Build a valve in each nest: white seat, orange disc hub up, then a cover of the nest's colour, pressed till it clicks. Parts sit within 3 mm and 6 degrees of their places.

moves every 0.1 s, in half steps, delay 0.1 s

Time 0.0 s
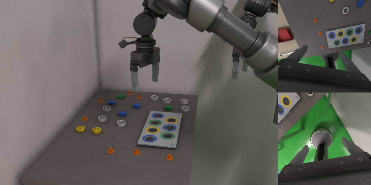C522 R608605557500600500560500580110e638524609 L507594500500600500560500580110e525512441

hold
R495512503500508500500e497502499
R484530508500518500500e491504496
R473548514500526500500e485504492
R466562518500528500500e477508491
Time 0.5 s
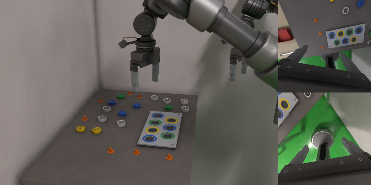C522 R606608558500600500566500575110e637524609 L507594500500600500560500580110e525512441

R469558518500524500500e480510492 L500500500
R478542514e486508494
R488520507e493502495
R496506502
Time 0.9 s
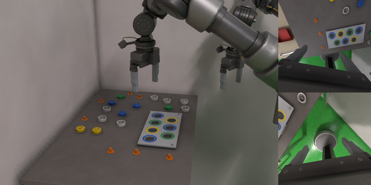C522 R601619561500600500575500566110e633526608 L506594500500600500560500580110e525512441

hold
hold
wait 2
R500492500e498494501 L500492500e500492500
R500482500e498482501 L502482499e500482500
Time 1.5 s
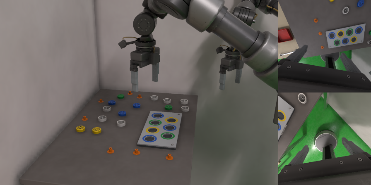C522 R600619561500600500575500566110e633526607 L507594500500600500560500580110e525512441

R500468500e499468498 L502468499e500468500
R502458499e500458500 L502458499e500460500
R502448499e502450499 L500448500e502452499
R502444499e504448498 L500442500e503448501
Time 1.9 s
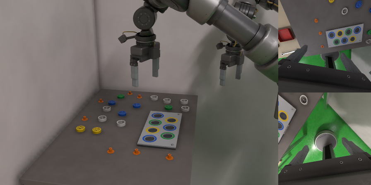C522 R600613561500600500575500566110e633520607 L507588500500600500560500580110e525506441

R500448500e502450499 L500448500e503450501
R500450500e500452500 L500452500e500454500
R500452500e500454500 L500454500e500454500
R500454500e500454500 L500454500e500454500
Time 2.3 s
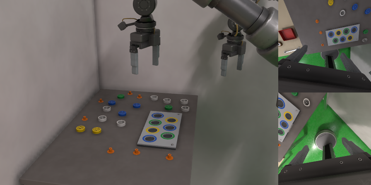C522 R600602561500600500575500566110e634510607 L507578500500600500560500580110e526496441

R500456500e499456498 L500456500e500454500
R500454500e499454498 L500454500e500454500
R500454500e499454498 L500454500e500454500
R500456500e498456501 L502456499e500456500
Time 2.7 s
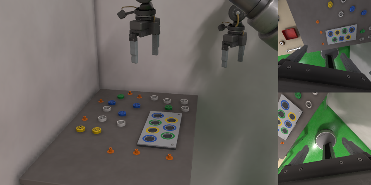C522 R600593561500600500575500566110e634500607 L506568500500600500560500580110e526487441

R500456500e500456500 L500454500e500456500
R500458500e498458501 L500458500e500458500
R500456500e500456500 L500456500e500456500
R500456500e500456500 L502456499e500456500
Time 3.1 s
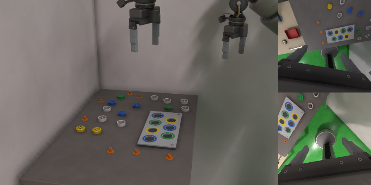C522 R600584561500600500575500566110e634491607 L506559500500600500560500580110e526478441

R500458500e500456500 L500456500e500458500
R502464499e496462500 L500464500e497460499
R502476499e494472501 L500476500e496470500
R500488500e496486500
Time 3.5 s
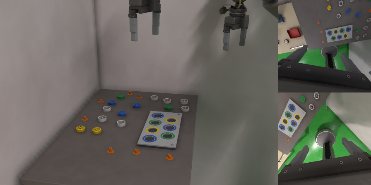C522 R600576561500600500575500566110e634483607 L507551500500600500560500580110e525469441

hold
hold
hold
hold
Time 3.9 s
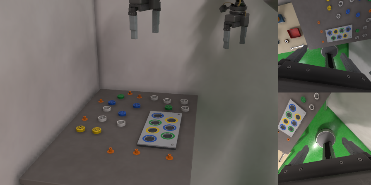C522 R600574561500600500575500566110e633481607 L506550500500600500560500580110e525467441

hold
B502500505
B505500514
B510500527
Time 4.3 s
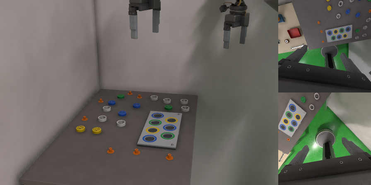C522 R600574561500600500575500566110e633481607 L507549500500600500560500580110e525467441

L496502497 B514500539
B518501549
R494500497 B521501558
L497500495 B525501566
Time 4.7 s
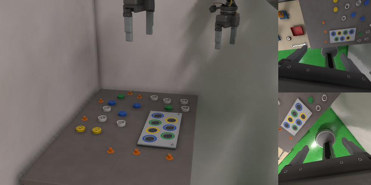C522 R588574558500600500568500573110e615481607 L501549488500600500552500586110e524467431

B527502572
B529502579
R499500498 B530502583
B531502583
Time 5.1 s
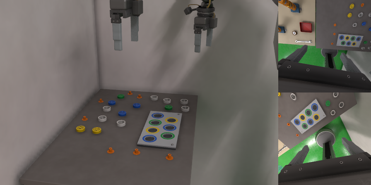C522 R562574548500600500552500585110e579481602 L491549461500600500533500594110e526467410

B531503585
B531503583
B530502579
R502498499 B528502573
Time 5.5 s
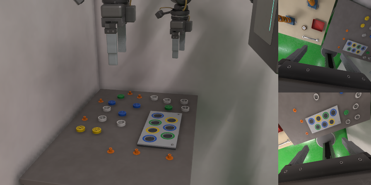C522 R536574530500600500530500595110e540481586 L488550428500600500510500600110e534467388

B525502568
B523502562
L503498501 B519501550
B515501541
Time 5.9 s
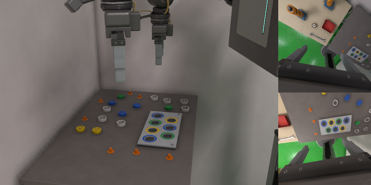C522 R518574510500600500511500599110e511481567 L491550402500600500490500599110e544467371

B511501531
R503498505 L503496505 B507501519
L501496506 B503501508
R503500505
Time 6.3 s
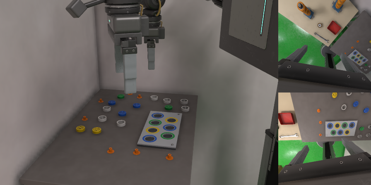C522 R511574500500600500501500600110e498481555 L494550389500600501481500598110e550467364

R503500505
L501500502
hold
hold
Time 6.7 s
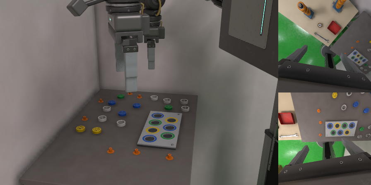C522 R511574501500600500501500600110e498481556 L494549390500600500481500598110e550467364

hold
hold
hold
R493516513500516500460 B500500500
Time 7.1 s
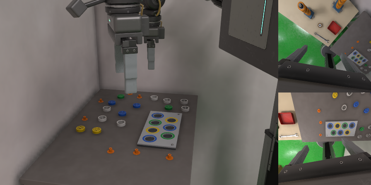C522 R511574500500600500501500600110e498481556 L494549389500600500480500598110e550467364

R485536524500532500460
R477558537500542500460
R471570547500542500462
R464582557500542500500
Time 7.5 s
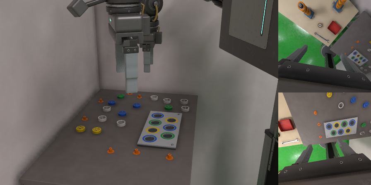C522 R508580504500600500519500598076e496487559 L494549389500600500480500598110e550467364

R464586560500542500500
R465586559500542500500e497568551
R465586559501540502500e501564554
R464586560501540502500e505562549
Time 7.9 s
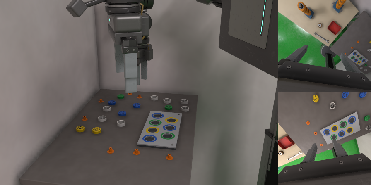C522 R501598516501600500547500588052e495501570 L494549390500600500480500598110e550467364

R464586557498540501500
R464588560498542501500
R464588560501542502500
R463586558501542502500
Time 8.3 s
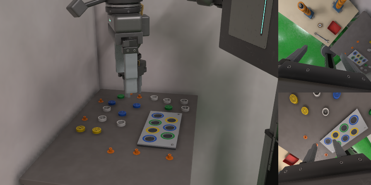C522 R494616528501600500570500571052e497515580 L494549389500600500480500598110e550467364

R464586557500540500500
R464586557500540500500
R464588557501542502500
R466582552499542503500
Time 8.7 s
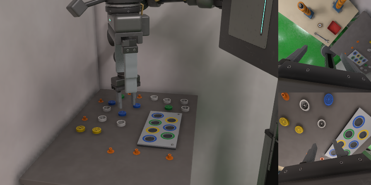C522 R486633540501600500588499548052e500527587 L494549389500600500480500598110e550467364

R473574543499540503500
R480560531498540501500
R487546518500540500500
R495524507500526500500
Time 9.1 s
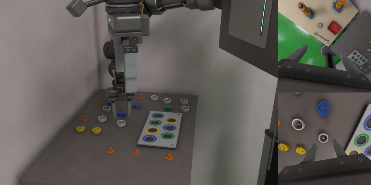C522 R481649549500600500598500521052e502537589 L494549390500600500480500598110e550467364

R498510501
hold
hold
R500500500
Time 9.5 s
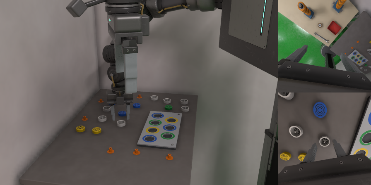C522 R480652550501600500600499509052e503540588 L494549389500600500480500598110e550467364

hold
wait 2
R502512499
R502524499
R501528502
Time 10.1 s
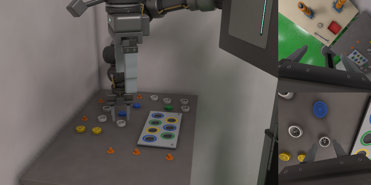C522 R480654550500600500600500509052e503541588 L494549389500600500480500598110e550467364

R500520500e498510492
Re496502493
hold
hold
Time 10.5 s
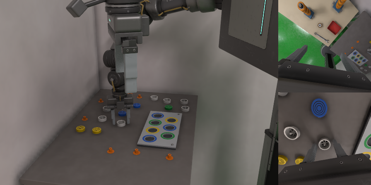C522 R480657550501600500600500509052e502543586 L494549389500600500480500598110e550467364

hold
hold
R500500500500500500480
hold
R500500500
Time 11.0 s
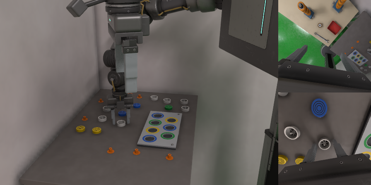C522 R480657550500600500600500509050e502543586 L494549389500600500480500598110e550467364

hold
hold
hold
R502488499500504500500
R505468497500512500500
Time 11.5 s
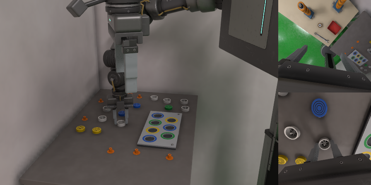C522 R480657550500600500600500509037e502543586 L494549389500600500480500598110e550467364

R522454486500518500500
R549450470500520500500
R573460455500520500500
R589478446500520500500
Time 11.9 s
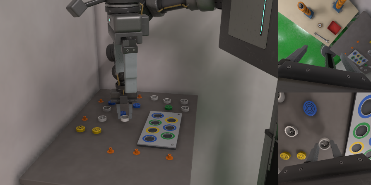C522 R486649546500600500600500497037e503539589 L494549390500600500480500598110e550467364

R595494441500520500500
R597502440502518499500
R596502438502520499500e480526454
R598500437499520498500e481530438
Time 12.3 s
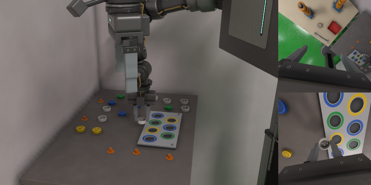C522 R505647534500600500599500484037e502542586 L494549389500600500480500598110e550467364

R595500441499520498500e481532433
R588502447500520500500
R572510456500520500500
R549518470500520500500
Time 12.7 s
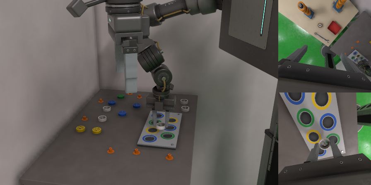C522 R524647523500600500595500470037e498549573 L494549389500600500480500598110e550467364

R527520483499516498500
R511514494
R502506499500502500500
R500502500
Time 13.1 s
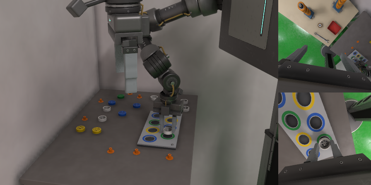C522 R529651519500600500592500461037e498554567 L494549389500600500480500598110e550467364

hold
hold
hold
hold
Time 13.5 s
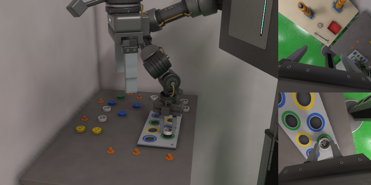C522 R529651519500600500592500462037e498555566 L494549389500600500480500598110e550467364

hold
R500510500
R499518498
R499518498
R499514498
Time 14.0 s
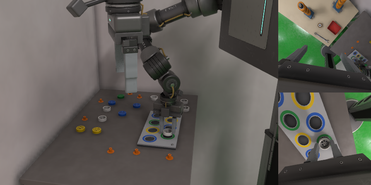C522 R529653519500600500592500461037e499556566 L494549389500600500480500598110e550467364

R500512500
R500512500
hold
hold
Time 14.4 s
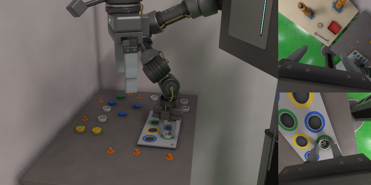C522 R529655519500600500592500462037e500558567 L494549389500600500480500598110e550467364

hold
R502500499500500500515
hold
hold
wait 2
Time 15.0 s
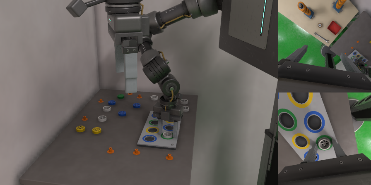C522 R529655519500600500592500462052e500558566 L494549389500600500480500598110e550467364

hold
R496490505
R489472508
R469464518
R443468534
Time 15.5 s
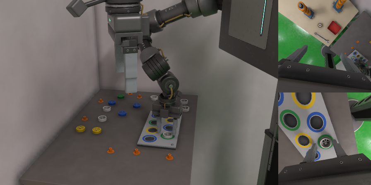C522 R527652520500600500592500462052e499556567 L494549389500600500480500598110e550467364

R421482548
R408492557
R403498560e514460561
R405500559e513464550
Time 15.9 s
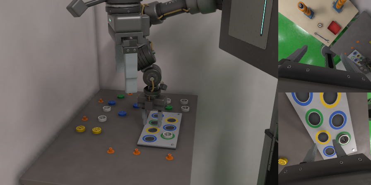C522 R511649530500600500592500462052e500547580 L494549389500600500480500598110e550467364

R402500558
R405500559
R404500557
R403500560
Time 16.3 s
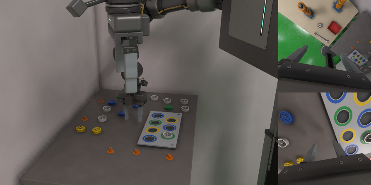C522 R492649542500600500592500462052e503541588 L494549389500600500480500598110e550467364

R401500561
R403500560
R409502555
R414504552
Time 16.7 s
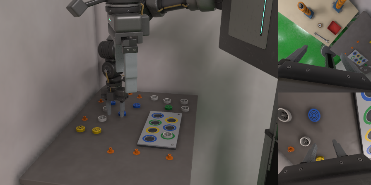C522 R472649554500600500592499462052e503539589 L494549390500600500480500598110e550467364

R429510542
R450516529
R471516518
R487512509
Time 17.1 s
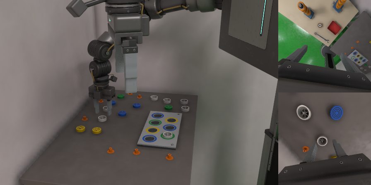C522 R459651562500600500592499462052e501541584 L494549389500600500480500598110e550467364

R497506504
hold
hold
hold
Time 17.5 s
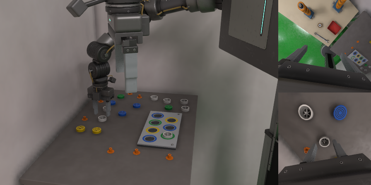C522 R458653563500600500592500462052e500542583 L494549389500600500480500598110e550467364

R500514500
R500526500
R502528499
R499518498
hold
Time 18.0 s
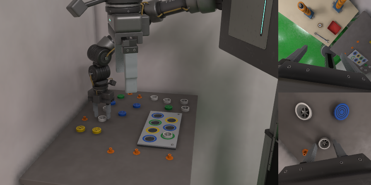C522 R458656563500600500592500462052e500545581 L494549389500600500480500598110e550467364

hold
R500500500
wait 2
R500500500500500500480
hold
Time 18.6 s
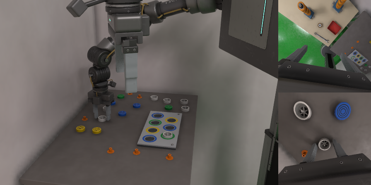C522 R458658563500600500592500462052e500546580 L494549389500600500480500598110e550467364

hold
hold
hold
hold
R504488498
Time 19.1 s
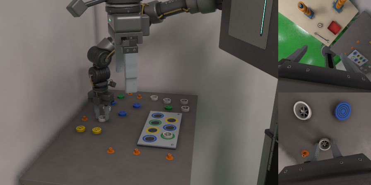C522 R458658563500600500592500462037e500546580 L494549389500600500480500598110e550467364

R506466495
R520450483
R543448462
R567462442e502468521
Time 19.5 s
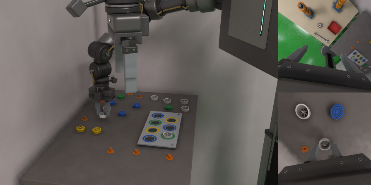C522 R460651560500600500592500462037e501542584 L494549389500600500480500598110e550467364

R579478427
R586494423
R587500420
R587502420
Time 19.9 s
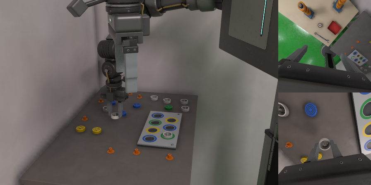C522 R476647546500600500592500462037e501538586 L494549389500600500480500598110e550467364

R587500420
R587500420
R589500420
R583500422
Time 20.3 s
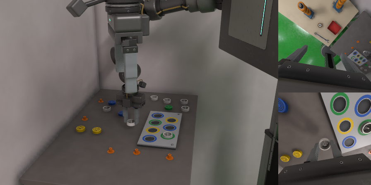C522 R494647530500600500592500462037e499542581 L494549390500600500480500598110e550467364

R577502428e483522434
R562510442
R545518461
R526520480
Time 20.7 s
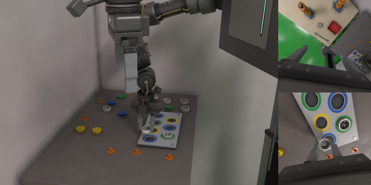C522 R508648516500600500592500462037e496547568 L494549389500600500480500598110e550467364

R510514493
R501506497
R500502500
hold
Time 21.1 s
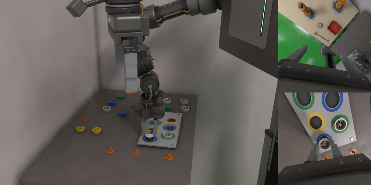C522 R510651514500600500592500462037e496550565 L494549390500600500480500598110e550467364

R500500500
hold
hold
R501512502
R501520502
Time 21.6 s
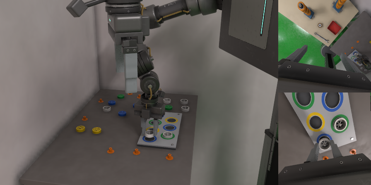C522 R510651514500600500592500462037e496550565 L494549389500600500480500598110e550467364

R501520502
R500514500
R500512500
R500512500
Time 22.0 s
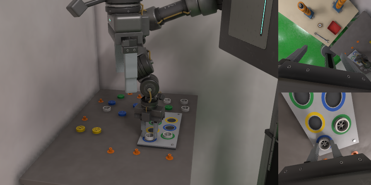C522 R510654514500600500592500462037e497552565 L494549389500600500480500598110e550467364

hold
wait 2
R500502500500500500515
hold
hold
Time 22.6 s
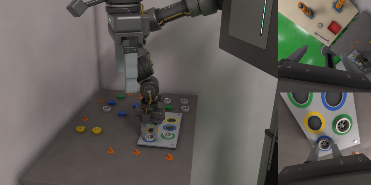C522 R510656514500600500592500462037e498553565 L494549389500600500480500598110e550467364

hold
hold
hold
R499488503
R496470509
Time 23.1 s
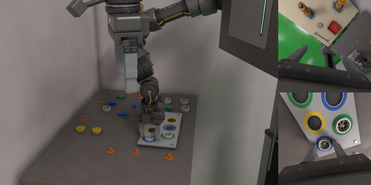C522 R510656514500600500592500462052e498554565 L494549389500600500480500598110e550467364

R482462525
R465466550
R450478573
R444490586
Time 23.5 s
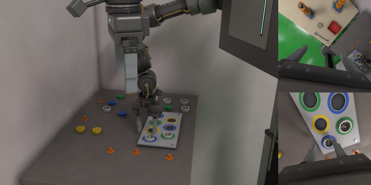C522 R507650519500600500592500462052e497548571 L494549389500600500480500598110e550467364

R441500590e522470572
R440502592
R439500591
R441498590
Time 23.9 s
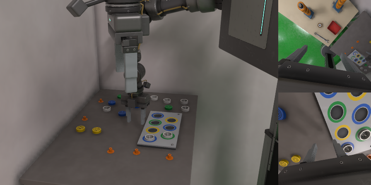C522 R495649538500600500592500462052e502542586 L494549390500600500480500598110e550467364

R439498591
R438500589
R440500588
R441500590
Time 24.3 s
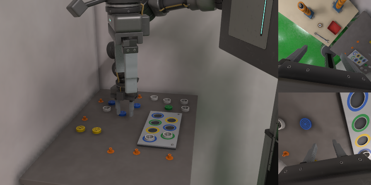C522 R483649556500600500592500462052e507539595 L494549389500600500480500598110e550467364

R439500591
R439500591
R442502587
R447506580
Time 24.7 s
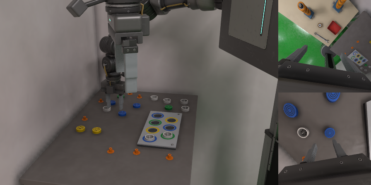C522 R471649574500600500592500462052e509538599 L494549389500600500480500598110e550467364

R457512563
R468516546
R483516527
R493512513
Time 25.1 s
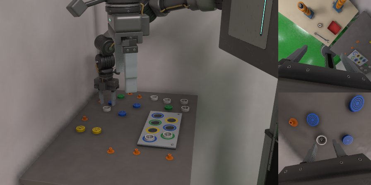C522 R462651588500600500592499462052e508540596 L494549390500600500480500598110e550467364

hold
R500502500
R500500500
hold
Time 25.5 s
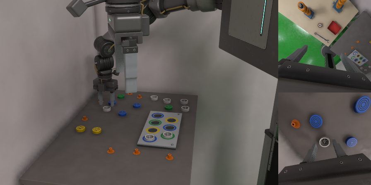C522 R461653590500600500592500462052e507542595 L494549389500600500480500598110e550467364

hold
R500512500
R500524500
R502528499
R499520498
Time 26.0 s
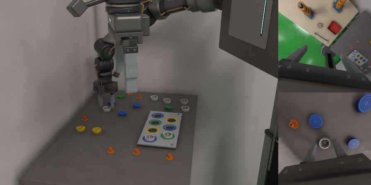C522 R461656590500600500592500462052e507544594 L494549389500600500480500598110e550467364

R499510498
hold
hold
hold
R501500502500500500481
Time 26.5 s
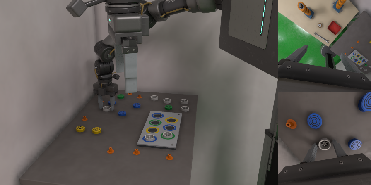C522 R460658589500600500592500462052e507546592 L494549389500600500480500598110e550467364

hold
R500500500
hold
hold
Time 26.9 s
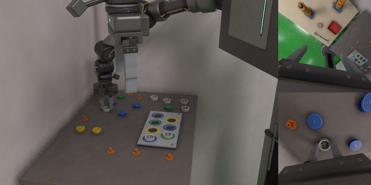C522 R460658590500600500592500462037e507546592 L494549389500600500480500598110e550467364

hold
R502488499500500500496
R505468497
R519454485e510452533
R542448469
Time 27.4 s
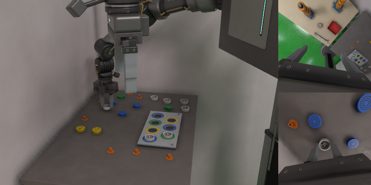C522 R461654589500600500592500462037e507544594 L494549389500600500480500598110e550467364

R568460453
R582478441
R588494436
R592500434
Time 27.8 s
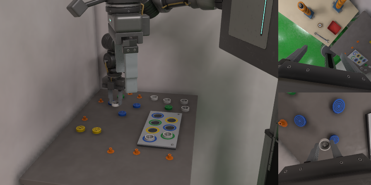C522 R475647579499600500592501462037e512535603 L494549389500600500480500598110e550467364

R590500435
R589500433
R590500435
R590500435
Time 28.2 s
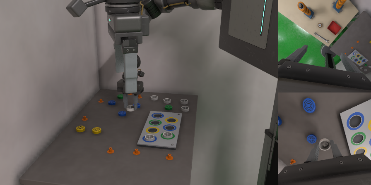C522 R493647566500600500592500462037e515536606 L494549389500600500480500598110e550467364

R590500435e485512481
R590500435e480518470
R592500434
R590500435
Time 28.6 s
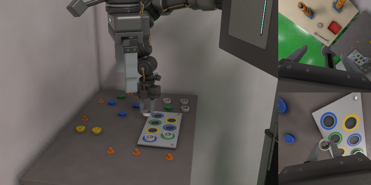C522 R511647552500600500592500462037e512539603 L494549389500600500480500598110e550467364

R586500437
R580504442
R565510452
R544518468
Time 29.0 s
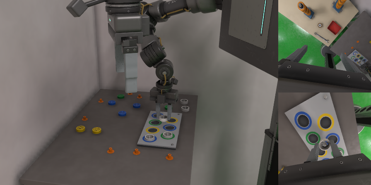C522 R528648540500600500592500462037e507547592 L494549389500600500480500598110e550467364

R523520483
R511514494
hold
R500502500
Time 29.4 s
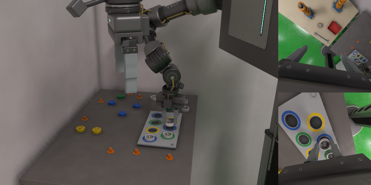C522 R533651536500600500592500462037e506553586 L494549389500600500480500598110e550467364

hold
hold
hold
hold
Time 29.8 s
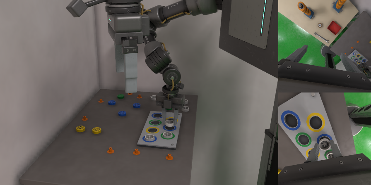C522 R533651536500600500592500462037e506553586 L494549389500600500480500598110e550467364

hold
R501510502
R501520502
R500520500
R500514500
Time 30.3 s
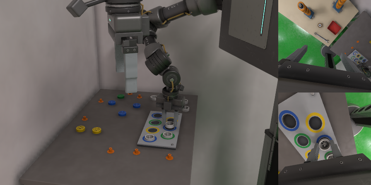C522 R533654537500600500592500462037e506555586 L494549389500600500480500598110e550467364

R500512500
R500512500
hold
hold
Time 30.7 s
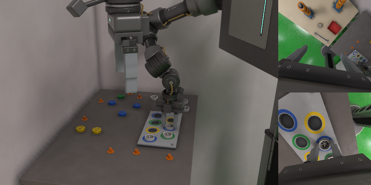C522 R532656537500600500592500462037e507556586 L494549389500600500480500598110e550467364

R500502500500500500515
hold
hold
hold
R500500500
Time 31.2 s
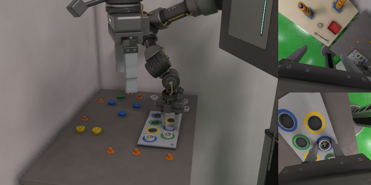C522 R533656537500600500592500462051e508556586 L494549389500600500480500598110e550467364

hold
R501496497
R500480491e485486485
R498462479e473476469
R494462446e459482431
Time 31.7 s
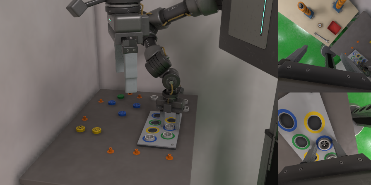C522 R533655536500600500592500462052e506556585 L494549390500600500480500598110e550467364

R491472414e455494393
R490486390e457502367
R490494381
R490500379
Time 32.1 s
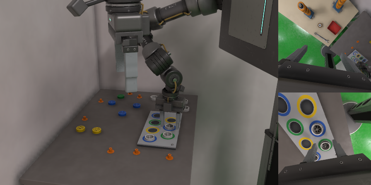C522 R531649521500600500592500462052e498553567 L494549390500600500480500598110e550467364

R490500379
R492504389
R492508403
R495514426
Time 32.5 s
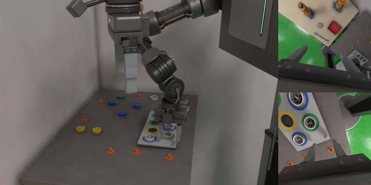C522 R529649497500600500592500462052e495555542 L494549389500600500480500598110e550467364

R495516448
R498514474
R497508490
hold
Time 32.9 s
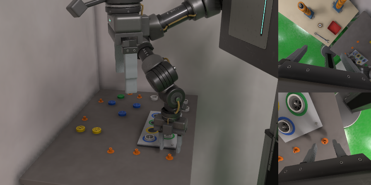C522 R528652485500600500592500462052e497557531 L494549389500600500480500598110e550467364

hold
hold
hold
R499512498
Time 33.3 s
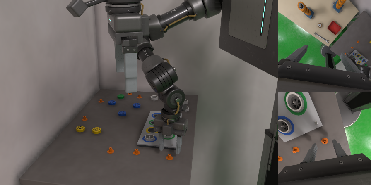C522 R527652485500600500592500462052e497557531 L494549390500600500480500598110e550467364

R497524499
R498524501
R498516501
R500508500
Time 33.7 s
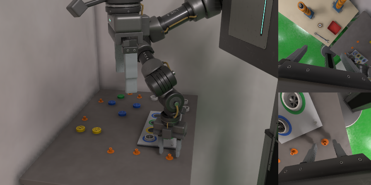C522 R527656485500600500592500462052e498560532 L494549389500600500480500598110e550467364

hold
hold
hold
R500500500500500500460
R500500500500500500460
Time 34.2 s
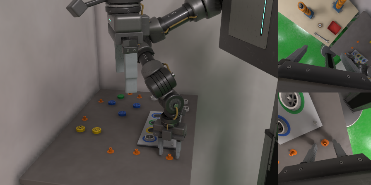C522 R527657485500600500592500462052e498560532 L494549389500600500480500598110e550467364

R500500500500500500460
R502500499500500500467
hold
hold
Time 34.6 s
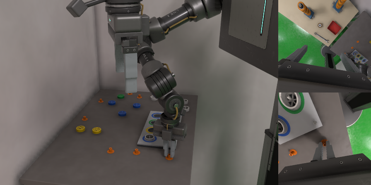C522 R527657485500600500592500462011e498560532 L494549389500600500480500598110e550467364

hold
hold
R500488504
R499468507e488474502
R500452525e482462516
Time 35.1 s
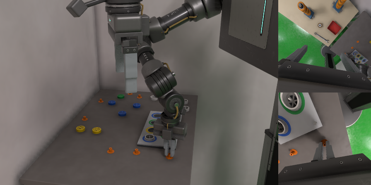C522 R527655485500600500592500462010e498560532 L494549389500600500480500598110e550467364

R503448553
R504460581
R504480602
R504494606
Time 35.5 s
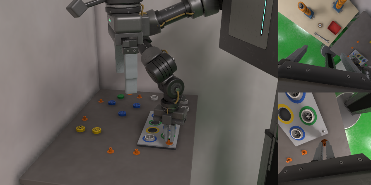C522 R528646497500600500592500462010e495553540 L494549389500600500480500598110e550467364

R504502602
R504504581
R503510562
R502510538
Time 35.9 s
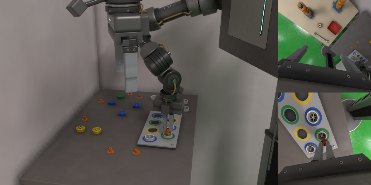C522 R529647516500600500592500462010e496552560 L494549390500600500480500598110e550467364

R501510515
R500506504
hold
hold
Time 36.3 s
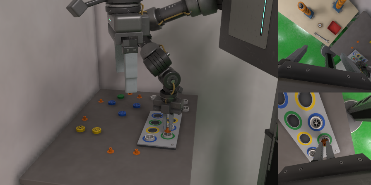C522 R529648519500600500592500462010e498553566 L494549389500600500480500598110e550467364

hold
R502512499
R502524499
R503526501e504514500
R501520502
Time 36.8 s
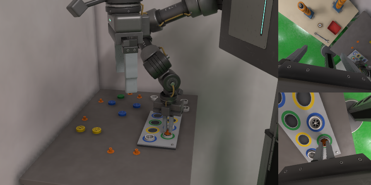C522 R529652519500600500592500462010e499555566 L494549389500600500480500598110e550467364

R500516500
R500514500
R500510500
R500508500
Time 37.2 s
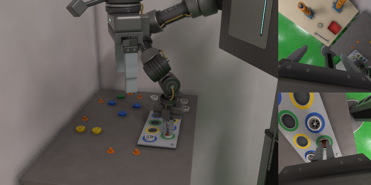C522 R529654519500600500592500462010e499557566 L494549389500600500480500598110e550467364

hold
hold
R500508500500500500521
hold
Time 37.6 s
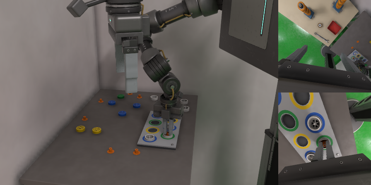C522 R529654519500600500592500462010e499557566 L494549389500600500480500598110e550467364

hold
hold
hold
hold
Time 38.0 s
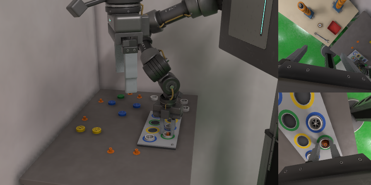C522 R528654520500600500592500462031e499557566 L494549389500600500480500598110e550467364

R500498496
R492480489
R467470472
R441472452
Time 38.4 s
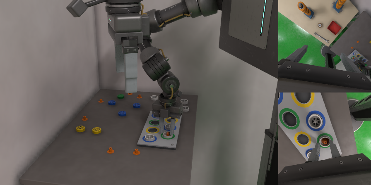C522 R527652518500600500592500462031e499556566 L494549390500600500480500598110e550467364

R421484435
R413494428
R410500428
R415504432
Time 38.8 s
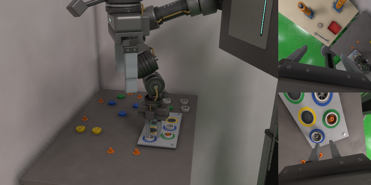C522 R511649505500600500592500462031e495550557 L494549389500600500480500598110e550467364

R431510446e494492449
R450516461
R472516476
R488512490
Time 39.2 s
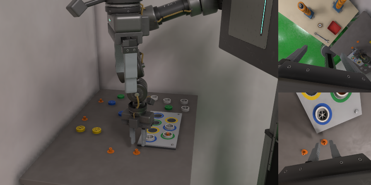C522 R498651495500600500592500462031e493549547 L494549389500600500480500598110e550467364

R496506497
hold
hold
R500500500
hold
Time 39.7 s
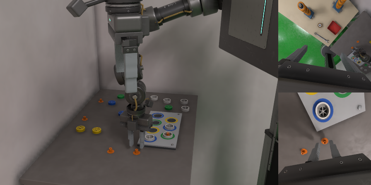C522 R497652494500600500592500462031e494550545 L494549389500600500480500598110e550467364

R500502500
R500512500
R499522498
R499522498
R500516500
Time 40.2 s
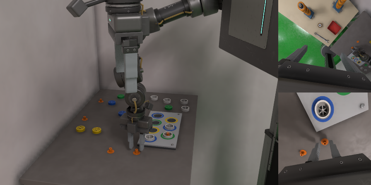C522 R497655494500600500592500462031e494551545 L494549389500600500480500598110e550467364

R500508500
hold
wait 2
R500500500500500500477
hold
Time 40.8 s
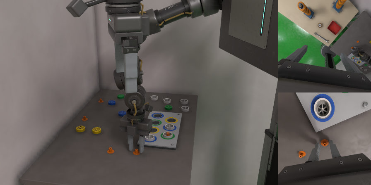C522 R497657494500600500592500462031e495553544 L494549389500600500480500598110e550467364

hold
hold
hold
hold
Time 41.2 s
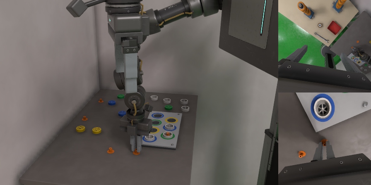C522 R497657494500600500592500462011e495553544 L494549389500600500480500598110e550467364

R502488504500500500497
R504468507500500500497
R514452522500502500497
R531448547500500500497
R543460570
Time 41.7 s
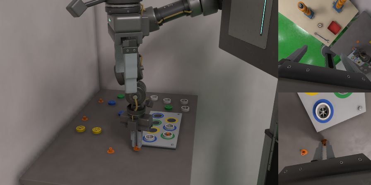C522 R498652496500600500592500461011e493549547 L494549389500600500480500598110e550467364

R549482580
R545498573
R535508554
R521512532
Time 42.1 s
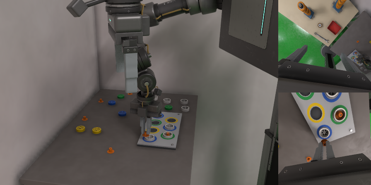C522 R507646510499600500592500462011e494547562 L494549390500600500480500598110e550467364

R511510512
R504506503
hold
hold
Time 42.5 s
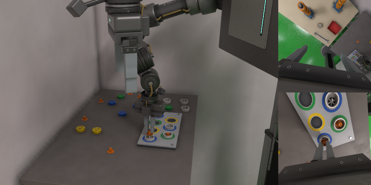C522 R510648514500600500592500462011e496548565 L494549389500600500480500598110e550467364

hold
R501512502
R503524501
R503528501
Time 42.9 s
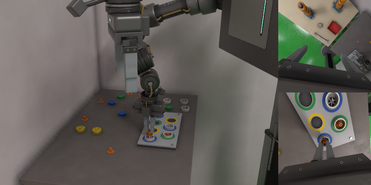C522 R510649515500600500592500462011e496549565 L494549390500600500480500598110e550467364

R500522500
R500516500
R500514500
hold
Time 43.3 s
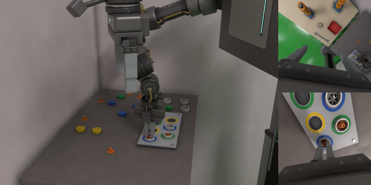C522 R510654515500600500592500462011e497552565 L494549389500600500480500598110e550467364

hold
hold
hold
R503508501499500498521
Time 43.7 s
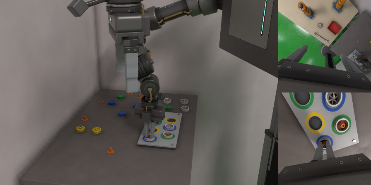C522 R510654515500600500592500462011e497552565 L494549389500600500480500598110e550467364

hold
hold
hold
hold
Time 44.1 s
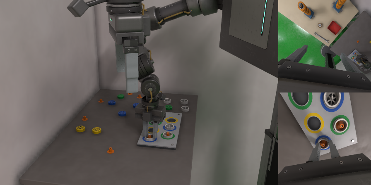C522 R511654514500600500592500462031e497552565 L494549389500600500480500598110e550467364

R493508504
R489500501
R483484498e493482495
R468474487e486470487
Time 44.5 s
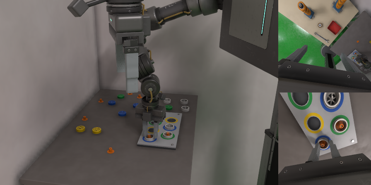C522 R511654514500600500592500462032e497552565 L494549389500600500480500598110e550467364

R449470475
R430480466
R416490460
R412498458
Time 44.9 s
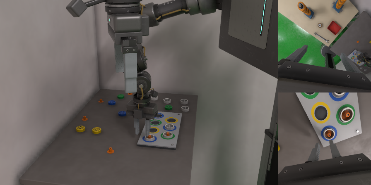C522 R501649510501600500592499462032e494547562 L494549389500600500480500598110e550467364

R411502459
R414504461
R422506464
R439510469
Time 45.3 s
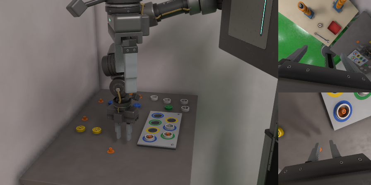C522 R483649502501600500592499462032e493545551 L494549389500600500480500598110e550467364

R457514478
R473516487
R488512495
R496506500
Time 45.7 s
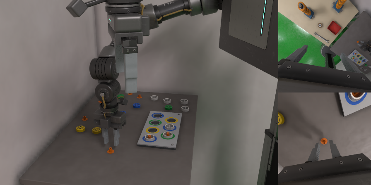C522 R473652497501600500592499462032e493547543 L494549389500600500480500598110e550467364

hold
hold
hold
hold
R500510500
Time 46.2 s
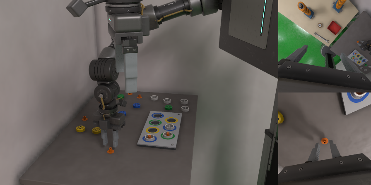C522 R473653497500600500592499462032e493547543 L494549389500600500480500598110e550467364

R499520498
R500524500
R499516498
R500508500
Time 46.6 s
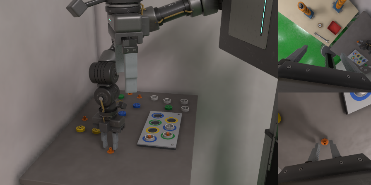C522 R472656497500600500592499462032e493550541 L494549389500600500480500598110e550467364

hold
hold
R501500502501500502476
hold
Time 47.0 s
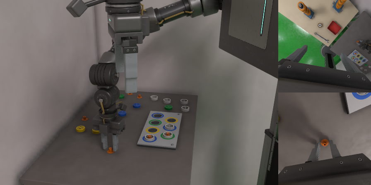C522 R472657497500600500592500462032e494550541 L494549389500600500480500598110e550467364

hold
hold
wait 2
R502496499
R504478503
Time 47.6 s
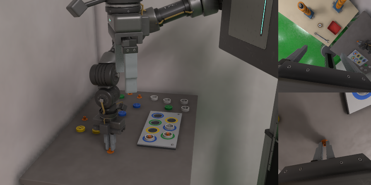C522 R472657497500600500592500462011e494550541 L494549389500600500480500598110e550467364

R511458508
R534450523
R562452540
R581470555
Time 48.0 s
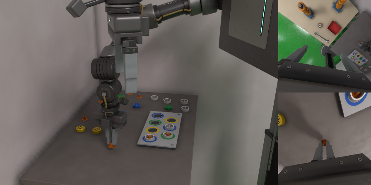C522 R475650499499600500592501462011e492546546 L494549389500600500480500598110e550467364

R592486563e508492579
R598500566e512500570
R597502564
R599500563
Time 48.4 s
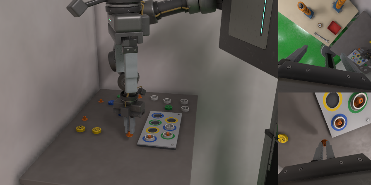C522 R493646511499600500592501462011e494543562 L494549390500600500480500598110e550467364

R600500565
R600500565
R595502565
R591502561
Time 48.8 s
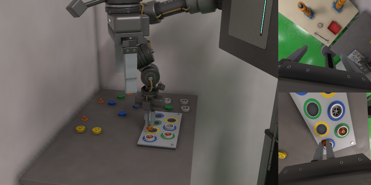C522 R513646523499600500592501462011e498546575 L494549389500600500480500598110e550467364

R580502553e521514541
R562506540
R542510528
R524510515
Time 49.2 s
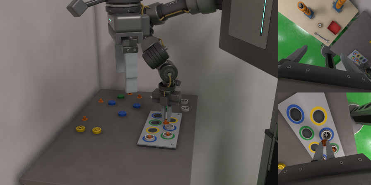C522 R529647534499600500592501462011e503550583 L494549390500600500480500598110e550467364

R510508506
R501504502
hold
hold
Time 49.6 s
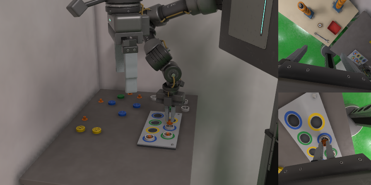C522 R532648536500600500592500462011e505552585 L494549389500600500480500598110e550467364

hold
R500510500
R501518502
R501522502
R500520500
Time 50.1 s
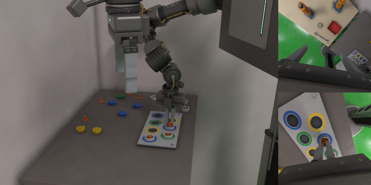C522 R533650536500600500592500462011e505553585 L494549389500600500480500598110e550467364

R500518500
R502514499
hold
R500502500
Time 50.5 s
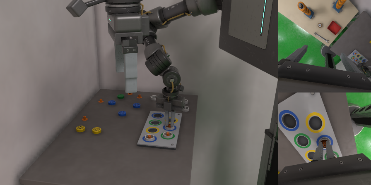C522 R532654537500600500592500462011e507555586 L494549389500600500480500598110e550467364

hold
hold
R500502500500500500540
R500502500500500500540
R500502500500500500540
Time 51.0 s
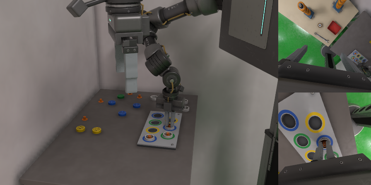C522 R533654536500600500592500462011e507555586 L494549389500600500480500598110e550467364

R500502500500500500530
hold
hold
R496490505
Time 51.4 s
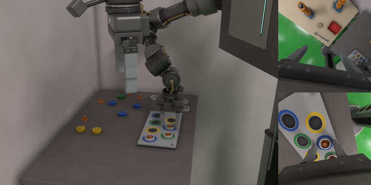C522 R532654537500600500592500462052e507556586 L494549389500600500480500598110e550467364

R486474512
R464468526
R437478544
R416488560
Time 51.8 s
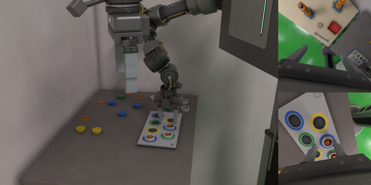C522 R529650539500600500592500462052e507551590 L494549389500600500480500598110e550467364

R407496569
R404500571e525458552
R404500571e520464537
R404500571e514470527
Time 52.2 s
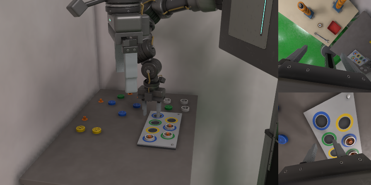C522 R511649552500600500592500462052e513542602 L494549390500600500480500598110e550467364

R403500569
R407502569
R414504563
R430510552
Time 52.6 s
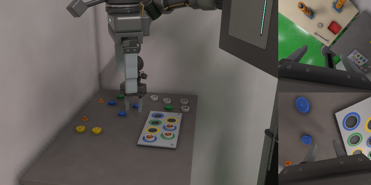C522 R492649567500600500592500462052e515538606 L494549389500600500480500598110e550467364

R449516536
R470516520
R487512509
R497506504
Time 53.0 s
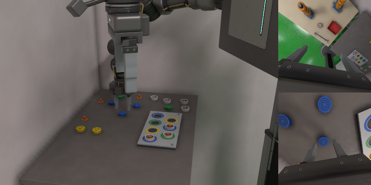C522 R480652575500600500592500462052e513539604 L494549390500600500480500598110e550467364

hold
hold
R502516499
R502530499
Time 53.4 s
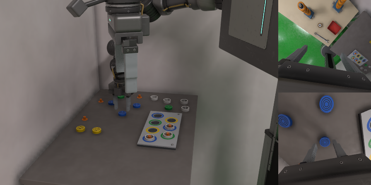C522 R480653575500600500592500462052e513539604 L494549389500600500480500598110e550467364

R502532499
R499522498
hold
hold
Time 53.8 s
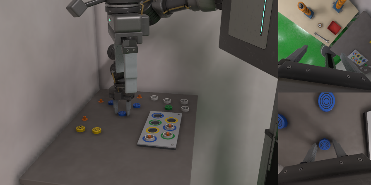C522 R480658575500600500592500462052e513543602 L494549389500600500480500598110e550467364

R502500499
hold
hold
R500500500500500500471
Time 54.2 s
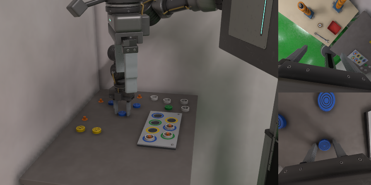C522 R480659575500600500592500462052e512543601 L494549389500600500480500598110e550467364

hold
hold
hold
hold
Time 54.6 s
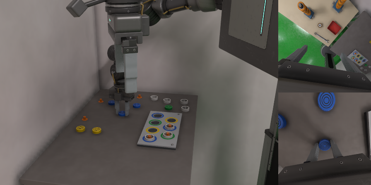C522 R480659575500600500592500462037e512543601 L494549389500600500480500598110e550467364

hold
R502488499
R502468495
R511452478
R523448454
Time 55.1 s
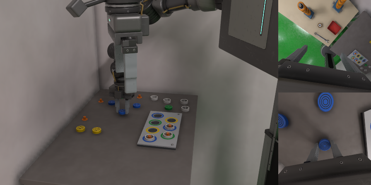C522 R480655575500600500592500462037e513541602 L494549390500600500480500598110e550467364

R537460429
R542478412
R546494403e470508459
R549500400e466514448
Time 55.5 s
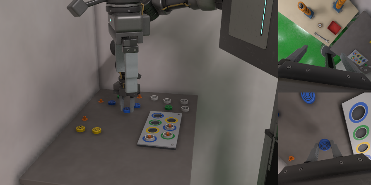C522 R488648560499600500592501462037e511538602 L494549390500600500480500598110e550467364

R550500402e466516443
R550500402
R551500403499500498500
R550500402
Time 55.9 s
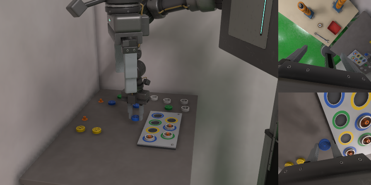C522 R498648539500600500592500462037e504542590 L494549389500600500480500598110e550467364

R547500405
R544500411
R538500426
R528502445e485510440
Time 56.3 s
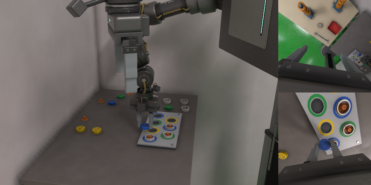C522 R507648521500600500592500462037e498547575 L494549389500600500480500598110e550467364

R518504466
R509504482
hold
hold
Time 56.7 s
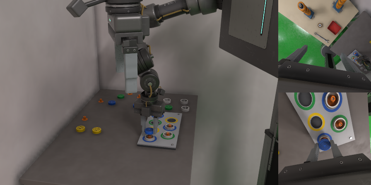C522 R510649514500600500592500462037e496549566 L494549389500600500480500598110e550467364

hold
hold
R500512500
R501522502
R501524502
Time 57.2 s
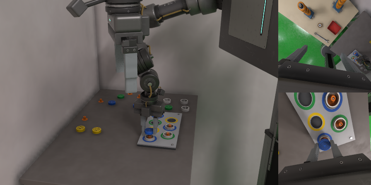C522 R510649514500600500592500462037e496549566 L494549389500600500480500598110e550467364

R500518500
R500516500
R502516499
R502518499
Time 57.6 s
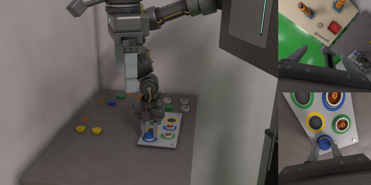C522 R510653514500600500592500462037e497552566 L494549390500600500480500598110e550467364

R500518500
R500514500
R500510500
R500508500
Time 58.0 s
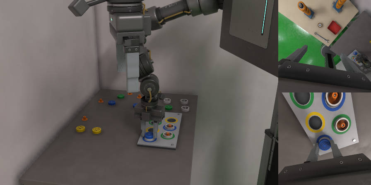C522 R510654514500600500592500462037e497552565 L494549389500600500480500598110e550467364

R500506500
R500504500
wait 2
R500504500500500500515
hold
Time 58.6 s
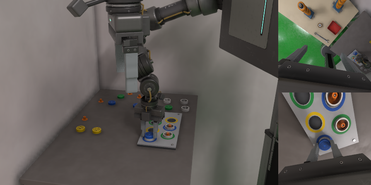C522 R510654514500600500592500462037e497552565 L494549389500600500480500598110e550467364

hold
hold
hold
hold
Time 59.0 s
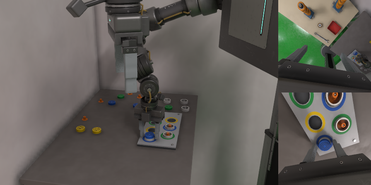C522 R510654514500600500592500462052e497553565 L494549389500600500480500598110e550467364

R500490504
R497472511
R486462530
R471466556
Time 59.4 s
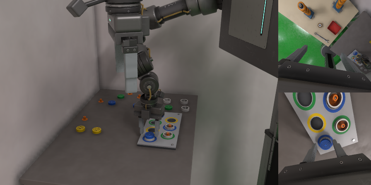C522 R510651516500600500592500462052e497551567 L494549389500600500480500598110e550467364

R460480582
R454492597
R452500602
R451500600
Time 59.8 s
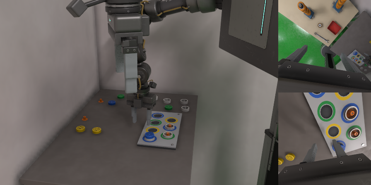C522 R501647533500600500592500462052e500544582 L494549389500600500480500598110e550467364

R451500600e532470569
R450500598
R450500598
R451500600
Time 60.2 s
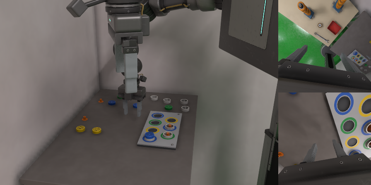C522 R491647553500600500592500462052e507539596 L494549389500600500480500598110e550467364

R451500600
R453500599
R451500600
R451500600
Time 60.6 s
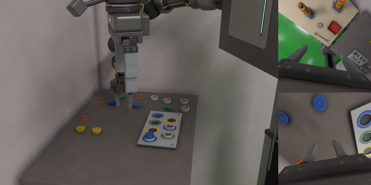C522 R482647573500600500592500462052e513536605 L494549390500600500480500598110e550467364

R451500600
R452500598
R452504598
R458510588
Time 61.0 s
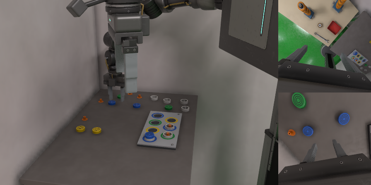C522 R472647594500600500592500462052e516536607 L494549389500600500480500598110e550467364

R466518570
R475524547
R486524525
R495516512
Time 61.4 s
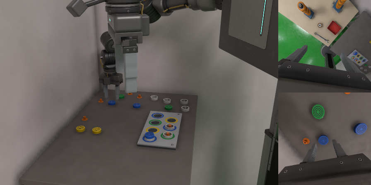C522 R465651607500600500592500462052e513540603 L494549390500600500480500598110e550467364

hold
hold
R502500499
hold
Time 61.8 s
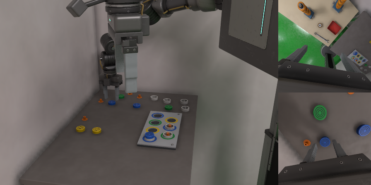C522 R465653608500600500592500462052e513542602 L494549389500600500480500598110e550467364

hold
R499514498
R501528497
R504532498
R502522499
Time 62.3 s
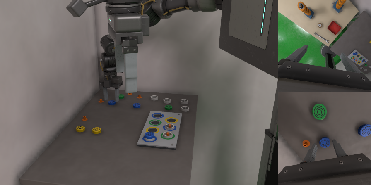C522 R465656607500600500592500462052e512545601 L494549389500600500480500598110e550467364

R500512500
hold
hold
hold
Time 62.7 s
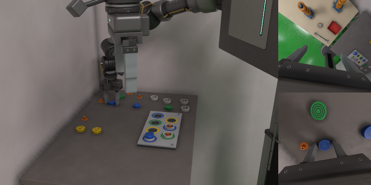C522 R465659607500600500592500462052e512547599 L494549389500600500480500598110e550467364

R500498500500500500471
hold
hold
hold
hold
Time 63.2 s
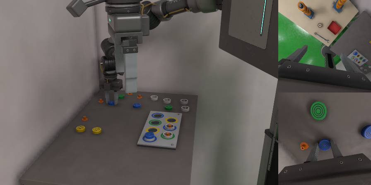C522 R465659607500600500592500462037e512547599 L494549389500600500480500598110e550467364

hold
R502488499
R504466495
R518446482
R539440462e526436550
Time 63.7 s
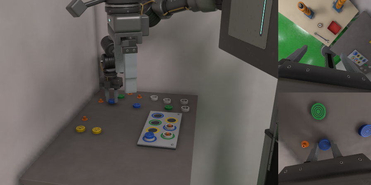C522 R466654607500600500592500462037e513544601 L494549389500600500480500598110e550467364

R559452440
R575474422
R583492413
R584500411
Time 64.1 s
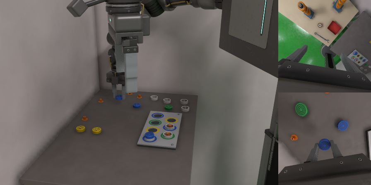C522 R478646594500600500592501462037e519534610 L494549389500600500480500598110e550467364

R582502412
R585500412
R583500413
R584500411
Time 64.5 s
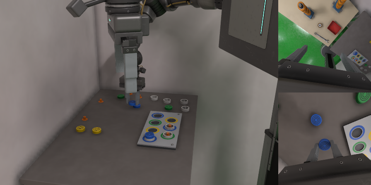C522 R495646576500600500592500462037e521535613 L494549390500600500480500598110e550467364

R584500411e474516473
R585500412
R584500411
R585500412
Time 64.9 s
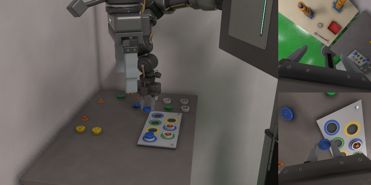C522 R512646558500600500592500462037e517538608 L494549389500600500480500598110e550467364

R581500417
R575502422
R561506436
R544510454
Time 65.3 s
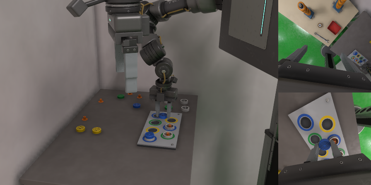C522 R527647541500600500592500462037e509547595 L494549389500600500480500598110e550467364

R528512472
R513510486
R504508498
R500504500e498496496
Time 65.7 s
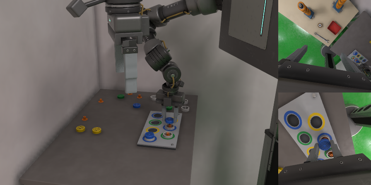C522 R532649536500600500592500462037e505552586 L494549389500600500480500598110e550467364

hold
hold
hold
R501510502
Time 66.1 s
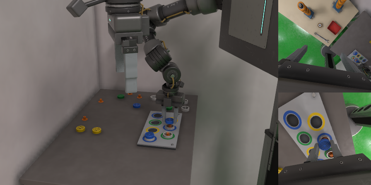C522 R532649536500600500592500462037e505552585 L494549389500600500480500598110e550467364

R501520502
R501522502
R500518500
R502516499
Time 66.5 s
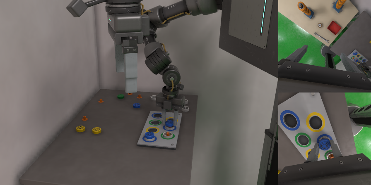C522 R532652536500600500592500462037e506554586 L494549390500600500480500598110e550467364

R500516500
R500516500
R500518500
R500514500
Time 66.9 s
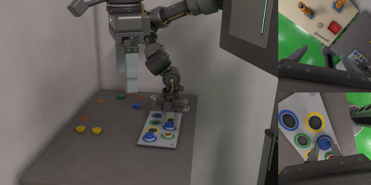C522 R532654536500600500592500462037e507555586 L494549389500600500480500598110e550467364

R500510500
R500506500
R502504499
hold
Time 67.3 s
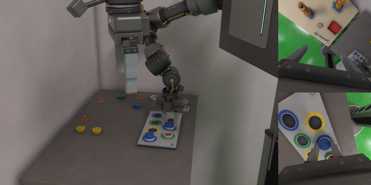C522 R532654536500600500592500462037e507555586 L494549389500600500480500598110e550467364

hold
R500504500500500500515
hold
hold
hold
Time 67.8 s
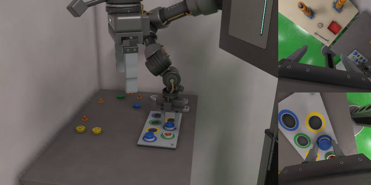C522 R532654536500600500592501462052e507555586 L494549389500600500480500598110e550467364

R500496500
R497480506
R490464519
R473464543
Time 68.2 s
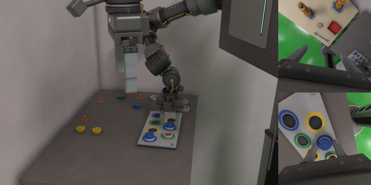C522 R532653537500600500592500462052e507554587 L494549389500600500480500598110e550467364

R456474571
R445488590
R441496599
R439500600e557456578
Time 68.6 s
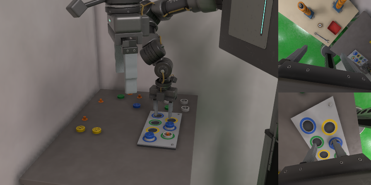C522 R524647549500600500592500462052e513545601 L494549389500600500480500598110e550467364

R438500598e550460562
R437500596500500500500
R437500599
R437500599
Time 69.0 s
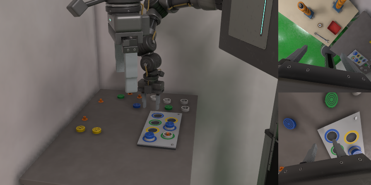C522 R512647569500600500592500462052e524537615 L494549389500600500480500598110e550467364

R438500601
R438500601
R438500598
R438500598e497492499
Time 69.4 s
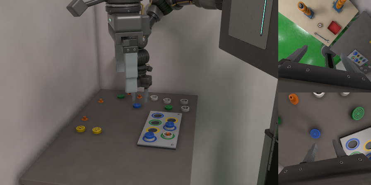C522 R499647590500600500592500462052e531534620 L494549390500600500480500598110e550467364

R438500598
R438500598
R440502597
R442506591
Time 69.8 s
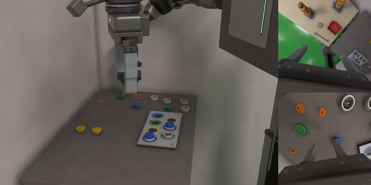C522 R487647610500600499592500462052e529533619 L494549389500600500480500598110e550467364

R451514580
R464522560
R477524537
R488520515
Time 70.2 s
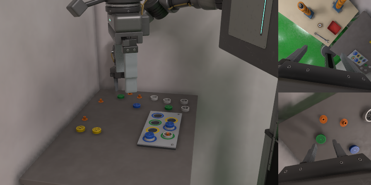C522 R477650626500600499592499462052e523539613 L494549390500600500480500598110e550467364

R497512506
hold
hold
hold
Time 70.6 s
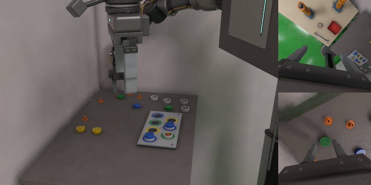C522 R476653628500600500592500462052e521542610 L494549389500600500480500598110e550467364

hold
R502516499
R504530498
R504532498
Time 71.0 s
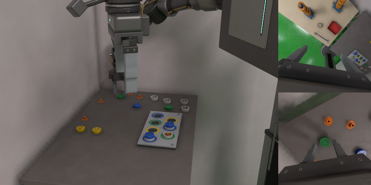C522 R476655628500600500592500462052e521543610 L494549389500600500480500598110e550467364

R500522500
R500510500
hold
hold
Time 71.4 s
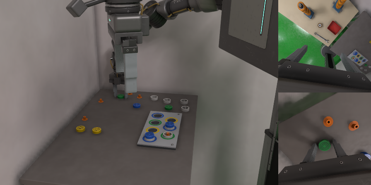C522 R476659628500600500592500462052e520547608 L494549390500600500480500598110e550467364

hold
R500500500500500500471
R500500500
hold
hold
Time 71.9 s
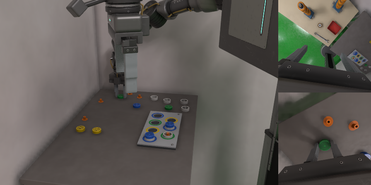C522 R476659628500600500592500462037e520547608 L494549389500600500480500598110e550467364

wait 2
R501488497
R502466495
R511446478
R526440455
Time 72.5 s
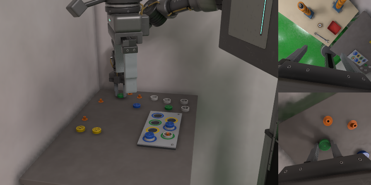C522 R476656628500600500592500462037e521544610 L494549390500600500480500598110e550467364

R538452426
R548474407
R552492396
R553498391e509488509
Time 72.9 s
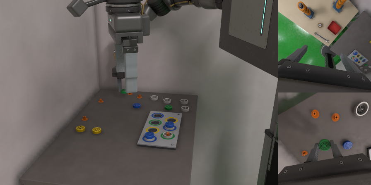C522 R483647615499600500592501461037e528534618 L494549390500600500480500598110e550467364

R552500392
R553500391
R556500392
R555500390
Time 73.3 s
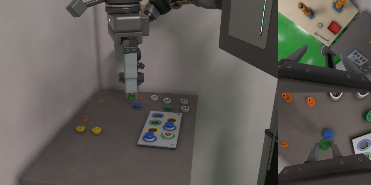C522 R493646593500600500592500461037e528533619 L494549389500600500480500598110e550467364

R552500393
R552500392
R552500392e452520451
R552500392e444520441
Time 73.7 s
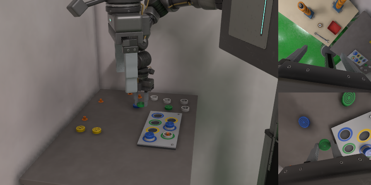C522 R504646571500600500592500461037e523537614 L494549390500600500480500598110e550467364

R554500392
R555500394
R554500392
R552500392
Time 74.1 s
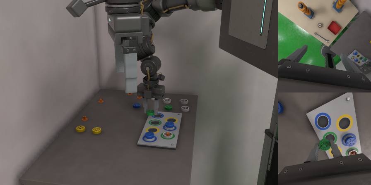C522 R514646549500600500592500462037e511542600 L494549389500600500480500598110e550467364

R551500394e444534380
R546500403
R538504421
R529510444
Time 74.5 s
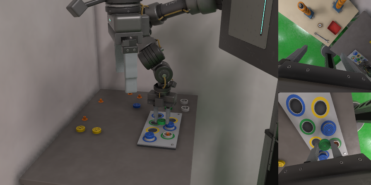C522 R524646528500600500592500462037e500550577 L494549389500600500480500598110e550467364

R518514466
R509512486
hold
R500502500
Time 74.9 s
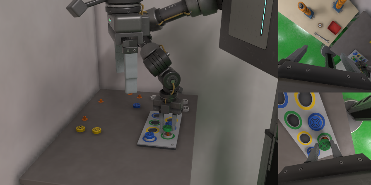C522 R529649519500600500592500462037e498554566 L494549389500600500480500598110e550467364

hold
hold
hold
R501510502
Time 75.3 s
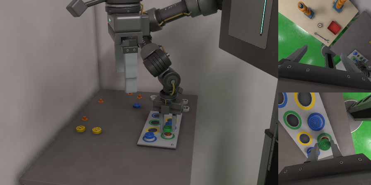C522 R529649519500600500592500461037e498554567 L494549389500600500480500598110e550467364

R502522504
R502524504
R501520502
R500516500
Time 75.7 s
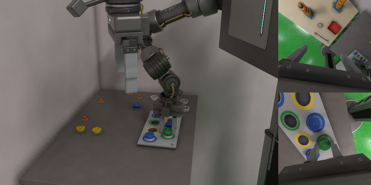C522 R529652519500600500592500461037e499557567 L494549389500600500480500598110e550467364

R502516499
R502518499
R502520499
R502516499
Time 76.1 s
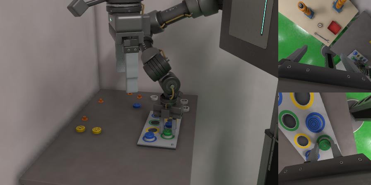C522 R529654519499600500592501462037e500558568 L494549389500600500480500598110e550467364

R502510499
R502506499
R502504499
hold
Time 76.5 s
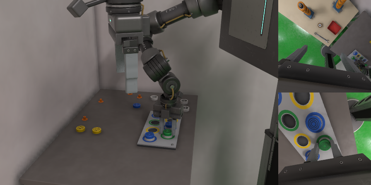C522 R529654519500600500592500461037e500558568 L494549389500600500480500598110e550467364

hold
R502504499499500498515
hold
hold
hold
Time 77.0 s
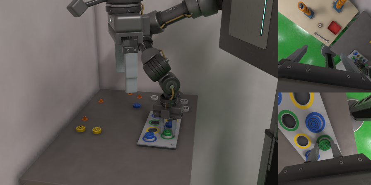C522 R529654519500600500592500461037e500558568 L494549389500600500480500598110e550467364

hold
hold
R499488503
R499468507
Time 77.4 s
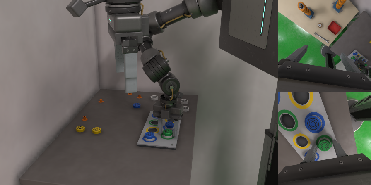C522 R529654519500600500592500461052e500558568 L494549389500600500480500598110e550467364

R498448517
R498436530
R498440535e492448527
R500458530
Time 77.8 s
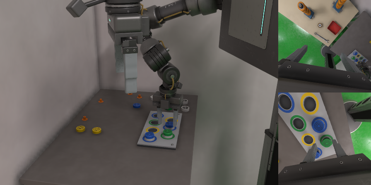C522 R528643524500600499592500461052e499552571 L494549389500600500480500598110e550467364

R499480519
R500494509
hold
R500500500
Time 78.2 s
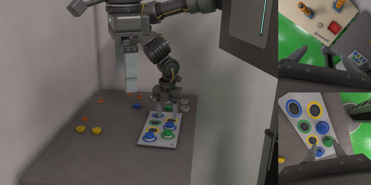C522 R528639527500600499592500461052e498546575 L494549390500600500480500598110e550467364

hold
B500500501
B500500510
B500500526
R501500497 L501500497 B500500545
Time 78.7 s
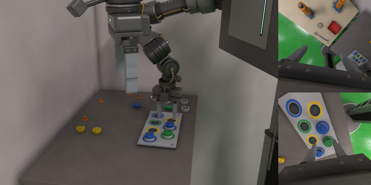C522 R528639527500600499593500462052e498546574 L494549389500600500480500598110e551467364

L503502492 B500500559
R501498493 L506502490 B500500567
B500500568
B500500563
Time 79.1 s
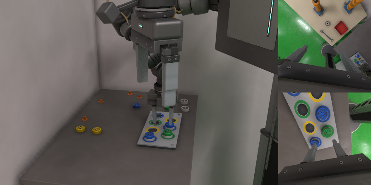C522 R522640513500600500597499476052e485546556 L510550371500600500465500594110e569467355

B500500550
L497498506 B500500534
hold
R498500505 L494500505
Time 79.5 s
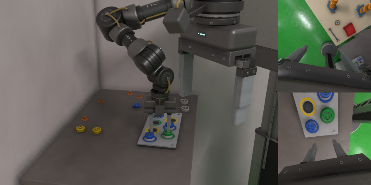C522 R519639498500600500600500491052e476546535 L528549357500600501452500588110e589467350

hold
hold
R502500499
hold
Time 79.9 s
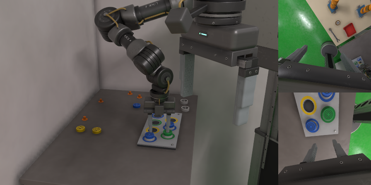C522 R519639499501600500600499492052e475546535 L528549357500600500451500587110e589467350

hold
hold
hold
hold
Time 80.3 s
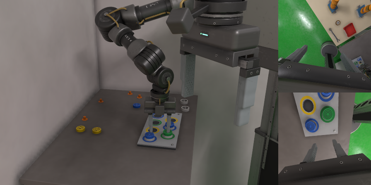C522 R519639498500600500600500492052e475546535 L528549357500600500451500587110e589467350

R499502523500502500500
R498502548500504500500
R498506578500506500500
R497508597500506500500
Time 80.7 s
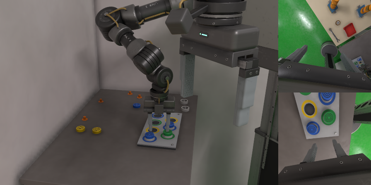C522 R519640503501600500600499490052e476546541 L528550357500600500451500587110e589467350

R499510611500506500500
R503508618500506500500
R509508620500506500500
R514508617500506500500
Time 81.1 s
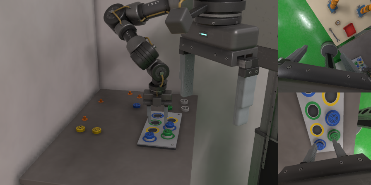C522 R519641524501600500599499486052e483546569 L528549357500600500451500587110e589467350

R522510615500506500500
R528510614498506501500
R540510610498506501500
R551508606500506500500
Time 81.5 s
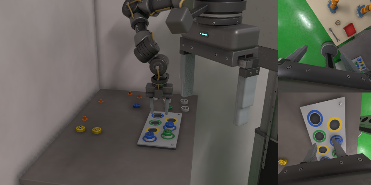C522 R523643547501600500598499482052e502539598 L528549357500600500451500587110e589467350

R565508597500506500500
R576508589500506500500
R585508580498506501500
R586510574498506501500
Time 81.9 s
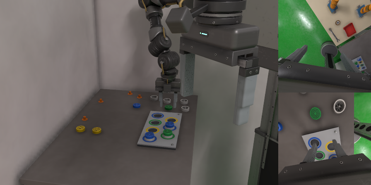C522 R535645568501600500597499477052e518529612 L528549357500600500451500587110e589467350

R581514568
R571520558500504500500
R551526541500506500500e500536496
R532528526500508500500e505536497
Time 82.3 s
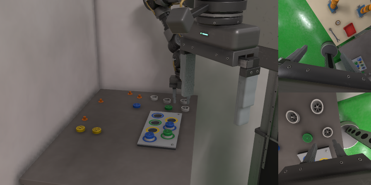C522 R552648582501600500597499474052e521530614 L528549357500600500451500587110e589467350

R517520511
R508510503
R500504500
R500502500
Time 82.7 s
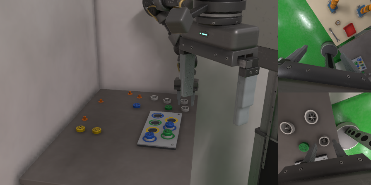C522 R557652585501600500596499471052e522535613 L528549357500600500451500587110e589467350

hold
hold
hold
R500512500
R499524503
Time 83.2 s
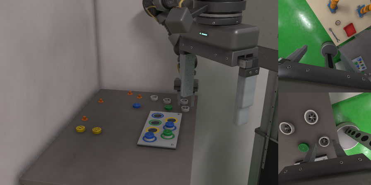C522 R557653586501600500596499471052e522535613 L528549357500600500451500587110e589467350

R499526503
R498518501
R500510500
hold
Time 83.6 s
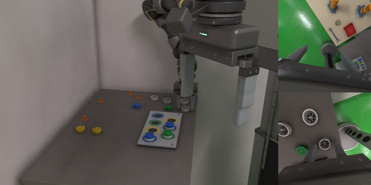C522 R556657586501600500596499471052e521539612 L528549357500600500451500587110e589467350

hold
hold
hold
R500498500500500500481
hold
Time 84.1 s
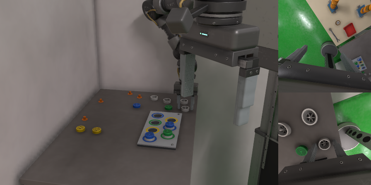C522 R557658586501600500596499471052e521540612 L528549357500600500451500587110e589467350

R500500500
hold
hold
hold
R499490498500500500495
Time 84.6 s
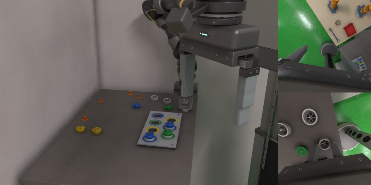C522 R556657586501600500596499471037e521539612 L528549357500600500451500587110e589467350

R498472496
R490454485
R481444467
R467450445
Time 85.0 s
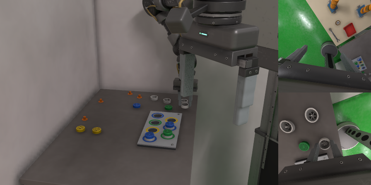C522 R555651584501600500596499471037e522535613 L528549357500600500451500587110e589467350

R454470425
R448490414
R446498411
R450502418
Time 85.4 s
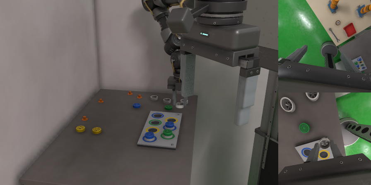C522 R546646569501600500596499471037e520531613 L528549357500600500451500587110e589467350

R454506425
R464514440
R475522461
R488524481
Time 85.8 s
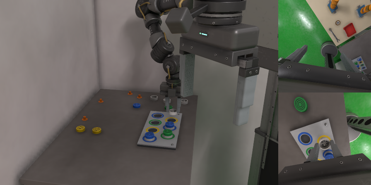C522 R537647555501600500596499471037e513540607 L528549357500600500451500587110e589467350

R496516493
hold
R503502501
hold
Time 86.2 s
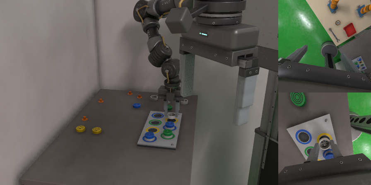C522 R536650553501600500596499471037e511544604 L528549357500600500451500587110e589467350

hold
R500500500
hold
hold
R501510502
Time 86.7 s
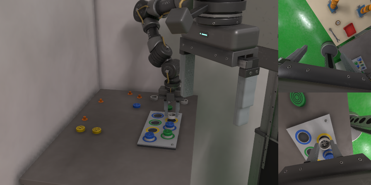C522 R536650553501600500596499471037e511545604 L528549357500600500451500587110e589467350

R501520502
R500522500e495510494
R499514498e493508490
R497512499
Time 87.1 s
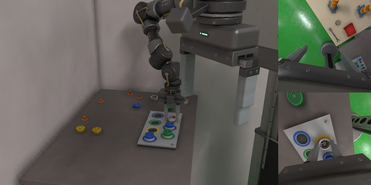C522 R536654553501600500596499471037e511546603 L528549357500600500451500587110e589467350

R500510500
R500506500
hold
hold
R500502500500500500515
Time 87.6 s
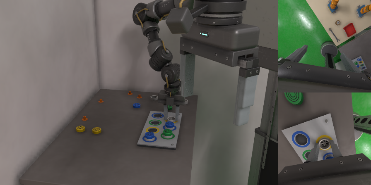C522 R536655553501600500596499471037e510547602 L528549357500600500451500587110e589467350

hold
hold
hold
hold
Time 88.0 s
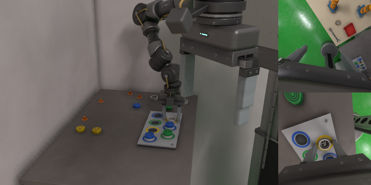C522 R536656553501600500596499471052e510547602 L528549357500600500451500587110e589467350

hold
R502488504
R500468509
R500458530
R500460561
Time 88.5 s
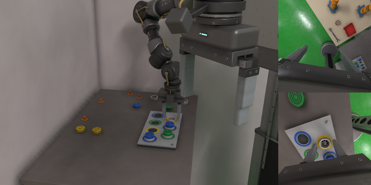C522 R536652555501600500596499471052e511545603 L528549357500600500451500587110e589467350

R502474589
R501488606
R500496613
R499500614
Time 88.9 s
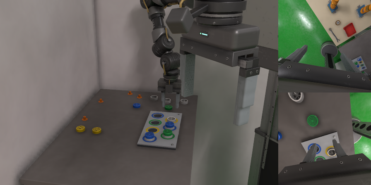C522 R536647573501600500596499471052e519530612 L528549357500600500451500587110e589467350

R500500613
R499500614
R499504606
R501510597
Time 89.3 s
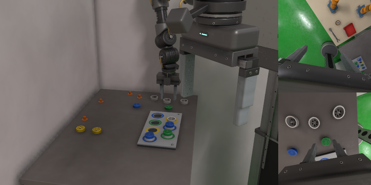C522 R536647596501600500596499471052e524519616 L528549357500600500451500587110e589467350

R501518576
R501524554
R500524530
R499516512
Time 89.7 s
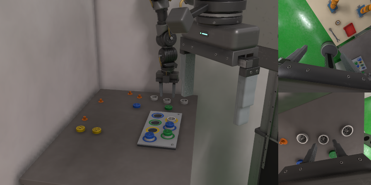C522 R537651610501600500596499471052e524519616 L528549357500600500451500587110e589467350

R500508500
R500502500
hold
hold
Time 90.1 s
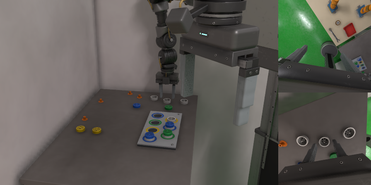C522 R537653611501600500596499471052e523521615 L528549357500600500451500587110e589467350

hold
R500512500
R501524502
R501526502
R501518502
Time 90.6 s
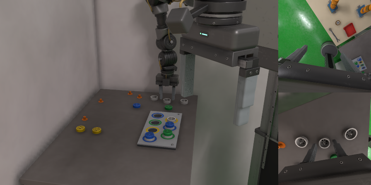C522 R537656611501600500596499471052e523524615 L528549357500600500451500587110e589467350

hold
R502502499
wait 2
R500500500500500500480
hold
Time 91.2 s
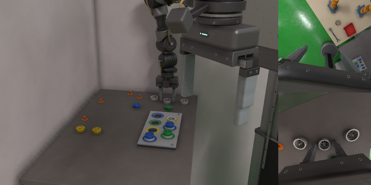C522 R537658611501600500596499471052e522526615 L528549357500600500451500587110e589467350

hold
hold
hold
hold
R499490498
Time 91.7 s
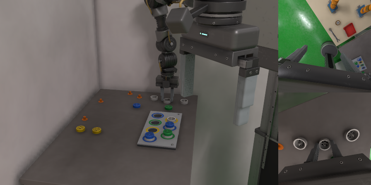C522 R537658611501600500596499471037e522526614 L528549357500600500451500587110e589467350

R498472496
R495452482
R489442463
R482450440e521452509
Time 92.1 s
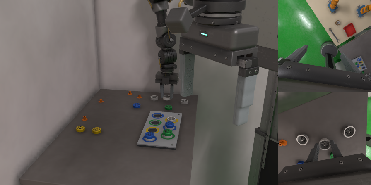C522 R536651609501600500596499471037e524521615 L528549357500600500451500587110e589467350

R473470419
R469488406498500501500
R469498403
R468502404
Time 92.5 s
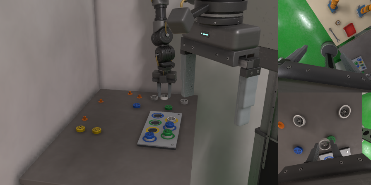C522 R531645592500600500596500471037e526516616 L528549357500600500451500587110e589467350

R468502404
R470502408
R473506415
R479516434
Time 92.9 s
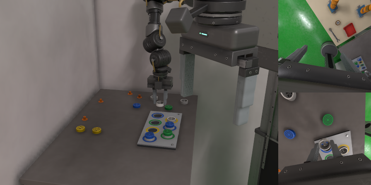C522 R524646574500600499596500471037e521524614 L528549357500600500451500587110e589467350

R487524457
R493524479
R498516492
hold
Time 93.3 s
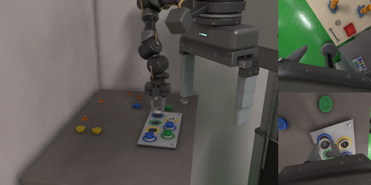C522 R521650566500600499596499471037e515533610 L528549357500600500451500587110e589467350

R503502501
hold
hold
hold
hold
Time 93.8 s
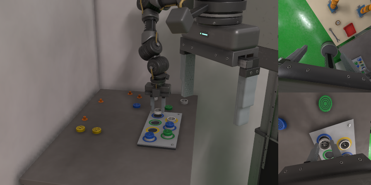C522 R522651566500600499596500471037e515534609 L528549357500600500451500587110e589467350

R498510501
R499520503
R501520502
R500516500
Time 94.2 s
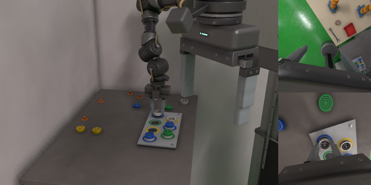C522 R522653566500600500596499471037e515535609 L528549357500600500451500587110e589467350

R499512498
R502510499
R500506500
hold
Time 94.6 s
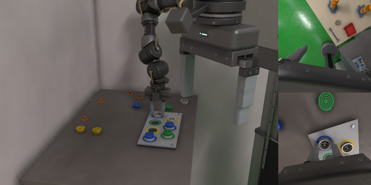C522 R522656566500600499596499471037e514537608 L528549357500600500451500587110e589467350

hold
R500500500500500500515
hold
hold
hold
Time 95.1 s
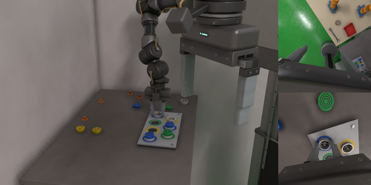C522 R522656566501600499596499471040e514537608 L528549357500600500451500587110e589467350

hold
hold
R499490503
R499472507
R499458528
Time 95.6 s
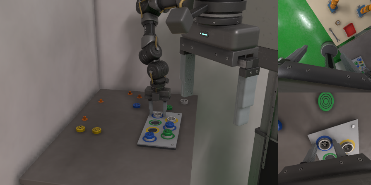C522 R522655566501600499596499471052e514537608 L528549357500600500451500587110e589467350

R500460556
R499472584
R499486602
R497496610
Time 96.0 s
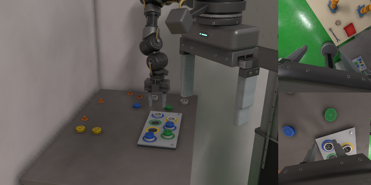C522 R521648576501600499596499471052e519526613 L528550357500600500451500587110e589467350

R497500610
R496502608
R497502610
R498504605
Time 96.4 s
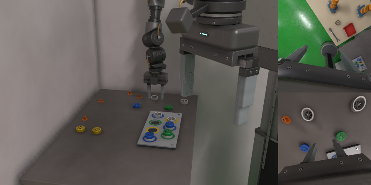C522 R521647598501600499596499471052e524517615 L528549357500600500451500587110e589467350

R498510596
R500518577
R497524551
R499522528
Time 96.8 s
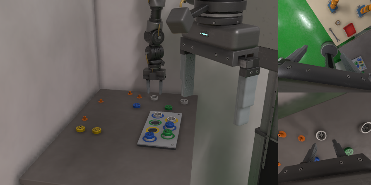C522 R521649617501600499596499471052e524517616 L528549357500600500451500587110e589467350

R498516510
hold
R502502499
hold
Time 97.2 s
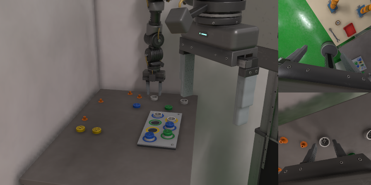C522 R520653621501600499596499471052e523520615 L528549357500600500451500587110e589467350

hold
hold
R500512500
R500524500
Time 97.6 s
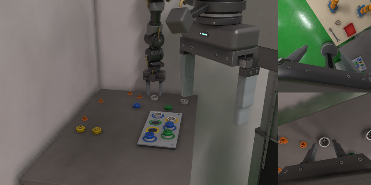C522 R520653621501600499596499471052e523520615 L528549357500600500451500587110e589467350

R502526499
R502518499
hold
R500502500
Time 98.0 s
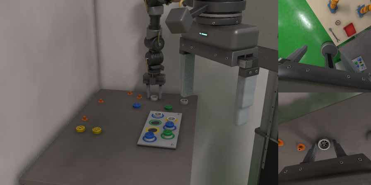C522 R521658621501600499596499471052e522525614 L528549357500600500451500587110e589467350

hold
R500500500
hold
R500500500500500500481
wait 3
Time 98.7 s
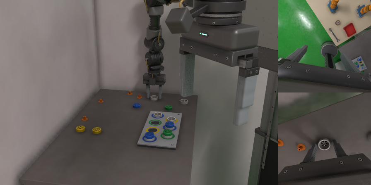C522 R521658621501600499596499471052e522525614 L528549357500600500451500587110e589467350

hold
hold
R500488500
R500470496
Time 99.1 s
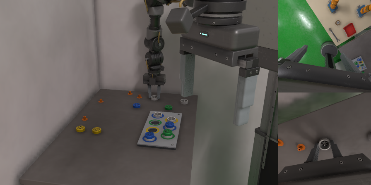C522 R521658621501600499596499471036e522525614 L528549357500600500451500587110e589467350

R499452480
R499442455e524444512
R498450431e526454511
R497470409
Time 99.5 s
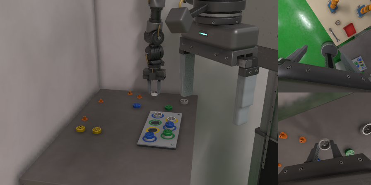C522 R520648616500600500596500471036e524517616 L528549357500600500451500587110e589467350

R498490397
R496498394
R496502394
R498500393
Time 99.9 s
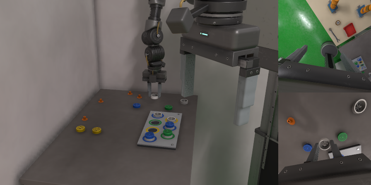C522 R520646595500600500596499471036e525516616 L528549357500600500451500587110e589467350

R498498393
R497500391
R496500394
R495500392
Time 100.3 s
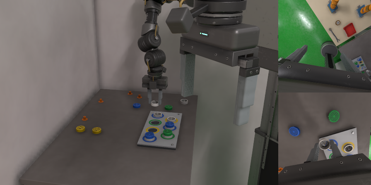C522 R519646573500600499596499471036e520524613 L528549357500600500451500587110e589467350

R497502400
R498508406
R499516426
R500526453e468546460
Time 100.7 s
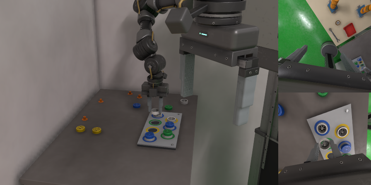C522 R518646553500600499596499471036e511538606 L528549357500600500451500587110e589467350

R500526478
R500516491
R503506501
R501502502
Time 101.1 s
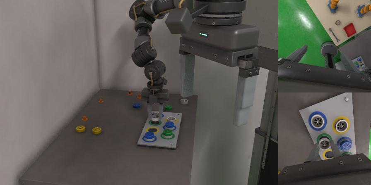C522 R518651548501600499596499471036e507545600 L528549357500600500451500587110e589467350

hold
hold
hold
R500500500
hold
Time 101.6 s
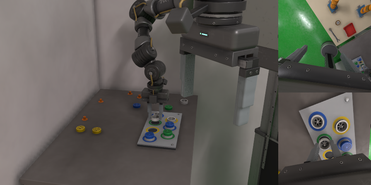C522 R518651549501600499596499471036e507545600 L528549357500600500451500587110e589467350

hold
R500510500
R500520500
R500520500
R500514500
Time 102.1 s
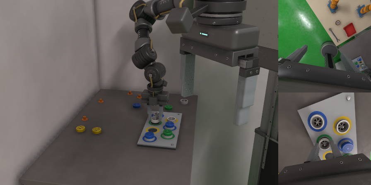C522 R518653549501600499596499471036e507546600 L528549357500600500451500587110e589467350

R500512500
R500510500
R500506500
hold
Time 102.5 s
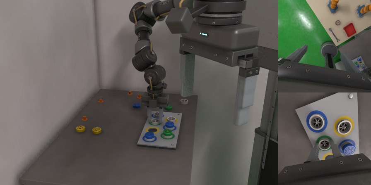C522 R518656549501600499596499471036e507547599 L528549357500600500451500587110e589467350

hold
R500502500500500500516
hold
hold
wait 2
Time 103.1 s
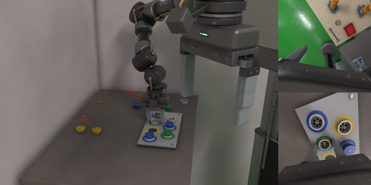C522 R518656549501600499596499471053e507548599 L528549357500600500451500587110e589467350

hold
R503488501
R505466506
R516456526
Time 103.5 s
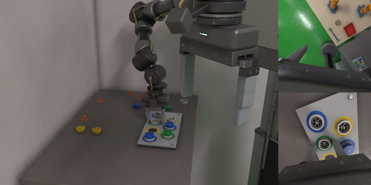C522 R518655549501600499596499471052e507547599 L528549357500600500451500587110e589467350

R534458552
R554472578
R565486590
R568498595
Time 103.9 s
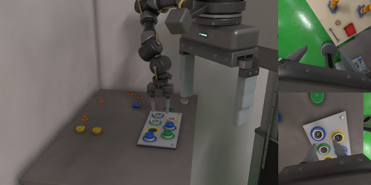C522 R525647560501600500596499471052e513537607 L528550357500600500451500587110e589467350

R567500598
R564500595
R565498597
R565498597
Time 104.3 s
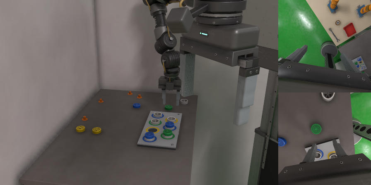C522 R539647580501600500596499471052e521526614 L528549357500600500451500587110e589467350

R565500597
R563504594
R557510583
R545518569
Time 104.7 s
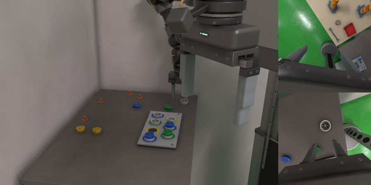C522 R552648599501600499596499471052e523523615 L528549357500600500451500587110e589467350

R531524547
R517524525
R507516510
R501508502
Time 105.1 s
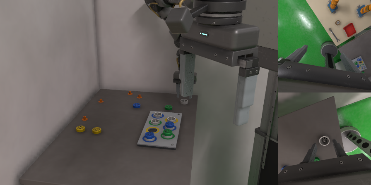C522 R558652607501600499596499471052e524529615 L528549357500600500451500587110e589467350

hold
hold
hold
R500514500
R500526500
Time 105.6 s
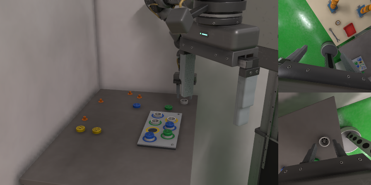C522 R558653607501600499596499471052e524531615 L528549357500600500451500587110e589467350

R500526500
R501518502
R500510500
hold
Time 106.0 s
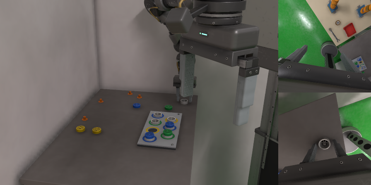C522 R558657608501600499596499471052e524535614 L528549357500600500451500587110e589467350

hold
hold
R500500500500500500480
hold
hold
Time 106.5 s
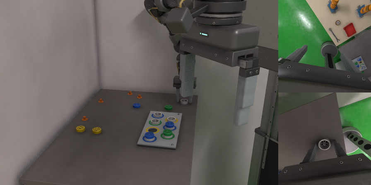C522 R558658607501600499596499471050e524535614 L528549357500600500451500587110e589467350

hold
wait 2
R499488498
R498468496
R489450483
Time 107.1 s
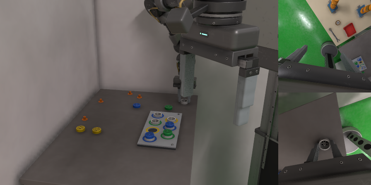C522 R558657607501600499596499471036e524535614 L528549357500600500451500587110e589467350

R479440459
R463450434
R454470416
R446490406
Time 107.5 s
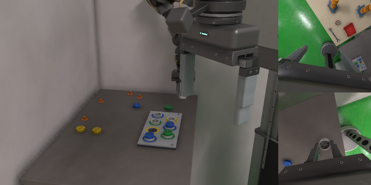C522 R554647600500600500596500471036e523523615 L528549357500600500451500587110e589467350

R443498404
R442502402
R444502403
R446500402
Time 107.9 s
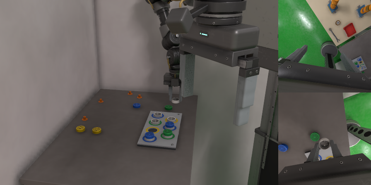C522 R543646581501600500596499471036e522523614 L528549357500600500451500587110e589467350

R446500402
R446500402
R445500404
R443500404e441576439
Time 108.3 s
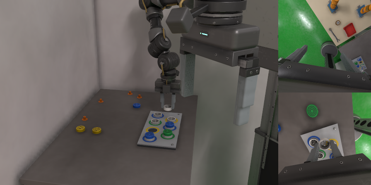C522 R531646561500600499596499471036e516534610 L528549357500600500451500587110e589467350

R444500405e433570424
R448502410
R453508419
R464516435
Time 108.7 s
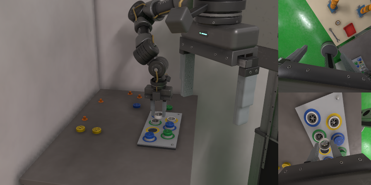C522 R520646541501600499596499471036e504548597 L528549357500600500451500587110e589467350

R478526457
R489526479
R497518495
R500508500
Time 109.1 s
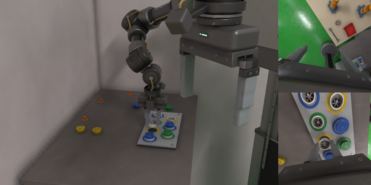C522 R514650532501600500596499471036e498555587 L528550357500600500451500587110e589467350

hold
hold
hold
hold
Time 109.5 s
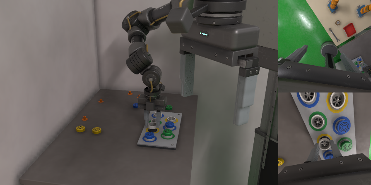C522 R514651532501600499596499471036e499556587 L528549357500600500451500587110e589467350

hold
R500510500
R502520499
R502520499
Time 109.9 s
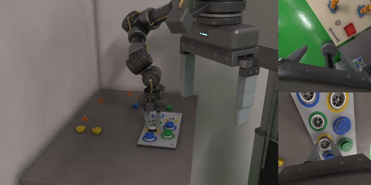C522 R514652531501600499596499471036e499556587 L528549357500600500451500587110e589467350

R500514500
R498512501
R500512500
hold
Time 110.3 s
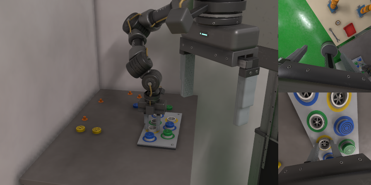C522 R514656531501600499596499471036e499558586 L528549357500600500451500587110e589467350

hold
R500502500500500500516
hold
hold
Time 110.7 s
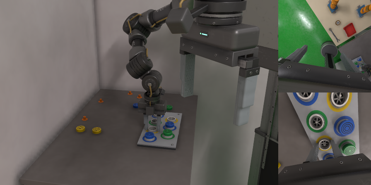C522 R514656531501600499596499471047e500558586 L528549357500600500451500587110e589467350

hold
R500496500
R496478502500498500500
R485460506
R457456518
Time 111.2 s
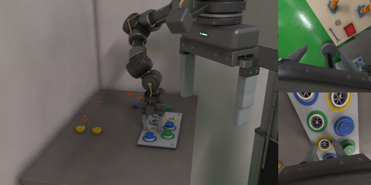C522 R514655532501600499596499471052e499558587 L528549357500600500451500587110e589467350

R430464530500498500500
R407478542
R395492546500498500500
R389500547500498500500
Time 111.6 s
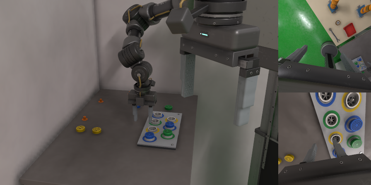C522 R501647537501600499596499473052e500549592 L528549357500600500451500587110e589467350

R391502546
R391500546501498502500
R391500546501496502500
R393500545
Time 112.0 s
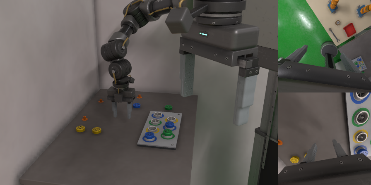C522 R479647547501600499596499474052e500544594 L528549357500600500451500587110e589467350

R392500548500498500500
R391500546e474500468
R393502545501498502500
R400506541
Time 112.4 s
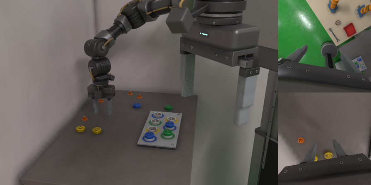C522 R457648556501600499597499476052e496544589 L528549357500600500451500587110e589467350

R413514537501498502500
R438522528
R460526519503498501500
R482522509
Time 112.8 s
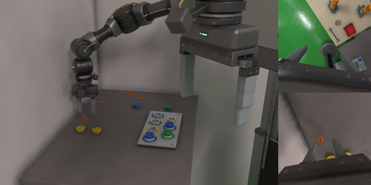C522 R440650564501600499597499477052e489548578 L528549357500600500451500587110e589467350

R493512504
hold
hold
hold
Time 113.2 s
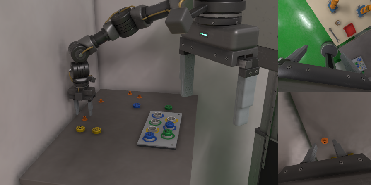C522 R437653565501600500597499478052e487550574 L528549357500600500451500587110e589467350

hold
R502510499
R502520499
R502520499
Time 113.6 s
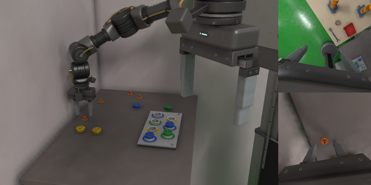C522 R437654565500600500597500477052e487551574 L528549357500600500451500587110e589467350

R500514500
hold
hold
hold
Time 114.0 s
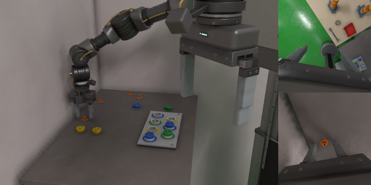C522 R437657565500600500597500477052e487553572 L528549357500600500451500587110e589467350

R502500499500500500460
R502500499500500500460
R500500500500500500461
hold
hold
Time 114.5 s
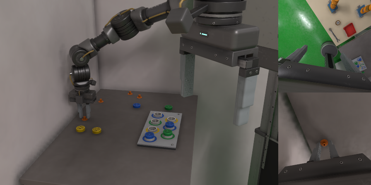C522 R437657565500600500597500477018e487553572 L528549357500600500451500587110e589467350

hold
R502496499
R504476498
R512456496
R536442486
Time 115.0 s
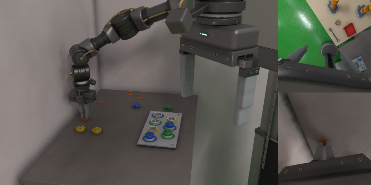C522 R438655565501600500597499477011e488552573 L528549357500600500451500587110e589467350

R563446474
R589462462
R604484457
R611496453
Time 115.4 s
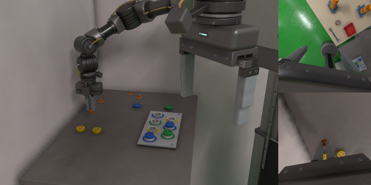C522 R449645560500600500597500477011e493544586 L528549357500600500451500587110e589467350

R613500452
R612502450
R612500450
R613500452
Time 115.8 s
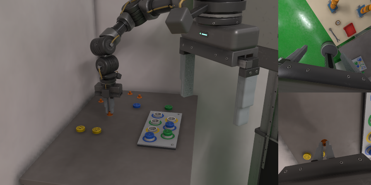C522 R471645550500600500597500477011e499542593 L528549357500600500451500587110e589467350

R612500455
R611500453
R608500452
R600502454e487530475
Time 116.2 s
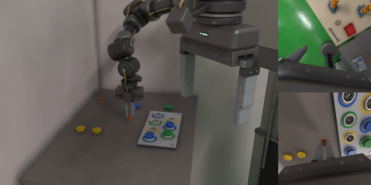C522 R493644541500600500597500477011e500545594 L528549357500600500451500587110e589467350

R589504462e486532469
R566512470
R546520480
R522518491
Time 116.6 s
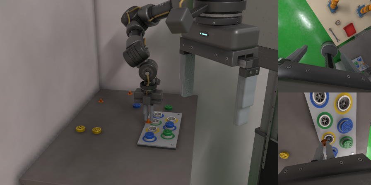C522 R511646533500600500597500477011e498552588 L528549357500600500451500587110e589467350

R508512498
hold
hold
hold
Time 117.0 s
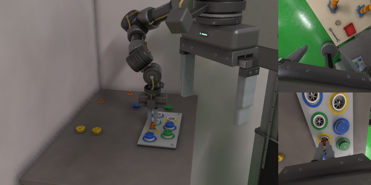C522 R514648531500600500597500477011e498555586 L528549357500600500451500587110e589467350

R500508500
R498518501
R500522500
R500520500
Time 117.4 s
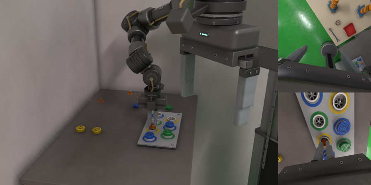C522 R514651532500600500597500477011e498556586 L528549357500600500451500587110e589467350

R500516500
R500514500
R500508500
hold
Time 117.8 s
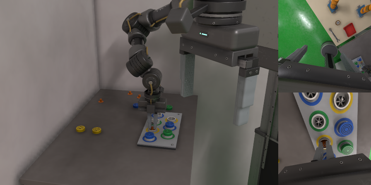C522 R514654531501600500597500478011e499558586 L528549357500600500451500587110e589467350

hold
R500500500500500500521
hold
hold
hold
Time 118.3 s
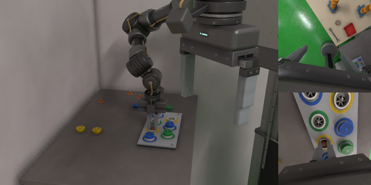C522 R514654531500600500597500478023e499558586 L528549357500600500451500587110e589467350

R499498503
R495482507
R486464516
R469464539
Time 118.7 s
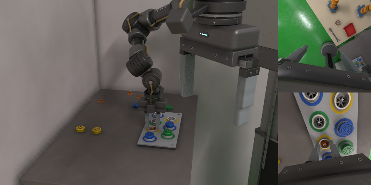C522 R514653532500600500597500478032e499557587 L528549357500600500451500587110e589467350

R452476564
R439488582
R434496589
R431500593
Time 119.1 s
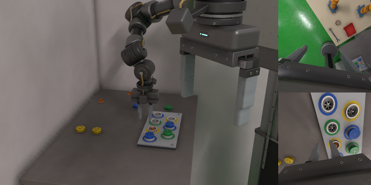C522 R505647543500600500597500477032e503546596 L528549357500600500451500587110e589467350

R430500591
R429500589
R431500588
R432500590
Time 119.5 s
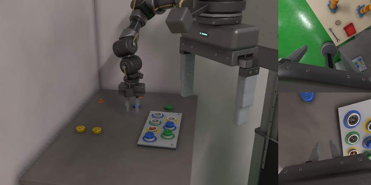C522 R491647562501600500597499478032e509537604 L528549357500600500451500587110e589467350

R433500592
R432500590
R430500591
R431500588
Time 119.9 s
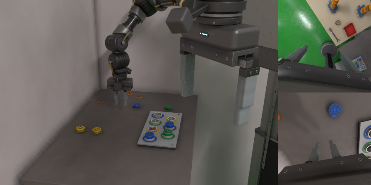C522 R477647580501600500597499478032e511533606 L528549357500600500451500587110e589467350

R432500590
R431502588
R431504588
R435508584
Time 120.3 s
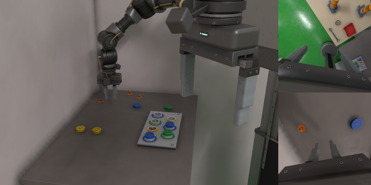C522 R463648599501600500597499478032e508536604 L528549357500600500451500587110e589467350

R444514574e452548444
R458522554e456550437
R472524533e465546442
R488520515e480532463
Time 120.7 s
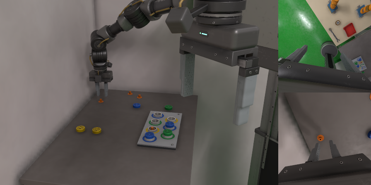C522 R452650614501600499597499478032e500546593 L528549357500600500451500587110e589467350

R495510507e491514482
Re498502496
R501502502
hold
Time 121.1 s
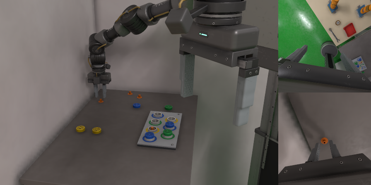C522 R450653616500600500597500478032e497550588 L528549357500600500451500587110e589467350

hold
hold
R500508500
R502516499
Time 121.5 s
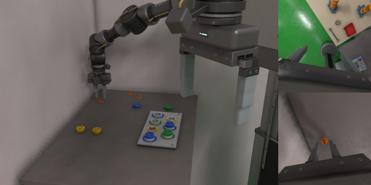C522 R450653616500600500597500478032e497550588 L528549357500600500451500587110e589467350

R501518497e496516488
R500514500e499508494
hold
R500502500
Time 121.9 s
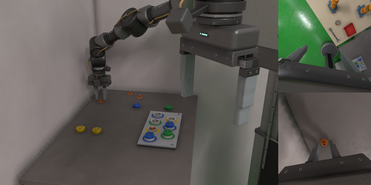C522 R451656616501600500597500478032e497553586 L528549357500600500451500587110e589467350

hold
hold
R500500500500500500476
hold
hold
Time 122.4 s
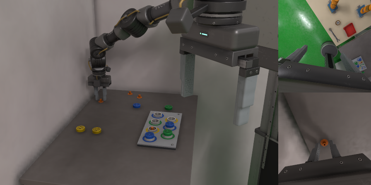C522 R450657616501600500597500478032e496553586 L528549357500600500451500587110e589467350

hold
hold
hold
R500494500
R503476496
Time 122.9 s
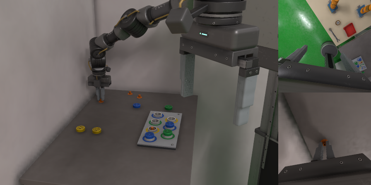C522 R450657616501600500597500478011e496553586 L528549357500600500451500587110e589467350

R509456491
R528446476
R547446457
R566462436
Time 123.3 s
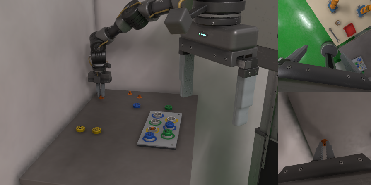C522 R452650613501600500597500477011e500543595 L528550357500600500451500587110e589467350

R579480422
R586496414
R586500414497500499500
R588502413
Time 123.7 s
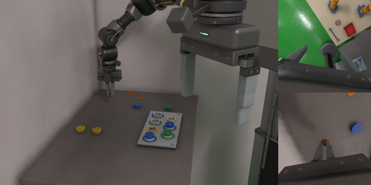C522 R467645599500600501597500478011e510531606 L528549357500600500451500587110e589467350

R589500415
R589500415
R587500416
R585500417
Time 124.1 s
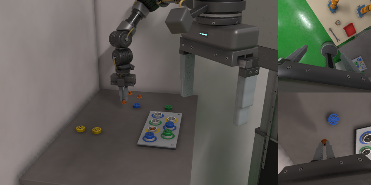C522 R484645582500600500597500478011e514528609 L528549357500600500451500587110e589467350

R585500417
R585500417
R583500418e474530475
R579500422
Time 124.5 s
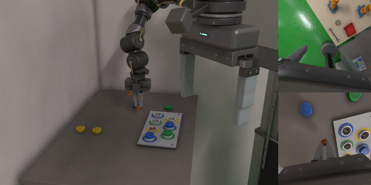C522 R502645565500600500597500478011e513531608 L528549357500600500451500587110e589467350

R568502431
R556512448
R536520465
R518518482
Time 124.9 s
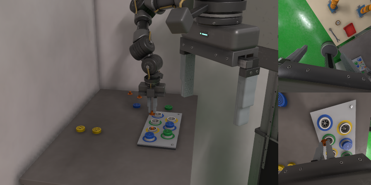C522 R516645551500600500597500478011e507539602 L528549357500600500451500587110e589467350

R508512494
hold
hold
hold
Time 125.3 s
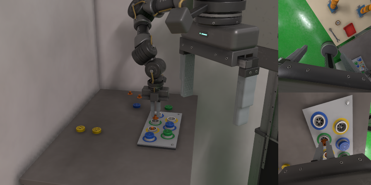C522 R518648548500600500597500478011e505542600 L528549357500600500451500587110e589467350

R498510501
R498520501
R498522501
R501518502
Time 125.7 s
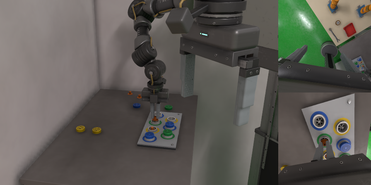C522 R518651549500600500597499478011e505543599 L528549357500600500451500587110e589467350

R500516500
R502514499
R500508500
R500504500
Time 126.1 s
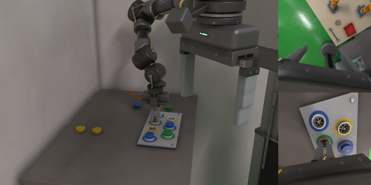C522 R518654549500600500597500478011e505545599 L528549357500600500451500587110e589467350

hold
hold
R500500500500500500521
hold
hold
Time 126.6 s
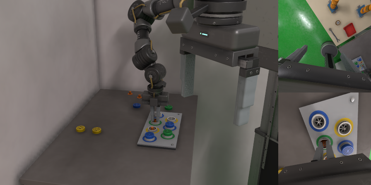C522 R518654549500600500597500478011e505545599 L528549357500600500451500587110e589467350

hold
hold
hold
R498490505
R496472514
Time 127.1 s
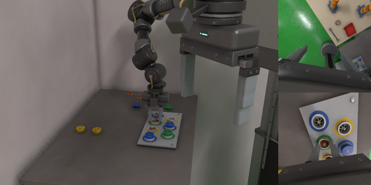C522 R518654549500600500597500478032e505545599 L528549357500600500451500587110e589467350

R489464535
R480470565
R470482590
R464492604
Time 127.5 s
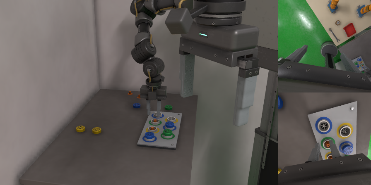C522 R516648556500600500597500478032e509538604 L528550357500600500451500587110e589467350

R465498609
R464500612
R464500612
R464500612
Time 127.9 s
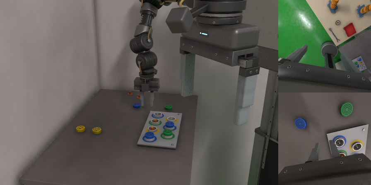C522 R509647577500600500597499478032e518526612 L528549357500600500451500587110e589467350

R465500609
R464500612
R462500613
R464500612
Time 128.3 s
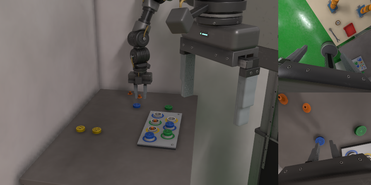C522 R501647600500600500597500478032e522520615 L528549357500600500451500587110e589467350

R463500610
R465502609
R466506604
R470510597
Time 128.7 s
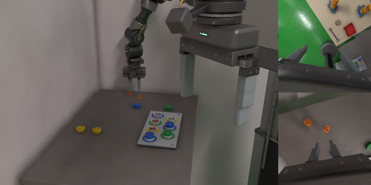C522 R494648623500600499597499478032e522522614 L528549357500600500451500587110e589467350

R474518579
R481524555
R491524530
R497516511
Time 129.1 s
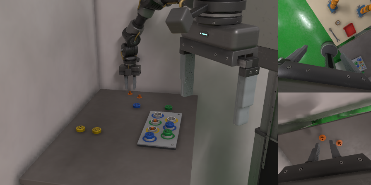C522 R489651639501600499597499478032e518530612 L528549357500600500451500587110e589467350

hold
hold
hold
hold
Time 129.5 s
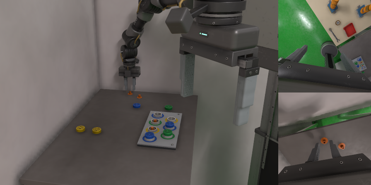C522 R488653641500600500597500478032e517533611 L528549357500600500451500587110e589467350

hold
R500510500
R500518500
R500520500
R501514502
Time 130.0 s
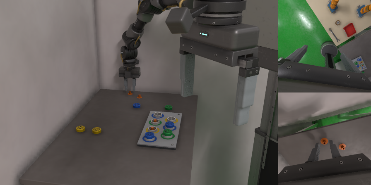C522 R488655640500600500597500478032e517535610 L528549357500600500451500587110e589467350

R500508500
hold
hold
hold
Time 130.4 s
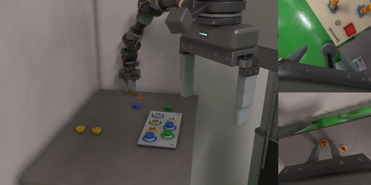C522 R488657641500600500597500478032e516537610 L528549357500600500451500587110e589467350

R500498500500500500476
hold
hold
hold
hold
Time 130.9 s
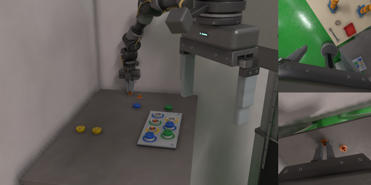C522 R488657641500600500597500478011e516537610 L528549357500600500451500587110e589467350

hold
R502488499
R502468495
R509450479
R522442452
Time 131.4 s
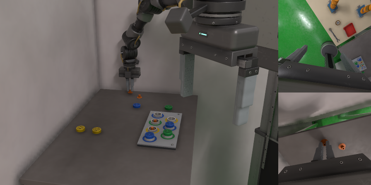C522 R488653640500600500597500478011e517534611 L528549357500600500451500587110e589467350

R535450425
R545472404e534448521 Le500498500
R546492394
R547500392
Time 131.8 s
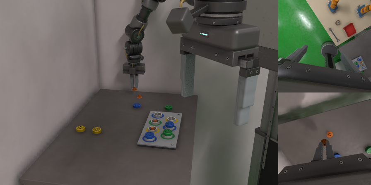C522 R496645624500600500597500478011e523520615 L528549357500600500451500587110e589467350

R549500395
R548500393
R550500393
R550498393
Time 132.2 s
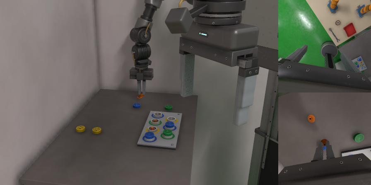C522 R505645603500600500597500478011e525517616 L528549357500600500451500587110e589467350

R550498393
R548500393
R545502397
R542502403
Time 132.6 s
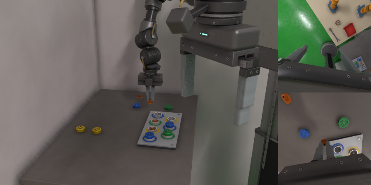C522 R515645581500600500597500478011e522521615 L528549357500600500451500587110e589467350

R536508422
R526516446
R514518470
R507514487
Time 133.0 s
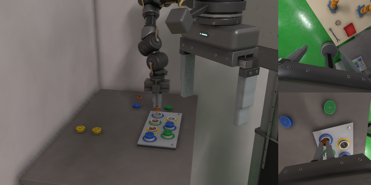C522 R521647566500600500597500478011e517529611 L528549357500600500451500587110e589467350

R502508499
hold
R500500500
hold
hold
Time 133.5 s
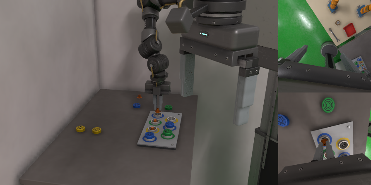C522 R522648566500600500597500478011e515532610 L528549357500600500451500587110e589467350

R502510499
R502518499
R500522500
R498518501
R500516500
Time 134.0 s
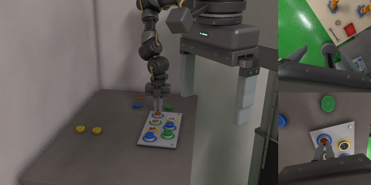C522 R522651566500600500597500478011e514534609 L528549357500600500451500587110e589467350

R502514499
R500508500
hold
hold
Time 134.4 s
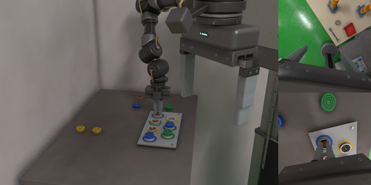C522 R522654566500600500597500478011e514536608 L528549357500600500451500587110e589467350

hold
R500500500500500500521
hold
hold
hold
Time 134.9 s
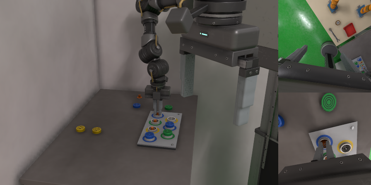C522 R522654566500600500597500478011e514536608 L528549357500600500451500587110e589467350

hold
hold
R499492503
R498474510
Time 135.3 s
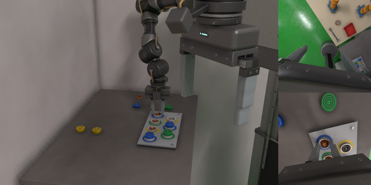C522 R522654566500600500597500478032e514536608 L528549357500600500451500587110e589467350

R491464530
R481468558
R473480582
R469492595
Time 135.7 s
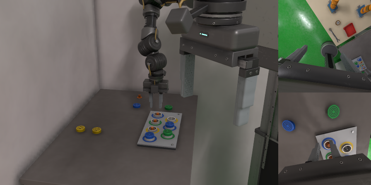C522 R519648574500600500597500478032e517528612 L528549357500600500451500587110e589467350

R467500601
R467502601e524472517
R465500602
R464498600
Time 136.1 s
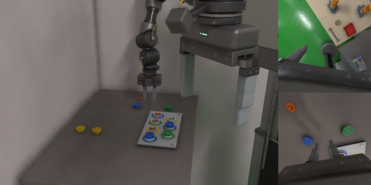C522 R512648594500600500597499478032e523520615 L528550357500600500451500587110e589467350

R467498601
R468502598
R469506595
R471512587
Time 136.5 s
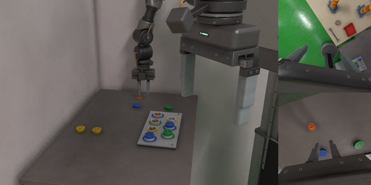C522 R506648614500600499597500478032e525518616 L528549357500600500451500587110e589467350

R475518569
R483524545
R493522526
R498514510
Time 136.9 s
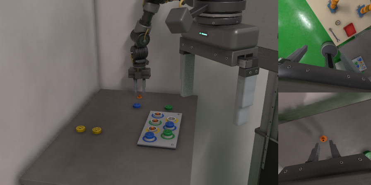C522 R501652627501600499597499478032e522522615 L528549357500600500451500587110e589467350

R498506501
R500502500
hold
hold
hold
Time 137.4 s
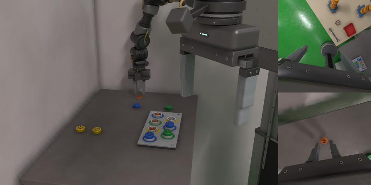C522 R501653628500600500597500478032e521524614 L528549357500600500451500587110e589467350

R500510500
R500518500
R500520500
R500514500
hold
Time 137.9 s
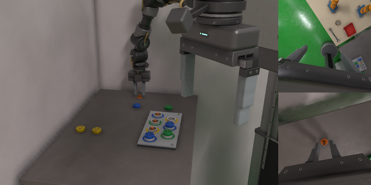C522 R501656628500600500597500478032e520527613 L528549357500600500451500587110e589467350

R500502500
hold
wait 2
R500500500500500500476
hold
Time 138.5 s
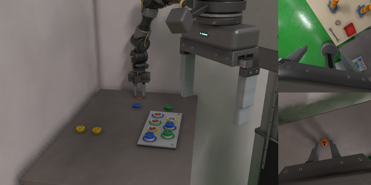C522 R501657628500600500597500478032e520528613 L528549357500600500451500587110e589467350

hold
hold
hold
hold
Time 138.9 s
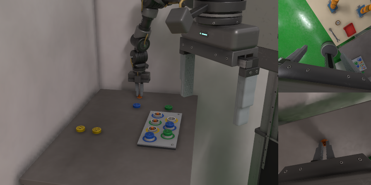C522 R501657628500600500597500478011e520528613 L528549357500600500451500587110e589467350

R501488497
R503466494
R510448481
R523442454
R535452425e533448516
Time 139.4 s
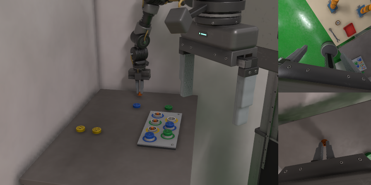C522 R502651627500600500597500478011e522522615 L528549357500600500451500587110e589467350

R545472404e523470510
R549490395e512490505
R551500394e500502500
R551500394e495510498
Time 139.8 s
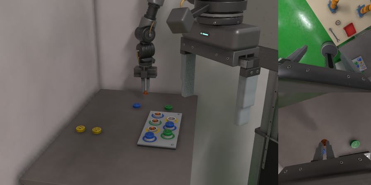C522 R510645609500600500597500478011e527515617 L528549357500600500451500587110e589467350

R552500393
R552500392
R552500393
R552500393
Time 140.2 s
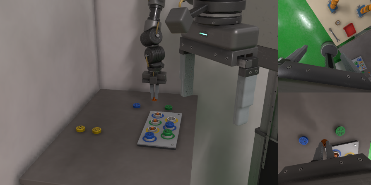C522 R520645587500600500597500478011e525518616 L528549357500600500451500587110e589467350

R551500394
R548500398
R544502407
R537508424
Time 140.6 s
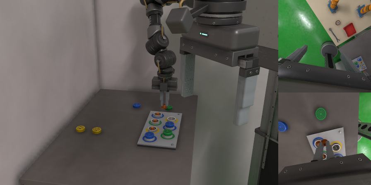C522 R530645566500600500597500478011e517530611 L528549357500600500451500587110e589467350

R526516446
R515520469
R507516487
hold
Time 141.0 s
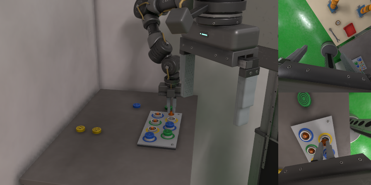C522 R536647554500600500597500478011e511542605 L528550357500600500451500587110e589467350

R500502500
hold
hold
hold
R500510500
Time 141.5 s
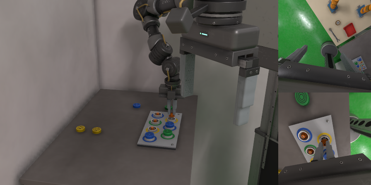C522 R536648553500600500597500478011e511543604 L528549357500600500451500587110e589467350

R500518500
R501522502
R500520500
R500518500
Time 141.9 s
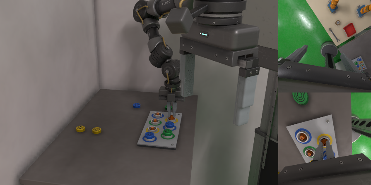C522 R536652553500600500597500478011e511544604 L528549357500600500451500587110e589467350

R500514500
hold
R500502500
hold
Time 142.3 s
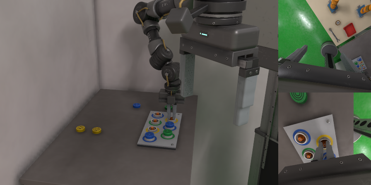C522 R536654553500600500597500478011e511546603 L528549357500600500451500587110e589467350

hold
R500500500500500500540
R500500500500500500540
R500500500500500500540
R500500500500500500536
hold
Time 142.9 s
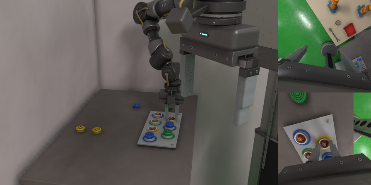C522 R536654553500600500597500478037e511546603 L528549357500600500451500587110e589467350

hold
R500498500
R496482505
R486464516
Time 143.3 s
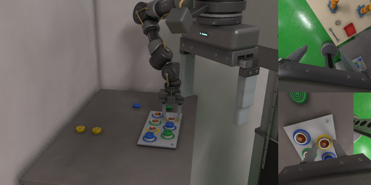C522 R536654553500600500597500478052e511546603 L528549357500600500451500587110e589467350

R466464538
R447474559
R433488576
R427496581
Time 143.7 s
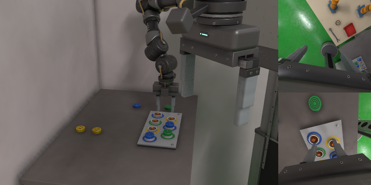C522 R528647562500600500597500478052e514536608 L528549357500600500451500587110e589467350

R424500583
R424500583
R424500583
R426502582
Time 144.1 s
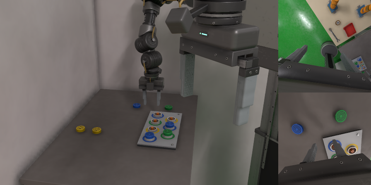C522 R513647579501600500597499478052e519525613 L528549357500600500451500587110e589467350

R430508577
R440514567
R455522548
R473526530
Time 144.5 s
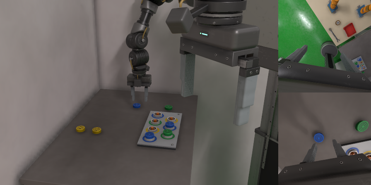C522 R500649594500600499597499478052e520523613 L528549357500600500451500587110e589467350

R489520513
R498512505
hold
hold
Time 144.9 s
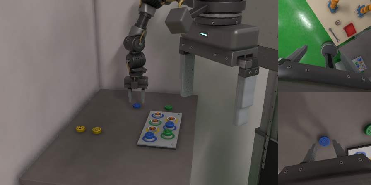C522 R497653597500600500597499478052e518526612 L528549357500600500451500587110e589467350

hold
hold
R500514500
R500528500
R500530500
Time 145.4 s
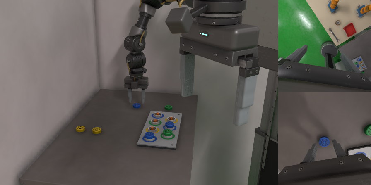C522 R497654597500600500597500478052e518527612 L528549357500600500451500587110e589467350

R500520500
R501510502
hold
hold
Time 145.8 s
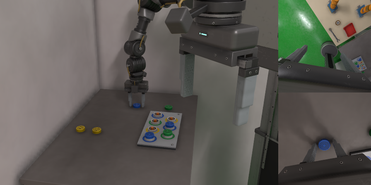C522 R497658597500600500597500478052e516530611 L528549357500600500451500587110e589467350

hold
hold
R500500500500500500471
hold
hold
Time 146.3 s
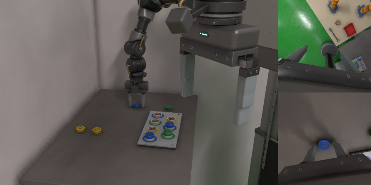C522 R498658597500600500597500478051e516530611 L528549357500600500451500587110e589467350

hold
hold
hold
R501490497
R503470496
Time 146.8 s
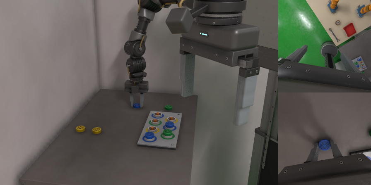C522 R498659597500600500597500478037e516530611 L528549357500600500451500587110e589467350

R511452487
R524442469
R540452447
R552470432
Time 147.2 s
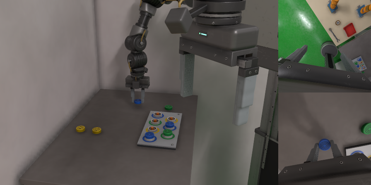C522 R500651594500600500597500478037e519524613 L528549357500600500451500587110e589467350

R561488423
R561496418
R558500422
R557502427
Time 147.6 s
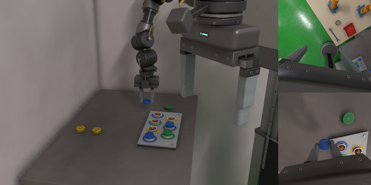C522 R511646579500600500597500478037e519524613 L528549357500600500451500587110e589467350

R548506441
R536508456
R520510474
R510510488
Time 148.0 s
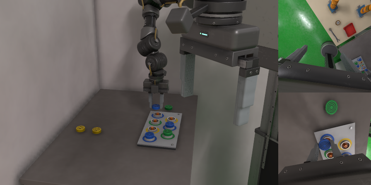C522 R520647567500600500597500478037e516530611 L528549357500600500451500587110e589467350

R503506496
hold
R500500500
R500500500
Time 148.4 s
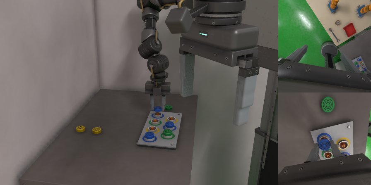C522 R522649566500600500597500478037e515532610 L528549357500600500451500587110e589467350

hold
R500502500
R500512500
R500520500
R500522500
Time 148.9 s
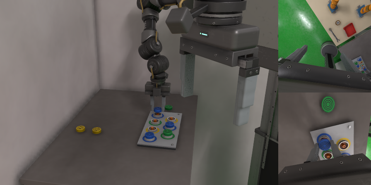C522 R522650565500600500597500478037e515533610 L528549357500600500451500587110e589467350

R498518501
R500516500
R500516500
R502516499
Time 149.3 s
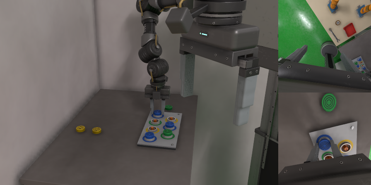C522 R522654566500600500597500478037e514536609 L528549357500600500451500587110e589467350

R500518500
R500514500
R500510500
R500506500
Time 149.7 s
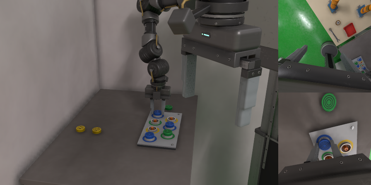C522 R522654566500600500597500478037e514536608 L529550357500600500451500587110e589467350

R500504500
hold
hold
R500504500499500498515
hold
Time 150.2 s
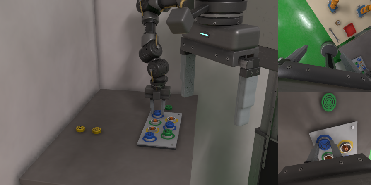C522 R522654566500600500597500478037e514536609 L528549357500600500451500587110e589467350

hold
R500500500500500500500
R503490501
R505474506
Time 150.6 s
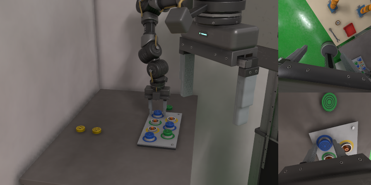C522 R521654566501600500597499478052e514536608 L528549357500600500451500587110e589467350

R514464522
R528468544
R540480563
R547492577
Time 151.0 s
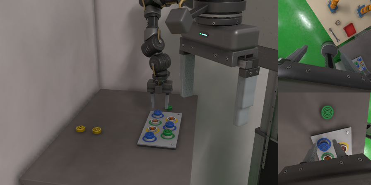C522 R525648572500600500597499478052e517529611 L528550357500600500451500587110e589467350

R546502575
R543510570
R535518554
R523524535
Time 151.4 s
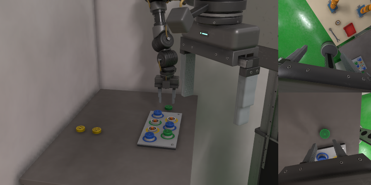C522 R534649586500600500597500478052e522522614 L528549357500600500451500587110e589467350

R511522517
R504514507
R501508502
hold
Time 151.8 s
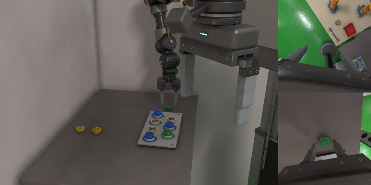C522 R537653590500600500597499478052e521525614 L528549357500600500451500587110e589467350

hold
hold
R500514500
R500528500
R500532500
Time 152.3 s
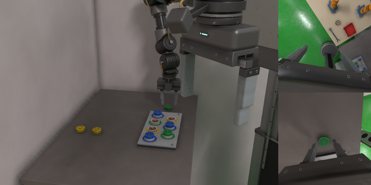C522 R537654590500600500597500478052e521526614 L528549357500600500451500587110e589467350

R501522502
R501510502
hold
hold
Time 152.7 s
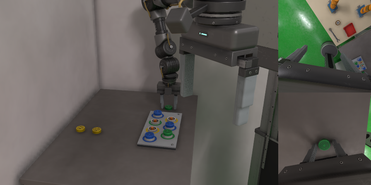C522 R537659590501600500597499478052e520531613 L528549357500600500451500587110e589467350

R500500500500500500471
hold
hold
hold
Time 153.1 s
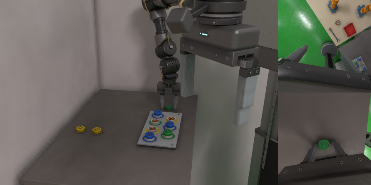C522 R537658590501600500597499478047e520531613 L528549357500600500451500587110e589467350

hold
hold
R501496497
R500478496
R495458491
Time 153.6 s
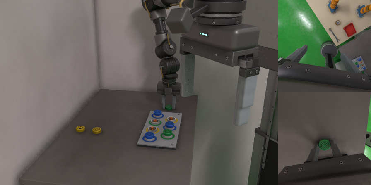C522 R537658590501600500597499478037e520531613 L528549357500600500451500587110e589467350

R484444470
R475444443
R463460418
R456482403
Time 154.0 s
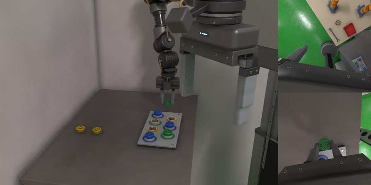C522 R534649584500600500597500478037e521523614 L528549357500600500451500587110e589467350

R452498396
R452500396
R456502403e449566454
R462502414
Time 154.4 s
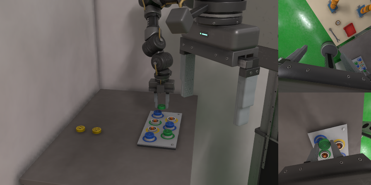C522 R525646564500600499597499478037e516532610 L528549357500600500451500587110e589467350

R470506434
R483512455
R492512477
R495508491
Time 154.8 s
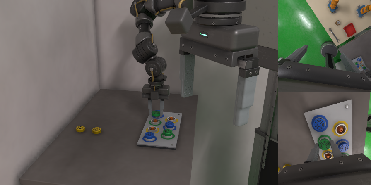C522 R518648549501600500597499478037e507542602 L528550357500600500451500587110e589467350

hold
R500502500
hold
hold
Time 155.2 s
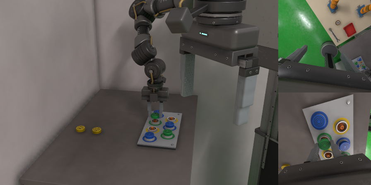C522 R518649548501600500597499478037e506543600 L528549357500600500451500587110e589467350

hold
R501510502
R501520502
R500524500
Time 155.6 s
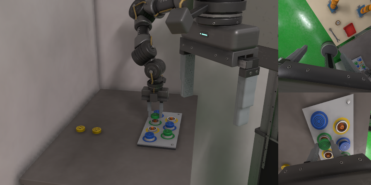C522 R518649548501600500597499478037e506544600 L528549357500600500451500587110e589467350

R500520500
R500516500
R500516500
R500516500
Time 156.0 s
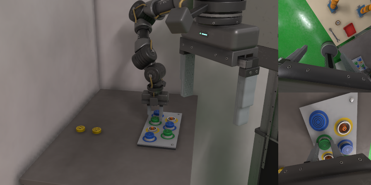C522 R518653548501600500597499478037e506546599 L528549357500600500451500587110e589467350

R500518500
R500514500
R500510500
R500506500
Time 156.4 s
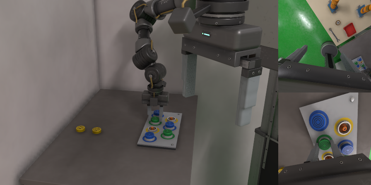C522 R518654548500600500597500478037e506546599 L529550357500600500451500587110e589467350

R500504500
hold
hold
R500504500500500500515
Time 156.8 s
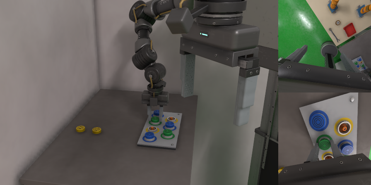C522 R518653548500600500597500478037e506546599 L528549357500600500451500587110e589467350

hold
hold
hold
R500496500
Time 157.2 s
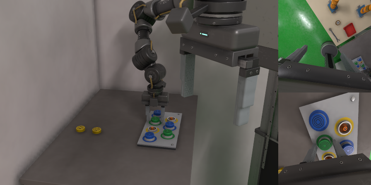C522 R518654548500600500597500478052e506546599 L528549357500600500451500587110e589467350

R495480498
R482466496
R454466490
R428476484
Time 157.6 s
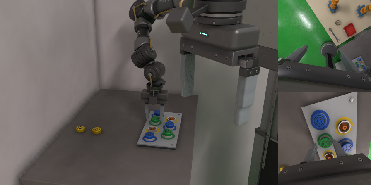C522 R516651548500600500597500478052e506544600 L528549357500600500451500587110e589467350

R409486478
R399496476
R398500477
R398500479
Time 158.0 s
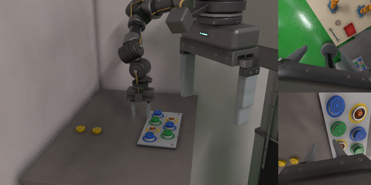C522 R499647544500600499597500478052e502543596 L528549357500600500451500587110e589467350

R400500478
R399500476e465508455
R398502477e463506452
R400502478
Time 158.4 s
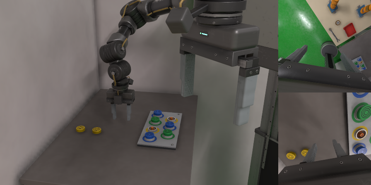C522 R479647540501600499597499478052e496545589 L528549357500600500451500587110e589467350

R407508479
R418514482
R442522488
R464524492
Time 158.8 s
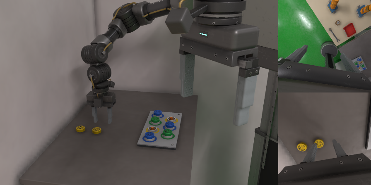C522 R460649536501600499597499478052e489547578 L528549357500600500451500587110e589467350

R485518497
R495510498
hold
R500502500
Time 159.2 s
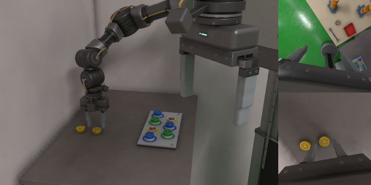C522 R455653535501600500597499478052e487550574 L528549357500600500451500587110e589467350

hold
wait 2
R500514500
R501528502
R503530501
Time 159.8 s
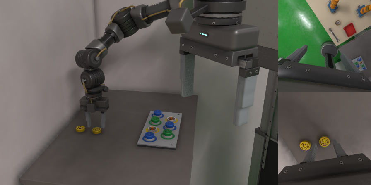C522 R455654535500600500597500478052e487550574 L528549357500600500451500587110e589467350

R502520499
R499510498
hold
hold
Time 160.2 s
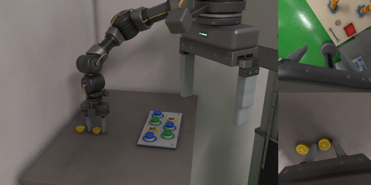C522 R455658535500600500597500478052e488553572 L528549357500600500451500587110e589467350

hold
R501500502500500500471
hold
hold
hold
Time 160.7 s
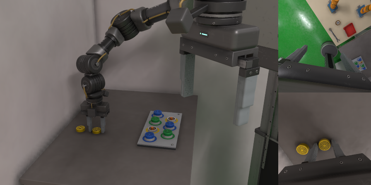C522 R455659535500600500597500478038e488553572 L528549357500600500451500587110e589467350

hold
hold
R502488499
R506466499
R524448499
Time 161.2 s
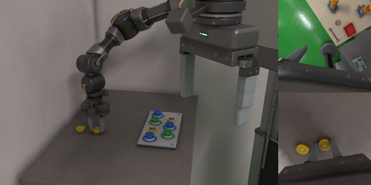C522 R455657535500600500597500478037e488553572 L528549357500600500451500587110e589467350

R550440496
R581452496
R604472495
R615492496
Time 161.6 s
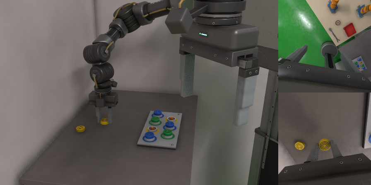C522 R467647534500600500597500478037e490547580 L528549357500600500451500587110e589467350

R619500494
R621500493
R619500494
R614500494
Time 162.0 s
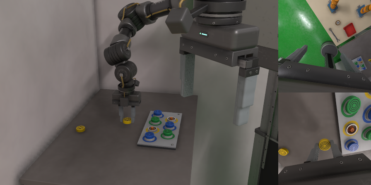C522 R491646533500600500597500478037e494547586 L528549357500600500451500587110e589467350

R605502494e505518497
R588504495e501518493
R562510497
R538512498
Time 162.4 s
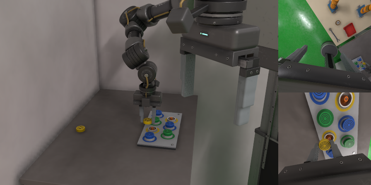C522 R511647531500600499597500478037e496551586 L528549357500600500451500587110e589467350

R518512500
R506506499
hold
hold
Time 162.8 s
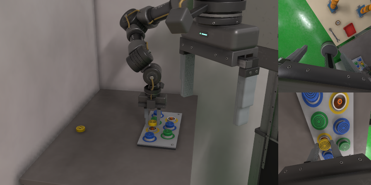C522 R514649531500600500597500478037e497554586 L528549357500600500451500587110e589467350

R500500500
hold
R500502500
R500512500
R498522501
R498522501
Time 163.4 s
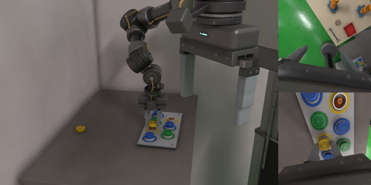C522 R514650531500600500598500478037e497554586 L528549357500600500451500587110e589467350

R500518500
R500516500
R500516500
R500516500
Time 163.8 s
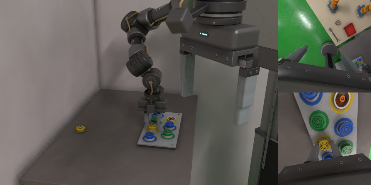C522 R514654531500600500597500478037e498556585 L528549357500600500451500587110e589467350

R500518500
R500514500
R500510500
R500506500
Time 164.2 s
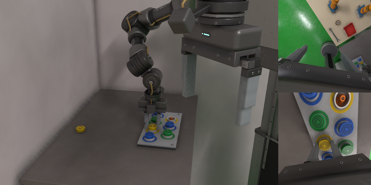C522 R514654531500600500597500478037e498556586 L529550357500600500451500587110e589467350

R500504500
hold
hold
R500504500500500500515
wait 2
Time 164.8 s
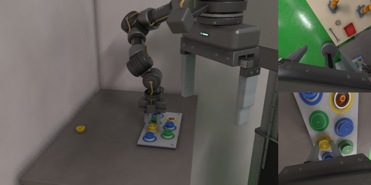C522 R514654531500600500597500478037e498556586 L528549357500600500451500587110e589467350

hold
hold
hold
R497490499
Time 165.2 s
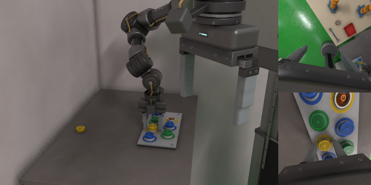C522 R514654531500600500597500478052e498556585 L528549357500600500451500587110e589467350

R489472501
R468462503
R437468506
R413482507
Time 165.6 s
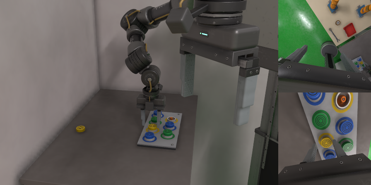C522 R511650532500600500597500478052e497553586 L528549357500600500451500587110e589467350

R399492510
R396498509
R392500509
R394500508500500500500
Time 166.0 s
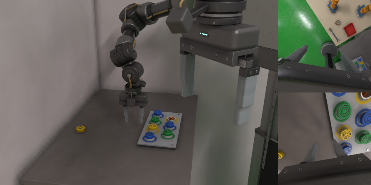C522 R492647534500600500597500478052e496548587 L528549357500600500451500587110e589467350

R392500509
R391500508e478494471
R394500508e474494464
R392500509
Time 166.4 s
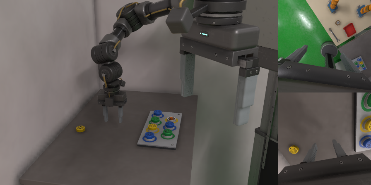C522 R470647536501600499597499478052e492547583 L528549357500600500451500587110e589467350

R395502510
R398506508
R407510508
R425518508
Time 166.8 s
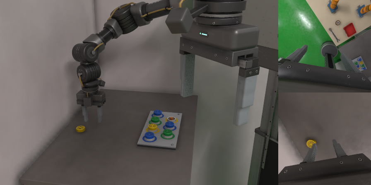C522 R449648538501600499597499478052e486547574 L528549357500600500451500587110e589467350

R451524505
R472522503
R488514504
R498508501
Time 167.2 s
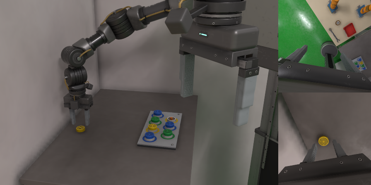C522 R437652539501600499597499478052e483550563 L528550357500600500451500587110e589467350

hold
hold
hold
R501514502
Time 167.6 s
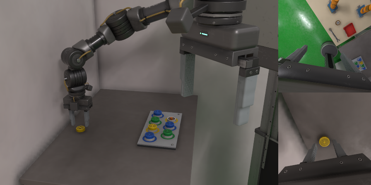C522 R437653539500600500597500478052e483551562 L528549357500600500451500587110e589467350

R503528501
R503530501
R502522499
hold
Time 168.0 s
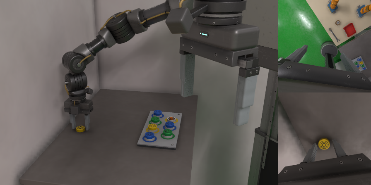C522 R437658539500600500597500478052e483553560 L528549357500600500451500587110e589467350

hold
hold
R500500500500500500471
hold
hold
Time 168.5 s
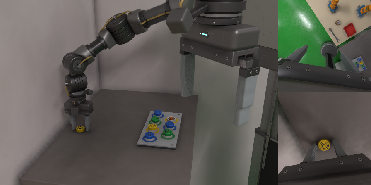C522 R437659539500600500597500478045e483554560 L528549357500600500451500587110e589467350

hold
R500496500
R503478501
R510458502
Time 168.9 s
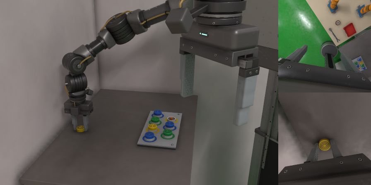C522 R437658539500600500597500478037e483554560 L528549357500600500451500587110e589467350

R532444506
R559444510
R587462515
R603482516
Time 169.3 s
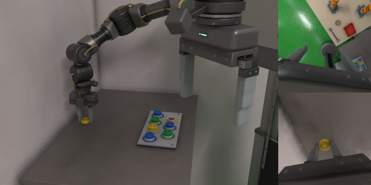C522 R445647540500600500597500478037e485548571 L528550357500600500451500587110e589467350

R613496517
R610500517
R610502517
R612500516
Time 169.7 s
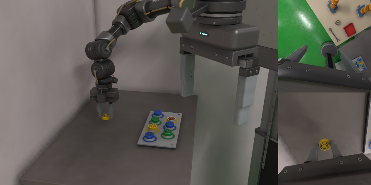C522 R467646543500600500597500478037e493545586 L528549357500600500451500587110e589467350

R610500517
R610500517
R610500517
R609500518
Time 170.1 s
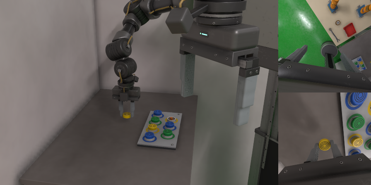C522 R490646546500600500597500478037e500542595 L528549357500600500451500587110e589467350

R609500518
R609500515
R610498517
R609500518
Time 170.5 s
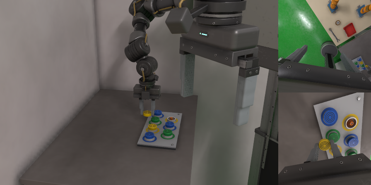C522 R512646550500600500597500478037e506541601 L528549357500600500451500587110e589467350

R601500517
R590502512
R571506510e510506506
R547512507e506508503
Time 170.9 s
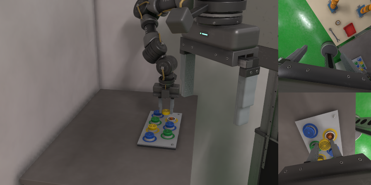C522 R532647553500600500597500478037e511542605 L528549357500600500451500587110e589467350

R522512504
R510508502
R502504499
hold
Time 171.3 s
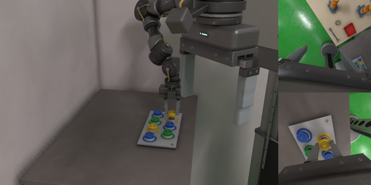C522 R536649553500600500597500478037e512543605 L528549357500600500451500587110e589467350

hold
hold
R498512501
R498522501
R500524500
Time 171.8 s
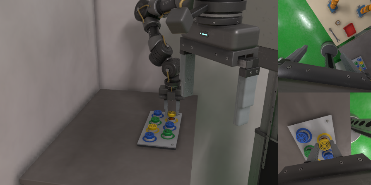C522 R536650553500600500597500478037e512544605 L528549357500600500451500587110e589467350

R500518500
R500516500
R500516500
R500518500
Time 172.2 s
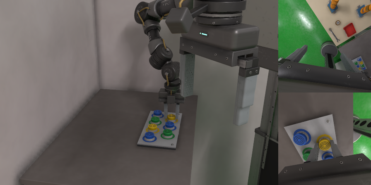C522 R536653553500600500597500478037e512546604 L528549357500600500451500587110e589467350

R500520500
R500514500
R500510500
R500506500
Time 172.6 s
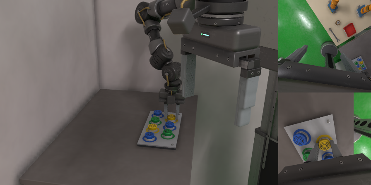C522 R536654553500600500598500478037e512547604 L528550357500600500451500587110e589467350

R500504500
hold
hold
R500504500499500498515
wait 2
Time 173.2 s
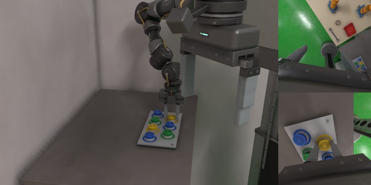C522 R536654553500600500597500478037e512547604 L528549357500600500451500587110e589467350

R502504499500500500500
R502500499
hold
R500488500
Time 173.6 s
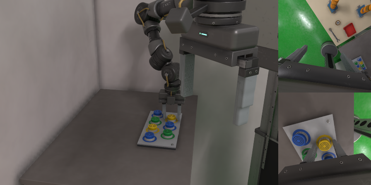C522 R536654553500600500597499478052e512547604 L528549357500600500451500587110e589467350

R498470501
R492448506
R484430513
R475424522
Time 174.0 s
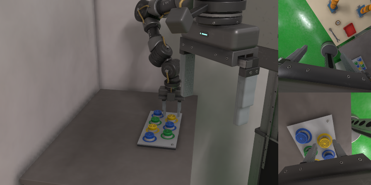C522 R536649554500600500597500478052e513543605 L528549357500600500451500587110e589467350

R467436528
R470456529
R481474519
R489488510
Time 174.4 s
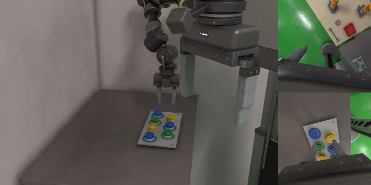C522 R530636559500600500597500478052e516529611 L528549357500600500451500587110e589467350

hold
hold
hold
hold
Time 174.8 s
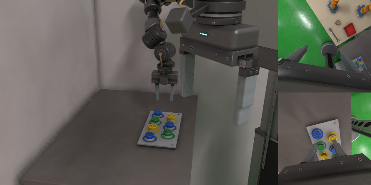C522 R529634560500600500597499478052e517527612 L528549357500600500451500587110e589467350

hold
hold
hold
hold
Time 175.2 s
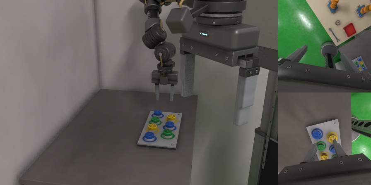C522 R529634560500600500597500478052e517527612 L528549357500600500451500587110e589467350

hold
hold
hold
hold
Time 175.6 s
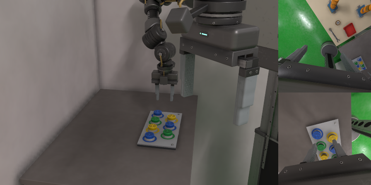C522 R529634560500600500597500478052e517527612 L528549357500600500451500587110e589467350

done
